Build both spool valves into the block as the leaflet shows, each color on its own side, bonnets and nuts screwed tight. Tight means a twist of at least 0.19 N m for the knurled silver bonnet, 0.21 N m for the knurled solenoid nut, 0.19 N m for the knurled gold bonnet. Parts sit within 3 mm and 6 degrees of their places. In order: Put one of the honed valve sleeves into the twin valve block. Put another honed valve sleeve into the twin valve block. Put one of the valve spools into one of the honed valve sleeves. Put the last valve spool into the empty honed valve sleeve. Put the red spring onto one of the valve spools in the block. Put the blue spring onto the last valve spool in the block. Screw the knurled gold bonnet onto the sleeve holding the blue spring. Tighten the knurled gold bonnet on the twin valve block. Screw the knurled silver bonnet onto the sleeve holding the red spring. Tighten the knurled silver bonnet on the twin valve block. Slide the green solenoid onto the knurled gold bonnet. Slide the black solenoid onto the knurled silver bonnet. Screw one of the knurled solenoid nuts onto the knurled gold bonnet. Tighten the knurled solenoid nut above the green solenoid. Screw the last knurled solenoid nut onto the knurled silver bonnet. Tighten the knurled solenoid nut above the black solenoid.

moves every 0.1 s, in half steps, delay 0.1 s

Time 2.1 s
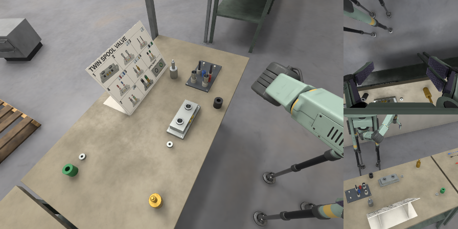C557 R580620248500600500435500424120e565592331

hold
B504498503
B514493511
B528486522
B540479532
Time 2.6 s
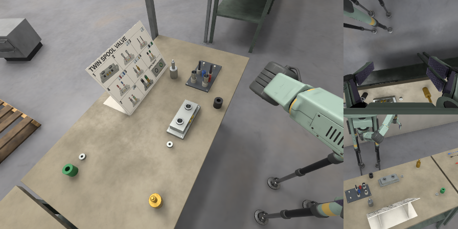C557 R579620249500600500436500423120e563592331

B549475538
B555473542
B554474541
B550476539
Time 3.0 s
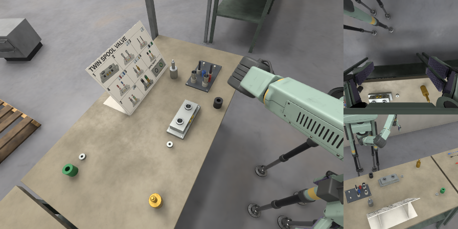C557 R573620260500600500445500416120e549592338

B541480533
B529486523
B515492513
hold
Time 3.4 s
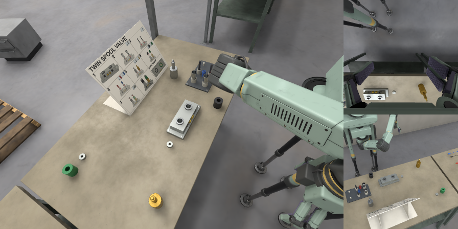C557 R567620266500600500453500412120e535592343

hold
hold
hold
hold
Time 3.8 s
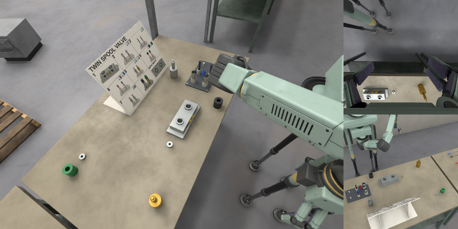C557 R567620266500600500453500412120e534592343

hold
R492504525500500500460
R484510554500500500460
R475514580500502500460
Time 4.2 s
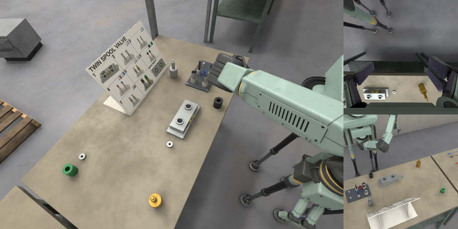C557 R566621269500600500453500412119e534592345

R470516593500502500460
R468518601500502500460e520528615
R467520605500502500460e544512631
R468518607503502499460e568496637
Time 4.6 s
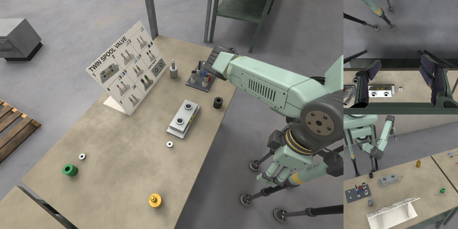C557 R560624289499600499452499413089e535600364

R468518607503502499464e575504629
R467518605e584508619
R467518603502502501500e597504611
R466518607e609502602
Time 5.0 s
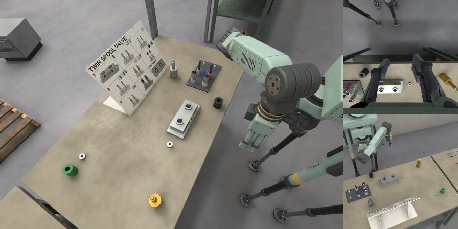C557 R553628311500600499451500413052e550601392

R467518605502502501500e606508587
R466520607e613506576
R467518605500502500500e608508562
R467518605e607502547
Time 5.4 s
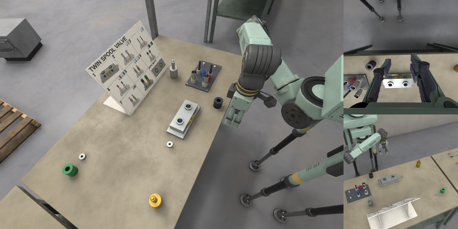C557 R545633336500600499449500414049e578603414

R467518605502502501500e603494533
R467518605502504501500e587504525
R467518605e576506519
R465518604e563508515
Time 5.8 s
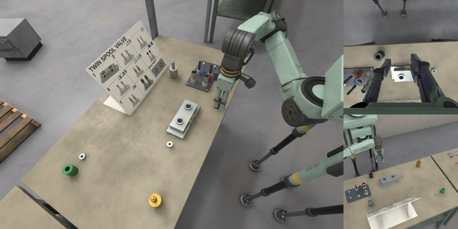C557 R540636356501600499448499415049e594604420

R465518604502502501500e559494507
R466520607e547502505
R466518607503502503500e532512506
R465518604501502503500e527500501
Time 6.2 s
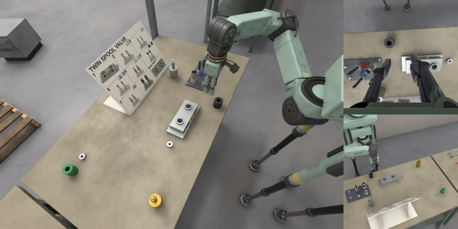C557 R533640378501600499447500415049e606605422

R465518604502502501500e519496500
R464518606504504501500e506504502
R464520606
R465520604
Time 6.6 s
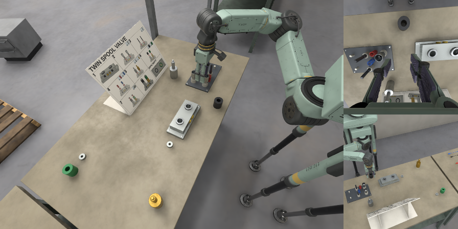C557 R526644400500600499445500416049e610606423

R465520602502502501500
R469528586
R475536568
R482542540
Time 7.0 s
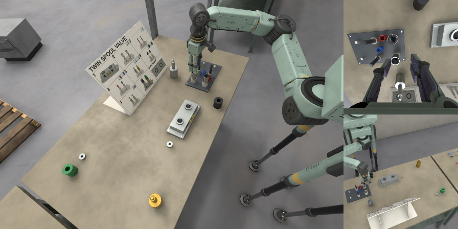C557 R520649420500600499445500417049e607611424

R490540518
R493526502
hold
hold
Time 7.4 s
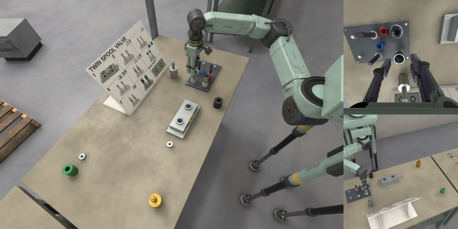C557 R518656424500600500445500417049e606615425

R500500500
R500504500
R503518503
R506532506
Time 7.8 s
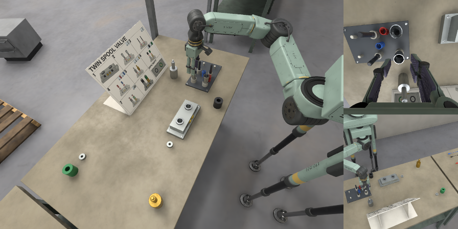C557 R518656424500600500445500417048e606615425

R504540506
R501540503500500500472
R500526500
R500512500
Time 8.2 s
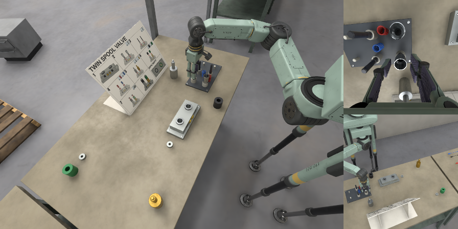C557 R519664425500600500445500417046e608619426

hold
hold
hold
hold
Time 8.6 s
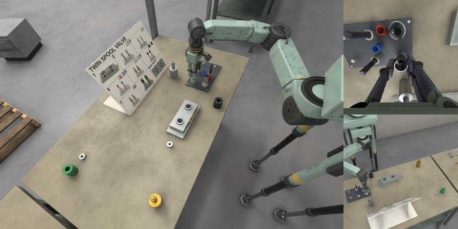C557 R519665425500600500444500417029e608620426

hold
R500478500
R500454500
R501436498
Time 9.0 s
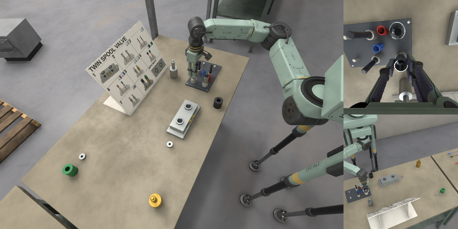C557 R519662425500600500445500417029e608619426

R498434493
R491440471
R483450446
R473466417500500500500
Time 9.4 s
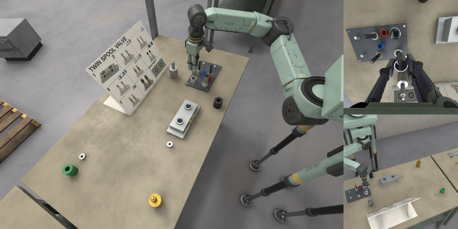C557 R518650421500600500444500417029e606612424

R469482399
R466492389
R465492387
R465490387
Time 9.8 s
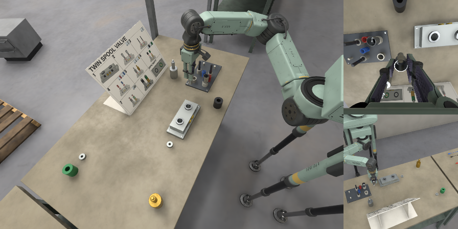C557 R511646400500600501444500417029e598608422

R466490389e441474474
R466490389
R466490389
R466490389
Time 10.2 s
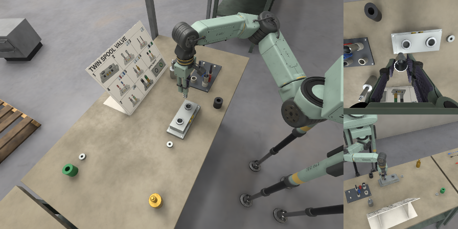C557 R504644377500600500444500417029e585603417

R468494396
R472504408
R478516429
R487530458
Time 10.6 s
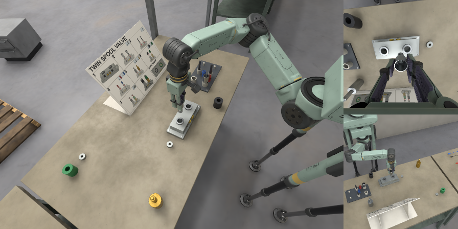C557 R498644356500600500444500417029e571600409

R495538484
R499528496
hold
hold
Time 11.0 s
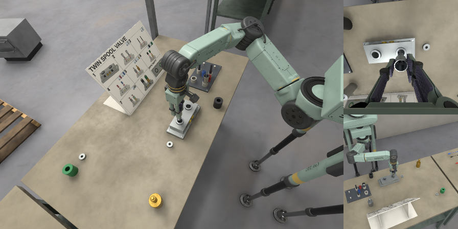C557 R497650352500600500444500417029e567602407

hold
R503508497
R506516494
R506520494
R503520499
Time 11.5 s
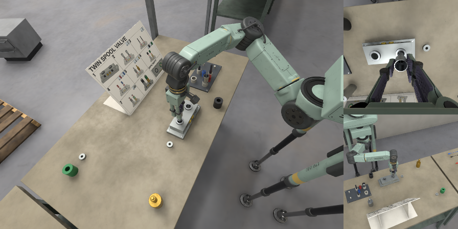C557 R497651351500600500444500417029e567603408

R502528501
R500536500
R500540500
R500534500
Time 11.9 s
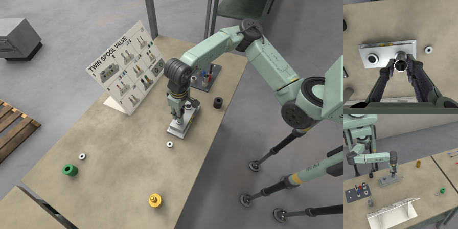C557 R498657351500600500444500417029e567605409

R500518500
hold
R500500500
hold
R500500500500500500518
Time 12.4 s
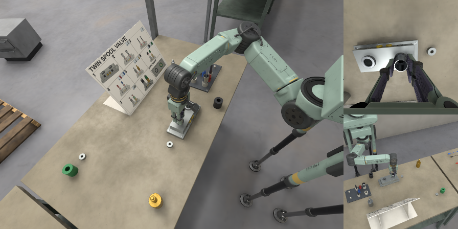C557 R498662351500600500444500417029e566607409

hold
hold
hold
hold
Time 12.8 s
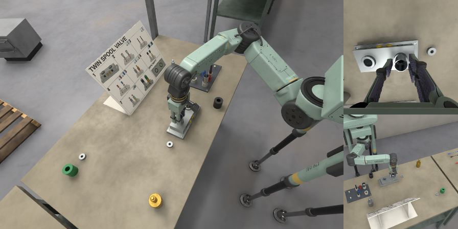C557 R498662351500600500444500417044e566607409

hold
R500498500
R500480500500502500500
R501458503500504500500
R506440508500506500500e513466494
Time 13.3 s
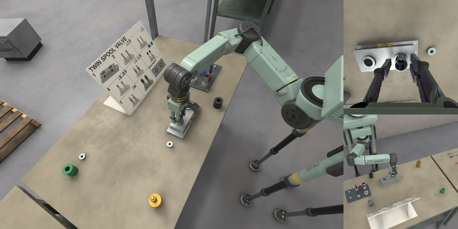C557 R498661351500600500444500417047e567607409

R512436521500510500500
R523452544500520500500
R537476565500528500500
R546492581501534498500
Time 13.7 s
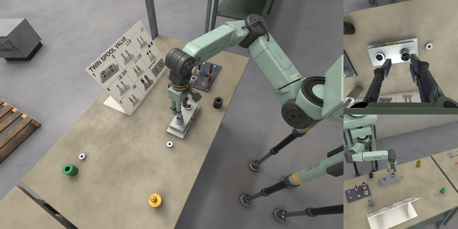C557 R500649356499600500437500422047e572600410

R549498591501536498500
R553502594500536500500
R554502596500536500500
R554502596501536498500e588500519
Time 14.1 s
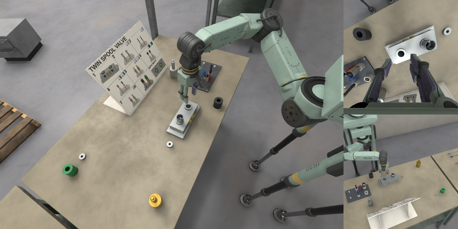C557 R510648374499600500420500440047e589600417

R553502594501536498500e584500514
R553502594501536498500e581502511
R555502595500536500500e578504507
R553502594500536500500e573506504
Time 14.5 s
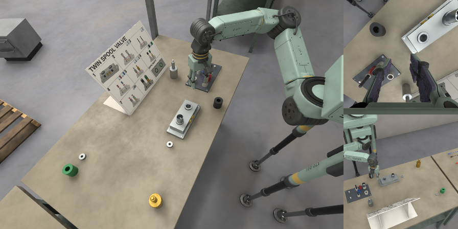C557 R522648394500600500407500463047e607601421

R551504591501534498500e565508501
R542514575501528498500e551506498
R530526555501522498500e538510500
R517534531500512500500
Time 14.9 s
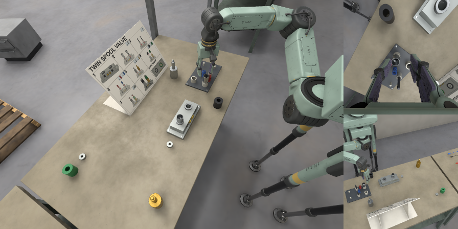C557 R532649412500600500401500487047e621603421

R506536513
R503526505
hold
hold
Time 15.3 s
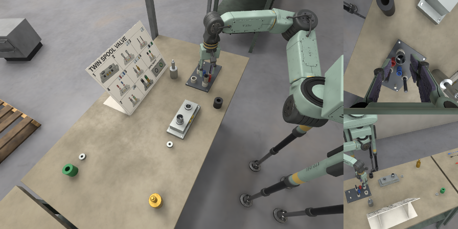C557 R535656417500600499400500492047e624606422

hold
R500516500
R501534498
R501542498
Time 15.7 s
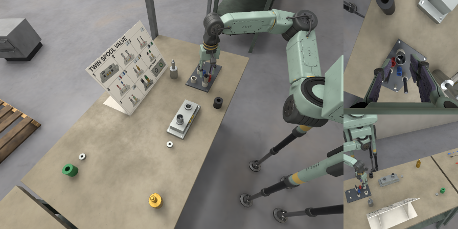C557 R535658417500600500400500492047e624607422

R500538500502500501473
R502526501
R500512500
hold
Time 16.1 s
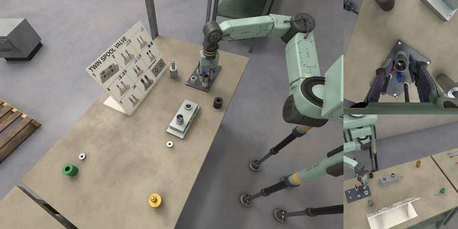C557 R535665417500600500400500492037e625610423

hold
hold
hold
hold
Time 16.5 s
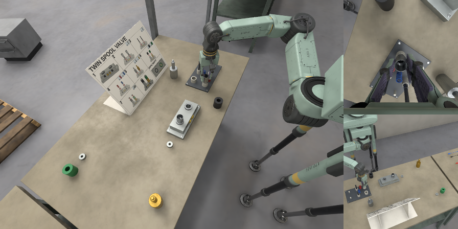C557 R535665417500600500400500492029e625610423

R500480500
R500460500
R500444500
R499438497
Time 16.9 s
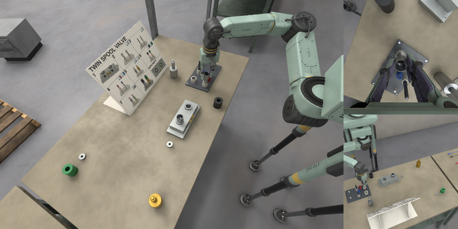C557 R535660416499600500400499492028e625608423

R492440487
R482446471
R469462447
R457474426
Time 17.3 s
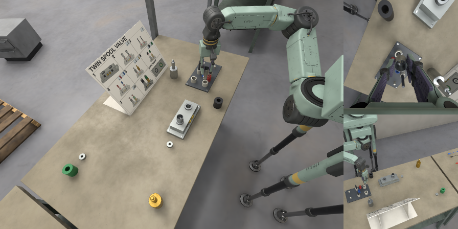C557 R532648412499600500400499492028e622603421

R451484414
R447488412e426500500
R448490411498500499500e420506498
R448490411
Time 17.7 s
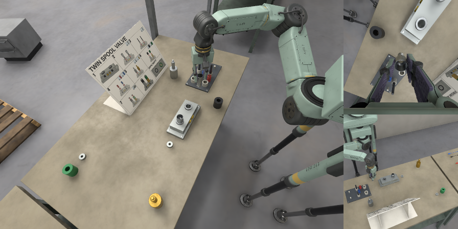C557 R522645395500600501400500492028e609599420

R448488411
R450490416e420508488
R460504431e430522493
R472522452e453518495
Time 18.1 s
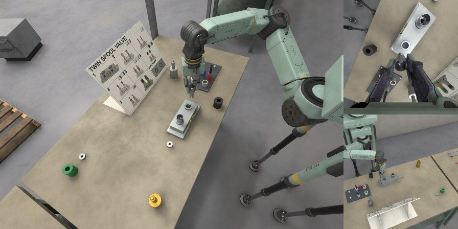C557 R511643377500600500400500492028e592598417

R484532471
R493532489
R499522497
hold
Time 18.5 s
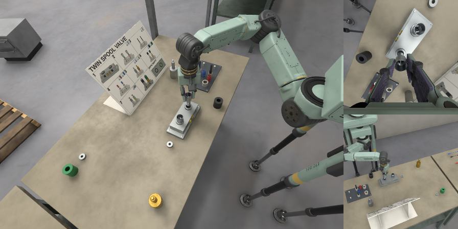C557 R508649371500600500400500492028e585601416

hold
R500500500
R500502500
R500510500
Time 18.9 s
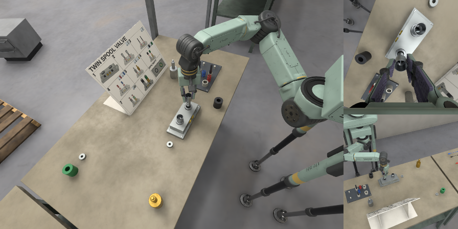C557 R508650371500600500400500492028e585602417

R502518501
R501520503
R499520502
R500528500
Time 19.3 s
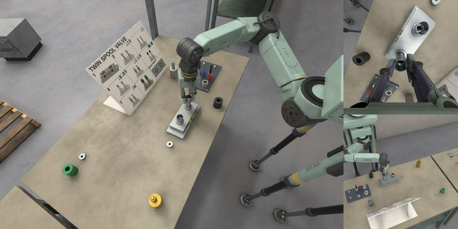C557 R509653372500600500400500492028e586603417

R500538500
R500540500
R500532500
R500518500
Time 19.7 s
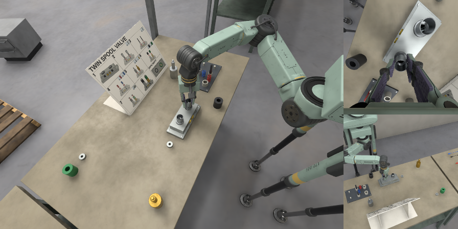C557 R509661372500600500400500492028e585607418

hold
hold
R500502500500500500518
hold
hold
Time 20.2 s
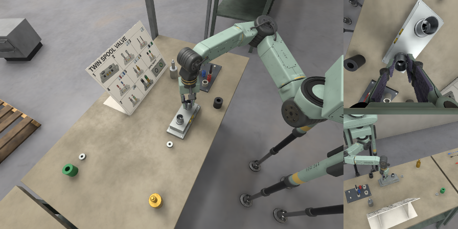C557 R509662372500600500400500492029e585608419

hold
hold
hold
R500488500
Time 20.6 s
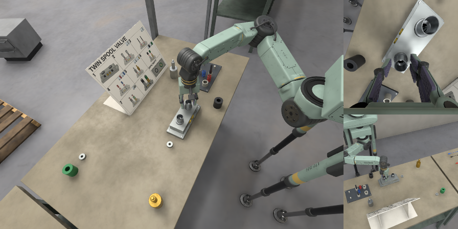C557 R509662372500600500400500492047e585608419

R500466500
R501444509500500500484
R506430521
R514440547
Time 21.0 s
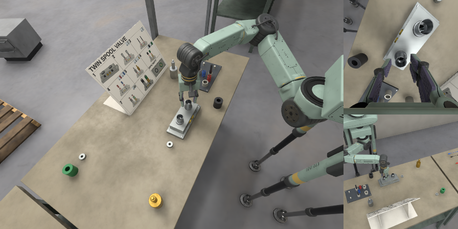C557 R509656372500600500400500492047e586605418

R522462579
R529484603
R530494610
R532494612
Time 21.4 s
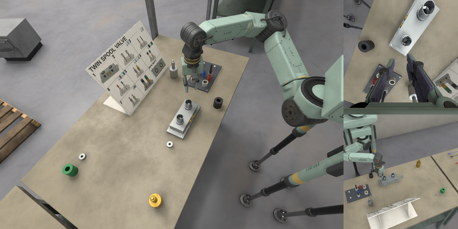C557 R514647390500600500400500492031e598605421

R531494614
R531496614
R532496610
R534494613
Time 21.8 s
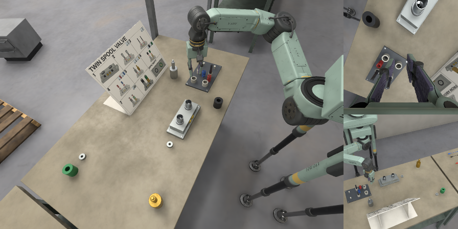C557 R519646410500600499400500492031e606608423

R532494610
R527502600
R522512584
R514526558e515502501
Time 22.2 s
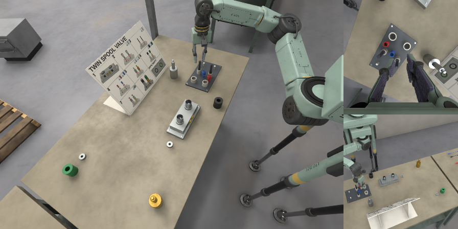C557 R526645433500600499400500492031e612610424

R507536530e516492497
R502532511e512488496
R499516502
hold
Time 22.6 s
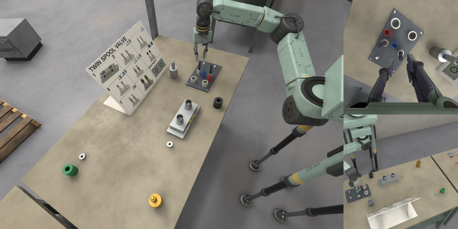C557 R528651441500600499400500492031e614610424

R500500500
hold
hold
R500514500
R500526500
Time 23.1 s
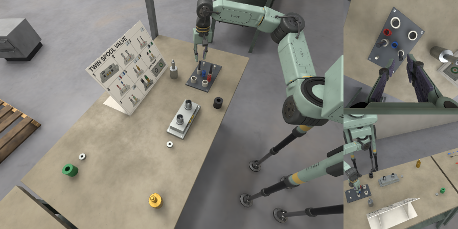C557 R528652441500600500400500492031e615609424

R500532500
R500528500500500500470
R500518500
hold
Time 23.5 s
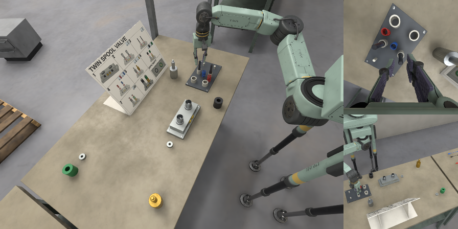C557 R528658441500600500400500492029e615612424

hold
hold
hold
hold
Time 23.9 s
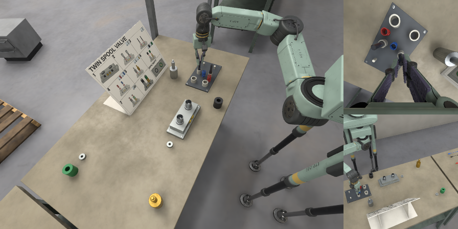C557 R528658441500600500400500492010e615613425

hold
R500480500
R500456500
R500438500
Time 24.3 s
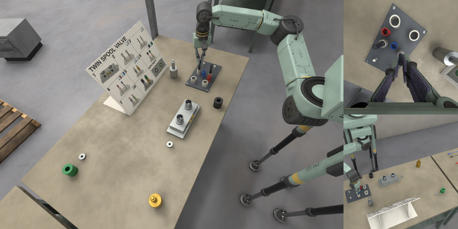C557 R528656441500600500400500492009e615612424

R498434493
R491438476
R484446454
R474462428
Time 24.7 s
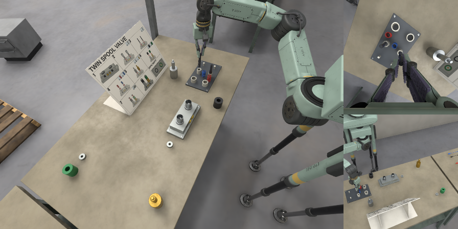C557 R527643438500600500400500492009e613606423

R468474407
R465482397
R465482393
R463482390
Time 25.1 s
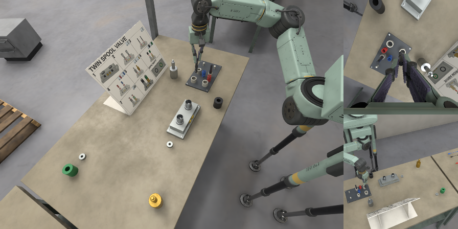C557 R521637419500600500400500492009e608601420

R464484395
R464484395e454472480
R462482394
R463482392e439488481
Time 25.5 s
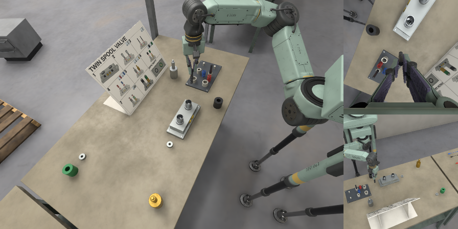C557 R513634396500600500400500492009e599596417

R464484395e432504483
R464486395e432498477
R465484393
R465482397e429492465
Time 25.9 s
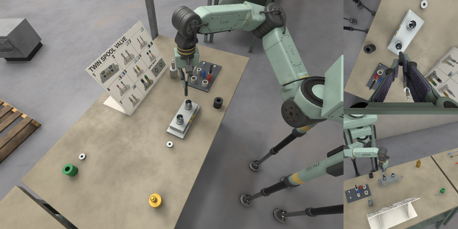C557 R505630374500600500400500492009e585594412

R466486402e425508466
R471498418e438510471
R479514436
R488528462
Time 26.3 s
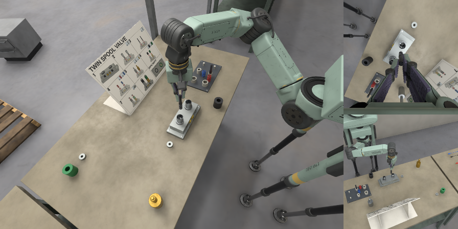C557 R499629355500600500400500492009e570593405

R495536484
R499526497
hold
hold
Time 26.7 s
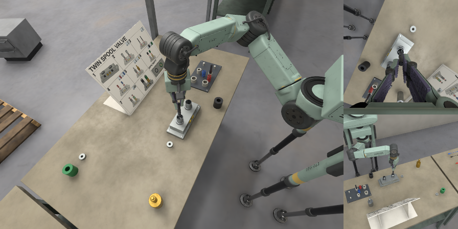C557 R497635351500600500400500492009e567595404

hold
R500514500
R502530501
R502538501
R500536500
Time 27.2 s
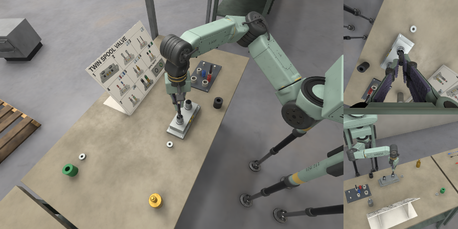C557 R498638351500600500400500492009e567597405

R501528498
R500520500
R500520500
R500524500
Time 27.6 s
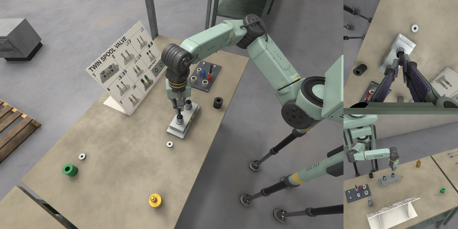C557 R498644351500600500400500492009e567599406

R500536500
R500542500
R500542500
R500536500
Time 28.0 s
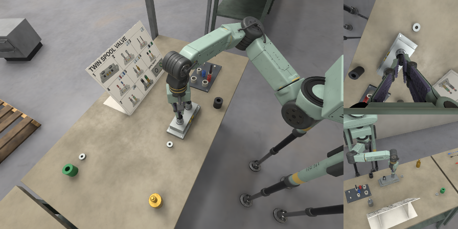C557 R498651351500600500400500492009e567603408

R500520500
hold
hold
R500502500500500500518
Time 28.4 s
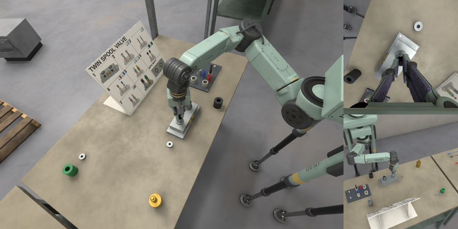C557 R498656351500600500400500492009e567605408

hold
hold
hold
hold
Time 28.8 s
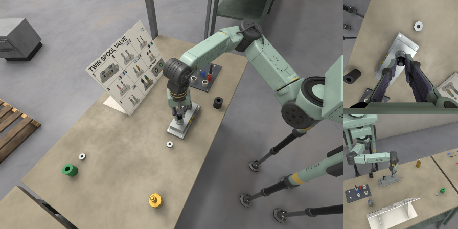C557 R498656351500600500400500492025e567605408

hold
R500488500
R500466500
R505450510
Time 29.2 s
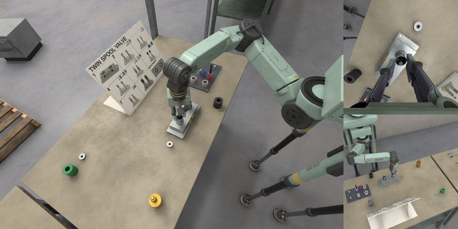C557 R498654351500600500400500492028e567604408

R514442526500500500503
R529456550
R542476575
R551494591
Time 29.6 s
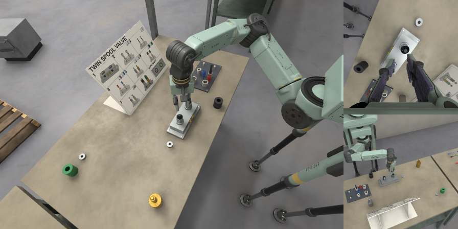C557 R502644358500600500400500492031e572601410

R555500599
R556502597
R553500594
R553500598
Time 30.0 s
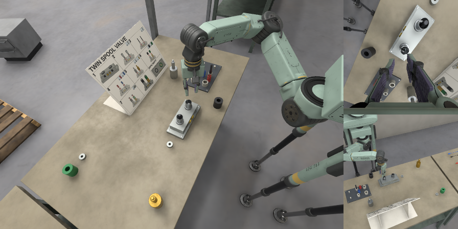C557 R513644379500600500400500492031e589604418

R553500598
R554502596e578514514
R556502597e583494503
R555500595e582484496
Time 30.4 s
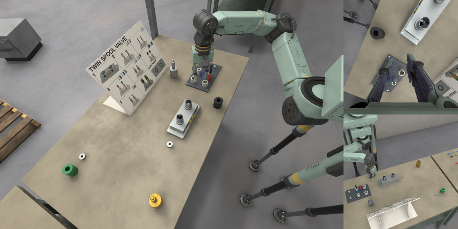C557 R525644399500600499400500492031e606608423

R554500596e573494497
R553500598
R553502598
R547506586e553490488
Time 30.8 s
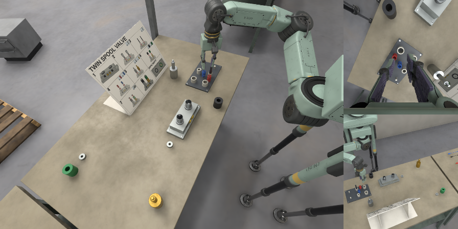C557 R536644419500600499400500492031e621608423

R541518571e544486488
R528528548
R513538525
R503532510502500501500
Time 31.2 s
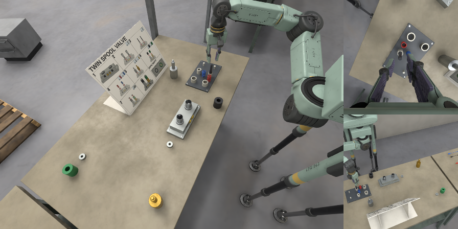C557 R544648433500600499400500492031e630608421

R500518500
hold
hold
hold
R500510500
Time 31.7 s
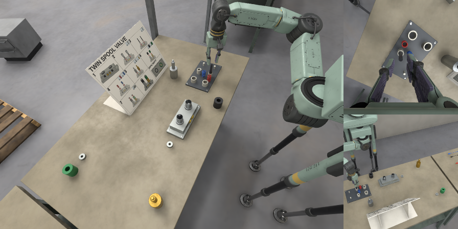C557 R544652433500600500400500492031e631610422

R500524500
R500532500
R500528500500500500470
R500518500
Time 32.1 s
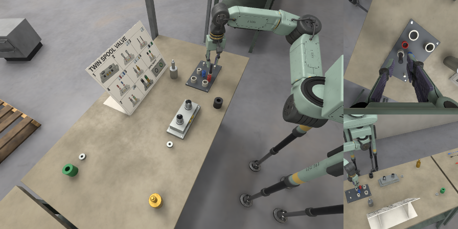C557 R544657433500600500400500492030e632612422

hold
hold
hold
R500500500
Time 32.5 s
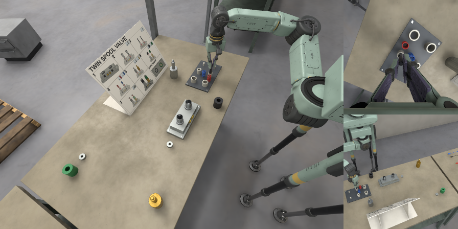C557 R544658433500600500400500492010e632613423

hold
R500496500
R500478500
R500458500
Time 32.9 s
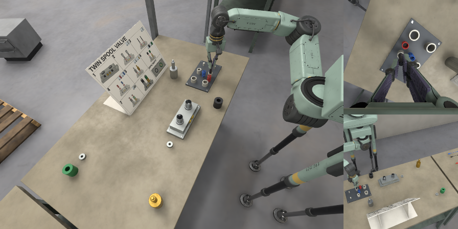C557 R544658433500600500400500492010e632613423

R499440497
R496434492
R488436479
R477444461
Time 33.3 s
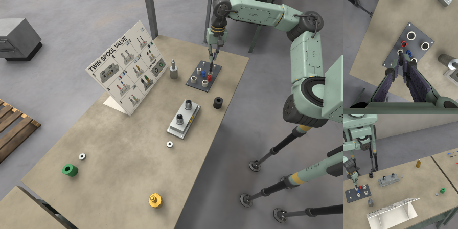C557 R543645432500600500400500492009e630608421

R462458437
R450470416
R447478406
R446478404e445464488
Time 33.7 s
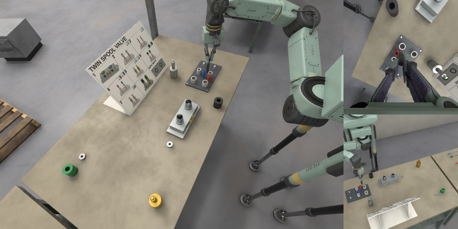C557 R535637417500600501400500492009e623601420

R445478405
R446478404
R445478401e425486489
R445476401e415498490
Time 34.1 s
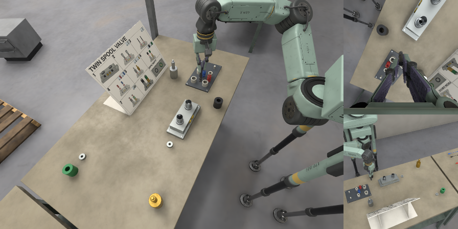C557 R523633397500600501400500492009e610594417

R445478405
R447482408
R456494424e429506486
R467510440e438522496
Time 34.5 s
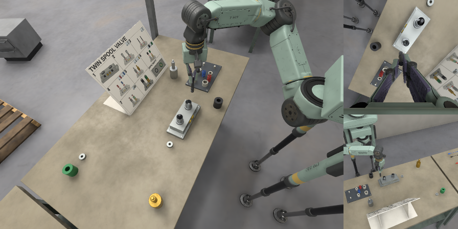C557 R512629378500600501400500492009e593592414

R479528468
R492536487
R499524497
R500508500
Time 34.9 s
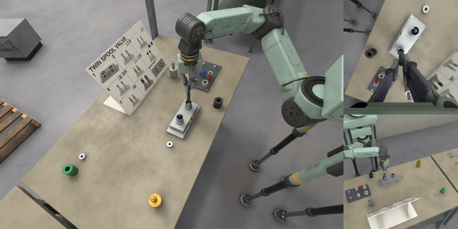C557 R509634371500600500400500492009e585596413

hold
hold
R502514501
R502530501
R502538501
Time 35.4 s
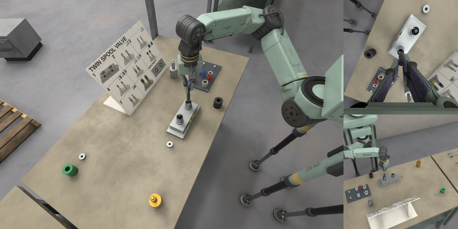C557 R509635371500600500400500492009e585597414

R500536500
R501530498
R500522500
R500520500
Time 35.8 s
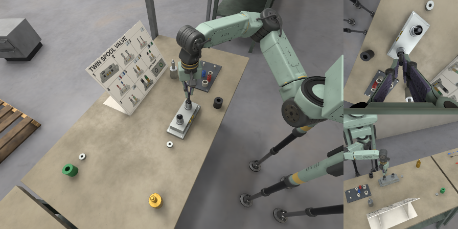C557 R509643371500600500400500492009e585600416

R500522500
R500534500
R500544500
R500544500
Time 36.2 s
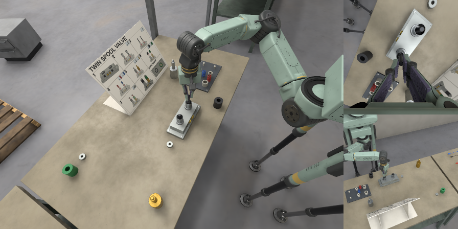C557 R509648371500600500400500492009e585602417

R500536500
R500520500
hold
hold
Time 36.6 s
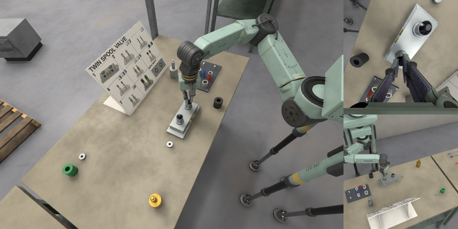C557 R509656371500600500400500492009e585606418

R500500500500500500518
hold
hold
hold
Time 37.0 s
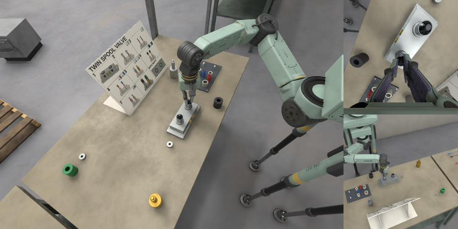C557 R509656371500600500400500492017e585606418

hold
hold
R500488500
R500466500
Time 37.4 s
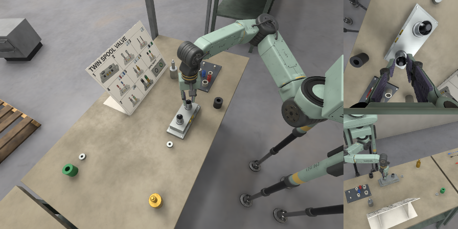C557 R509656371500600500400500492028e585606418

R507452511500500500512
R516452527
R531466553
R545494574
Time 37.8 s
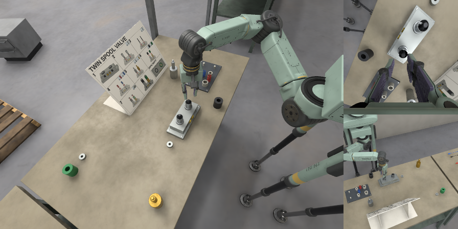C557 R511646375499600500400499492036e588603418

R556516591
R558524596
R558522598
R560522598
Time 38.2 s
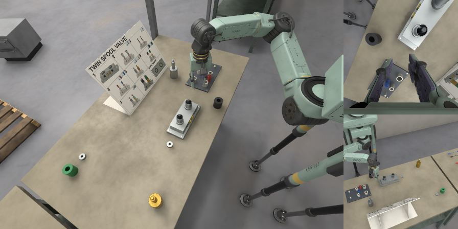C557 R523649394499600500400499492040e604607423

R558522596e578520505
R560524598e583492492
R555528593e573494491
R548532577e554512495
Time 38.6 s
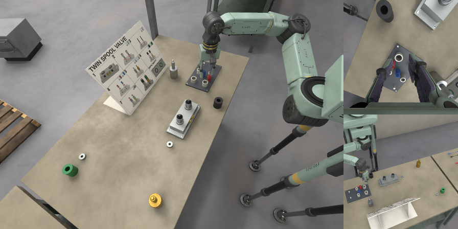C557 R535654414500600500400500492040e621611424

R534540556
R516544527
R506536508
R501518503
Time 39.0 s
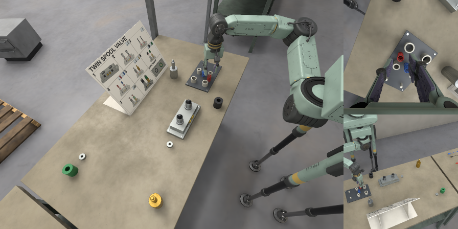C557 R541662424500600500400500492040e630615424

hold
hold
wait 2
R500512500
R500522500
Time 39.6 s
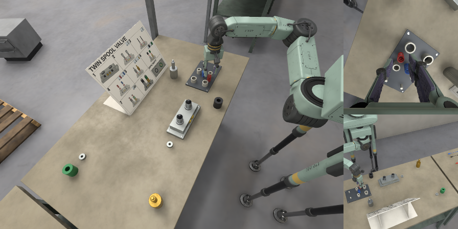C557 R541664424500600500400500492040e630616424

R500528500
R500524500500500500475
R500516500
R500508500
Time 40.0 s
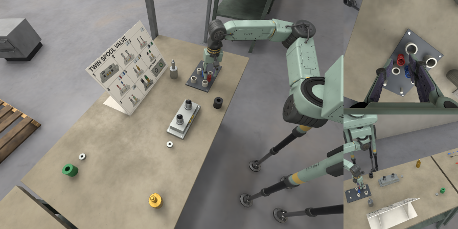C557 R541668424500600500400500492039e631618424

hold
hold
hold
hold
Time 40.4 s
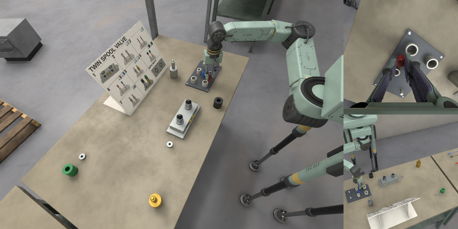C557 R541670424500600500400500492020e631619424

hold
R500478500
R500456500
R497440497
R493436489
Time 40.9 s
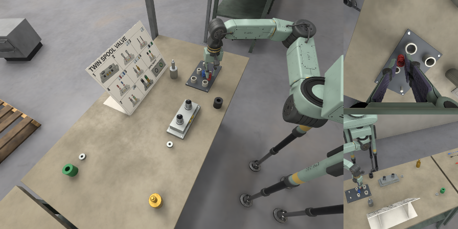C557 R541665424500600500400500492019e630617424

R483442469
R469450447
R455460426
R447470412
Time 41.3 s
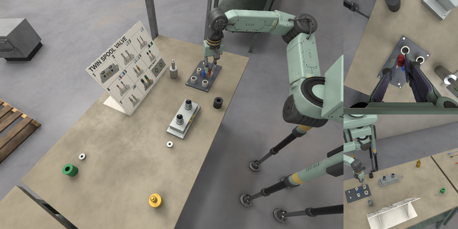C557 R537653418500600500400500492019e626610423

R444474405
R442476404
R444476405
R444476405
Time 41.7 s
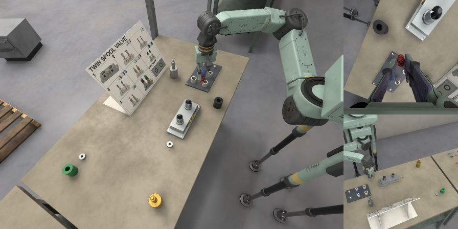C557 R526647399500600501400500492019e611603421

R444474405
R445474407e415484477
R445474405e409496475
R444476405e408492467
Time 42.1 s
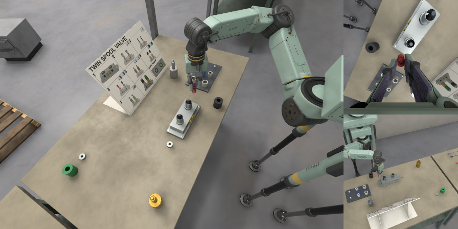C557 R514642379500600500400500492019e594598417

R443476407
R446478410
R458492425e427510467
R467508442e437526479
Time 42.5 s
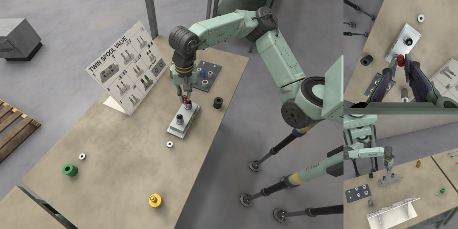C557 R502637360501600500400501492019e575595408

R479528468e463526492
R490536486e485520501
R499524496e498512506
R500510500
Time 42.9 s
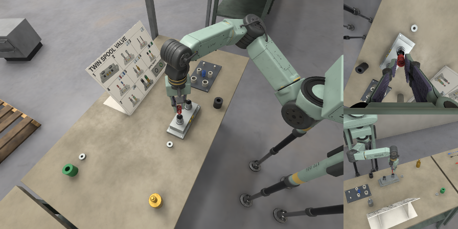C557 R497642351500600500400500492019e566600406

hold
hold
R502508501
R502518501
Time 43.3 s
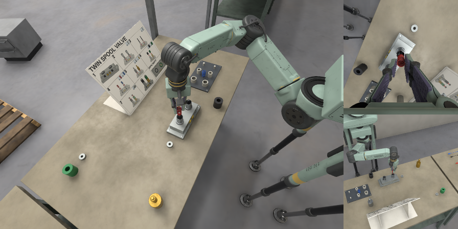C557 R497642351500600500400500492019e567600406

R500524500
R500526500
R500534500
R500542500
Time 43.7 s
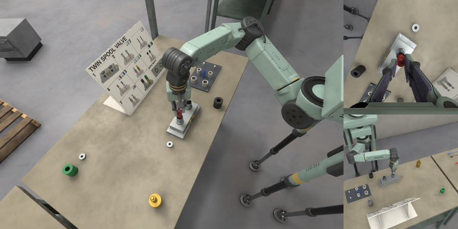C557 R498647351500600500400500492019e567602407

R501544498
R500536500
R500520500
hold
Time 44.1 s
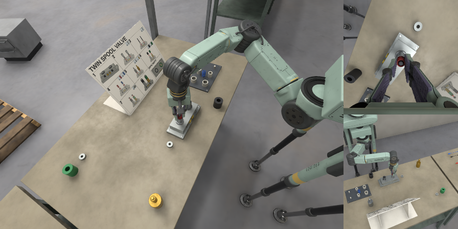C557 R498656351500600500400500492019e566606409

hold
R500500500500500500518
hold
hold
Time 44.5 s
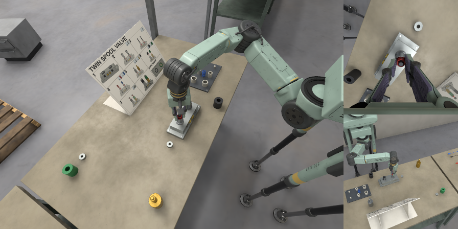C557 R498656351500600500400500492024e566606409

hold
hold
hold
R500498500
R500480500
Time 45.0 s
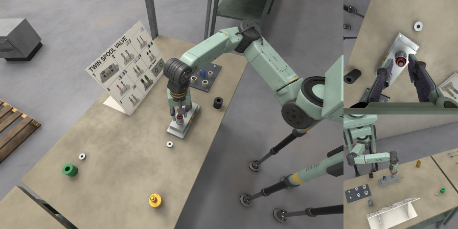C557 R498656351500600500400500492038e566606409

R501460503500498500500
R508448515500492500500
R516452535500486500500
R528474562500482500500
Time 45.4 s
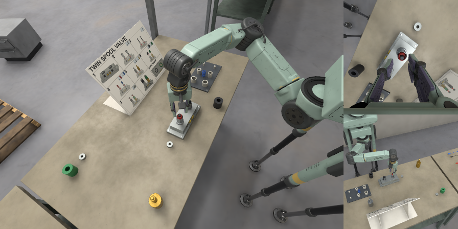C557 R499648353500600500401500488038e567603408

R537496584500476500500
R541512596501474498500
R543514597501474498500
R542516599501474498500e574528536
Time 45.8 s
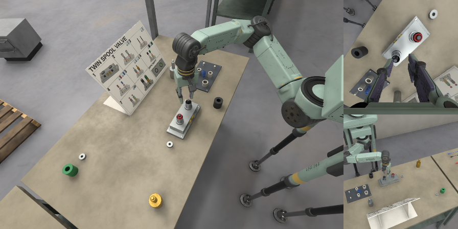C557 R506647371500600500404500471038e579606416

R544516600500474500500e584504526
R544516600500474500500e582498519
R543512597500474500500e575508517
R544516600501474498500e575502511
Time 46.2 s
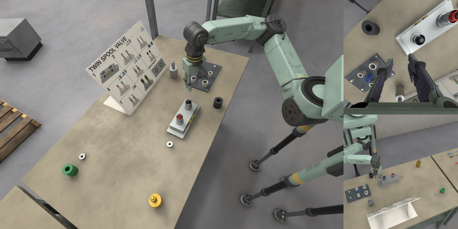C557 R516650391500600499411499454038e596609422

R542516599503474499500e570500507
R544514600502472501500e561514508
R544514600500472500500e560508503
R542514599500474500500e556494498
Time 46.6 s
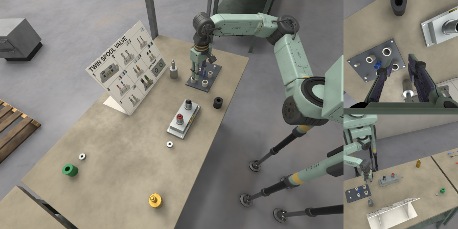C557 R525653412500600499422499437038e611612424

R541516596503474499500e549500498
R536524580502478501500
R528534562502482501500
R515540537
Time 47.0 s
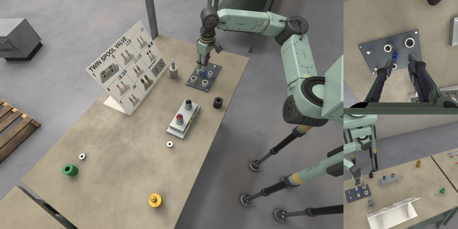C557 R533657431500600499434499425038e621613424

R508538515
R501524503
hold
hold
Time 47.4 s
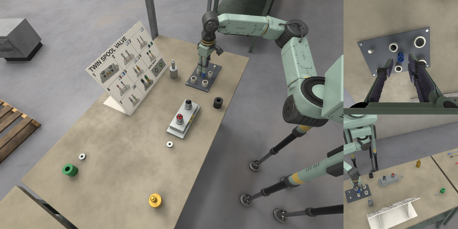C557 R534664434500600500436500423038e623617425

R500500500
R500502500
R500512500
R500522500
R500528500
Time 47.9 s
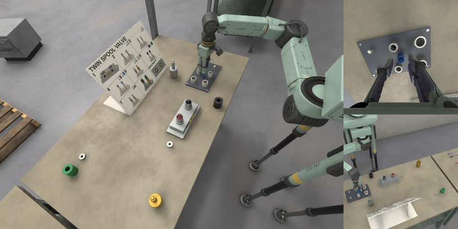C557 R534666434500600500436500423038e623618425

R500524500498500499477
R500514500
R500506500
hold
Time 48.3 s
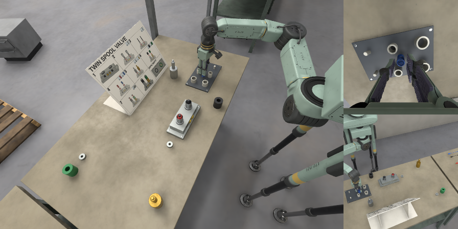C557 R534669434500600499436500423026e623620426

R500502500
hold
hold
R500480500
R500460500
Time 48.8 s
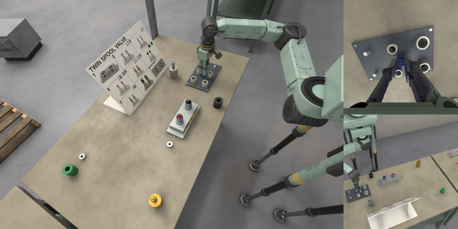C557 R534669434500600499436500423019e623620426

R499442497
R497438490
R489440475
R480444453
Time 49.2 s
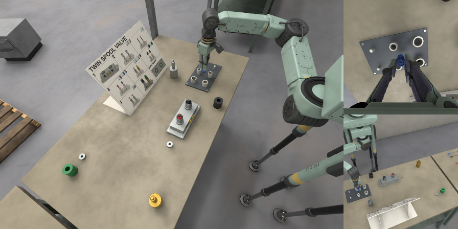C557 R534659433500600500436500423019e622615425

R471456429
R464466412
R459468404
R458468401
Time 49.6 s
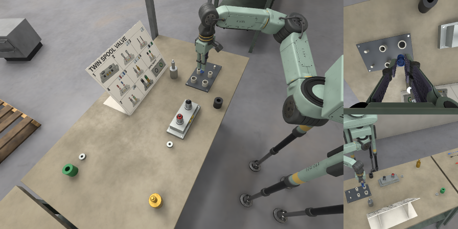C557 R529649420500600500436500423019e616609423

R459470402
R460470400e444464483
R461470402
R461470404
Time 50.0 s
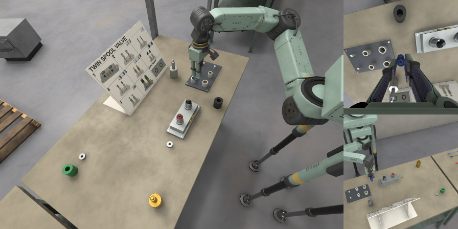C557 R520643399500600500436500423019e605602421

R460472406
R463474411
R469488424
R478506446e459506490
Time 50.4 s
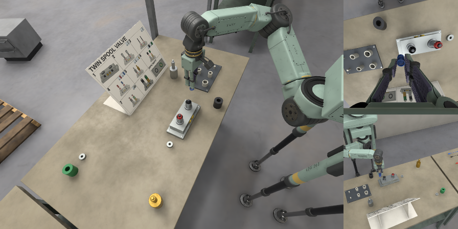C557 R512637379500600500436500423019e592596416

R489526471e469532504
R494534487e482534511
R499524497e494518506
hold
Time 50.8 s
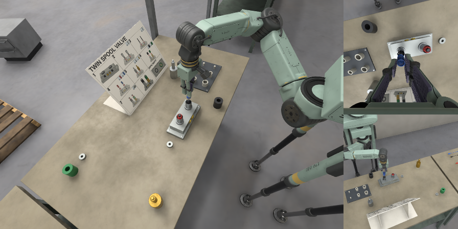C557 R509641372500600500436500423019e585600415

hold
R500500500
R500502500
R500510500
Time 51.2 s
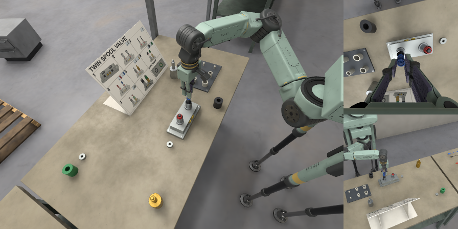C557 R509642371500600500436500423019e585600416

R500520500
R499524502
R499524502
R500532500
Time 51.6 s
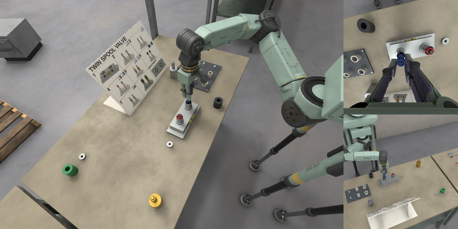C557 R509646372500600500436500423019e585602416

R501542498
R500544500
R500538500
R500520500
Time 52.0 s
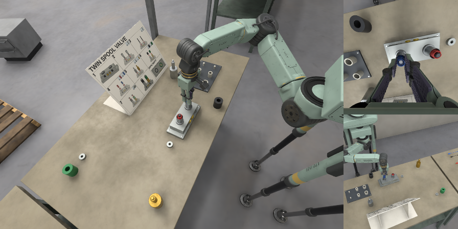C557 R509654372500600500436500423019e585605418

hold
hold
R500502500500498500518
hold
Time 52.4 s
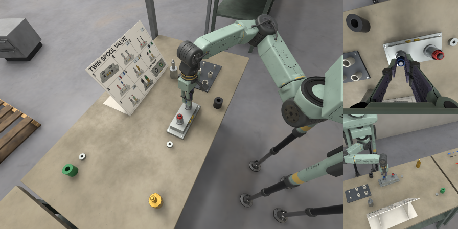C557 R509656372500600500436500423019e585607418

hold
hold
hold
hold
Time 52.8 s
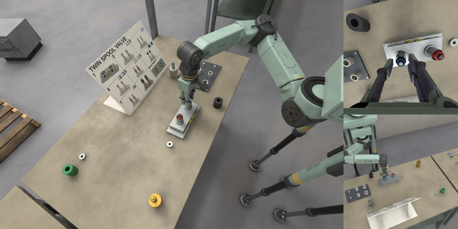C557 R509656372500600500437500423037e585607418

R500486500
R501466498
R496448488500500500529
R488442468
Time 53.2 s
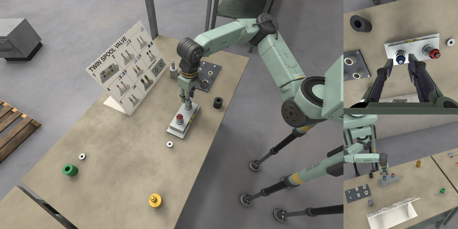C557 R509651371500600500437499423037e585605418

R478450440
R470474414
R464490399
R463494392e417492446
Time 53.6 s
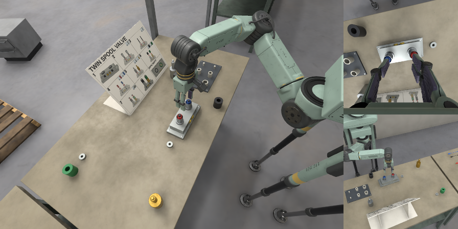C557 R503643357500600500437500423061e577600412

R465494393e415506446
R463494390e416504438
R463494392
R462494394
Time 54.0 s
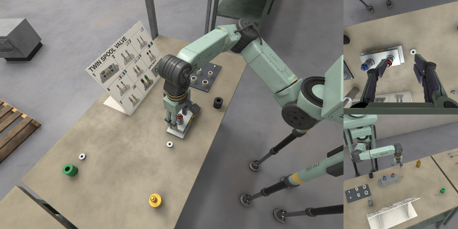C557 R496642334501600500436500423066e559599400

R462494394
R462494394
R463494392
R463494392
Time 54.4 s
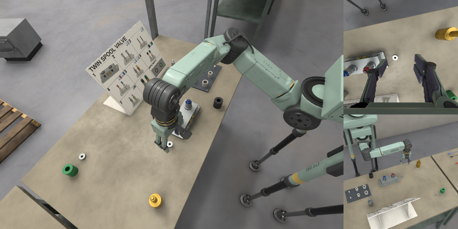C557 R488640312501600500436500423066e545597383

R463494392
R463494392
R463494397
R462494394
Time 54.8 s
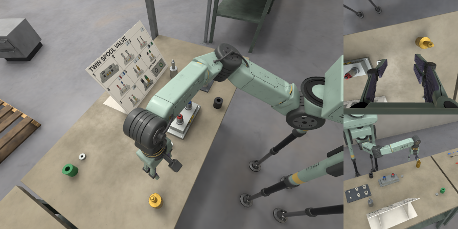C557 R480639289501600500436500423066e535597362

R466500402
R472512421
R479526449
R487538475
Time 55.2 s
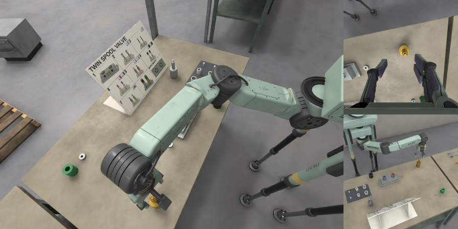C557 R474640270501600500436500423066e530600339

R494534492
R498518499
R500504500500500500500
hold
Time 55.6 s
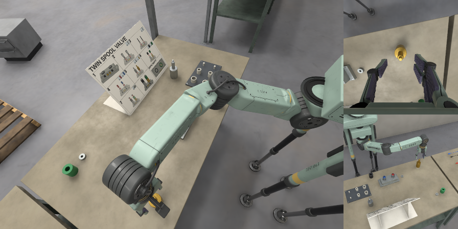C557 R473645268500600500436500423066e529603337

hold
R499518502
R499538502
R500562500
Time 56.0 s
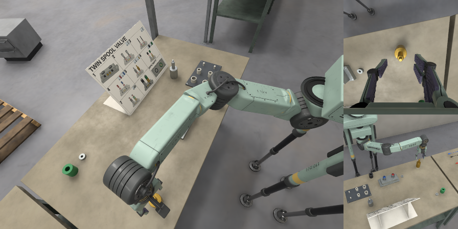C557 R473648268500600500436500423066e529603337

R500574500
R500580500
R502578501
R502564501
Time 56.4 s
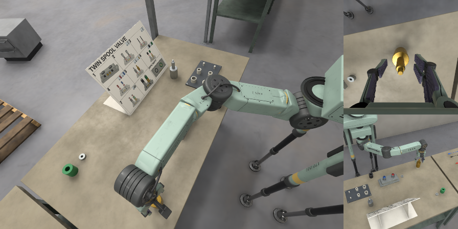C557 R473663268500600500437500423066e526610340

R500546500500500500465
R500528500
R500512500
hold
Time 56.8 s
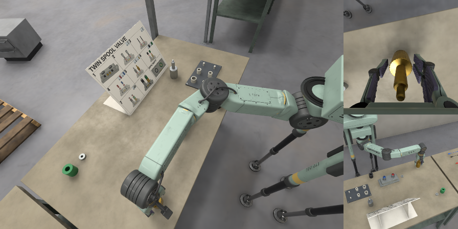C557 R473672268500600500436500423059e525615342

hold
hold
hold
hold
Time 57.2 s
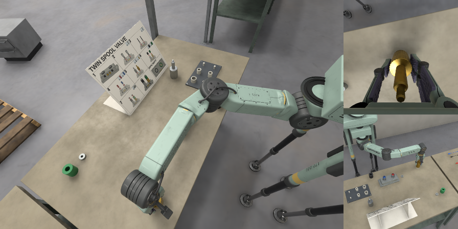C557 R473672268500600500436500423046e525615342

R500478500
R501456503500498500500
R505432510499494502500
R510422527499492502500
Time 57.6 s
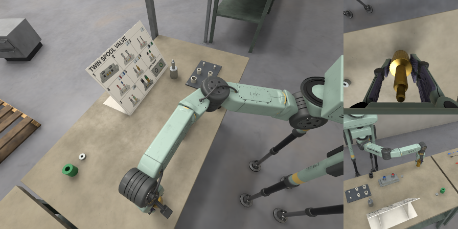C557 R473666269500600500437500422046e525613342

R519434555500488500500e518460553
R527452583501482498500e523466582
R532468598501480498500e527476596
R535474603501482498500e534482600
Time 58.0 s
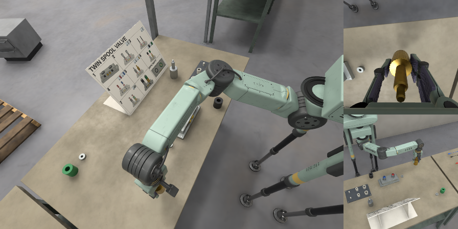C557 R478654285499600500447499415046e531604358

R536476601501482498500e537486595
R535474603501480498500e543488593
R536476601501480498500
R536476601501482498500
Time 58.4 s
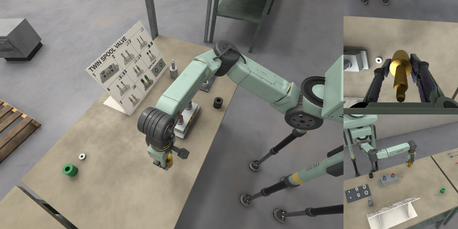C557 R485650303499600500458499409046e537602373

R535476603501482498500
R534474605501482498500
R535476603500480500500
R537476603500480500500
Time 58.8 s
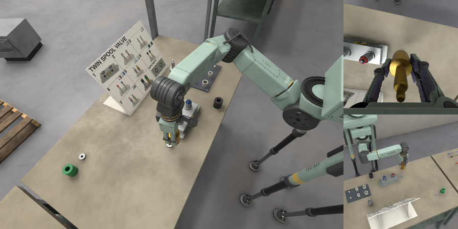C557 R492645324500600500470500405046e548602390

R536476601501482498500
R535476603501482498500
R535476603501480498500
R536476601501480498500
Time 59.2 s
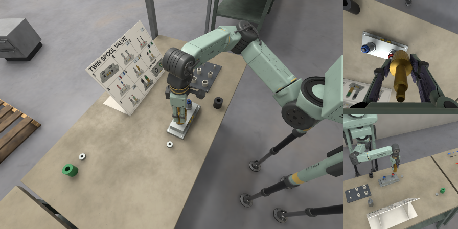C557 R500640345499600500484500401046e561603404

R534476600501482498500e566508543
R530480592500484500500e562504536
R526492579500486500500e558498528
R521510558502488501500e552492520
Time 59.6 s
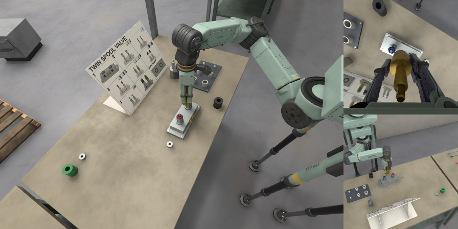C557 R506636365500600499497499400046e575606413

R512526534e535498514
R506532515e516508510
R501522503e503508505
Re499504502
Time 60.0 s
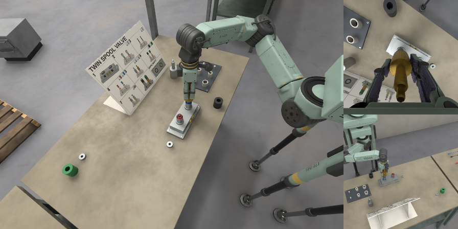C557 R509642371500600500501500400046e582606417

hold
R500496500
R500500500
R500512500
R500526500
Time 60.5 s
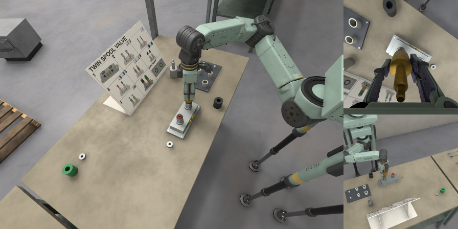C557 R509643371500600500501500400046e582607417

R500542500
R500548500
R500546500
R500538500
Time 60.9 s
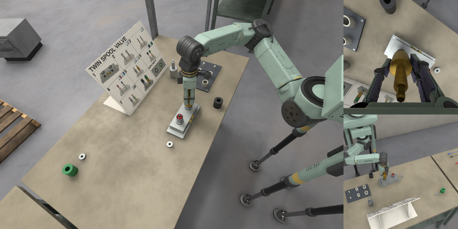C557 R508652372500600500501500400046e582611419

R500528500
R500516500
R501506498
R501506498
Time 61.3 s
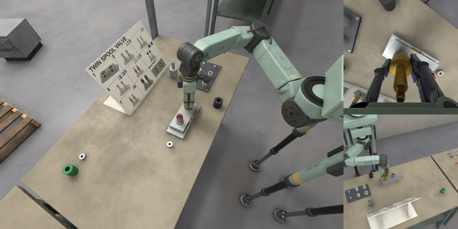C557 R508657372499600500501500400046e583614420

hold
hold
R501500498
R501496498
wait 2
R500500500
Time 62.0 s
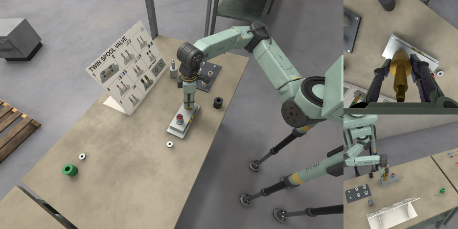C557 R508657371500600500501500400046e583614420

R500506500
hold
hold
hold
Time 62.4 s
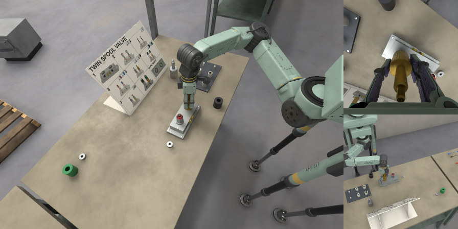C557 R508658371500600500501500400046e583614420

R500498500498546499500
R500498500498590499500e511466493
R500498500498612499500
R500498500498612499500
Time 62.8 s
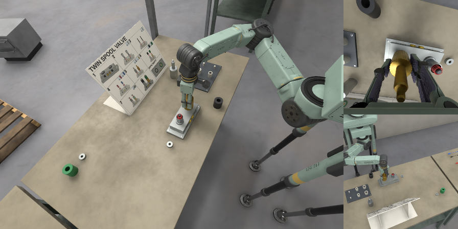C557 R508658371500600500461500408046e583611419

R500498500498616499500
R500498500500612500500e508482496
R500498500500612500500e503494499
R500498500500614500500e499504502
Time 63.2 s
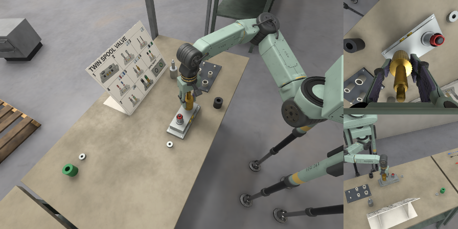C557 R509658371500600500406500466046e586605418

R500498500500614500500e500502500
R500498500500612500500e501492496
R500498500500612500500e499496497
R500498500501612498500e501492498
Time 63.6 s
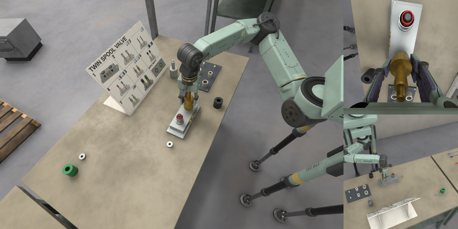C557 R509658371500600500411500546046e586604418

R500498500501614498500e496500499
R500498500500616500500e499496497
R500498500500612500500e497508501
R500498500498616499500
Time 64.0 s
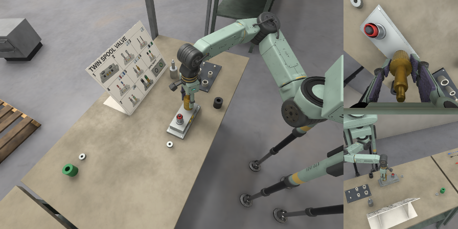C557 R509658371500600500474500596046e586604417

R500498500498612499500e498500499
R500498500500612500500e497502501
R500498500500612500500e496506501
R500500500500614500500e498500499
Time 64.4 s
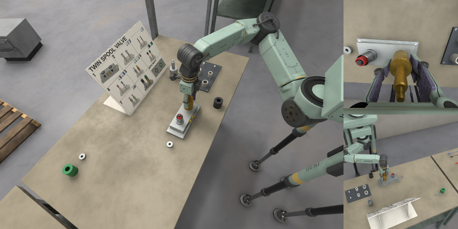C557 R509658371500600500552500585046e586604418

R500498500500612500500e501492496
R500500500498616499500e499496497
R500500500498616499500e498502499
R500500500501614498500e495508503
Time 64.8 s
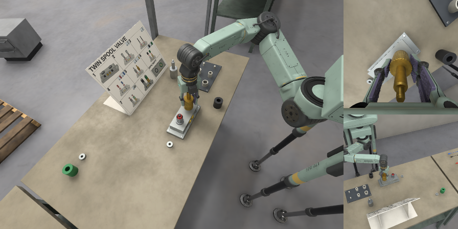C557 R509658371500600500598500519046e586604417

R500498500501612498500
R500498500501606498500
R500498500500570500500e505478491
hold
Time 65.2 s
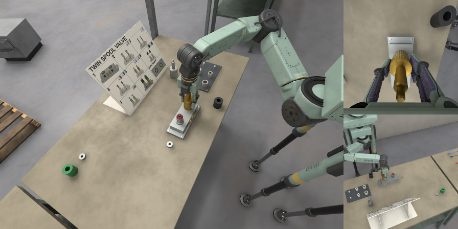C557 R509658371500600500584500446046e587601417

R500498500498504499500
hold
R500502500501500498510
R500502500501500498509
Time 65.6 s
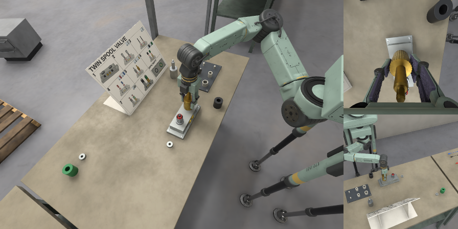C557 R509658371499600500582500442046e587601416

hold
R500500500
R500500500500492500500
R500500500500452500500
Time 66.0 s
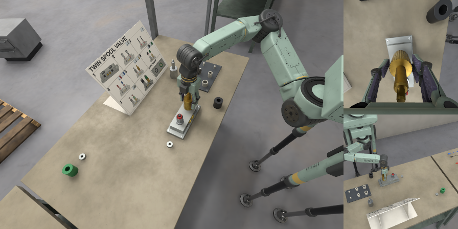C557 R509658371500600500582500442055e586601416

R500500500500408500500
R500500500500386500500
R500500500500380500500
R500500500500378500500e486544510
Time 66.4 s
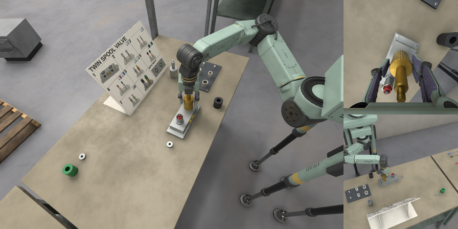C557 R509658371500600500600500504055e585606418

R500500500500382500500
R500500500500378500500e494520504
R500500500500378500500e499504502
R502500501500380500500
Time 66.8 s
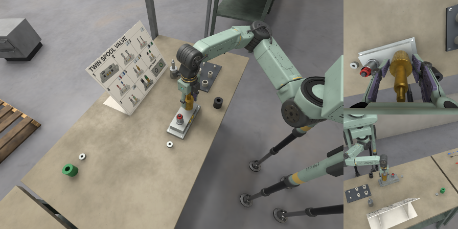C557 R508658371500600500561500580055e583613420

R500500500500380500500e502498501
R500500500500380500500
R500500500500380500500e504492499
R500500500500378500500e504500501
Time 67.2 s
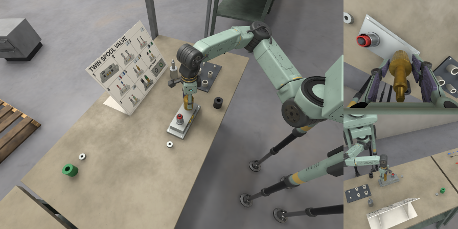C557 R509658371500600500479500598055e583614420

R500500500500380500500e500502500
R501500498500382500500e500500500
R500500500500380500500e499506502
R500500500500380500500e503492499
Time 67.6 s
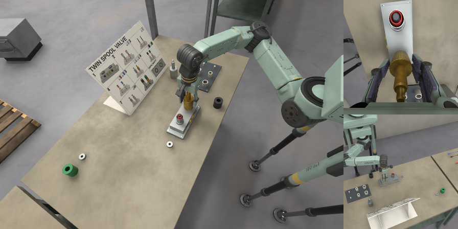C557 R509658371500600500412500547055e583614420

R500500500500378500500
R500498500500380500500e500500500
R500500500500380500500e502498501
R500500500500380500500e500500500
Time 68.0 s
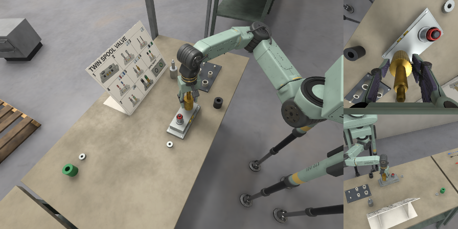C557 R509658371500600500407500462055e583614420

R500500500500378500500e503494499
R500500500500378500500
R499500502500382500500e500498500
R500500500500380500500e500498500
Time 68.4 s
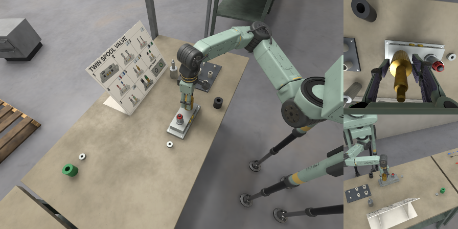C557 R509658371500600500470500405055e583614420

R500500500500388500476
R500500500500428500500
R500500500500472500500
R500500500
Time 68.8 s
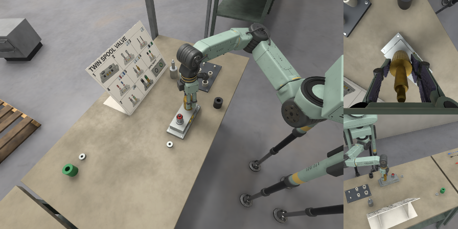C557 R509658371500600500533500406046e582616420

hold
hold
R500500500500508500500
R500500500500550500500
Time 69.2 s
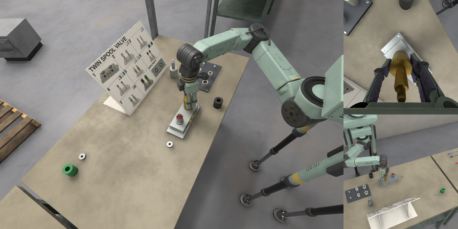C557 R509658371500600500533500406046e582616420

R500500500500594500500e513462494
R500500500500616500500
R500500500500620500500
R500500500500622500500
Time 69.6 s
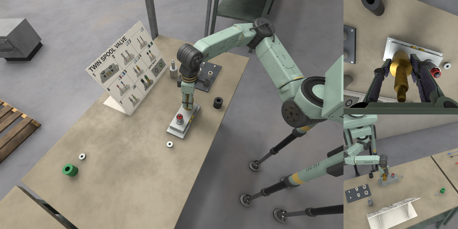C557 R509658371500600500467500406046e584610419

R500500500501620498500e508468490
R500500500501622498500e501488496
R500500500501620498500e499494497
R500500500501620498500e497504501
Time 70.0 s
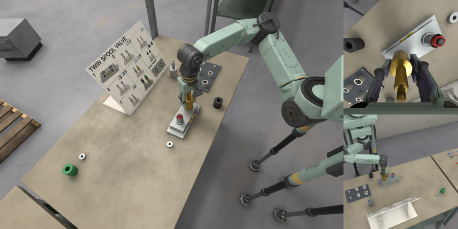C557 R509658371500600500406500465046e586604418

R500500500501622498500e498498499
R500500500501622498500e496500499
R500500500501622498500e497496497
R499500502501622498500e496506501
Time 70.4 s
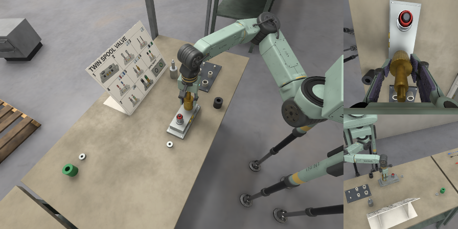C557 R509658371499600500413500550046e586604418

R499500502499622497500e498500499
R499500502498622499500e496502499
R500500500500624500500e500498500
R500500500500622500500e499506502
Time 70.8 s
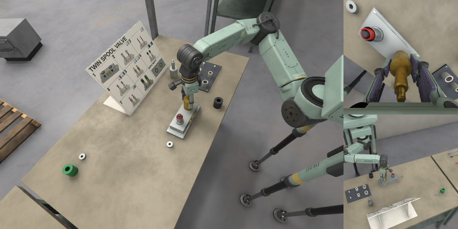C557 R509658371500600500483500599046e586604417

R500500500500622500500e500500500
R499500502500624500500e499504502
R499500502500624500500e502498501
R500500500500620500500e499506502
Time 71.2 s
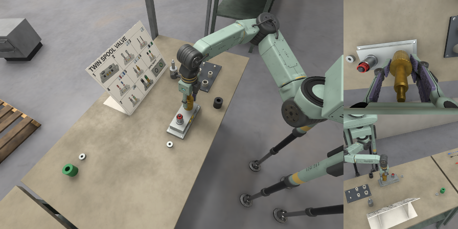C557 R509658371500600500566500575046e586605418

R500500500500622500500
R502500501500622500500e502498501
R502500501500620500500
R502500501500620500500e507476492
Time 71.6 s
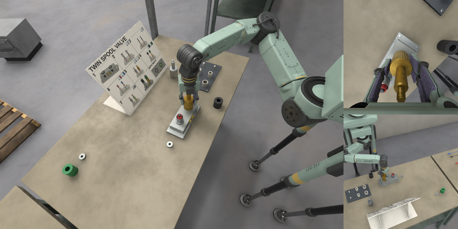C557 R508658371500600500600500496046e586604417

R500500500500614500500e507478492
R500500500500574500500
hold
hold
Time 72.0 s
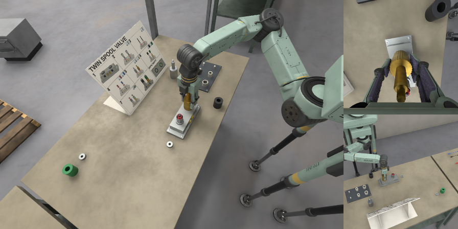C557 R509658371500600500578500437046e587600416

R500498500500500500500
R500498500500500500510
R500498500500500500509
hold
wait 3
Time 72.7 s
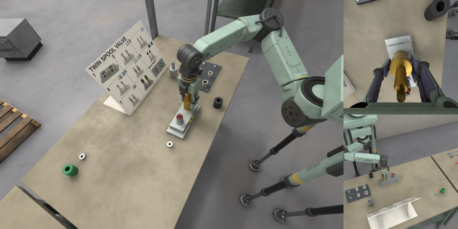C557 R509658371500600500577500437051e587600416

R500502500500492500500
R500502500500452500500e494526511
R500500500500406500500
R500500500500384500500
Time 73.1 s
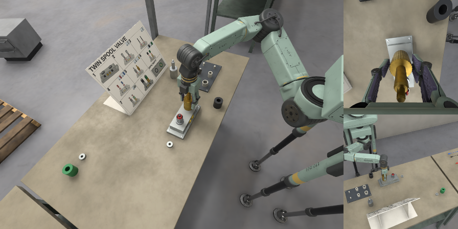C557 R509658371500600500585500448055e586602417

R500500500500380500500
R501500498500378500500
R500502500500380500500e487544508
R500500500500378500500e490530505
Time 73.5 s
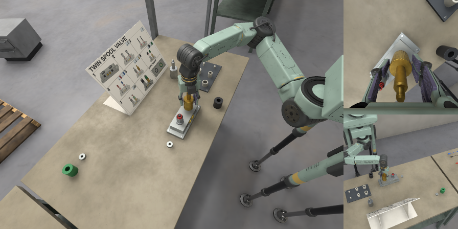C557 R509658371500600500595500531055e584610419

R500500500500380500500e497506501
R500498500500376500500e498500499
R500500500500380500500e503494499
R500500500500378500500
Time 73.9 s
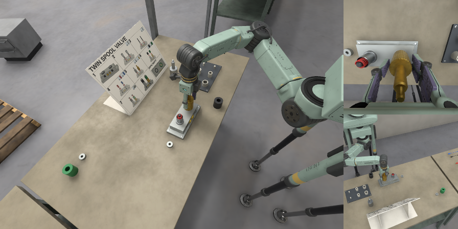C557 R509658371500600500537500593055e583614420

R500500500500380500500e502498501
R500502500500380500500e502498501
R500500500500380500500e502498501
R500500500500376500500e502498501
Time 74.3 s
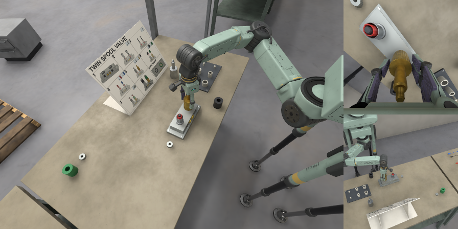C557 R509658371500600500452500588055e583613420

R500500500500380500500
R500500500500380500500e504492499
R500500500498376499500
R500498500500378500500e500500500
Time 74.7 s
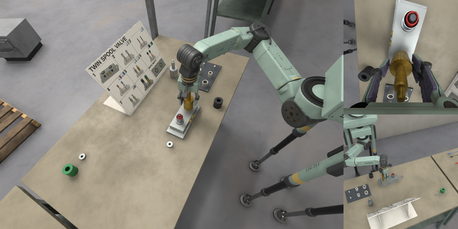C557 R509658371500600500402500518055e583614420

R500500500500378500500e502498501
R500500500500380500500e500500500
R500500500500380500500e503494499
R500500500500378500500
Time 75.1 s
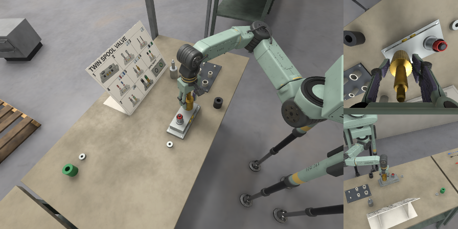C557 R509658371500600500423500436055e583614420

R500500500500376500500e500500500
R500500500500378500500e500498500
R500500500500388500476
R500500500500428500500
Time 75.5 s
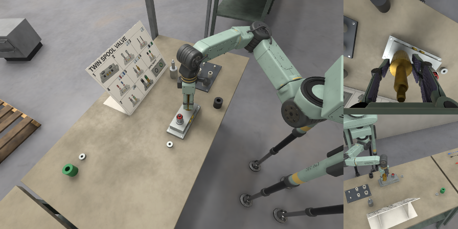C557 R509658371500600500502500400055e583614420

hold
R500500500500496500500
hold
hold
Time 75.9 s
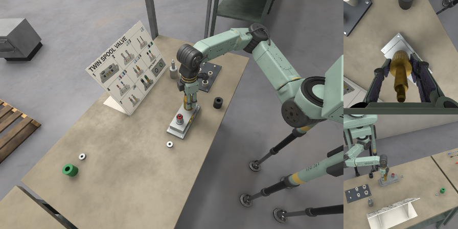C557 R509658371500600500533500406046e582616420

R500500500500508500500
R500500500500550500500
R500500500500594500500e512468496
R500500500500618500500
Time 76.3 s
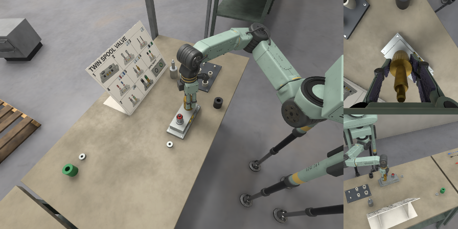C557 R509658371500600500520500402046e582615420

R500500500500622500500
R500500500500622500500
R500500500500622500500
R500500500500620500500e504484495
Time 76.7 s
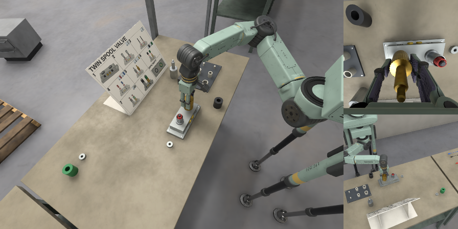C557 R509658371500600500438500422046e585607418

R500500500500624500500e501496498
R500500500500622500500e497506501
R500500500500620500500e498500499
R500500500501622498500e497502501
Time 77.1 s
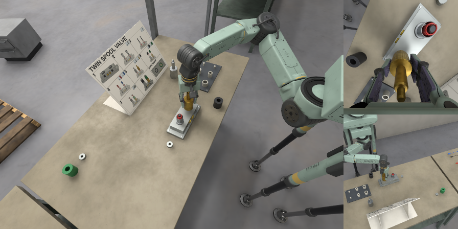C557 R509658371500600500400500498046e586605418

R499500502500616500500
R499500502500588500500e498502499
R500500500500558500500e494518504
R500500500500544500500
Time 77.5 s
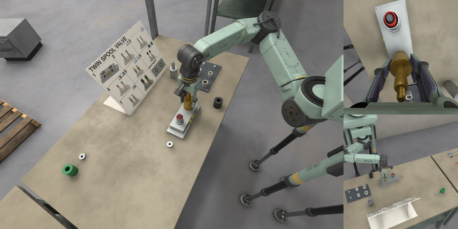C557 R509658371500600500431500573046e586605418

R500500500498540499500
R499500502498540499500
R499500502499546497500
R500500500501574498500e497504501
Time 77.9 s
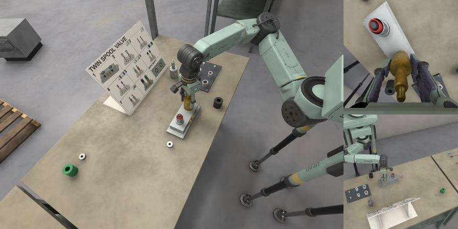C557 R509658371499600500453500588046e586604418

R500500500500604500500e499504502
R500500500500620500500e499510504
R500500500500620500500e503496499
R500500500498622499500e499506502
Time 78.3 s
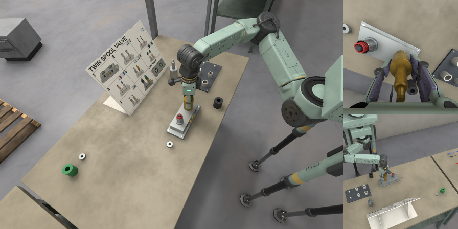C557 R509659371500600500517500599046e586604418

R500500500498618499500
R500500500500588500500e503494499
R500500500500558500500e499512504
R500500500500544500500e496520507
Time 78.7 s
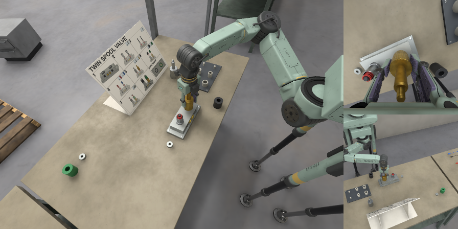C557 R509659371500600500582500557046e586603417

R500500500500542500500
R500500500500540500500
R500500500500546500500
R500500500500572500500e499506502
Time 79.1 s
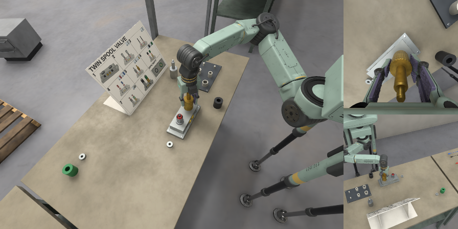C557 R509659371500600500596500529046e586604418

R500500500500602500500
R500500500500618500500e506480494
R500500500500616500500
R500500500500572500500
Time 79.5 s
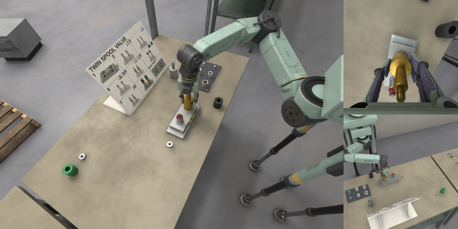C557 R509659371500600500593500464046e586602417

R500500500500528500500
hold
hold
R500500500500500500510
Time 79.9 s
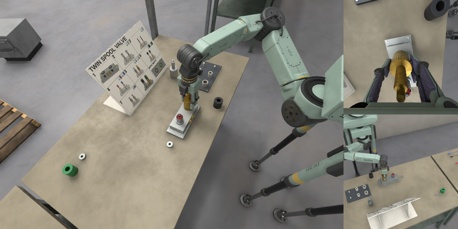C557 R509659371500600500577500436046e587599416

R500500500500500500509
hold
hold
R500500500500492500500
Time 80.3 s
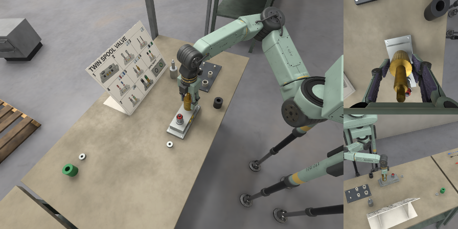C557 R509659371500600500577500436055e587599416

R500500500500450500500
R500500500500406500500
R500502500500384500500
R500500500500378500500
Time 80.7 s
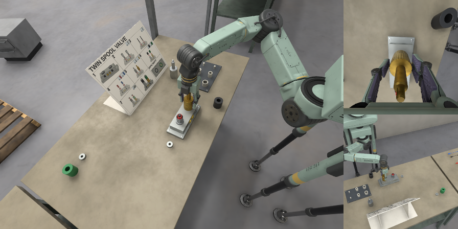C557 R509659371500600500594500465055e586602417

R500500500500378500500e485548512
R500500500500380500500
R500502500500378500500
R500500500500378500500e493516502
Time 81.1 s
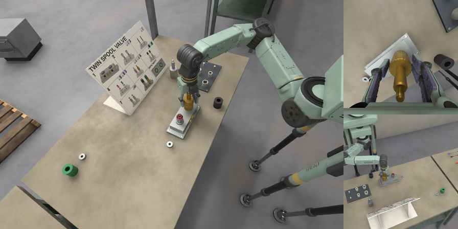C557 R509659371500600500586500550055e584611419

R500500500500378500500e497506501
R500500500500376500500e498500499
R500500500500380500500e501492498
R500500500500380500500
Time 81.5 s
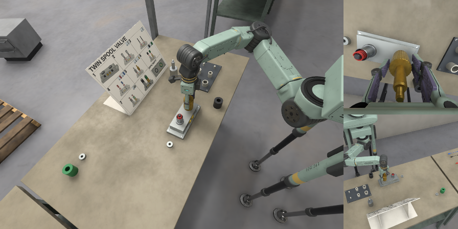C557 R509659371500600500516500599055e583614420

R500500500500380500500e502498501
R500502500500376500500e502500501
R500500500500378500500e502498501
R501498498500378500500e502498501
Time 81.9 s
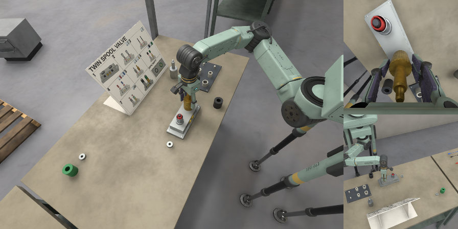C557 R509659371500600500434500575055e583614420

R500500500500378500500
R500500500500378500500e502498501
R500500500498376499500e502500501
R500500500500378500500e503494499
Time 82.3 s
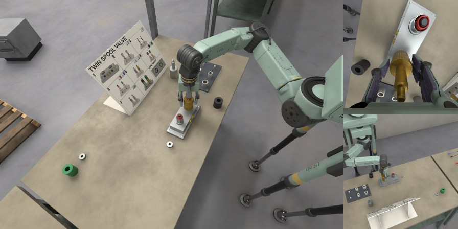C557 R509659371500600500400500496055e583614420

R500500500500378500500e502498501
R500500500500380500500
R500500500500378500500e502498501
R500502500500378500500
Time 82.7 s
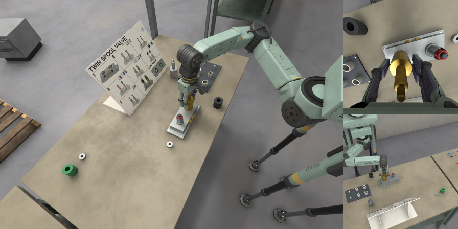C557 R509659371500600500439500421055e583615420

R500498500500378500500e497516503
R500500500500384500476
R499502502500426500500
hold
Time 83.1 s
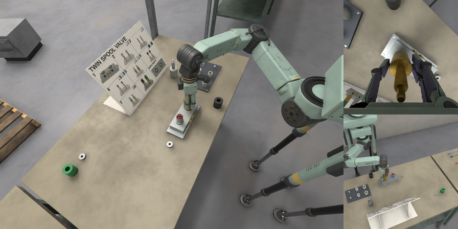C557 R509659371500600500521500402055e582617420

hold
R500498500
hold
R500498500500508500500
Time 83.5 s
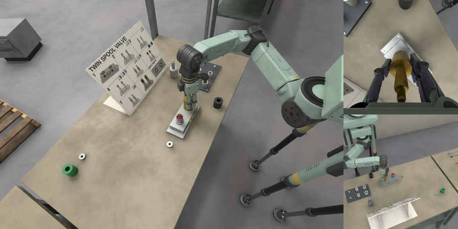C557 R509659371500600500533500406046e581619420

R500498500500548500500
R500498500500594500500
R500498500500618500500
R500498500500622500500
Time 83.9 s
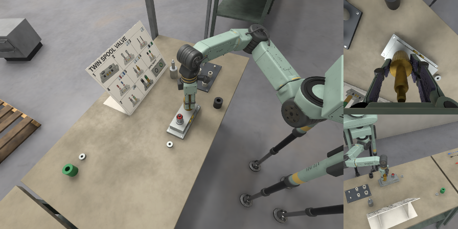C557 R509659371500600500489500401046e583614420

R500498500500622500500
R500498500501624498500e512454489
R499498502501624498500
R499498502503622499500e504478493
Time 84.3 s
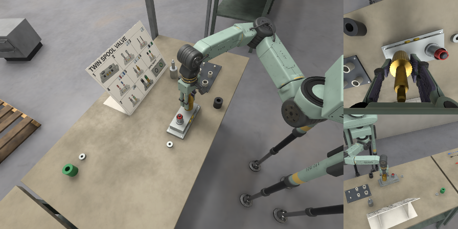C557 R509659371500600499422500437046e585608419

R499498502503624499500
R499498502501622498500e499496497
R499498502501622498500e498498499
R499498502501620498500e496504501
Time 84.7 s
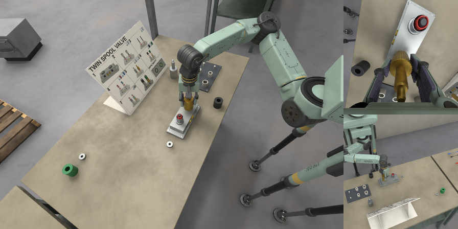C557 R509659371500600500402500520046e586604418

R499498502501620498500e498498499
R499498502501622498500e497504501
R499498502500622500500e500500500
R502498501500620500500e499504502
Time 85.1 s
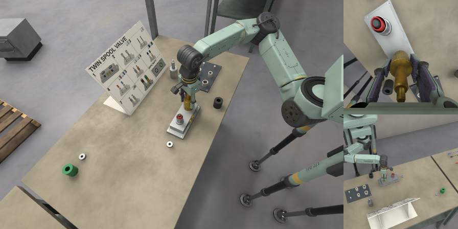C557 R508659371500600500453500589046e586604418

R502498501500622500500e500500500
R502498501498622499500e498502499
R502498501498622499500e500502500
R502500501498620499500e499506502
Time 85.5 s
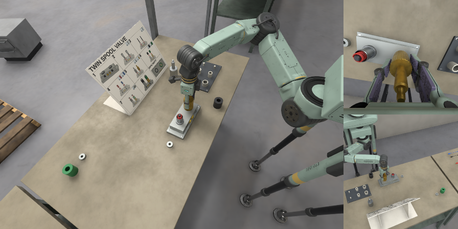C557 R508659371500600500539500592046e586604418

R502500501500624500500e500500500
R500500500500622500500e499504502
R500500500500622500500e500500500
R500500500498620499500
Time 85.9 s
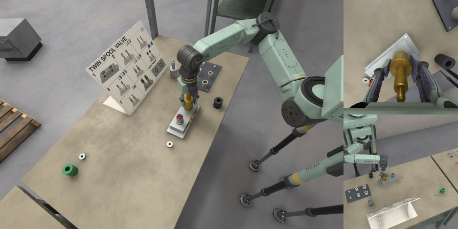C557 R509659371500600500599500517046e586605418

R500500500500620500500e506480494
R500500500500614500500e501494498
R500498500500572500500
hold
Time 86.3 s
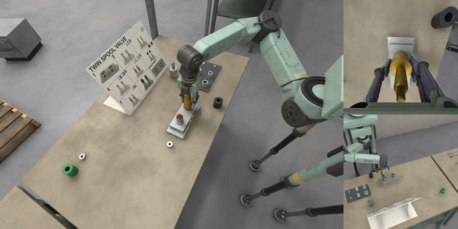C557 R509659371500600500584500446046e586602417

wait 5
R501496498
hold
hold
R501496498500500500510
R501496498500500500509
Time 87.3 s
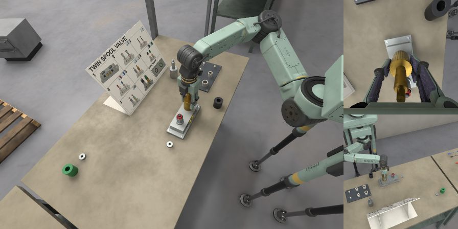C557 R509659371500600500577500436046e586602417

R500498500
hold
R499502502500476500500
R500500500500434500500
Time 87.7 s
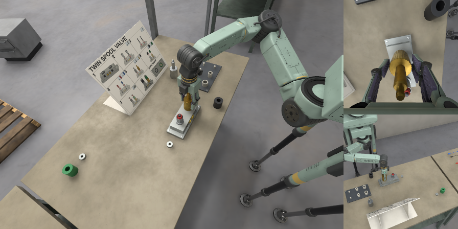C557 R509659371500600500577500436055e586602417

R500500500500402500500e488540511
R500502500500392500500
R500502500500390500500
R500500500500388500500
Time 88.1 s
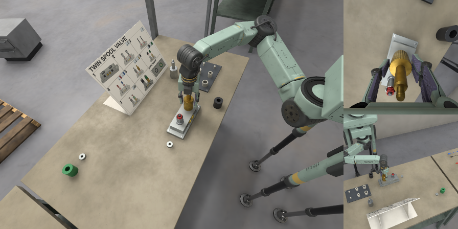C557 R509659371500600500600500492055e585609419

R500500500500390500500
R500500500500390500500e497508501
R500500500500390500500
R500498500500386500500e500500500
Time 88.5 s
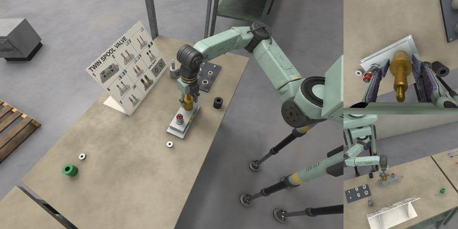C557 R508659371500600500575500566055e583614420

R500500500500388500500e501492498
R500500500500388500500
R502500501500390500500e502498501
R500502500499390502500e502500501
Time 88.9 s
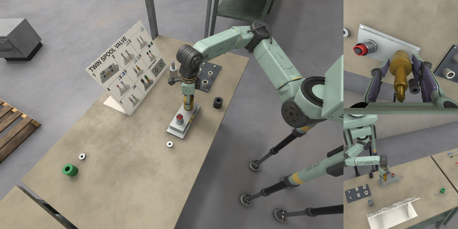C557 R509659371500600500503500600055e583614420

R500500500499388502500
R500500500500390500500e501494498
R500500500500412500476
R500498500500458500500
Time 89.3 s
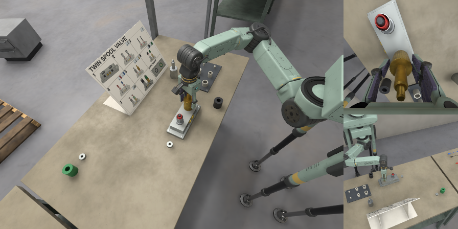C557 R509659371500600500430500571055e583614420

R500500500
hold
R500500500500500500500
hold
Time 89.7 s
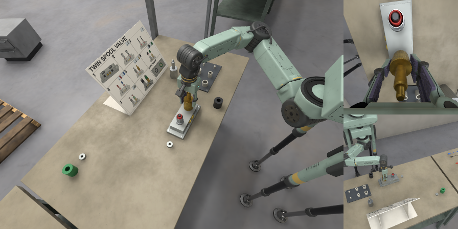C557 R509659371500600500418500557046e583614420

R500500500500524500500
R500500500500566500500
R500500500500596500500
R500500500500606500500
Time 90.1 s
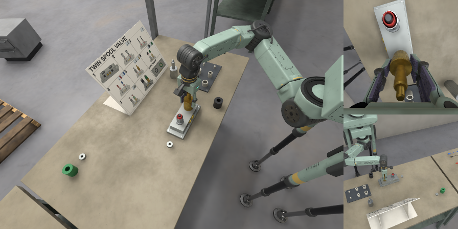C557 R509659371500600500432500573046e584612419

R500500500501608498500
R500500500501608498500e507472492
R500500500500610500500e503492499
R500500500500610500500
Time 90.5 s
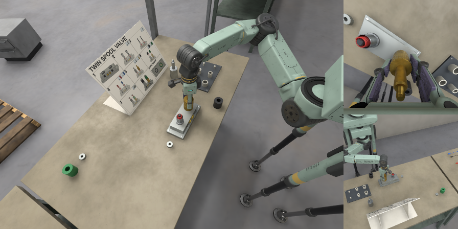C557 R509659371500600500502500600046e586605418

R500500500500608500500e497504501
R500500500500606500500
R500500500500602500500e498504499
R500500500500590500500e497508501
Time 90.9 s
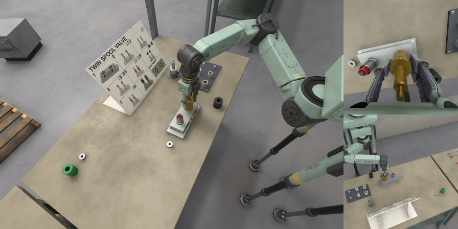C557 R509659371500600500572500569046e586604418

R500500500500572500500
R500500500500556500500
R500500500500542500500e503494499
R500500500500530500500
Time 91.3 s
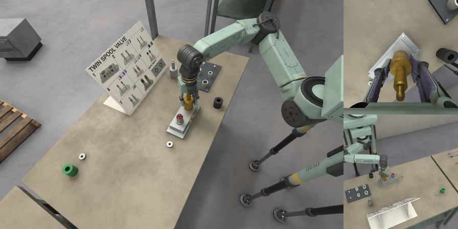C557 R509659371500600500598500522046e586604417

R500500500500518500500e495510503
hold
hold
hold
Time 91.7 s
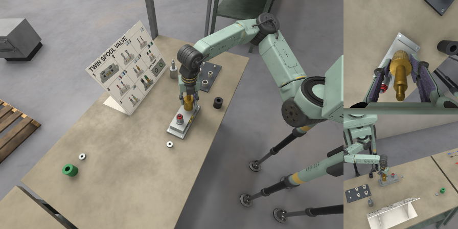C557 R509659371500600500600500508046e586605418

hold
hold
R500502500
hold
hold
R500502500500502500517
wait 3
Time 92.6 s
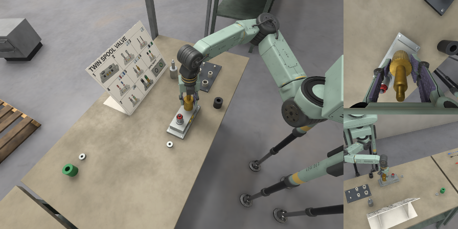C557 R509659371500600500600500508050e586605418

hold
hold
R500488500
R500468500
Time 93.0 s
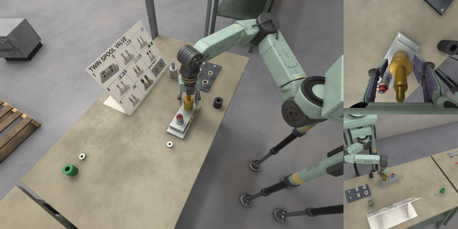C557 R509659371500600500600500507063e586605418

R500438500500498500500
R500412500
R500400500500496500500
R499398502501496498500
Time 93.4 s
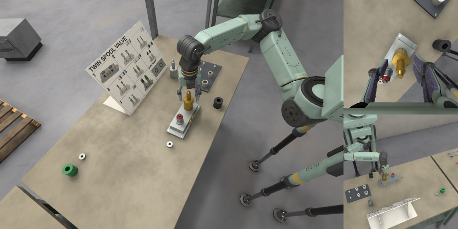C557 R509647371500600500600500508063e586600416

R496416513501492498503
R491442533500486500500
R485474558500476500500
R477498585500468500500
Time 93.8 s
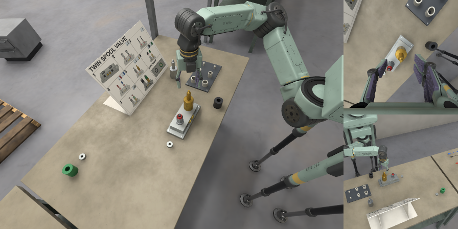C557 R508630374500600500599500514066e586593412

R473514599500464500500
R473518605500462500500
R474518603502462501500
R473518605502462501500
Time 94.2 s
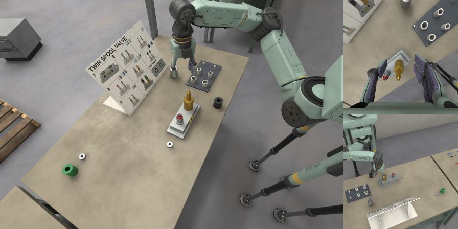C557 R503631394500600499592500538066e585599415

R472518607502462501500
R470518606502462501500
R471516604502462501500
R471518604502462501500
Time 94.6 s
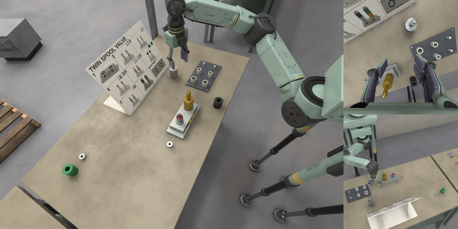C557 R497634415500600499578500562066e581604416

R474522595504464501500
R477530579504470501500
R485538556504480501500
R492542529501490503500
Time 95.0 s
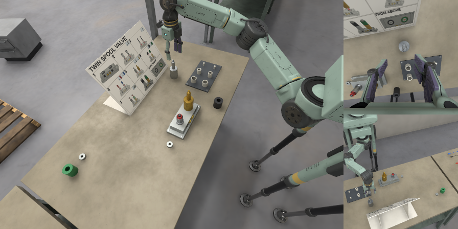C557 R492639435501600499560500580066e574607414

R497534509
R497518501502500501500
hold
hold
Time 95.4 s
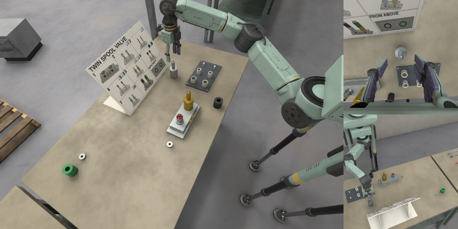C557 R491645439500600499557500582066e573611415

hold
R502518501
R500540500
R500560500
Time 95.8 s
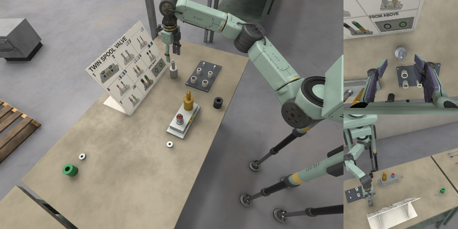C557 R491648439500600500557500582066e574613416

R500574500
R500580500
R502580501e514546515
R500564500e507538511
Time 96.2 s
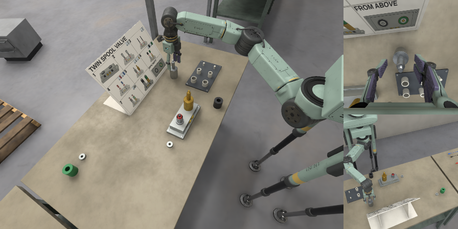C557 R491661439500600500557500582066e577619418

R500548500500500500465e508530507
R500526500
hold
R500502500
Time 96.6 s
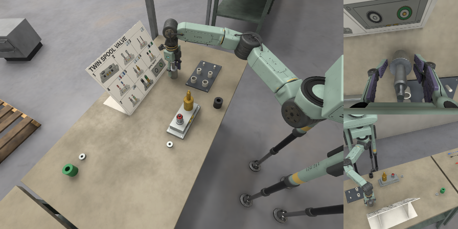C557 R491671439500600500557500582062e578625420

hold
hold
hold
hold
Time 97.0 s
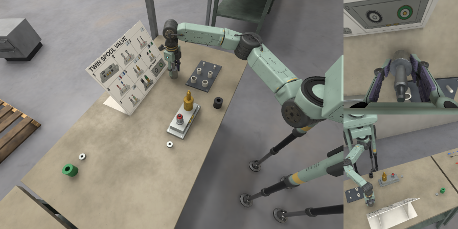C557 R491672439500600500557500582046e578625420

R500478500500498500500
R501454496500494500500
R501434477500484500500
R503430454500476500500
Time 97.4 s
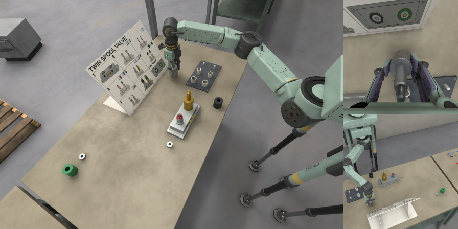C557 R491668438500600500555500583046e578623420

R504440432500468500500e515456494
R507456416500464500500e514458496
R509464406500460500500e511472498
R507466405498462499500e501484496
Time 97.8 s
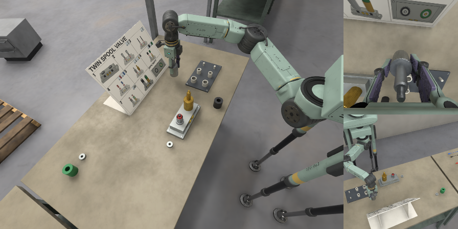C557 R492656425500600501536499593046e580615419

R507466403498460499500e500480494
R507466403498460499500e494482492
R507466403498460499500
R507466405498462499500
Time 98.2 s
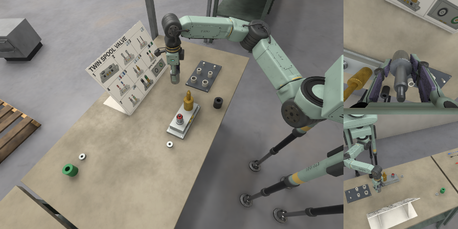C557 R493649405500600501508499600046e580611418

R507466405500462500500
R507466405500460500500
R507466405498460499500
R507466405498462499500
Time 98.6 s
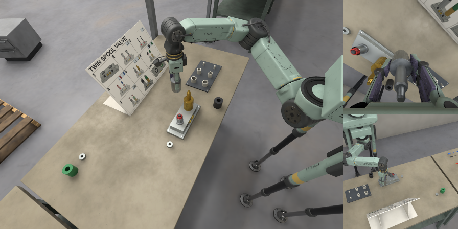C557 R495643385500600501479499598046e576607415

R507464403498460499500
R508466408500462500500
R508470408500462500500
R507478416500464500500
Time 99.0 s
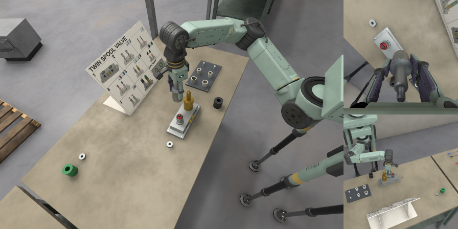C557 R496636366500600500453500588046e569604410

R505500436498474499500
R502524463498486499500
R501542484
R500542494500498500500
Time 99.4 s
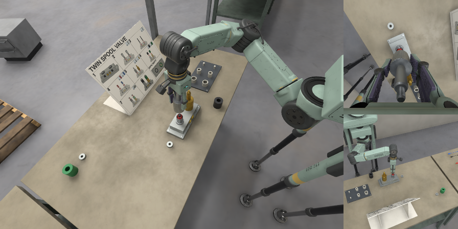C557 R498636352500600500437500577046e564604406

R500524500
hold
hold
hold
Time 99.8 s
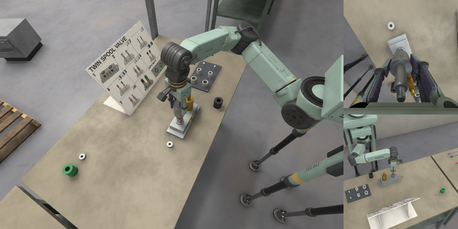C557 R498642351500600500436500577046e563606407

R502512501
R502530501
R502544501
R501546498
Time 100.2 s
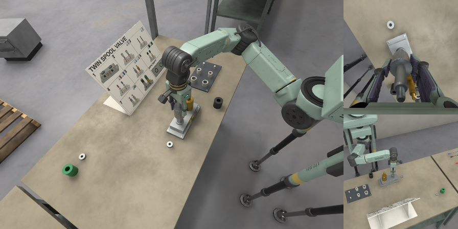C557 R498647351500600500436500577046e564608408

R501546498
R500540500
R500528500
R500516500
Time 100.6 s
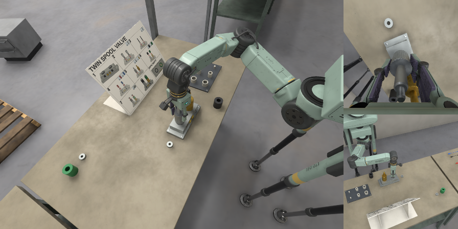C557 R498656351500600500436500577046e564613410

R500506500
hold
hold
R500498500500544500500e502498501
R500498500500586500500
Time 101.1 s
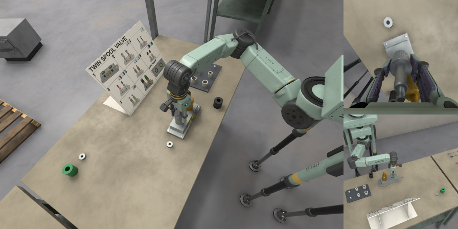C557 R498658351500600500436500577046e564614410

R500498500500606500500
R500498500500608500500
R500498500500606500500
R500498500500606500500
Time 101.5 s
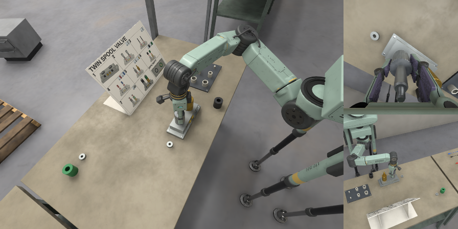C557 R498658351500600500500500600046e565609409

R500498500500610500500
R500498500500608500500e503494499
R499498502500608500500e500500500
R499498502500606500500e499506502
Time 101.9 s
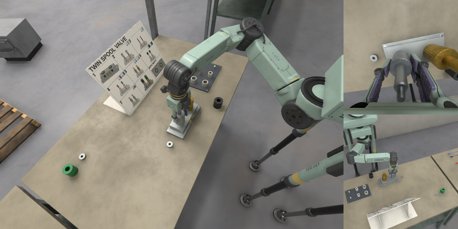C557 R498658351500600500571500571046e567604408

R499498502500608500500e499504502
R499498502500606500500
R499498502500608500500
R499498502500600500500
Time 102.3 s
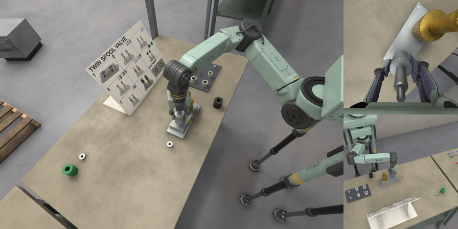C557 R498658351500600500600500501046e567604408

R499498502500564500500
hold
hold
R499498502501500498500
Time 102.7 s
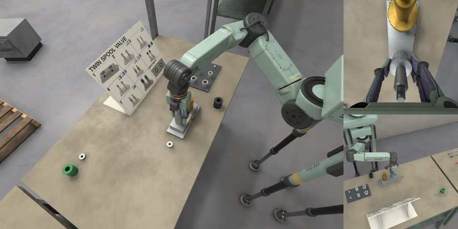C557 R497658351500600500589500455046e569598407

hold
hold
R501502503500500500510
R501502503500500500509
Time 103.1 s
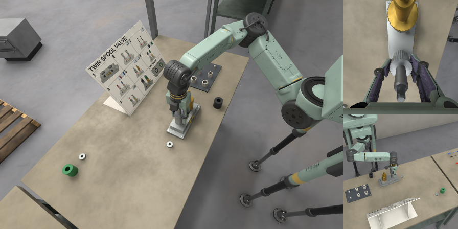C557 R497658351500600500589500454046e569598407

R500500500
hold
R501500498500490500500
R500500500500450500500e493524508
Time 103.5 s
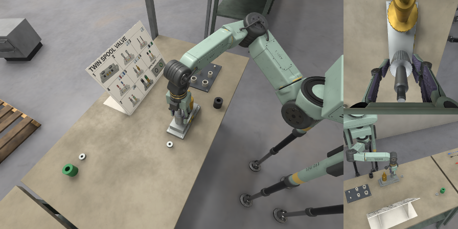C557 R497658351500600500589500454055e569598407

R500500500500408500500
R500502500500386500500
R500500500500380500500
R500500500500378500500
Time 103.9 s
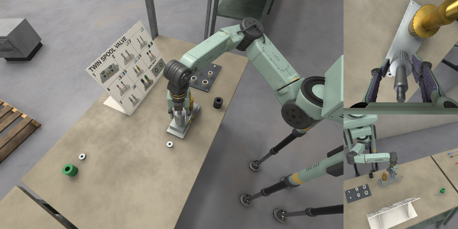C557 R498658351500600500600500507055e567604409

R500500500500380500500
R500502500500378500500e487540506
R500500500500378500500
R500500500500382500500e499506502
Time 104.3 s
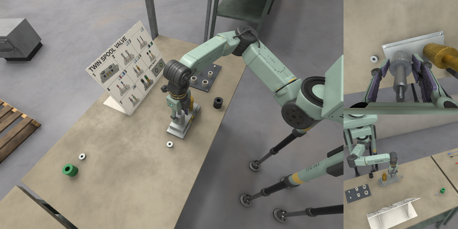C557 R498658351500600500557500582055e564612410

R500500500499382502500
R502500501499382502500e499508502
R500500500500378500500e499496497
R500500500502378501500
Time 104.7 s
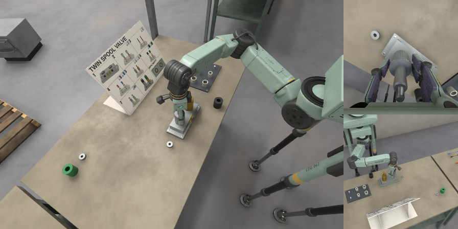C557 R498658351500600499476500597055e564615410

R500500500500382500500e499496497
R500500500500382500500e504494501
R500500500500380500500
R500500500500380500500e502496501
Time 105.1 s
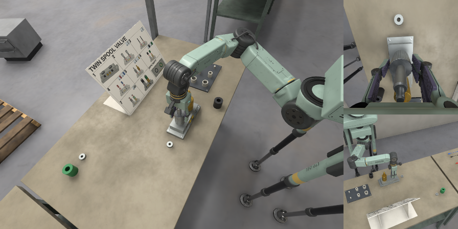C557 R498658351500600500410500543055e564613410

R500502500500378500500
R500498500500378500500e498504499
R500500500500380500500e503494499
R500500500500380500500
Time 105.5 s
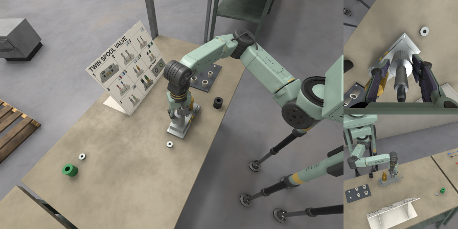C557 R498658351500600500409500459055e564614410

R500500500500380500500e502496501
R500500500500378500500e504494501
R500500500500380500500
R500500500500378500500
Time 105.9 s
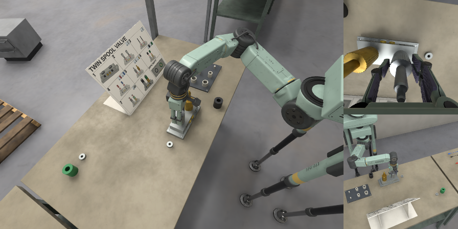C557 R498658351500600500472500404055e564613410

R498500499500386500476
R500500500500428500500
R500500500500472500500
hold
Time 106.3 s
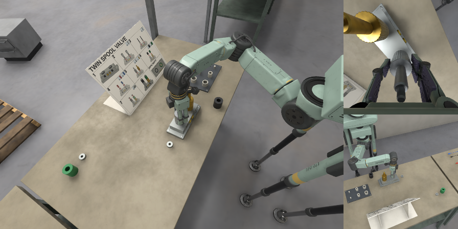C557 R498658351500600500544500410048e562618410

hold
hold
R500500500500508500500
R500500500500548500500
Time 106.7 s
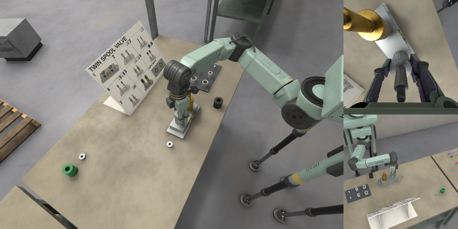C557 R498658351500600500546500411046e562618410

R500500500500594500500
R500500500500616500500
R500500500500622500500
R500500500500622500500
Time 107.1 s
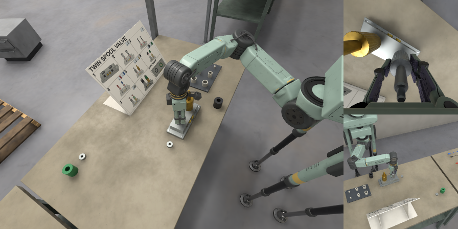C557 R498658351500600500492500400046e564614410

R500500500500624500500
R500500500500622500500e513458492
R500500500500620500500
R499500502500622500500e505486497
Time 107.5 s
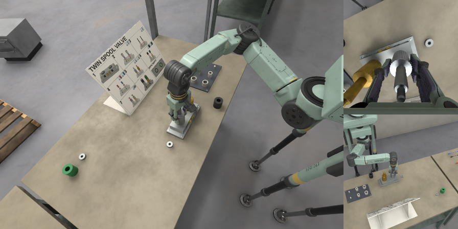C557 R498658351500600500418500443046e566607409

R499500502500624500500
R499500502500620500500e500500500
R499500502500620500500e500500500
R499500502501624498500e497510503
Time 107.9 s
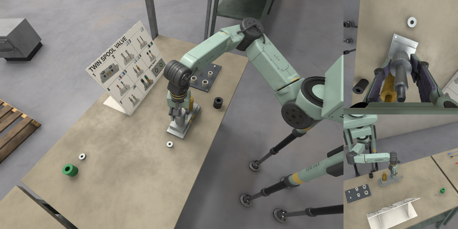C557 R498658351500600500404500526046e567604408

R499500502501622498500e498502499
R499500502501622498500e500500500
R501500503500620500500e500500500
R501500503500622500500e503494499
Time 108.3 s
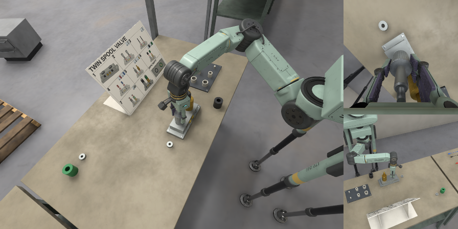C557 R498658351500600500459500591046e567604408

R501500503498624499500e500502500
R502500501498624499500e500500500
R502500501498622499500e499508504
R502500501498622499500
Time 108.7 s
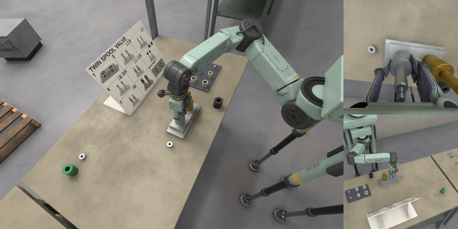C557 R497658351500600500545500589046e567604408

R502500501498622499500e499506502
R502500501500622500500e502500501
R502500501500622500500e499506502
R502500501500624500500e502498501
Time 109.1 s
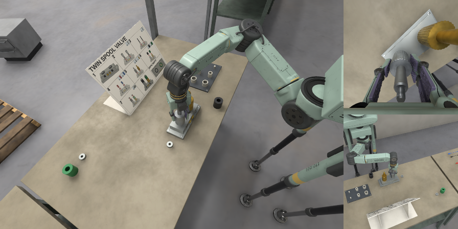C557 R497658351500600500597500523046e567604408

R502500501500612500500
R502500501500574500500
R500500500500528500500
hold
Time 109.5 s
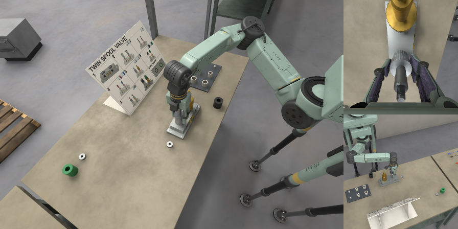C557 R498658351500600500587500450046e568602408

hold
R500500500500500500510
R500500500500500500509
hold
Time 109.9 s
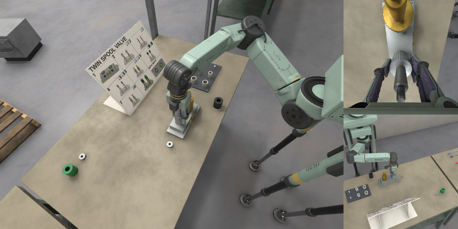C557 R498658351500600500585500448048e568601408

hold
R500500500500492500500
R500500500500450500500
R500500500500406500500
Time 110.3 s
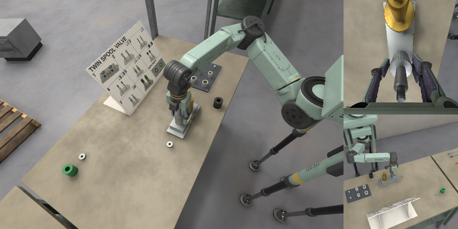C557 R498658351500600500588500453055e568602408

R500500500500382500500e486544510
R500500500500380500500
R500500500500378500500
R500500500500378500500
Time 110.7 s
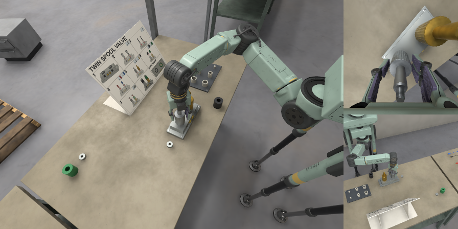C557 R498658351500600500594500534055e565609410

R500502500500378500500
R500502500500376500500e499506502
R500500500500376500500
R500498500500378500500e502496501
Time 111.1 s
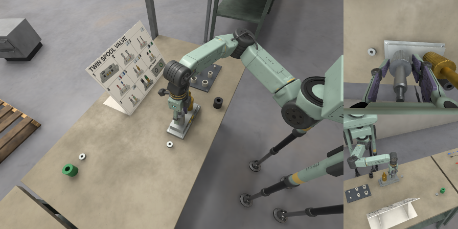C557 R498658351500600500533500595055e564614410

R500500500499380502500e504496501
R500500500499380502500
R500500500500378500500e501494498
R500502500500376500500
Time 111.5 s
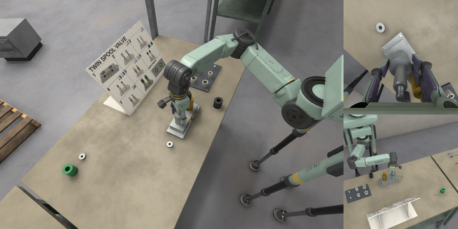C557 R498658351500600500448500585055e564614410

R500500500500378500500e502498501
R500500500500378500500e501494498
R500500500500380500500
R500500500500376500500e498502499
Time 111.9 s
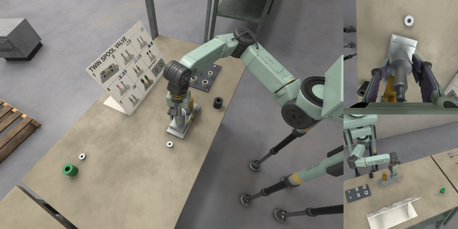C557 R498658351500600500401500514055e564613410

R500500500500378500500e502496501
R500500500499378502500
R500500500499378502500e504496501
R500500500500376500500
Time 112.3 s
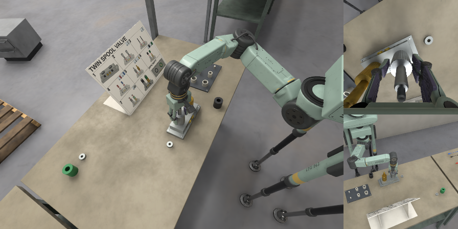C557 R498658351500600500427499432055e564614410

R500498500500380500500e499496497
R500500500500380500500e501494498
R499500502500378500500
R500500500500386500476
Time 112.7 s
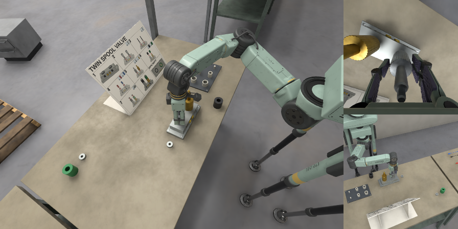C557 R498658351500600500506500400055e564614410

R500502500500426500500
hold
hold
hold
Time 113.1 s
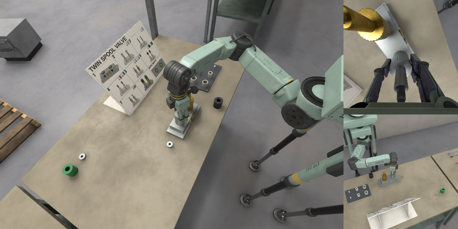C557 R498658351500600500548500412046e563617410

hold
R500500500500508500500
R500500500500548500500
R500500500500594500500
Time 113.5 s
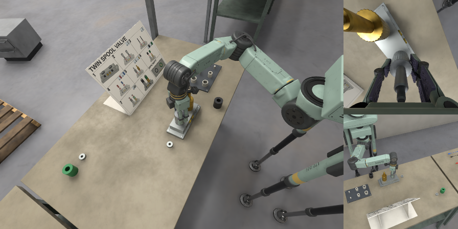C557 R498658351500600500543500409046e563617410

R500500500500616500500e512462496
R500500500500622500500
R499500502500624500500
R499500502500622500500
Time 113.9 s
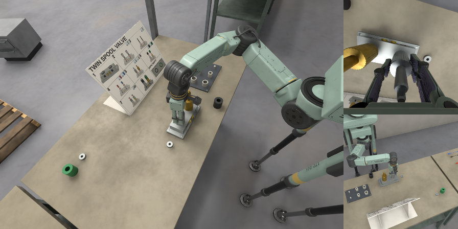C557 R498658351500600500462500407046e565610410

R499500502501622498500
R499500502501622498500e503486497
R499500502503622499500
R499500502503622499500e496502499
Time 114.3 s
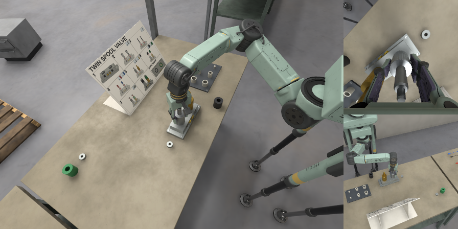C557 R498658351500600499404500471046e567605409

R499500502501620498500e498502499
R501500503501622498500e497506501
R501500503501624498500e500500500
R501500503501624498500e497506501
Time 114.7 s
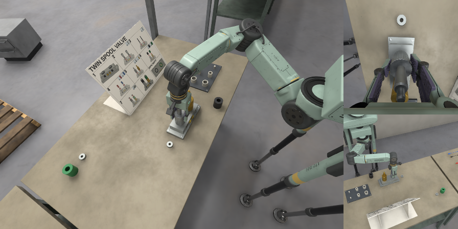C557 R498658351500600500423500564046e567604409

R501500503500622500500e500502500
R501500503500622500500e502498501
R501500503500620500500e500500500
R502500501499620497500e500500500
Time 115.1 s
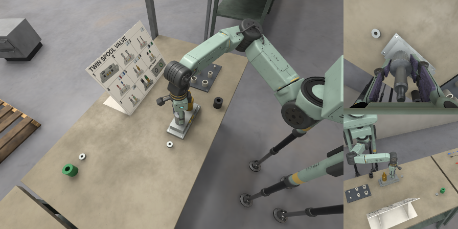C557 R497659351499600500490500600046e567604409

R502500501499620497500e497506501
R502500501500622500500
R502500501500620500500e500500500
R502500501500622500500e502500501
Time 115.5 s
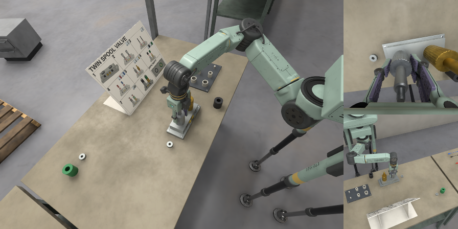C557 R497659351500600500570500571046e567604408

R502500501498622499500e499506502
R502500501500624500500e500500500
R502500501500624500500
R500500500500612500500
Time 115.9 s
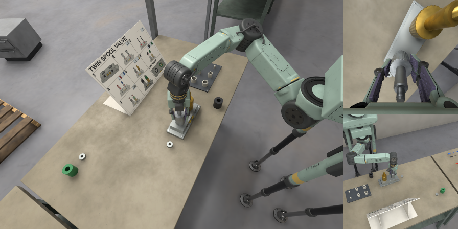C557 R498659351500600500599500490046e567604409

R500500500500572500500
hold
hold
hold
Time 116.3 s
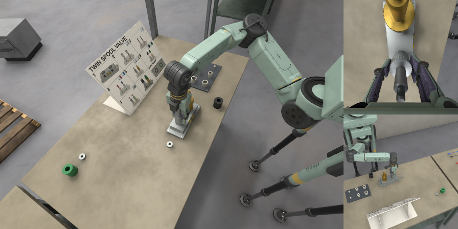C557 R498659351500600500586500449046e569599407

R500498500500500500510
R500498500500500500509
hold
R500500500
R500502500500474500500
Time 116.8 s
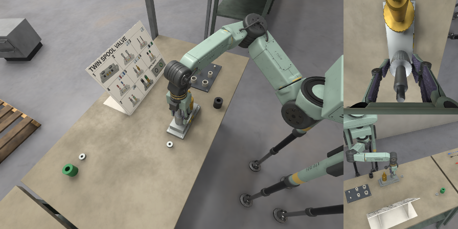C557 R498658351500600500586500449055e569599407

R500500500500426500500
R500500500500392500500e485544512
R500500500500380500500
R500502500500380500500
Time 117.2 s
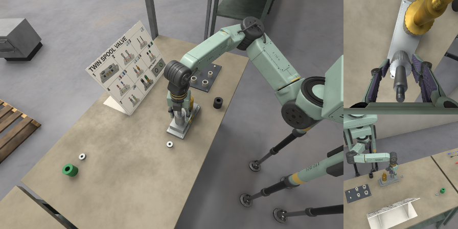C557 R498658351500600500600500492055e567604409

R500500500500378500500
R500500500500378500500
R500500500500376500500
R500502500502380501500e496510501
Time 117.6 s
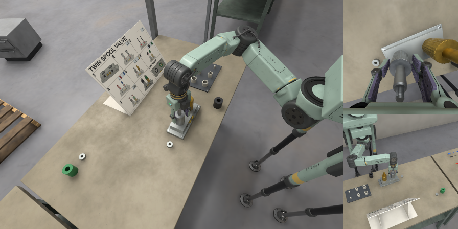C557 R498658351500600499569500572055e565612410

R500500500500378500500e498502499
R500500500500380500500
R500500500500380500500e502498501
R500502500499378502500
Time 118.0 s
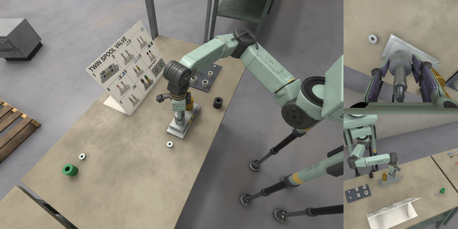C557 R498658351500600500489500599055e564614410

R500500500500380500500e500500500
R500500500500380500500e503492499
R500500500500380500500
R502498501500376500500e501504503
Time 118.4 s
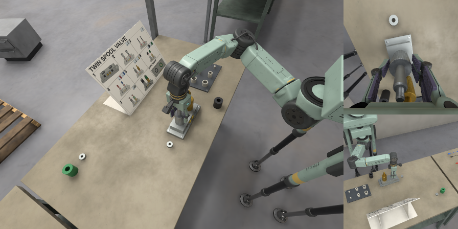C557 R498659351500600500417500555055e564614410

R500500500500376500500e500498500
R500500500500380500500
R500500500500378500500e501494498
R500500500500378500500e502498501
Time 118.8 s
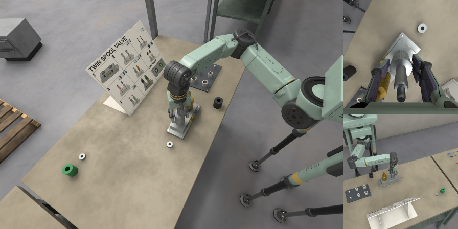C557 R498658351500600500404500470055e564615410

R500500500500378500500e502498501
R500500500500378500500e504494501
R500500500500378500500
R500500500500378500500
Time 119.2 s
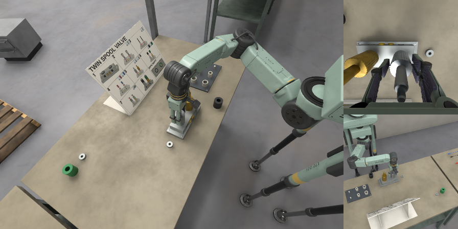C557 R498659351500600500462500407055e564614410

R498502499500378500500
R500500500500406500476
R501500498500450500500
R500500500
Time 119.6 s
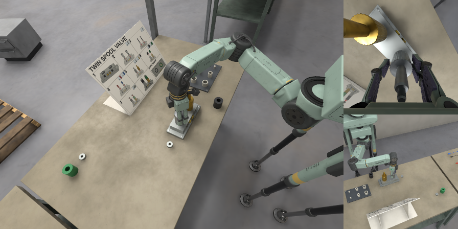C557 R498658351500600500545500411052e562619410

hold
hold
hold
R500500500500526500500
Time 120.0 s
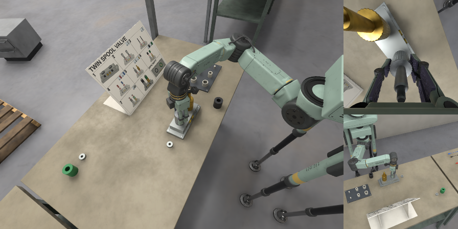C557 R498659351500600500547500412046e562619410

R500500500500574500500
R500500500500608500500
R500500500500620500500
R500500500500624500500
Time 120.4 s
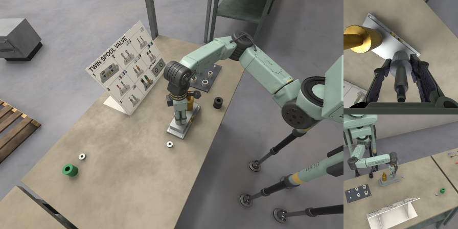C557 R498659351500600500505500400046e563616410

R500500500500622500500e516460497
R499500502500622500500
R499500502500624500500
R499500502500622500500
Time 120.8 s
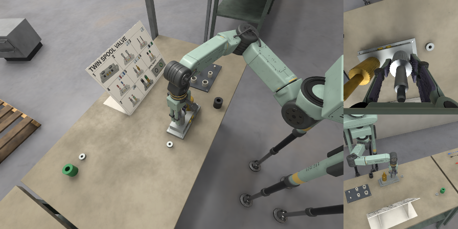C557 R498659351500600500426500433046e566608409

R499500502500622500500e503488497
R499500502501622498500
R499500502501624498500e496506501
R499500502501624498500e498502499
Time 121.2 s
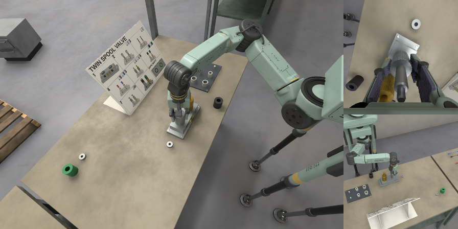C557 R498659351500600499401500515046e567604409

R501500503501622498500e497506501
R501500503501622498500e501496498
R501500503501620498500e497506501
R501500503501620498500e498502499
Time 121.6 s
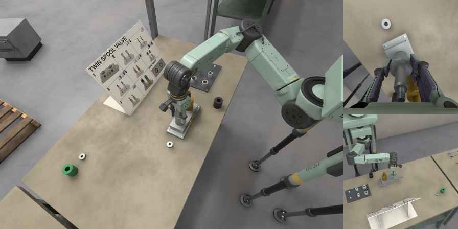C557 R497659351499600500450500586046e567604409

R501500503501622498500e500498500
R502500501500624500500e500502500
R502500501500622500500
R502500501498620499500e501504503
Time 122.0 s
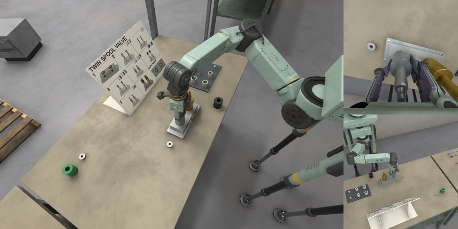C557 R497659351499600500535500594046e567605409

R502500501498622499500e499502502
R502500501498622499500e497512503
R502500501500624500500
R502500501500622500500e508482496
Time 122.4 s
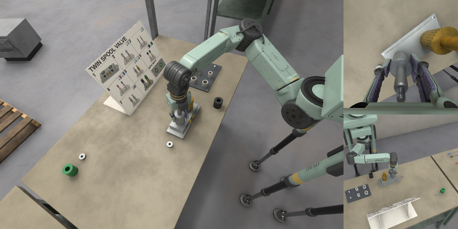C557 R497659351500600500594500533046e567604409

R502500501500622500500
R500500500500596500500e504486495
R500500500500548500500
hold
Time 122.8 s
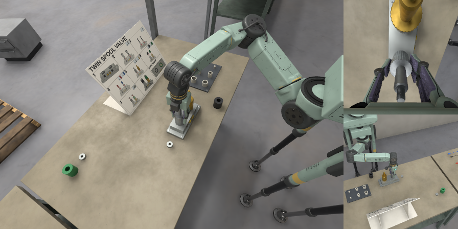C557 R498659351500600500589500454046e568600407

hold
R500500500500500500510
R500500500500500500509
hold
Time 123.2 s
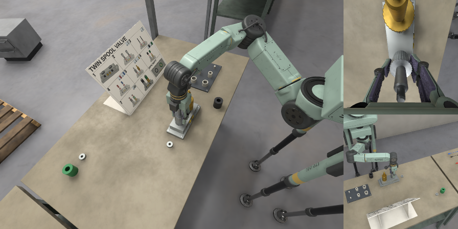C557 R498659351500600500586500449046e568601407

hold
R500500500500492500500
R500500500500452500500
R500500500500406500500
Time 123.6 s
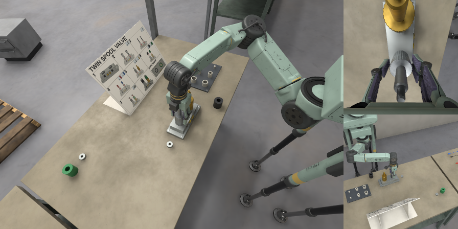C557 R498659351500600500587500450055e568601407

R500500500500380500500
R500500500500378500500e486544510
R501500498500378500500
R501502498500378500500
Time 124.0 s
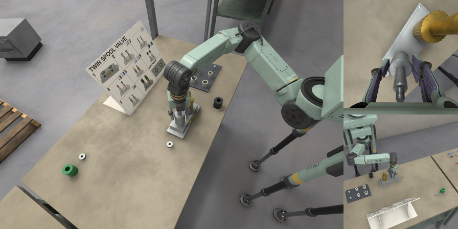C557 R498659351500600500597500523055e566608409

R500500500500378500500
R500500500500380500500e494512500
R500500500500380500500e498500499
R500500500500378500500
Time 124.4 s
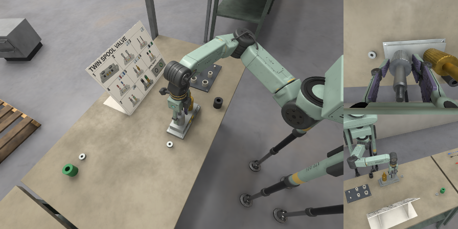C557 R498659351500600500543500590055e564614410

R500500500500376500500e500500500
R500500500500380500500e504496501
R500500500499380502500
R500500500499378502500e504496501
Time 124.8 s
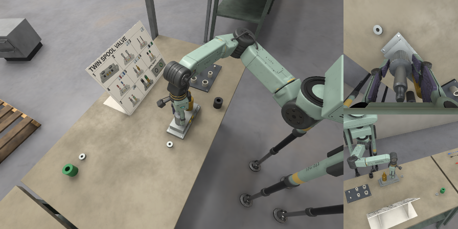C557 R498659351500600500448500585055e564615410

R500502500500380500500
R500500500500380500500e498504499
R500500500500376500500e499496497
R500500500500376500500
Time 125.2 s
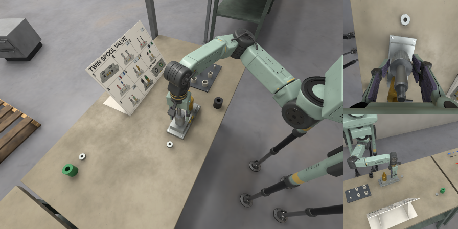C557 R498659351500600500403500526055e564615410

R500498500500378500500e501492498
R500500500500380500500e501494498
R499500502500378500500
R500500500500378500500e500500500
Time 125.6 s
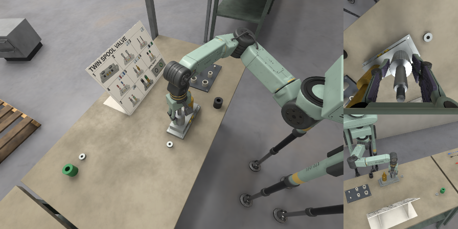C557 R498659351500600500419500441055e564614410

R500500500500380500500e502496501
R500500500499376502500
R500500500499380502500
R500502500500386500476
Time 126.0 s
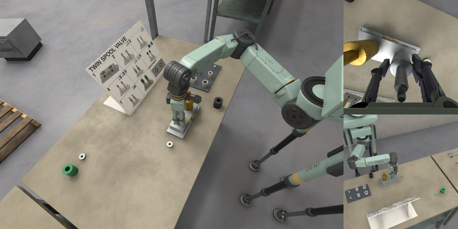C557 R498659351500600500494500400055e563616410

R500500500500428500500
R500500500500472500500
R500500500
hold
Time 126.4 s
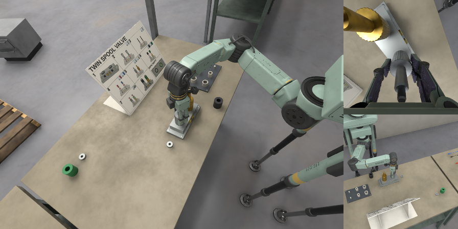C557 R498659351500600499548499412046e562620411

hold
R500500500502508501500
R500500500502546501500
R500500500502588501500
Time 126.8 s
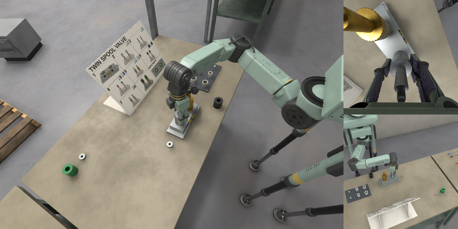C557 R498659351500600499546500411046e562620411

R500500500500610500500
R500500500501616498500
R500500500501616498500
R499500502500616500500
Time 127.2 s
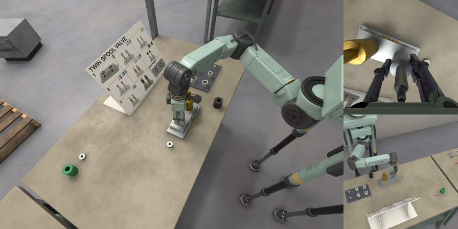C557 R498659351500600500477500403046e564615410

R499500502502616501500e513460494
R499500502503614499500
R499500502501614498500
R499500502501612498500e504480495
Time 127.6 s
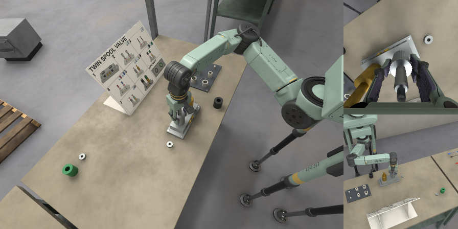C557 R498659351500600499412499453046e566607409

R499500502503614499500e503492499
R499500502501614498500e499492496
R499500502501616498500e498502499
R501500503501616498500
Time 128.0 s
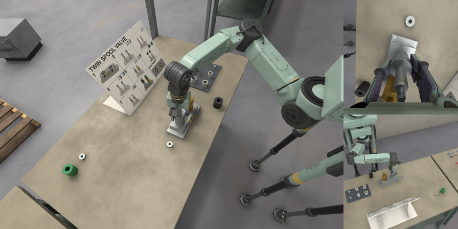C557 R498659351499600500405499532046e567604409

R501500503501614498500e496506501
R501500503499614497500
R501500503499614497500e498504499
R502500501499614497500e498504499
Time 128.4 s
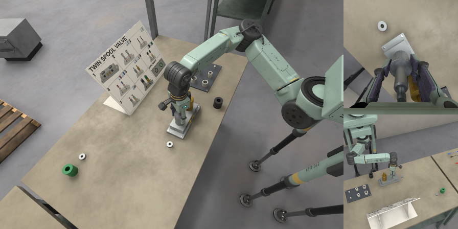C557 R497659351499600500460500592046e567604409

R502500501499616497500e500502500
R502500501498614499500e499504502
R502500501500616500500e502498501
R502500501498612499500e499506502
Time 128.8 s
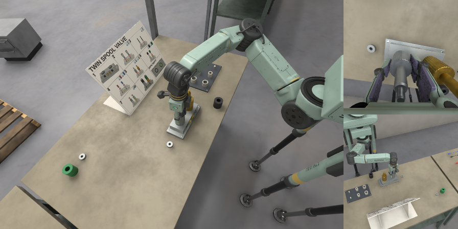C557 R497659351500600500541500591046e567604408

R502500501498602499500e499504502
R502500501500586500500
R502500501500566500500e503494499
R502500501500548500500e496518505
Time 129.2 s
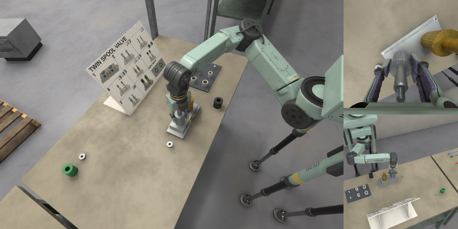C557 R497659351500600500591500541046e567603408

R500500500500534500500
R500500500500524500500
hold
R500500500500506500500
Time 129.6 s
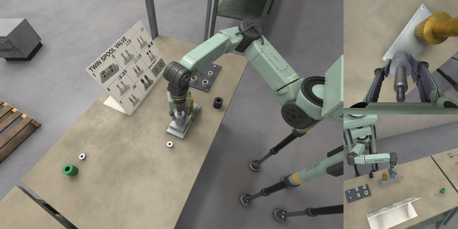C557 R498659351500600500599500516046e567605409

hold
hold
R500500500500502500517
hold
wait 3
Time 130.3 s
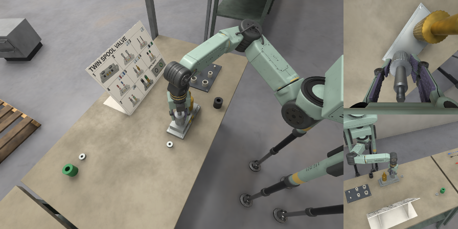C557 R498659351500600500599500514046e567605409

hold
hold
hold
R500496500
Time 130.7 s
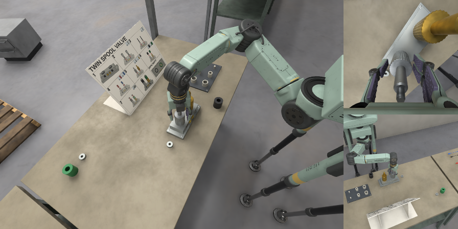C557 R498659351500600500599500513063e567605409

R500478500
R500456500e501490496
R500430500
R500410500
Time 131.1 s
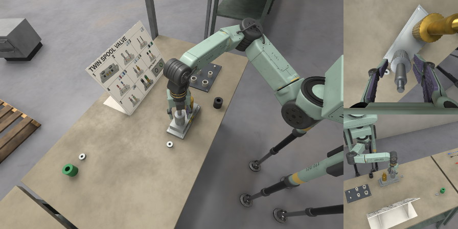C557 R498655351500600500599500513063e567603408

R500400500
R499406504
R490426518500502500500
R478456535500504500500
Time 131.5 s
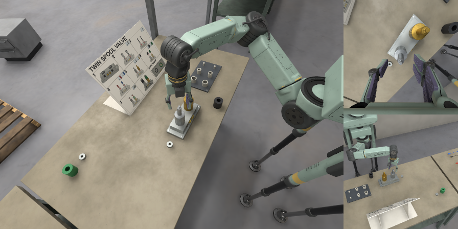C557 R497635352500600500599500513063e568595404

R464488557500506500500
R454514573500506500500
R449526582500506500500
R450526578500506500500
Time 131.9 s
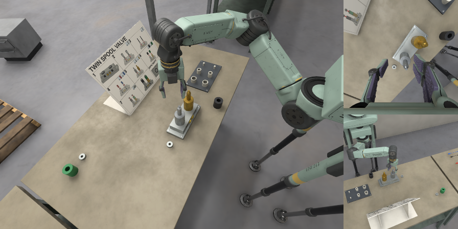C557 R491631362500600500600500510063e567595404

R459522564502506501500
R473516543502504501500
R486508523
R496502507
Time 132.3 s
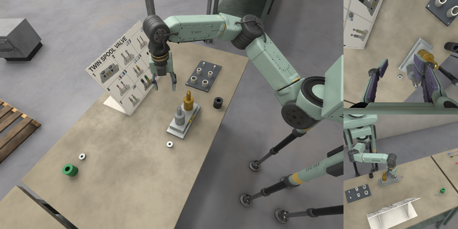C557 R482635376500600499600500506063e564598404

hold
hold
hold
B500502500
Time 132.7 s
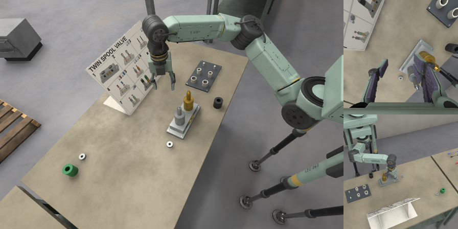C557 R482635376500600500600500506063e564599404

B500505500
B501509500
B503512500
B504515500
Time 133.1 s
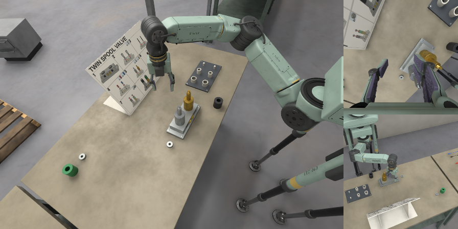C557 R480635374500600500600500506063e563599402

B504518500
B504522500
B505525500
B506527500
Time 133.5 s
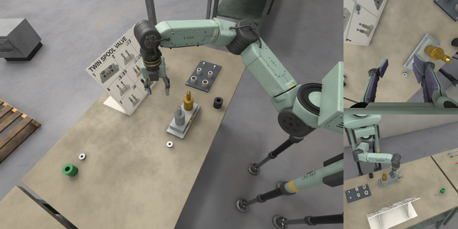C557 R475635368500600500600500506063e558599396

B507530500
B508533500
B508536500
B508537500
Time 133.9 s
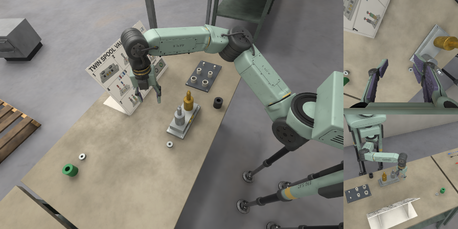C557 R465635357500600500600500506063e547599384

B508540500
B509542500
B509544500
B510544500
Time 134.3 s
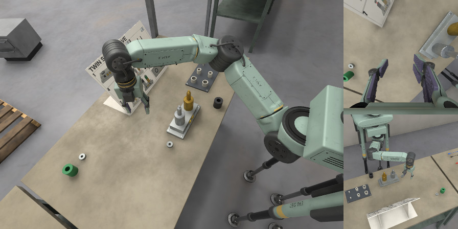C557 R455635345500600500600500506063e539599374

B510545500
B510545500
B510545501
B510547501
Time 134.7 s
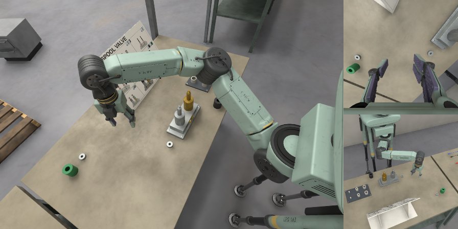C557 R443635330500600500600500506063e527599359

B510548500
B510548500
B510546500
B510545500
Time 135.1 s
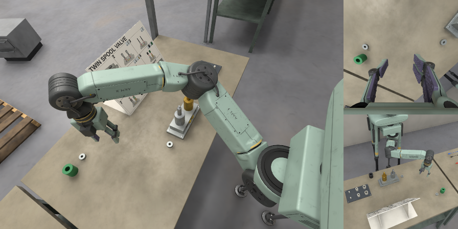C557 R429635314500600500600500506063e513599344

B510544500
B509543500
B509542500
B509540500
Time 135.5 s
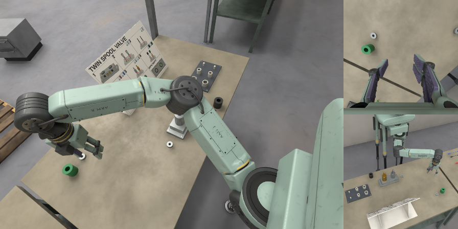C557 R417635300500600500600500506063e501599329

B508538500
B507535500
B507533500
B507531500
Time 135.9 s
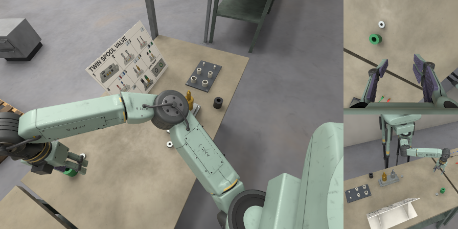C557 R407635288500600500600500506063e490599317

B506528500
B505524500
B505521500
B504518500
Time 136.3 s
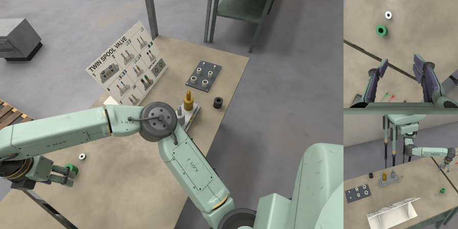C557 R399635279500600500600500506063e483599307

B503516500
B502512500
B502509500
B502505500
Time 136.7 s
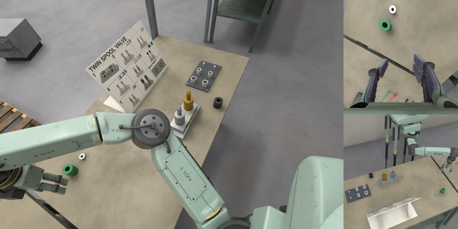C557 R395635274500600500600500506063e478599302

hold
hold
hold
hold
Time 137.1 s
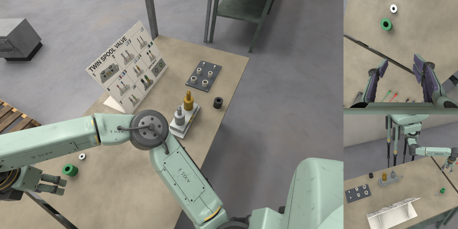C557 R395635274500600500600500506063e477599301

hold
R490514516500502500500
R478528533500504500500
R466546552500508500500
R455556563500510500500
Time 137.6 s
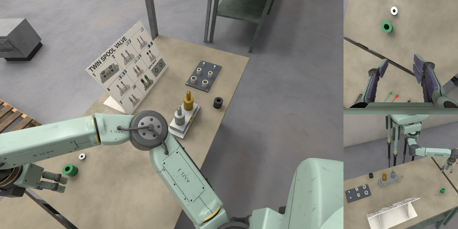C557 R393638277500600500600500505063e476600301

R451562570500510500500
R450566572502510501500
R457570566501508503500
R464572555501508503500
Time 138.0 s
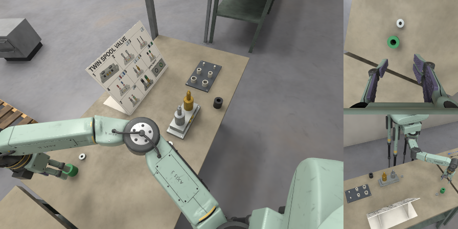C557 R383650291501600500600499497063e470607300

R476564534
R489548513
R497526503
R500510500
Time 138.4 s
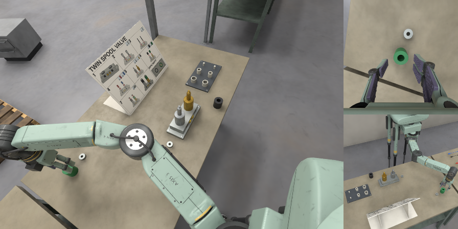C557 R378663299500600500600500494063e467614300

hold
hold
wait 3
R499498502
hold
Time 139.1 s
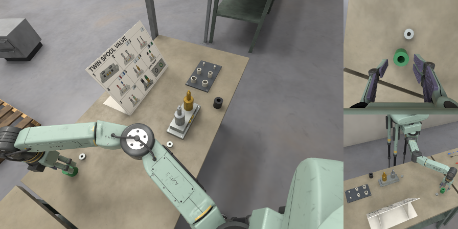C557 R378665299500600500600500494063e467615301

hold
hold
R501514498
R503526499
R502538501
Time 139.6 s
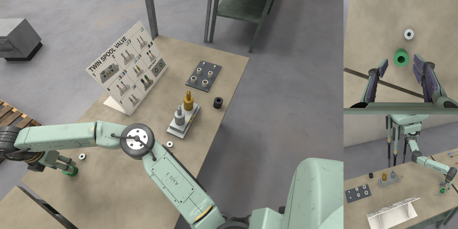C557 R378665299500600500600500494063e467615301

R500540500
R501536498
R500530500500500500470
R500518500
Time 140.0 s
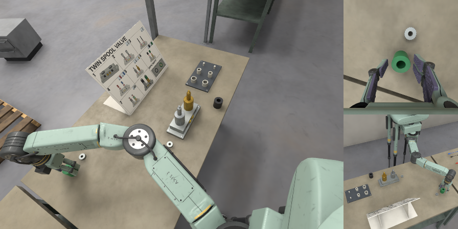C557 R378673299500600500600500494063e468619302

R500510500
hold
hold
hold
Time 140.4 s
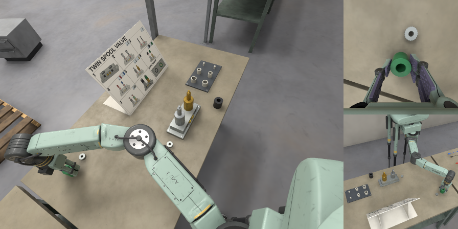C557 R378676299500600500600500494043e468620303

R501478498
R506454502
R523434512500500500500
R546430526
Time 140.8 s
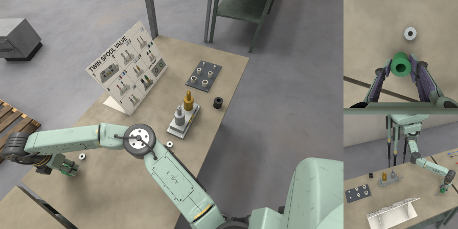C557 R378672299500600500600500494042e468618302

R571442541
R587456549
R596466554
R598466554
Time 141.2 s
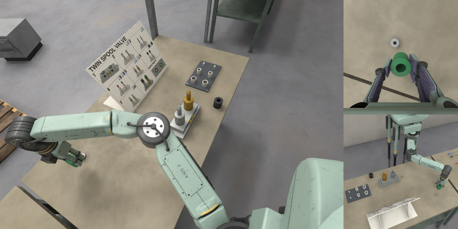C557 R391660306499600501600501494042e481611309

R594468553
R594468553e588492528
R598468554
R596468554
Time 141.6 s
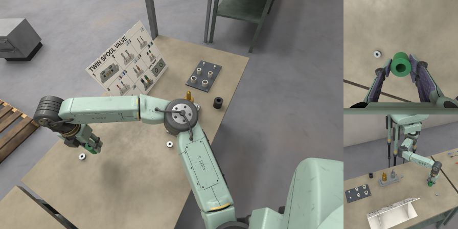C557 R411653317499600501600501494042e501608317

R597466556
R594468553
R596468554
R594468553
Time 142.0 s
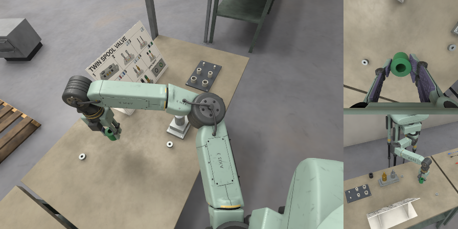C557 R431647328499600500600501494042e519606320

R596466554
R596468554
R596468554
R596468554
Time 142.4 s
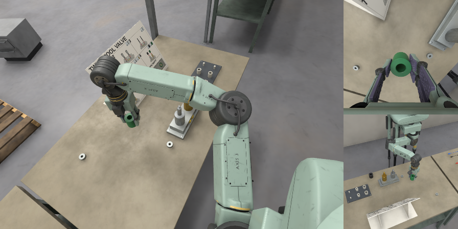C557 R451640339500600500600500494042e536604319

R596468554
R594468553
R594468553
R592468552
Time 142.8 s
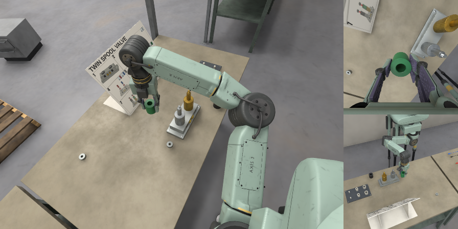C557 R472634351500600500600500494042e549603315

R594468553e538500488
R594468553e534496486
R591470550e530484481
R587472549e524482481
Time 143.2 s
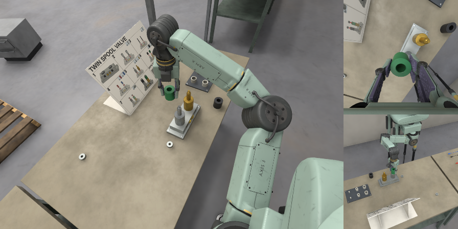C557 R491627362500600500600500494042e558602312

R573486540e520492486
R555506531e519496487
R532524519e518502491
R512532508
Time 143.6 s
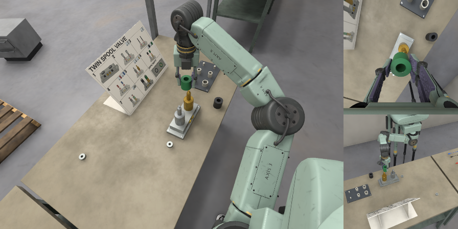C557 R507625370500600500600500494042e562600309

R504524501
hold
hold
R498498499
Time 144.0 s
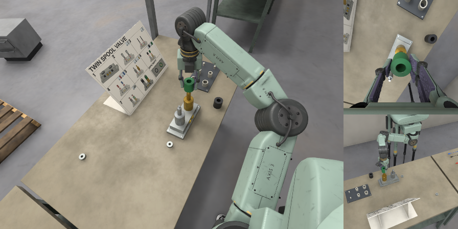C557 R509630371500600500600500494042e564602309

hold
hold
R501512498
R501526498
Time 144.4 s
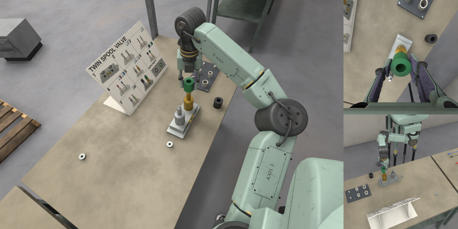C557 R508630371500600500600500494042e564602309

R500530500
R500524500
R501522498
R501526498
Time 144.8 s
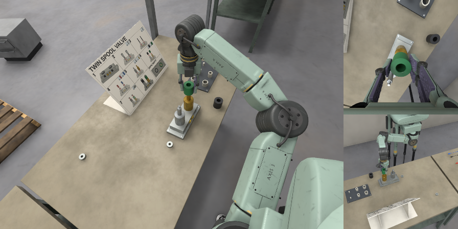C557 R508635371500600500600500494042e566604309

R500534500
R500542500
R500540500
R500532500
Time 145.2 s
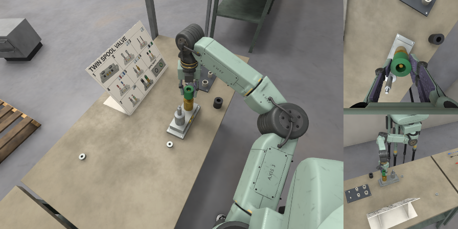C557 R508643371500600500600500494042e568608309

R500518500
hold
hold
R500498500
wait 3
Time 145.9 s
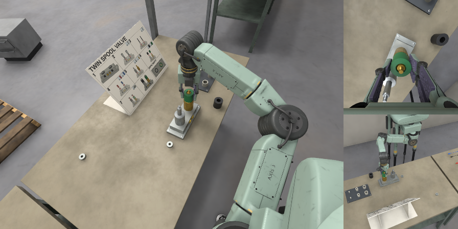C557 R509647371500600500600500494042e570610309

R500500500500500500518
hold
hold
hold
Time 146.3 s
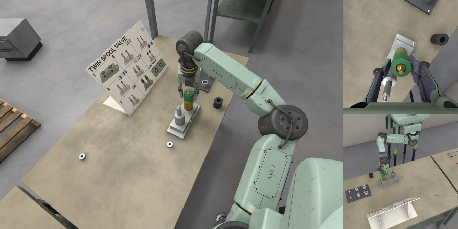C557 R509647371500600500600500494053e570610309

hold
hold
R500494500
R500476500
R500454500
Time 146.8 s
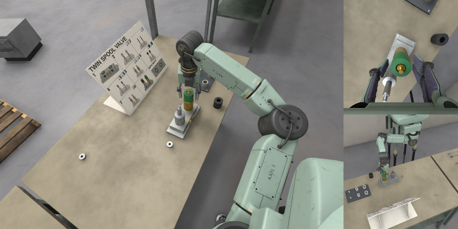C557 R509646371500600500600500494061e569610309

R500432500
R506426502
R520444505
R540474512
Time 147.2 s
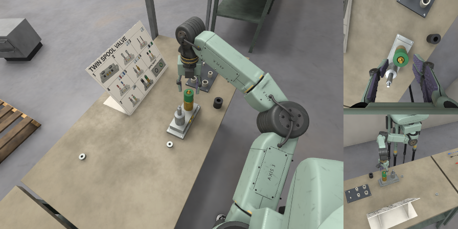C557 R509634371500600500600500494061e566604309

R564510517
R580534521
R585546523
R591548525
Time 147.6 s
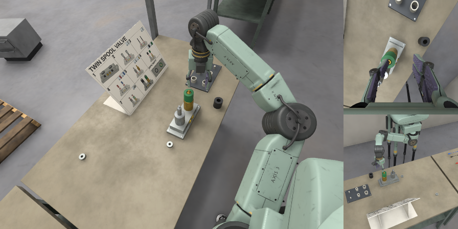C557 R521634374500600500600500494061e571604306

R589546524e540514476
R588550521e536506476
R578554520
R560566516
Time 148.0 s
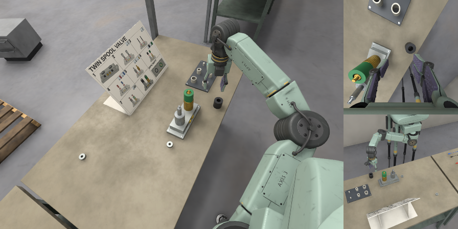C557 R539644379500600500600500494061e579608302

R531578508
R512578502
R502564501
R500540500
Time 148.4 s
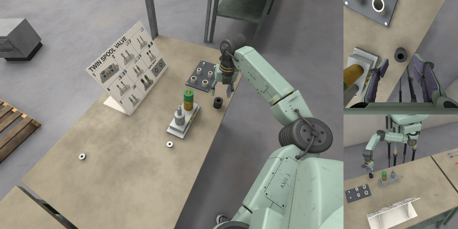C557 R547659381500600500600500494061e584615301

R500520500
hold
hold
R499512497
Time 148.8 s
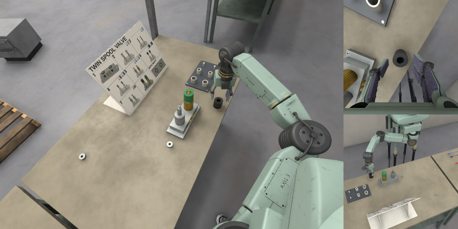C557 R548665381500600500600500494061e585618301

R497524495
R499536496
R499538497
R500538500
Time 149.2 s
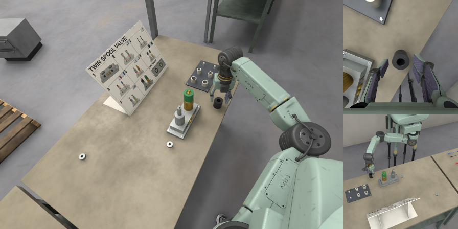C557 R547670381500600500600500494061e586620300

R500530500500500500473
R500518500
R500508500
hold
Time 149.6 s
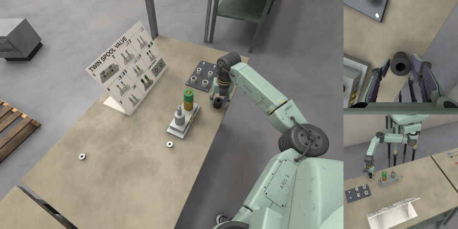C557 R547676381500600500600500494046e587623300

hold
hold
R500478500
R500454500
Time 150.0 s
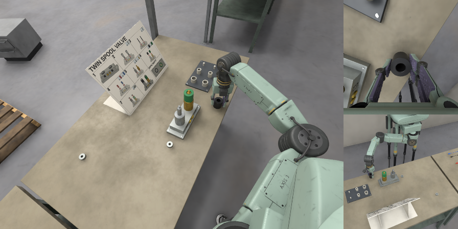C557 R547676381500600500600500494042e587623300

R500424500
R498404499
R495392496
R486394491
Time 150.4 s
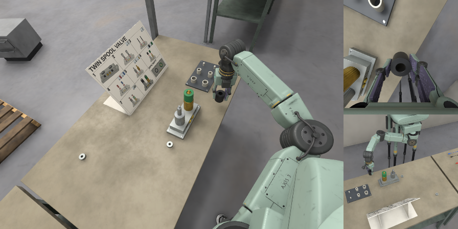C557 R547659381500600500600500494042e585616300

R465414480
R440432465
R421444454
R417454451
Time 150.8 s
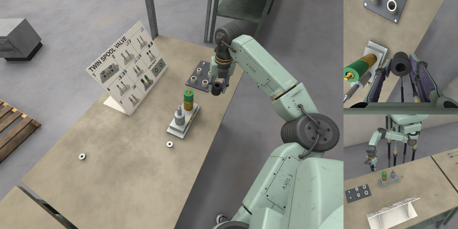C557 R538642375500600500600500494042e581607300

R414456450
R414458448e478486509
R410456446e473492516
R412458447e468494521
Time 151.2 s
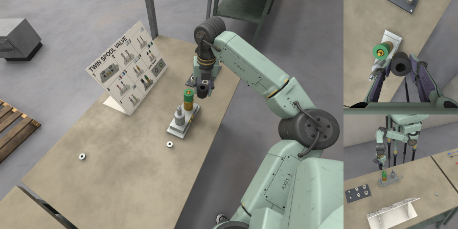C557 R520633364501600500600499494042e577601300

R416458450e463494523
R419462452e461502527
R433478460e469506523
R453500471e481502513
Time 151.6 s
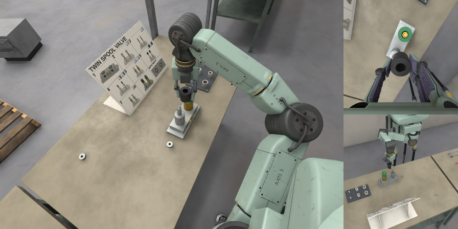C557 R503625354501600500600499494042e570600305

R472520484e496498501
R487530494e508502496
R499522497e509506499
R500508500e504504499
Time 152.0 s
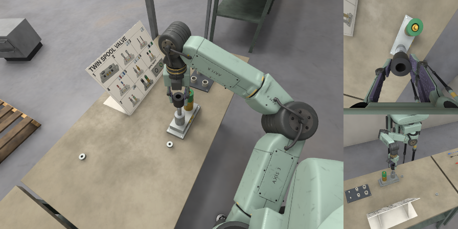C557 R497629351500600500600500494042e568600306

Re501500498
hold
R500502500
R500514500
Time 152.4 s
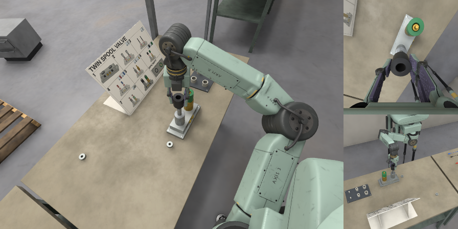C557 R497629351500600500600500494042e569601306

R501526498
R501528498
R503522499
R500520500
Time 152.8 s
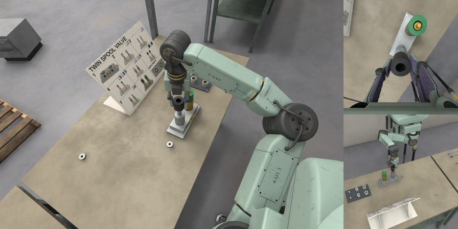C557 R497635351500600500600500494042e570603306

R500524500
R500534500
R500542500
R500542500
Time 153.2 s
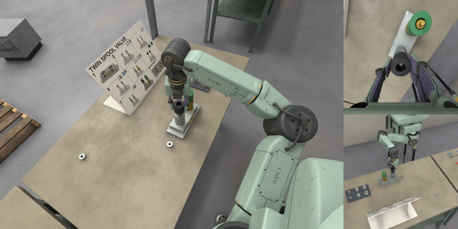C557 R498641351500600500600500494042e571606307

R500532500
R500516500
hold
hold
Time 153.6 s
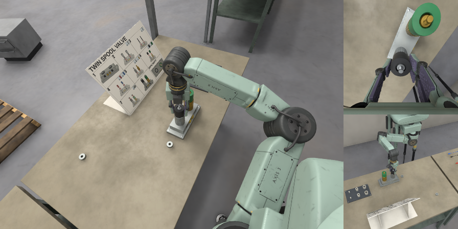C557 R498647351500600500600500494042e573609307

R500502500500500500518
hold
hold
hold
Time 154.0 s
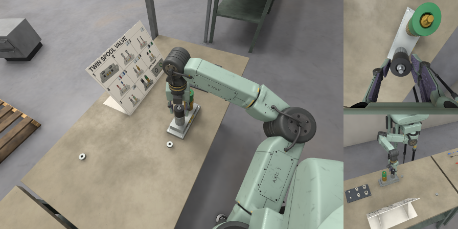C557 R498647351500600500600500494054e573609307

hold
hold
R500488500
R500468500500498500500
R498442499500496500500
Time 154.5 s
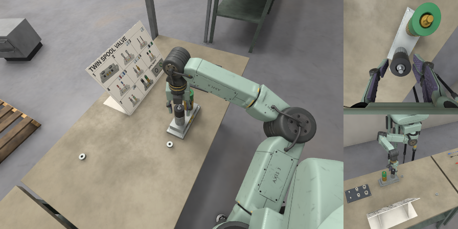C557 R498646351500600500600500494060e573609307

R496422499500494500500
R487426496500490500488
R472450490500486500500
R446484484500478500500
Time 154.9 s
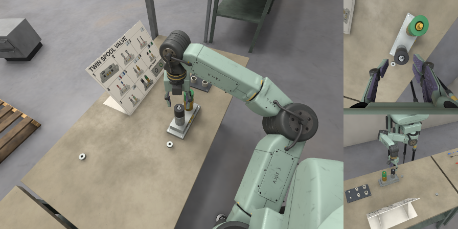C557 R497632350500600500600500498060e569602306

R425512477500470500500
R410528472500464500500
R405532470500462500500
R403532469500460500500
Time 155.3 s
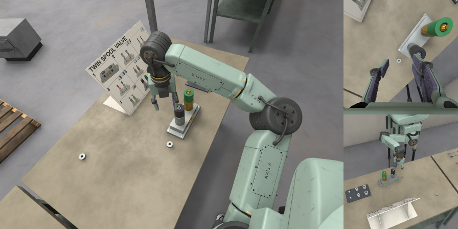C557 R482633346500600500598500518055e560602311

R405532470499462502500
R405532470499462502500
R407532469499464502500
R403532467502462501500
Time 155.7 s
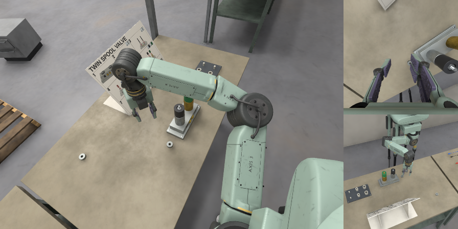C557 R462639340501600500589500545048e545605317

R403532469502462501500
R407532470499462502500
R407532470499462502500
R405532470501462503500
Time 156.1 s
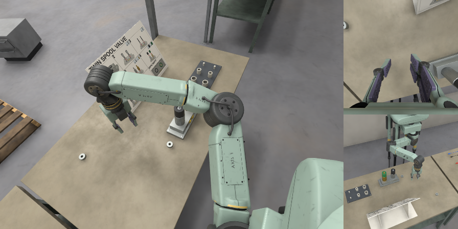C557 R442646333501600500573500568048e528608321

R401532468501462503500
R407532470500464500500
R405532470500462500500
R405532470501462503500
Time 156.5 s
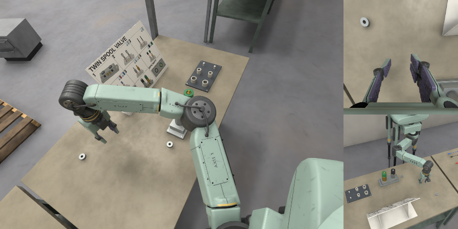C557 R422653327501600499552500586048e509611320

R405532470501462503500
R406532472501464503500
R403532469501462503500
R410536472501464503500
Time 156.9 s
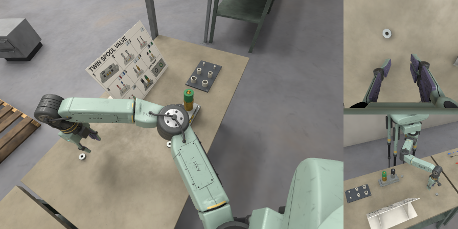C557 R401660320501600499526500596048e490615315

R425544477502470501500
R448548486502478501500
R473546493
R492534499
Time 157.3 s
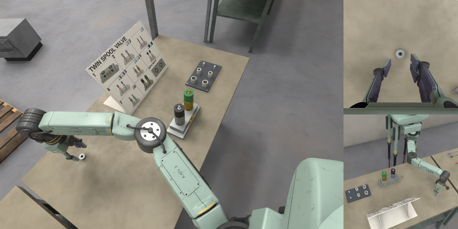C557 R386668315501600500504500600048e474620307

R499516502
hold
hold
R500500500
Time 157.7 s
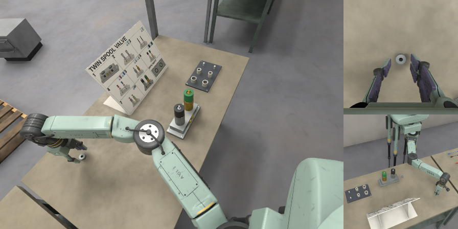C557 R385673315500600500503500600048e474622308

R500506500
R500518500
R500526500
R500528500
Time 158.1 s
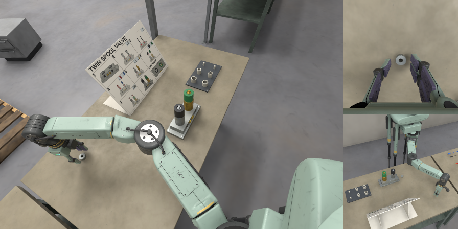C557 R385675315500600500503500600048e474623308

R500522500500500500466
R500512500
R500504500
hold
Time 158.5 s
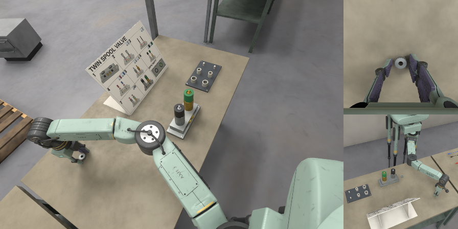C557 R385679315500600500504500600039e474625308

hold
hold
hold
hold
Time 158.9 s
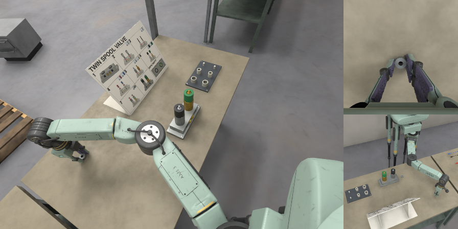C557 R385679315500600500504500600028e474625309

R500478500500498500500
R504454501500494500500
R520438509500486500500
R542436519500476500500
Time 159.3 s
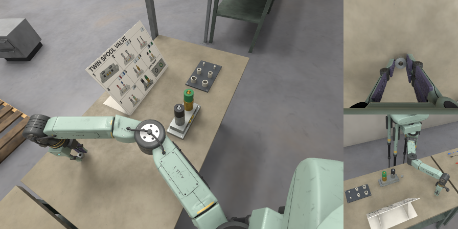C557 R385673315500600500500500600028e474623308

R564446530498468499500
R580458538498464499500
R590468541498462499500
R591470542500462500500e585494535
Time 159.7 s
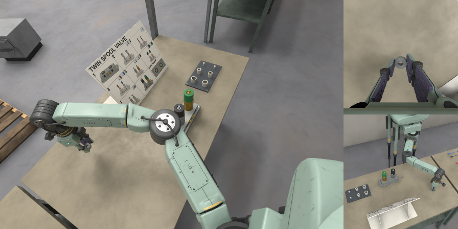C557 R399663322499600500477500597028e486618314

R590470541501462498500e581492528
R590470541499460497500e583474518
R591470542499460497500e585468512
R591468542498462499500
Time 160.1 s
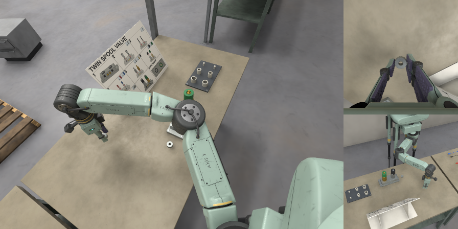C557 R418656330499600500451499587028e504615320

R591468542498462499500
R590470541499462497500
R591470543501460498500e577480497
R590470541500460500500e577470490
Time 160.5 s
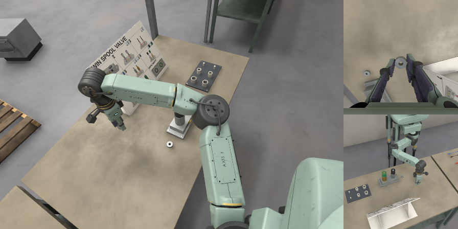C557 R437650339500600500429500570028e521612322

R591468542500460500500
R590468541501462498500
R587470542501462498500
R591470542501462498500
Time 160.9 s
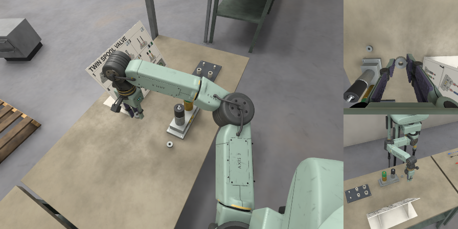C557 R456643347500600500412499547028e537608320

R591470542498462499500e560476478
R590470541498462499500e555472474
R588468540500462500500
R590468541501460498500
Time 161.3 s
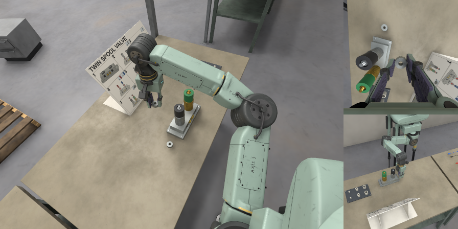C557 R475637356499600499402500521028e550604316

R591468542501460498500
R588470540501462498500e537486479
R588472540500462500500e534474474
R584474539500462500500
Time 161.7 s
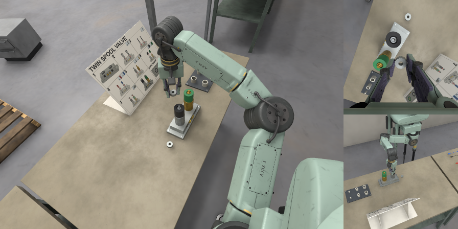C557 R494630365500600500400500492028e558604312

R571488533503468499500
R551506524503476499500
R529524514501486498500
R513534506
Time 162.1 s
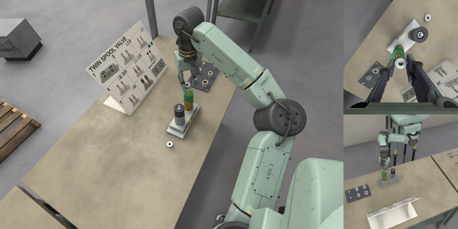C557 R508629371500600500404500471028e564602309

R504526501
R500510500
hold
hold
R500510500
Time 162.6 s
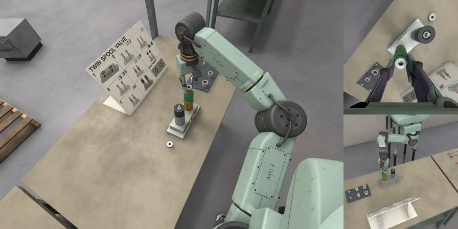C557 R509633371500600500404500471028e566605309

R502520501
R502524501
R500520500
hold
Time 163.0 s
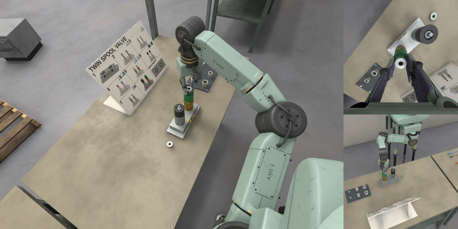C557 R509636371500600500404500471028e567606310

hold
hold
R500502500
R500502500500508500500
R500502500500546500500
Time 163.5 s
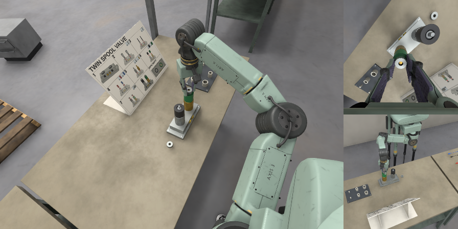C557 R509637371500600500404500471028e567607310

R500502500500588500500
R500502500500612500500
R500502500500618500500
R500502500500618500500
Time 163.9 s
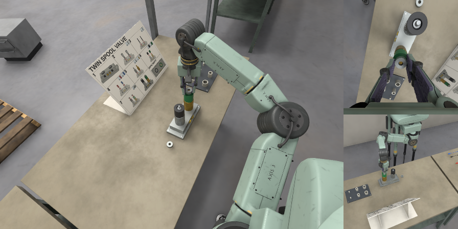C557 R509637371500600500402500522028e567605309

R498502499500616500500
R498502499500616500500
R498502499499614502500e501496498
R498502499500616500500e501504503
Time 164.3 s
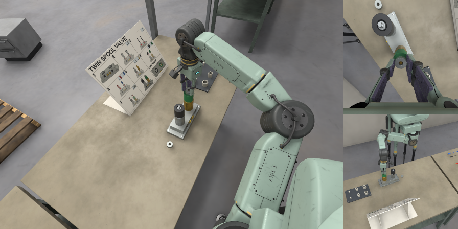C557 R509637371500600500452500588028e567601307

R498502499500616500500
R497502501500616500500e500500500
R497502501500616500500e499504502
R497502501499616502500e499504502
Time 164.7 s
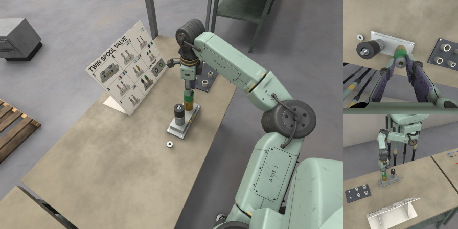C557 R509638371500600500533500594028e567601307

R497502501499618502500e500502500
R497502501500618500500e499502502
R497502501500614500500
R499502502500614500500e499502502
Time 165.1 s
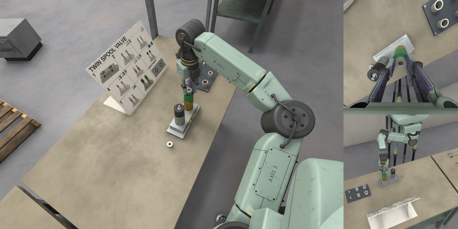C557 R509638371500600500592500538028e567601307

R499502502500616500500
R499502502500618500500e499502502
R499502502500616500500e501506503
R499502502500614500500e498508506
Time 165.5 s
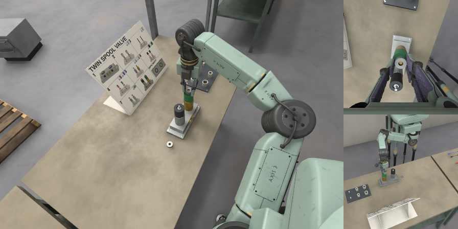C557 R509638371500600500590500457028e567600307

R499502502500618500500
R501502503500616500500e501498498
R501502503500616500500e502504501
R501502503500618500500e501506503
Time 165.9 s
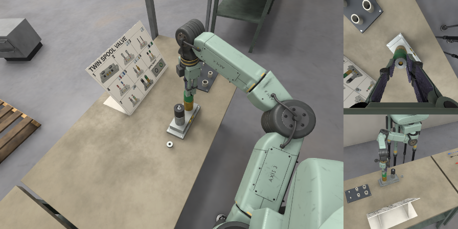C557 R509638371500600500529500404028e567600307

R501502503500610500500e500500500
R501502503500570500500
R502502501500528500500
hold
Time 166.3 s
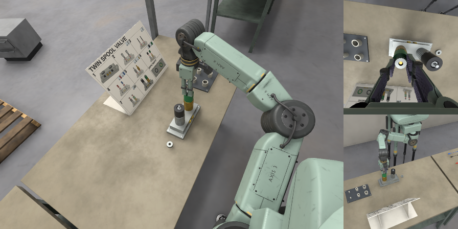C557 R509638371500600500460500409028e567601307

hold
R501502503500500500510
hold
hold
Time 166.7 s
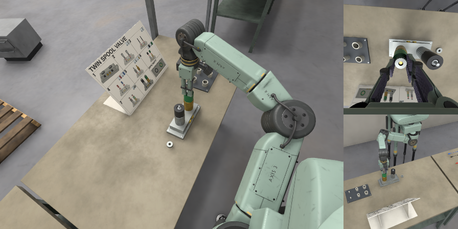C557 R509638371500600500457500410028e567600307

R500500500
R501498498500490500500
R500498500500450500500
R500500500500406500500
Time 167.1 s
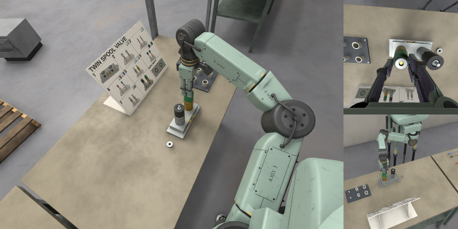C557 R509638371500600500459500409038e567601307

R498502499500384500500
R498502499500378500500
R500500500500378500500
R500500500500378500500e502506501
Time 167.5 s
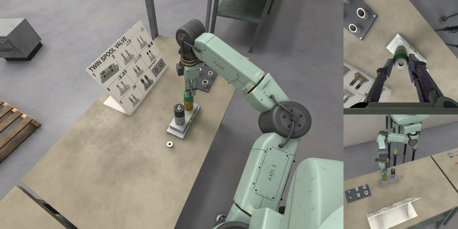C557 R509638371500600500533500406038e567604308

R500500500502378501500
R500498500500378500500
R500500500500378500500e499502502
R498500499500378500500e499490496
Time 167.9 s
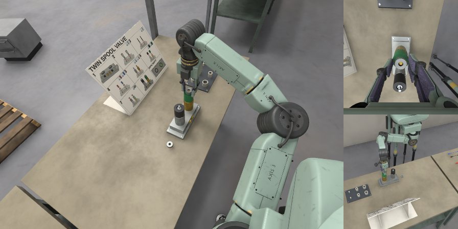C557 R509638371500600500594500465038e567606309

R501500498500378500500
R500500500500378500500e499506502
R500500500500380500500e501494496
R500500500500378500500
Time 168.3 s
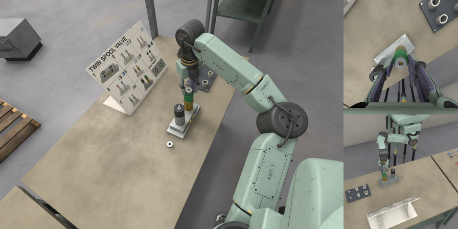C557 R509638371500600500581500559038e567606309

R500498500500378500500
R499500502499378502500e501498498
R500500500500380500500
R503500499500382500500
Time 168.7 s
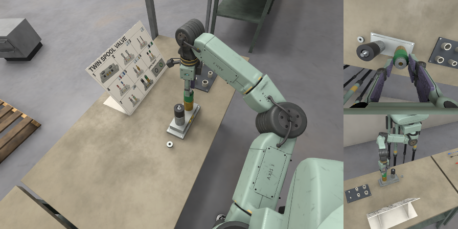C557 R509638371500600500506500600038e567606309

R500500500500378500500e501496498
R499502502500378500500e502488494
R500498500502378501500
R500500500500380500500e502508501
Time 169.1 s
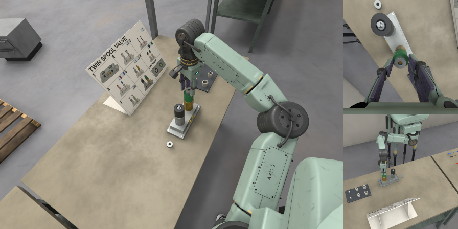C557 R509638371500600500435500576038e567605309

R500500500500380500500e501496496
R500500500500378500500
R500500500500378500500
R500500500500386500476
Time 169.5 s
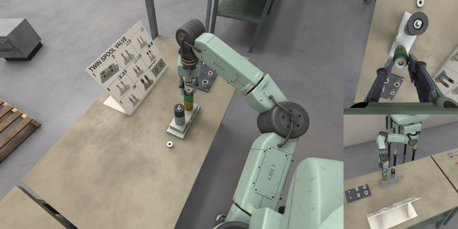C557 R509638371500600500401500488038e567607310

R500500500500426500500
R500500500500472500500
hold
hold
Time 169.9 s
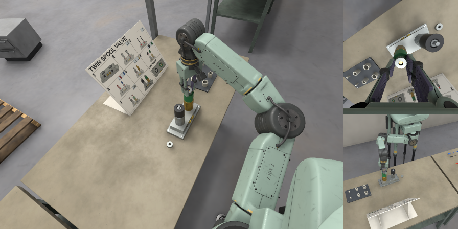C557 R509638371500600500416500446029e567609310

hold
R500502500500510500500
R500502500500550500500
R500502500500594500500
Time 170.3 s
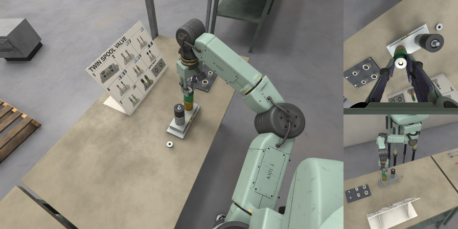C557 R509638371500600500415500448028e567608310

R500502500500618500500e501476490
R500502500500622500500
R500502500500622500500
R498502499498622499500
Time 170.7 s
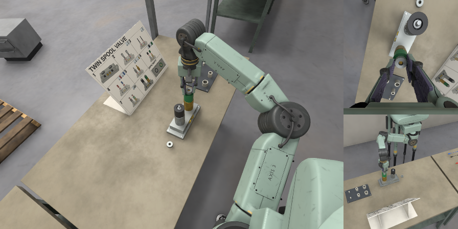C557 R509638371500600500402500522028e568604308

R498502499498622499500
R498502499500624500500e499488496
R497502501500620500500e500498500
R497502501498624499500e499506502
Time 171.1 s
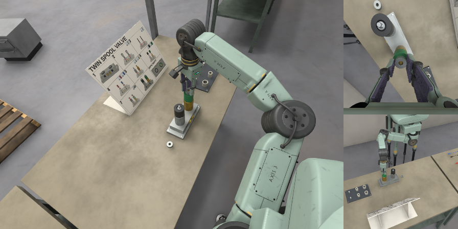C557 R509638371500600500454500589028e567601307

R497502501500624500500
R497502501500624500500e497498501
R497502501500622500500e499506504
R497502501500622500500e498508506
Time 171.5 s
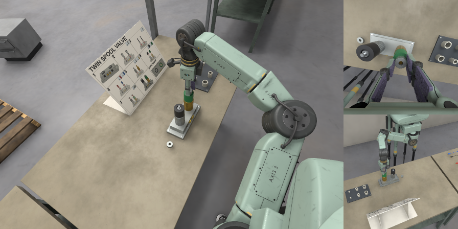C557 R509638371500600500540500592028e567600307

R499502502500620500500e499502502
R499502502500620500500e500498500
R499502502500622500500e500500500
R499502502500624500500e500502500
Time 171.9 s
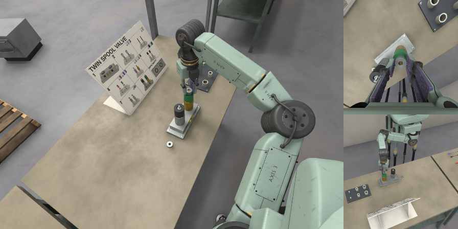C557 R509638371500600500596500528028e567601307

R499502502500622500500e499502502
R499502502500620500500e500502500
R499502502500624500500e499504502
R499502502500622500500e500502500
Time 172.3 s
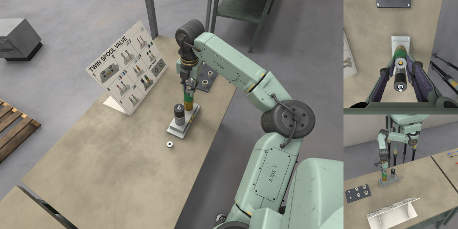C557 R509638371500600500582500443028e567601307

R501502503500622500500e501498498
R501502503500622500500e500500500
R501502503500620500500e502502501
R500502500500616500500
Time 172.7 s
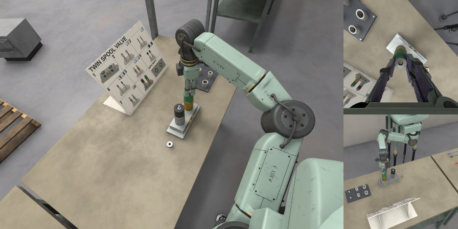C557 R509638371500600500509500400028e567601307

R500502500500576500500e501498498
R500502500500528500500
hold
hold
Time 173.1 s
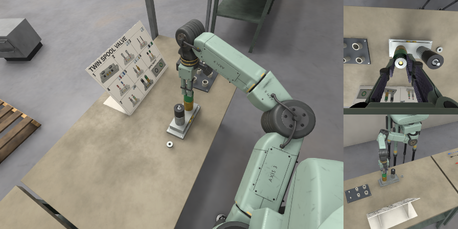C557 R509638371500600500455500411028e567600307

R500500500500500500510
hold
hold
R500500500
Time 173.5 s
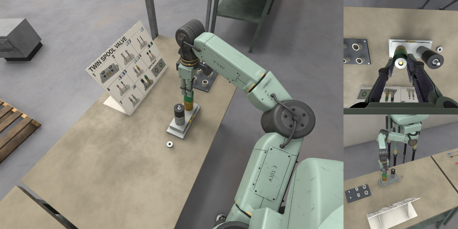C557 R509638371500600500455500411036e567600307

R500500500500490500500
R500500500500450500500
R500500500500406500500
R500500500500382500500
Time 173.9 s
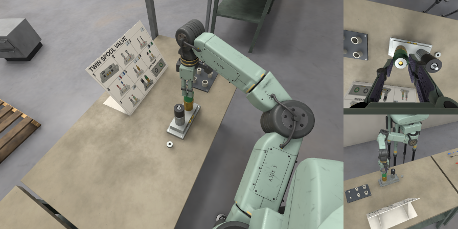C557 R509638371500600500477500403038e567601307

R500500500500378500500
R500500500500380500500
R500502500500380500500
R500502500500380500500e500500500
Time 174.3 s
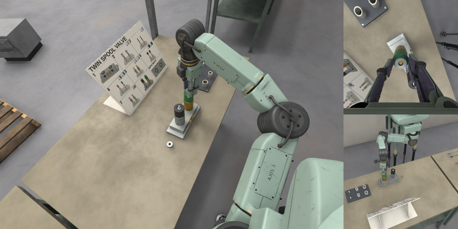C557 R509638371500600500560500420038e567605309

R500500500500380500500
R500498500500380500500
R500500500500378500500e501494498
R500502500500378500500
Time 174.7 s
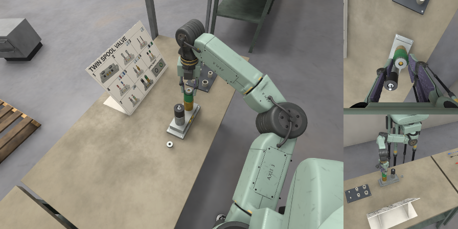C557 R509638371500600500600500496038e567607310

R500500500500378500500
R498500499499378502500e501498498
R500500500500380500500
R503498499502378501500e503502499
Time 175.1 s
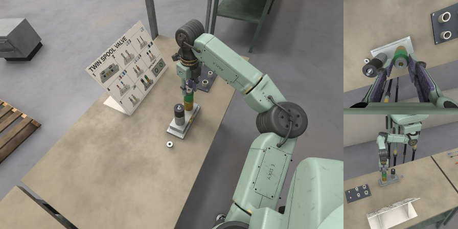C557 R509638371500600500566500575038e567606309

R500500500500380500500e501498498
R502502501500376500500e501492496
R500500500500378500500
R500500500500380500500
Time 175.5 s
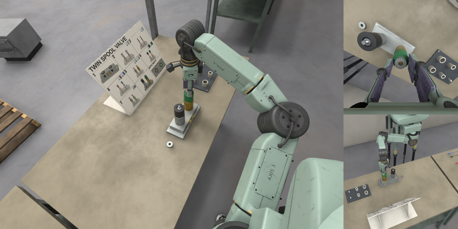C557 R509638371500600500484500599038e567606309

R497500501500378500500e498494499
R500500500500376500500
R503498499500380500500
R500502500500380500500e501496498
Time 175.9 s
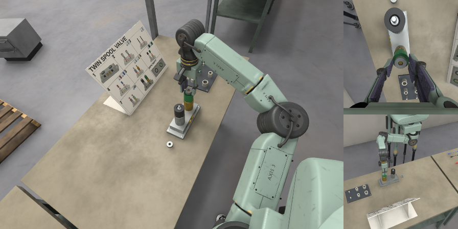C557 R509638371500600500409500541038e567607309

R499502502500378500500
R500498500500378500500
R498500499500386500476e499512504
R500502500500428500500
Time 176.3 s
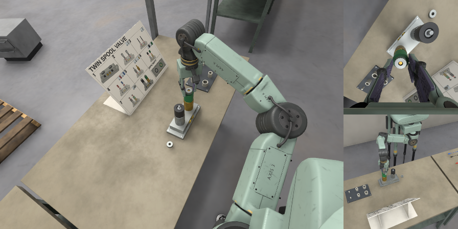C557 R509638371500600500406500467038e567607310

R500500500500470500500
hold
hold
hold
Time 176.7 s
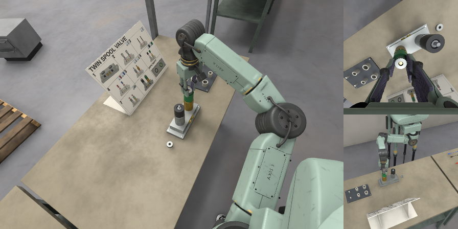C557 R509638371500600500416500446029e567608310

R500500500500508500500
R500500500500550500500
R500500500500594500500
R500500500500618500500
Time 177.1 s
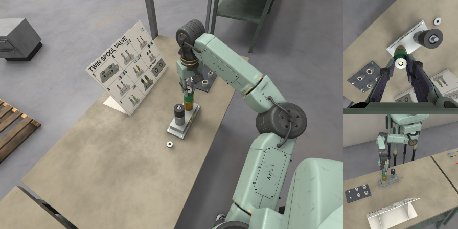C557 R509638371500600500405500468028e567607310

R500500500500620500500
R500500500500622500500
R500500500500620500500
R497500501500622500500
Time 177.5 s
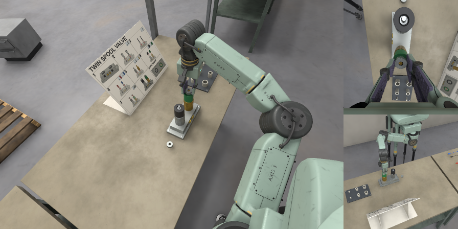C557 R509638371500600500414500552028e568604308

R499500502500624500500e499492497
R499500502500620500500
R499500502498622499500e497500501
R499500502498622499500e497502503
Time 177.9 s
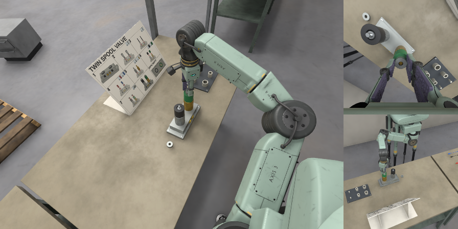C557 R509638371500600500485500599028e568601307

R499500502500622500500e499506504
R499500502500622500500
R499500502500624500500e500502500
R499500502500624500500e499504502
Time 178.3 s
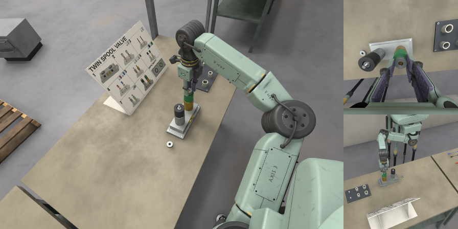C557 R509638371500600500568500573028e567601307

R499500502500620500500e499502502
R499500502500622500500e501498498
R499500502500620500500e500500500
R499500502500622500500e499504502
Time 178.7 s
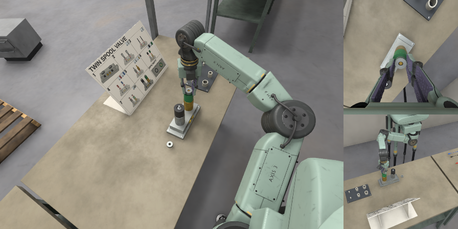C557 R509638371500600500600500495028e567601307

R499500502500622500500e500502500
R499500502500622500500e500500500
R499500502500622500500e500502500
R499500502500622500500e500500500
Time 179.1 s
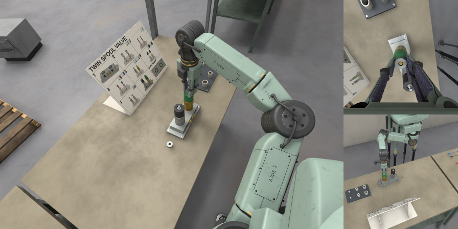C557 R509638371500600500560500420028e567601307

R499500502500624500500e500500500
R500500500500622500500e499502502
R500500500500614500500e499504502
R500500500500574500500
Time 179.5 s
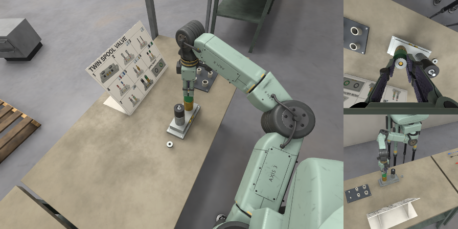C557 R509639371500600500476500403028e567601307

hold
hold
R500500500500500500500
R500500500500500500510
hold
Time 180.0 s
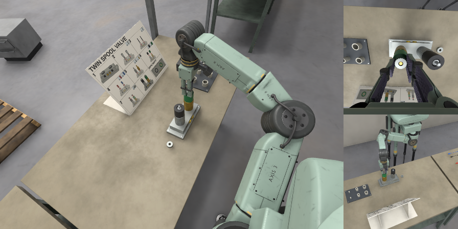C557 R509639371500600500455500411028e567601307

hold
hold
R500500500500492500500
R500500500500456500500
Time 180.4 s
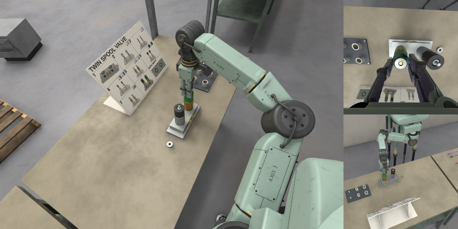C557 R509639371500600500455500411038e567601307

R500500500500414500500
R500500500500392500500e500526513
R500500500500390500500
R500500500500390500500
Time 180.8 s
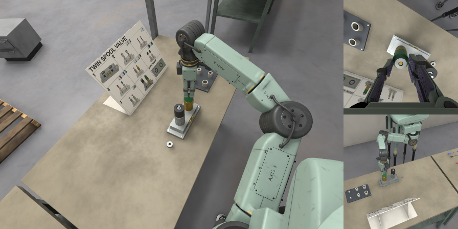C557 R509638371500600500506500400038e568604308

R500500500500388500500e497498501
R500500500500390500500
R500500500500390500500
R498500499500390500500e499504502
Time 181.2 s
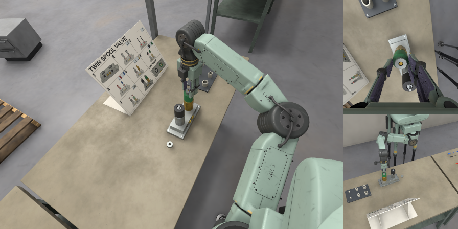C557 R509638371500600500576500435038e567606309

R500500500500386500500e499488496
R502500501500388500500
R500500500500390500500
R498500499500388500500e500500500
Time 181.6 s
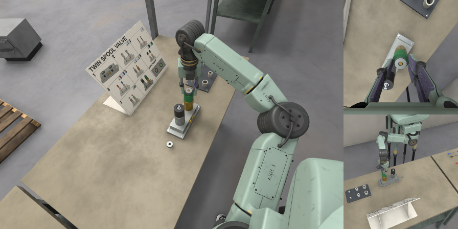C557 R509638371500600500600500510038e567606309

R500500500500394500476e502490494
R502500501500434500500
R500500500499476502500
hold
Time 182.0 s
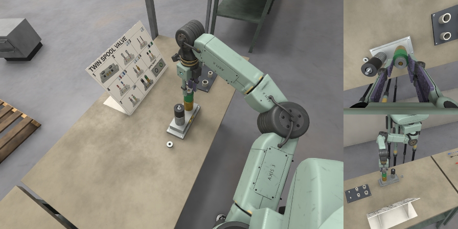C557 R509638371500600500571500570032e567606309

hold
hold
R499500502500508500500
R499500502500544500500
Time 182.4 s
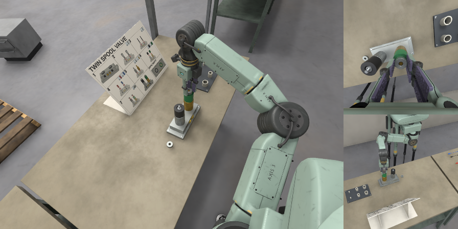C557 R509638371500600500570500572028e567606309

R500500500500584500500
R500500500500606500500
R500500500500610500500
R500500500500610500500e500486494
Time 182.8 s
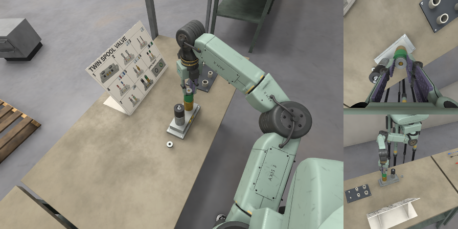C557 R509639371500600500595500530028e568603308

R500500500500608500500
R500500500500610500500e498496499
R500500500498606499500e499506504
R500500500498596499500
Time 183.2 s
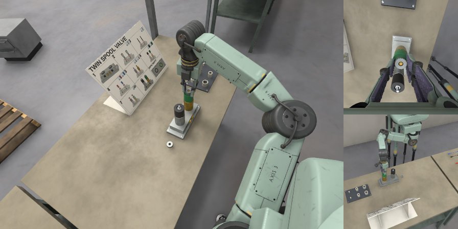C557 R509639371500600500588500452028e568601307

R500500500500584500500e498496499
R500500500500564500500e499506504
R500500500498550499500
R500500500498534499500
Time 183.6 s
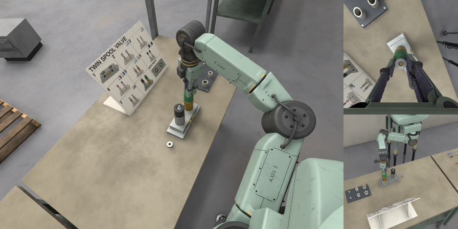C557 R509639371500600500546500411028e568601307

R500500500500524500500
R500500500500514500500
hold
hold
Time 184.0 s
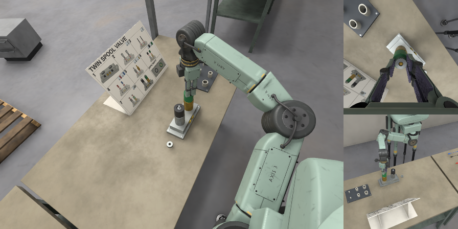C557 R509639371500600500529500404028e568601307

R498500499500502500518
hold
hold
R502500501500500500500
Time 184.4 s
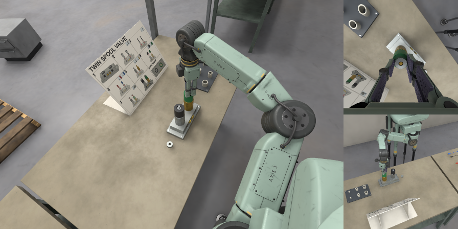C557 R509639371500600500528500404034e567601307

hold
hold
R500496500
R498478499500496500500e494502504
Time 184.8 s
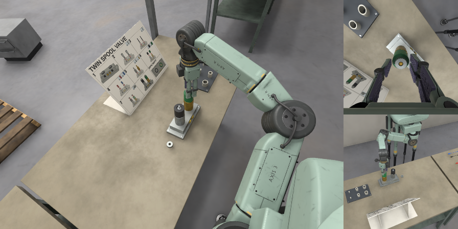C557 R509639371500600500528500404046e568601307

R497460497500490500500e487498506
R495454490500482500503e489500507
R489462482500478500503e492498504
R486476474500472500503
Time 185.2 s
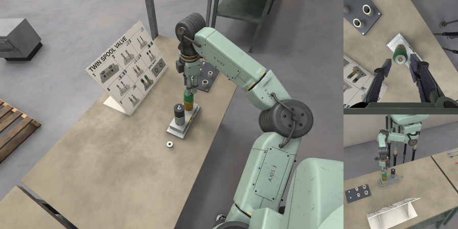C557 R508632370500600500535500406046e566601307

R483492469500466500500
R481502462500462500500
R478508459500462500500
R476510458498464499500
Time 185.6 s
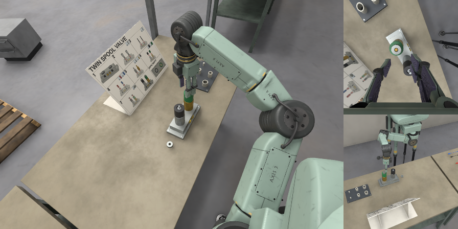C557 R505629364500600500556501417049e567601307

R476510458498464499500
R477512456500462500500
R477512456500462500500
R477510456500462500500e505502497
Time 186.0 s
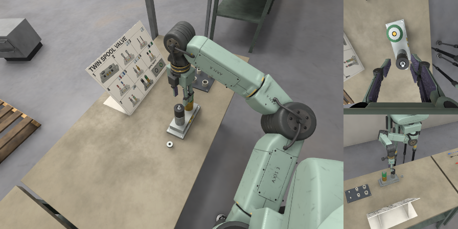C557 R500631355500600500576500435049e569603307

R475512456498462499500e505500497
R477512456497464501500
R476512458497464501500
R477510456500462500500
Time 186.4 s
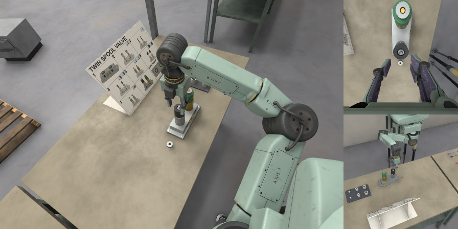C557 R495634346500600500591500458049e570603307

R477510456500462500500e499496497
R475512456500462500500e501484492
R476512458498464499500e499490496
R477512461497464501500
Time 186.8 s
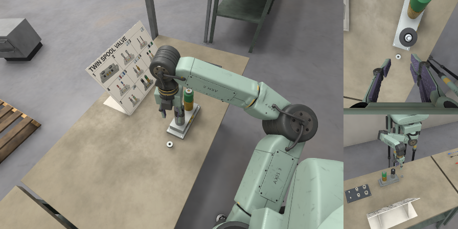C557 R490636337500600501599500485049e570603306

R481520464499464502500
R484538471500472500500
R488556479500484500500
R494582487
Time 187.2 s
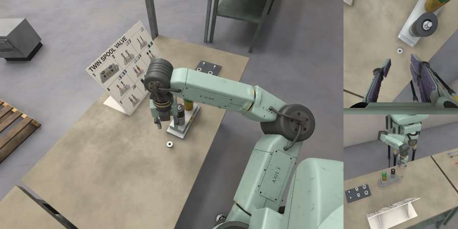C557 R486641329500600501600500509049e570605308

R497600495
R500604500
R500600500
R501580498
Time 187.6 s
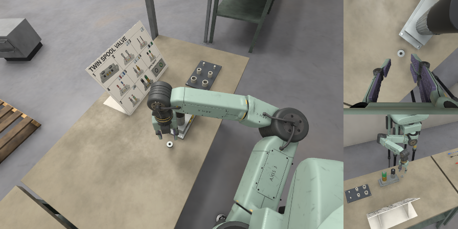C557 R485660328500600500599500512049e572614309

R500554500
R500528500
hold
hold
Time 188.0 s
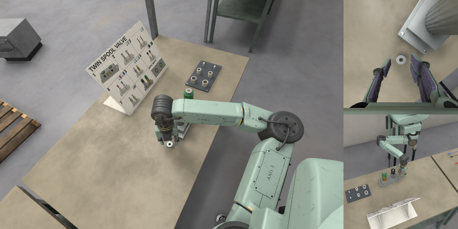C557 R485673327500600500599500511049e573620310

hold
R503510499
R503522497
R501528498
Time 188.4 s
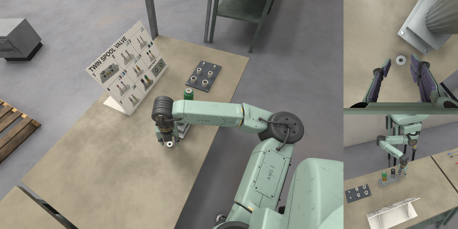C557 R485674327500600500599500511049e573621310

R500526500500500500465
R500518500
hold
hold
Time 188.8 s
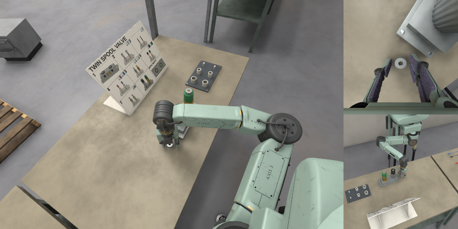C557 R485679327500600500599500512042e574623310

R500500500
hold
hold
hold
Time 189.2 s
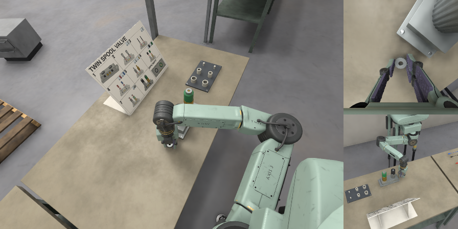C557 R485679327500600500599500511028e574623310

hold
R500478500500496500500
R500454500500492500500e498486499
R500424500500488500500
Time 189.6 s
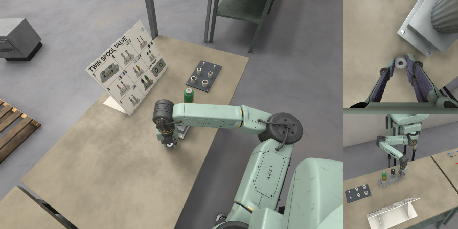C557 R485674327500600500599500514028e574622310

R500408500498484499500
R500396500498482499500
R501394503500480500500e489428483
R508396515500478500500e490428480
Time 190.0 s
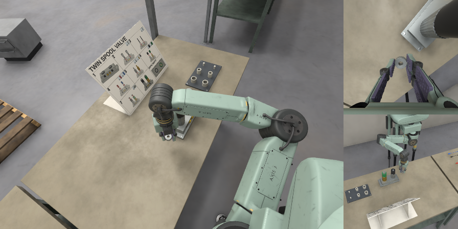C557 R485657327499600500597501524028e572615309

R515402530500474500500
R527418551500468500500
R536434569501464498500
R541440579501464498500e491478497
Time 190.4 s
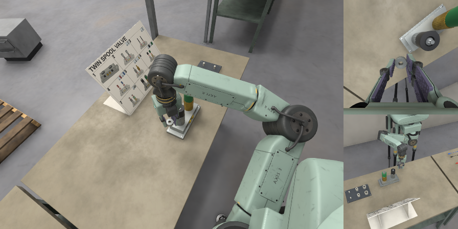C557 R489637335499600500590501544028e571605307

R539446577500466500500e491466490
R533468560502472501500
R523494544503478499500
R513520525
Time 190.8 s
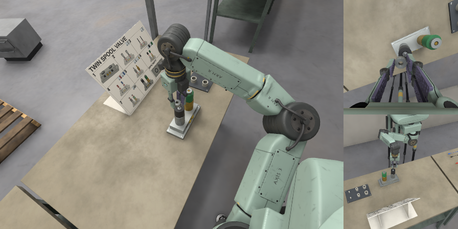C557 R497628349499600499578501563028e569601306

R506532513501496498500
R503524503
hold
hold
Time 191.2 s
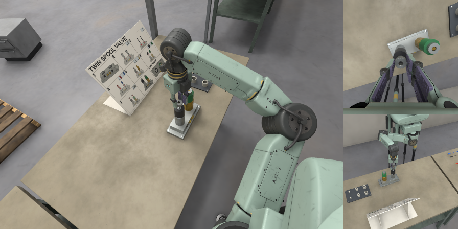C557 R498633351500600500575500566028e569603307

R499512497
R499522497
R500524500
R500518500
hold
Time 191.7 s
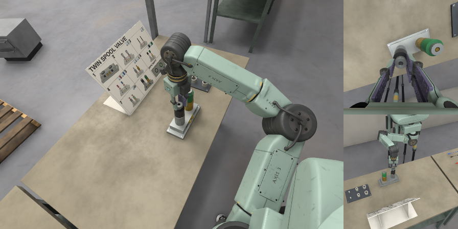C557 R498636351500600500575500566028e570605307

R500504500
hold
hold
R500502500500546500500
R499502502500592500500
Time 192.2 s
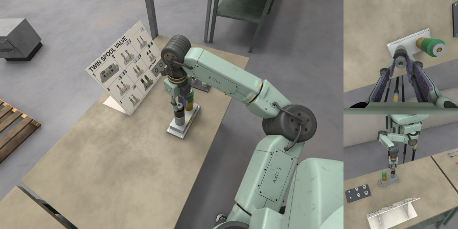C557 R498637351500600500575500566028e571606307

R499502502500612500500
R499502502500612500500e503486491
R499502502500612500500e501496496
R499502502500612500500e500500500
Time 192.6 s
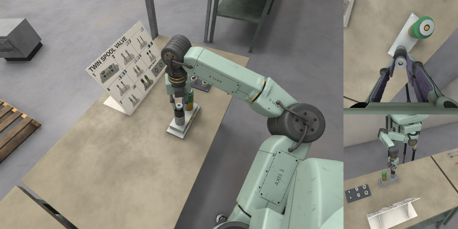C557 R498637351500600500600500499028e571601304

R499502502500612500500e499502502
R501502503500614500500e501504503
R502502501500614500500e500500500
R502502501500616500500e500500500
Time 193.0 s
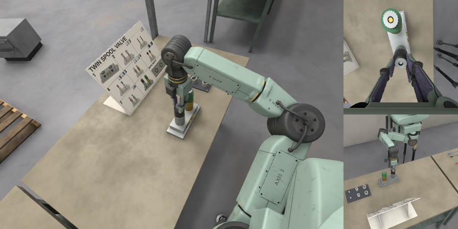C557 R498637351500600500559500420028e571601304

R502502501498612499500e500502500
R502502501498606499500e499506504
R502502501500566500500
R502502501500526500500
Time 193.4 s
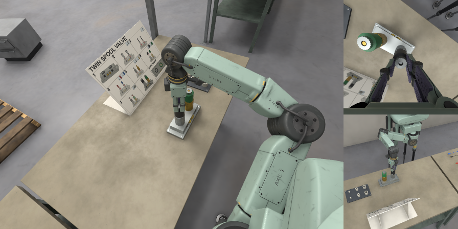C557 R498638351500600500494500400028e571601304

hold
hold
R502502501498498499510
hold
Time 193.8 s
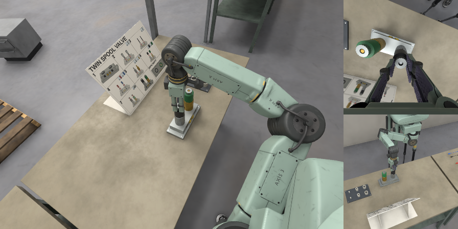C557 R498638351499600500482500402028e571601304

hold
hold
R498500499502492501500
R498500499502452501500e499518510
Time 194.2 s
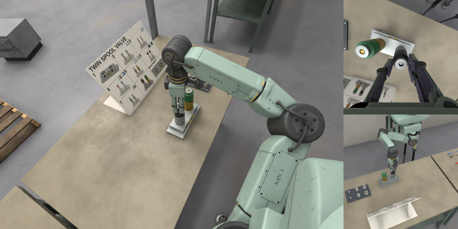C557 R498638351500600499483499401038e571601304

R500500500500406500500
R500500500500382500500e496518511
R500500500500378500500e499508504
R501500498501378498500e501494496
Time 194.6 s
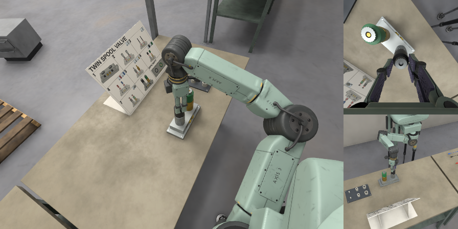C557 R498638351499600500547500412038e571605306

R500500500500378500500e500500500
R500500500502378501500e502502501
R500500500502380501500e502504501
R500500500500376500500e501496498
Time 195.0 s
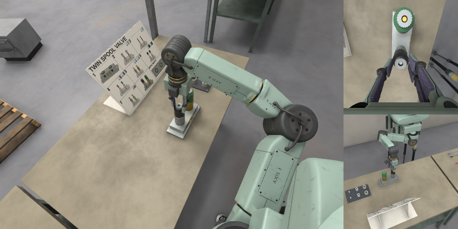C557 R498638351500600500595500469038e571605307

R500500500500380500500e498496499
R500500500500378500500e499506502
R501500498500378500500e501498498
R500500500500380500500e500500500
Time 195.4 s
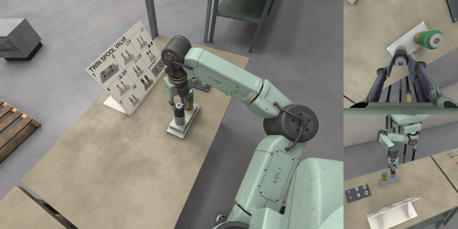C557 R498638351500600500584500554038e571605307

R500498500500380500500e501494498
R500500500500380500500
R500500500500380500500e501498498
R500502500500376500500e500502500
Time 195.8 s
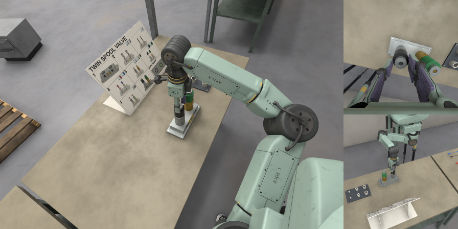C557 R498637351500600500513500599038e571605307

R500498500500378500500e502492494
R500500500500376500500e502504501
R500500500500378500500e500500500
R500500500500380500500e500500500
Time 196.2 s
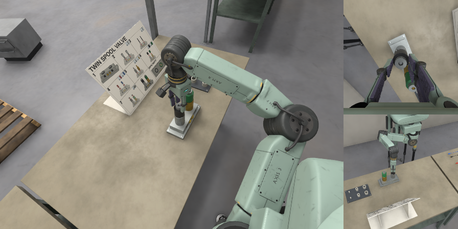C557 R498638351500600500431500572038e571605306

R500498500500378500500e501494496
R500500500500378500500e500500500
R500500500500378500500
R500500500500378500500e499502502
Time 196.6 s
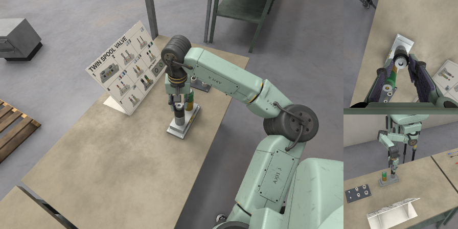C557 R498638351500600500400500494038e571605306

R499500502500386500476e500498500
R500498500500426500500
hold
R500500500500496500500
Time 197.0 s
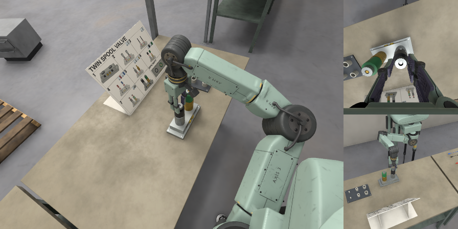C557 R498637351500600500431500427032e571606307

hold
hold
R500500500500508500500
R500500500500550500500
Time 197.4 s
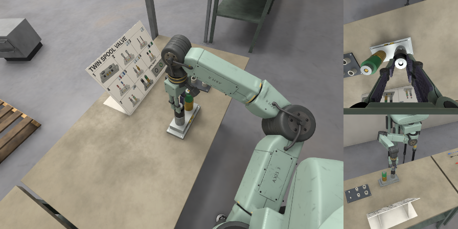C557 R498637351500600500433500426028e571606307

R500500500500594500500
R500500500500616500500
R500500500500620500500
R500500500500620500500e500490494
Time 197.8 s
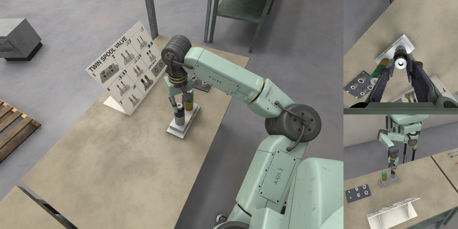C557 R498637351500600500404500473028e571602305

R500500500500620500500e500502500
R500500500500622500500e499504502
R500500500500622500500e500498500
R500500500498622499500e500500500
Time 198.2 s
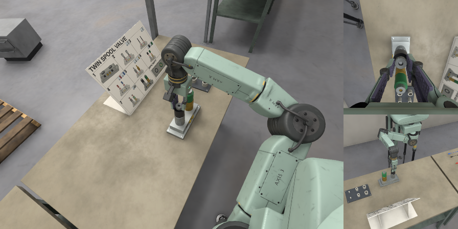C557 R498638351500600500418500557028e571601304

R500500500498620499500e499504502
R500500500500622500500e499502502
R500500500500622500500e499502502
R500502500498624499500e500500500
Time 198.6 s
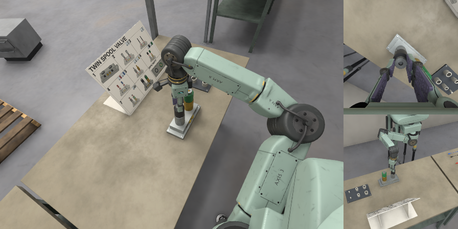C557 R498638351500600500491500600028e571601304

R500500500498622499500e500502500
R500500500500622500500e500500500
R500500500500620500500e500502500
R500500500499620502500e500500500
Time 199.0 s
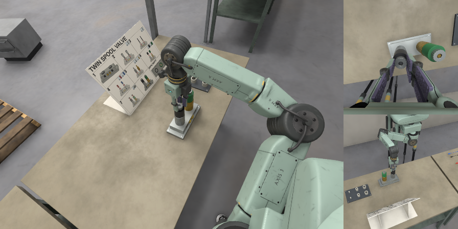C557 R498638351500600500572500569028e571601304

R500500500499622502500e502502501
R500500500500622500500e500500500
R500500500499620502500e500500500
R500500500499622502500e503500499
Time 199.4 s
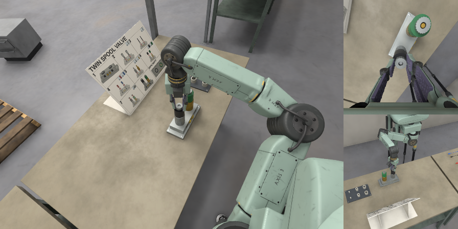C557 R498638351500600500599500488028e571601304

R500500500500622500500e502502501
R500500500500622500500e500500500
R500500500500622500500e500502500
R500500500500624500500e501500498
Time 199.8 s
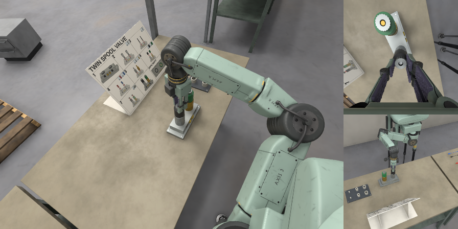C557 R498638351500600500555500416028e571601304

R500500500500614500500e501496498
R500500500500574500500
R500500500500528500500
hold
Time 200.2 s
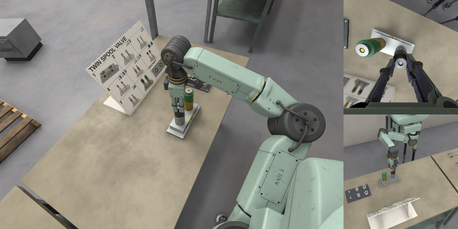C557 R498638351500600500482500402028e571600304

hold
R500500500500500500510
hold
hold
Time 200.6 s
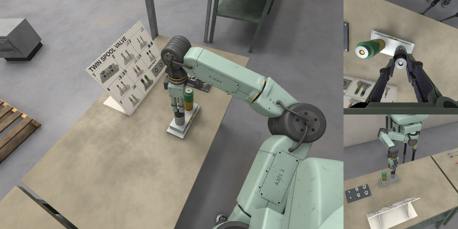C557 R498638351500600500480500402029e571600304

hold
R500500500500492500500
R500500500500450500500
R500500500500406500500
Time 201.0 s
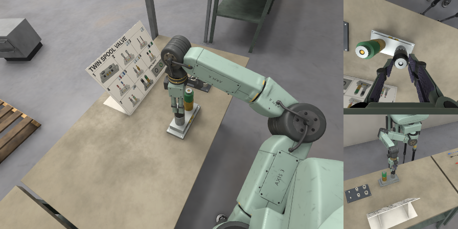C557 R498638351500600500482500402038e571600304

R500502500499382502500
R500502500500380500500e500514506
R500500500500378500500e499506502
R500500500500378500500e499494497
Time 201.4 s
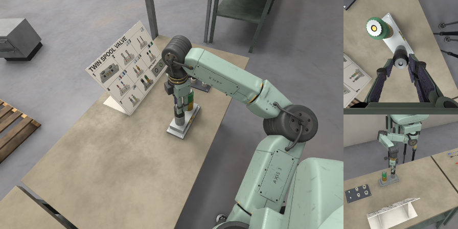C557 R498638351500600500555500416038e571605306

R500500500500378500500
R500500500502378501500e501496498
R500500500500376500500
R500500500500378500500e501492496
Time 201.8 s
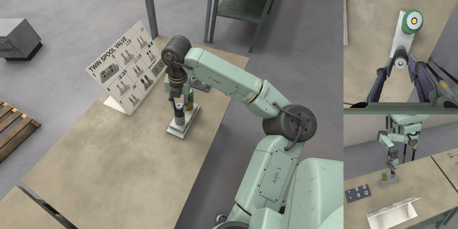C557 R498638351500600500599500489038e571605307

R500500500500376500500
R501500498502378501500e503500499
R500500500500378500500e501500498
R500500500500380500500e501492496
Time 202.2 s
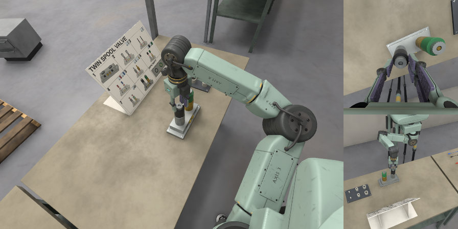C557 R498638351500600500571500570038e571606307

R500500500500380500500e500498500
R500500500500380500500e501496498
R500500500500380500500e500500500
R500500500500376500500e499504502
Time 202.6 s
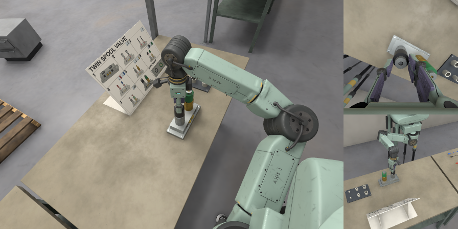C557 R498638351500600500492500600038e571605306

R500500500500378500500e500500500
R500500500500378500500e500500500
R500500500500380500500e501496498
R500500500500376500500
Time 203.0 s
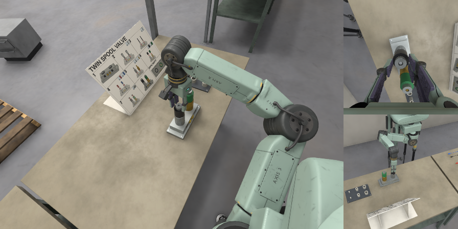C557 R498638351500600500418500557038e571605306

R500500500500378500500e501498498
R500500500500380500500
R500500500500378500500e497516508
R500500500500386500476e499504502
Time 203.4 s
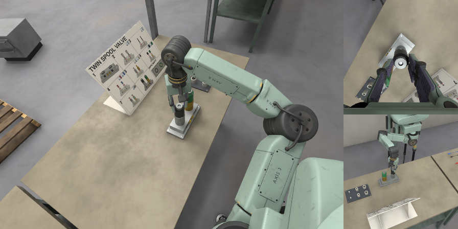C557 R498638351500600500408500462038e571607307

R500500500500428500500e503486492
hold
hold
hold
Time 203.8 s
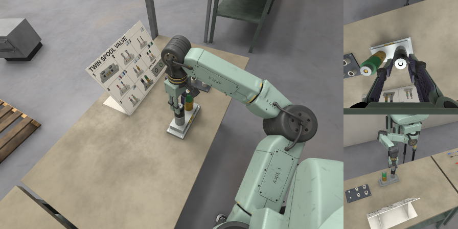C557 R498638351500600500432500426038e571605307

hold
hold
R500500500
hold
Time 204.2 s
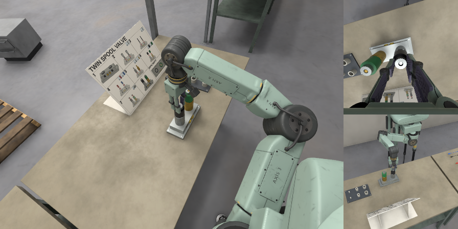C557 R498638351500600500432500427029e571605307

hold
R500500500500508500500
R500500500500548500500
R500500500500594500500
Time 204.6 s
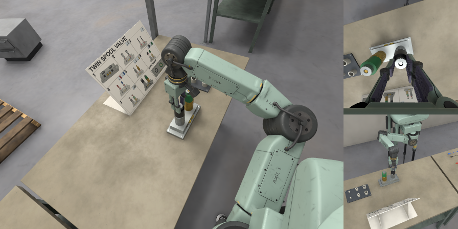C557 R498638351500600500431500428028e571605307

R500500500500618500500
R500500500500622500500e501484492
R500500500500622500500e500498500
R500500500500624500500e499502502
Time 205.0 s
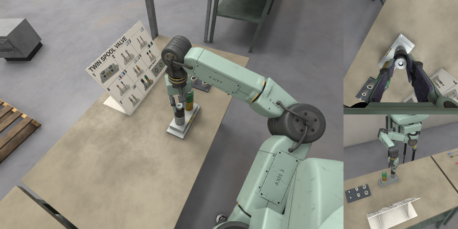C557 R498638351500600500400500494028e571601304

R500500500500622500500e500500500
R500500500500624500500e497500501
R500500500500622500500e500500500
R500500500498622499500e500500500
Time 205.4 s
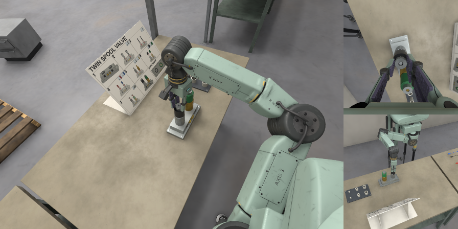C557 R498638351500600500433500574028e571601304

R502500501498622499500e500500500
R502500501498620499500e500500500
R502500501498624499500e499502502
R500500500498622499500e500500500
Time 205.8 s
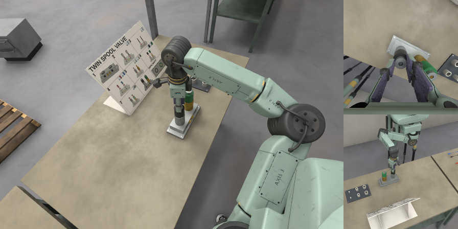C557 R498638351500600500515500599028e571601304

R500500500498620499500e500500500
R500500500498622499500e500502500
R502500501500624500500e500502500
R500500500500620500500e501500498
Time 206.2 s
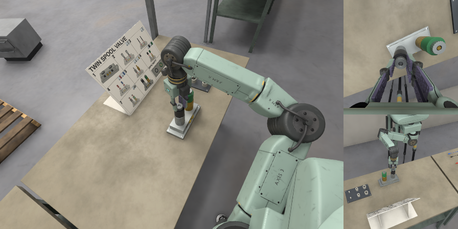C557 R498638351500600500586500551028e571601304

R500500500499624502500e502502501
R500500500499622502500e502502501
R500500500500624500500e502502501
R500500500500620500500e501500498
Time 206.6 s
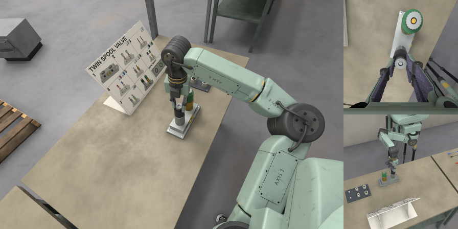C557 R498638351500600500594500466028e571601304

R500500500500620500500e503502499
R500500500500624500500e503502499
R500500500500622500500e503500499
R500500500500616500500e502504501
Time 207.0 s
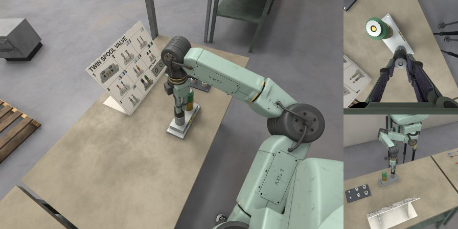C557 R498638351500600500534500406028e571601304

R500500500500572500500
hold
hold
R500500500500500500500
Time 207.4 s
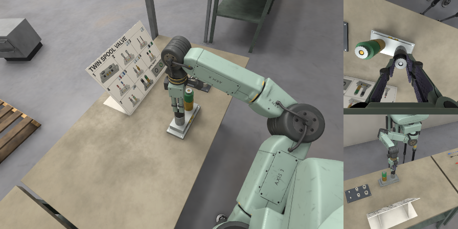C557 R498638351500600500480500402028e571601304

R500500500500500500510
hold
hold
hold
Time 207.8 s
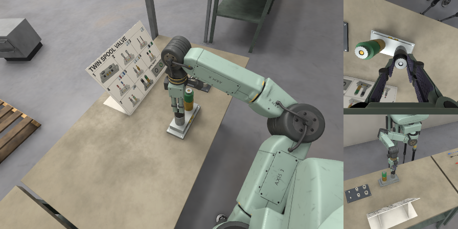C557 R498638351500600500480500402035e571601304

R500500500500492500500
R500500500500452500500
R500500500500406500500
R500500500500384500500e499520510
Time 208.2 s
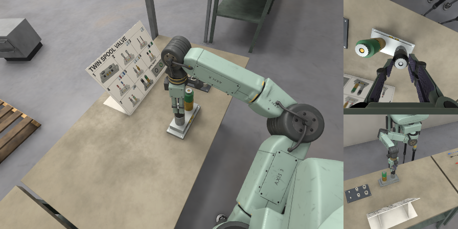C557 R498638351500600500494500400038e571602305

R500500500500380500500e500514506
R500500500500376500500e499504502
R500502500500380500500e500500500
R500500500500378500500e501496498
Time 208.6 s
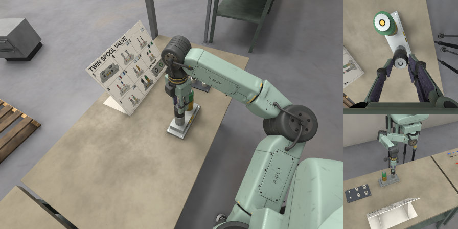C557 R498638351500600500571500430038e571605307

R500500500500380500500e501498498
R500500500500378500500e499504502
R500500500500376500500e500500500
R500500500500378500500e502502501
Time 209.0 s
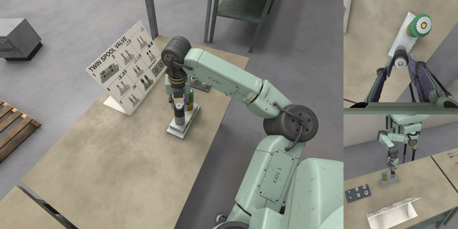C557 R498638351500600500599500511038e571605307

R500500500500378500500e501494496
R500500500499378502500
R500500500500378500500e501498498
R500500500500380500500e500500500
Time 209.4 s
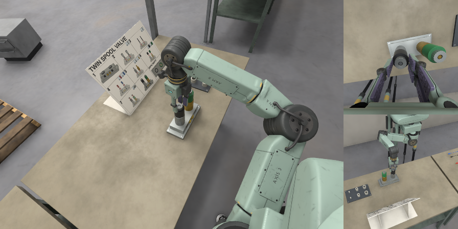C557 R498638351500600500554500584038e571606307

R500498500502378501500e501492496
R500500500499376502500e502504501
R500500500500380500500e500498500
R500500500500376500500e499502502
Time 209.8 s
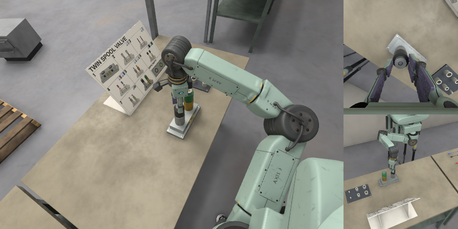C557 R498638351500600500471500596038e571605306

R500500500500376500500e501496498
R500502500500378500500e501500498
R500500500502378501500e500502500
R500500500502376501500e500500500
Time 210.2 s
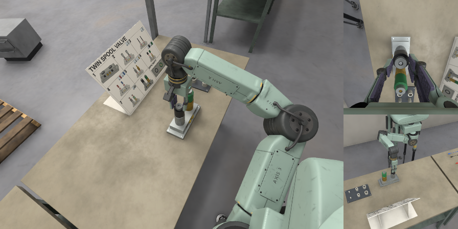C557 R498638351500600500407500538038e571605306

R500500500500378500500
R500500500500378500500e499502502
R500500500500384500476e500500500
R500498500503426499500
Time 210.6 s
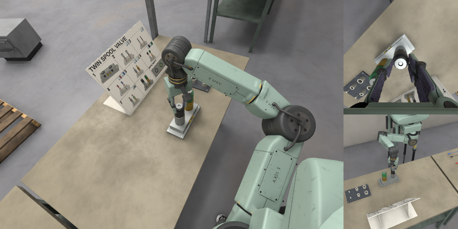C557 R498638351500600500412499452038e571606307

R500500500500472500500
hold
R500500500500500500500
hold
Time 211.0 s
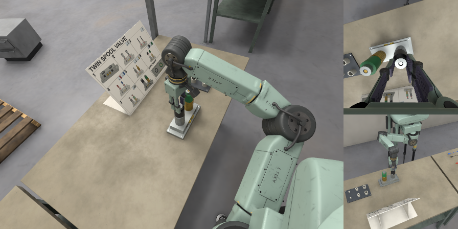C557 R498638351500600500432500426029e571607307

R500500500500508500500
R500500500500546500500
R500500500500588500500
R500500500500610500500e502464482
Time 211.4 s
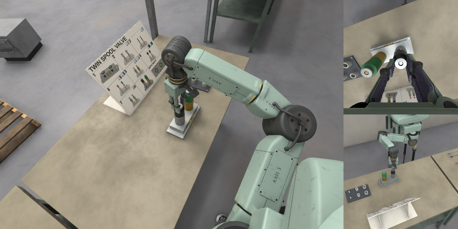C557 R498638351500600500423500436028e571606307

R500500500500616500500e501472485
R500500500500614500500e499490496
R500500500500614500500e500500500
R500500500500612500500e499502502
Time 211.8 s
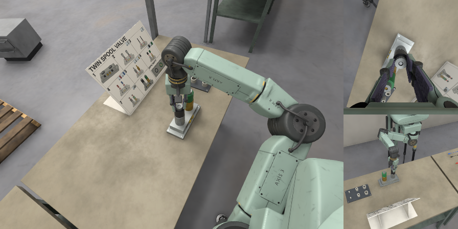C557 R498638351500600500401500512028e571601304

R500500500498614499500e500500500
R500500500498614499500e500500500
R500500500500614500500e500500500
R500500500500616500500e499502502
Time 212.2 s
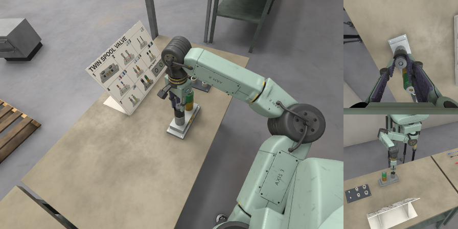C557 R498638351500600500441500581028e571601304

R500500500498614499500e499502502
R500500500498614499500e498498499
R500500500500616500500e498498499
R500500500500614500500e500502500
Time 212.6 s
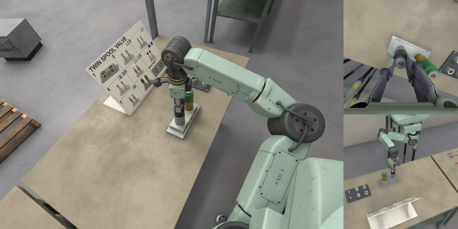C557 R498638351500600500520500598028e571601304

R500500500498614499500e499502502
R500500500500616500500e499502502
R500500500500614500500e502502501
R500500500499616502500e501498498
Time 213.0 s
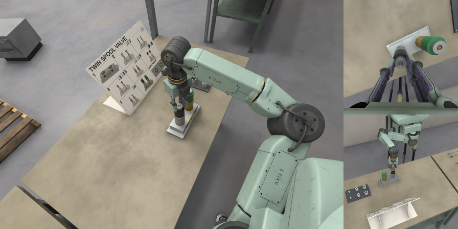C557 R498638351500600500586500551028e571601304

R500500500499616502500e501496496
R500500500500614500500e501500498
R500500500500614500500e502502501
R500500500499600502500e501506503
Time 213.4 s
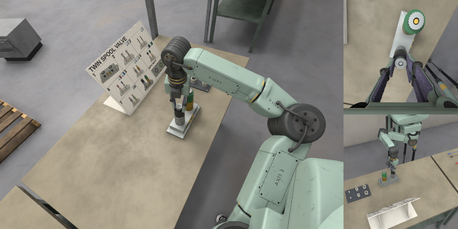C557 R498638351500600500596500471028e571600304

R500500500500586500500
R500500500500566500500e500500500
R500500500500548500500
R500500500500532500500e502502501
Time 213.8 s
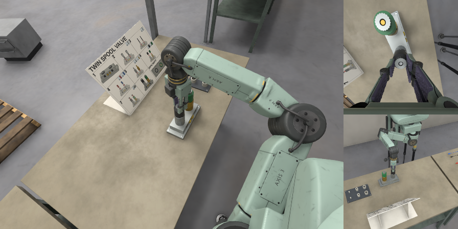C557 R498638351500600500561500420028e571600304

R500500500500524500500
R500500500500514500500
hold
hold
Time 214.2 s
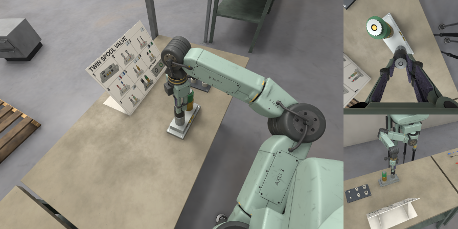C557 R498638351500600500546500411028e571600304

R500500500500502500518
hold
hold
hold
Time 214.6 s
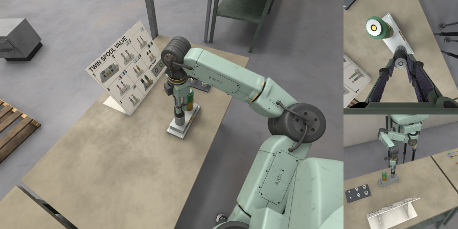C557 R498638351500600500546500411033e571600304

hold
hold
R500496500
R500480500e496506505
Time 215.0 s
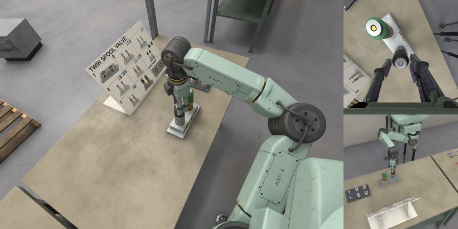C557 R498639351500600500545500411046e571600304

R503464499500500500534e494504506
R515452492e502504501
R531452483
R551462473
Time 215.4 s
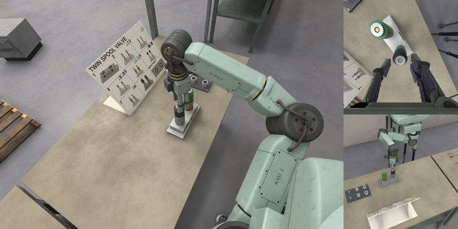C557 R500631350500600500545500411056e572600304

R565474465
R559484469
R544490477
R521496488
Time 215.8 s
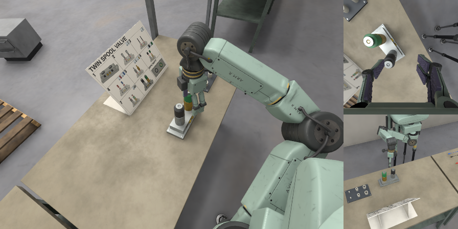C557 R511626344500600501545501411080e580600297

hold
hold
hold
hold
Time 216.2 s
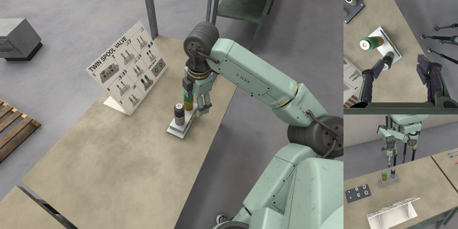C557 R513625343500600500545500411080e582600296

hold
hold
hold
hold
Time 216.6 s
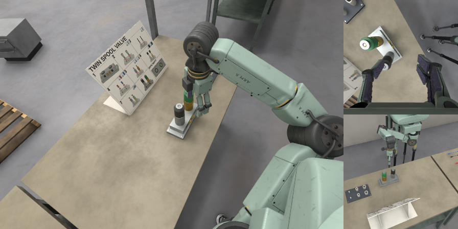C557 R513625343500600500545500411080e582600296

hold
hold
hold
hold
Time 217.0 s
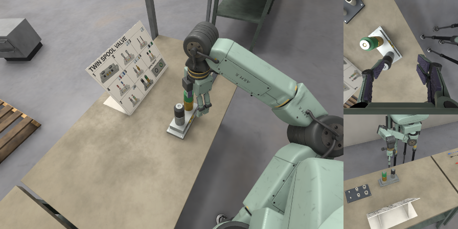C557 R513625343500600500545500411080e581600296

done
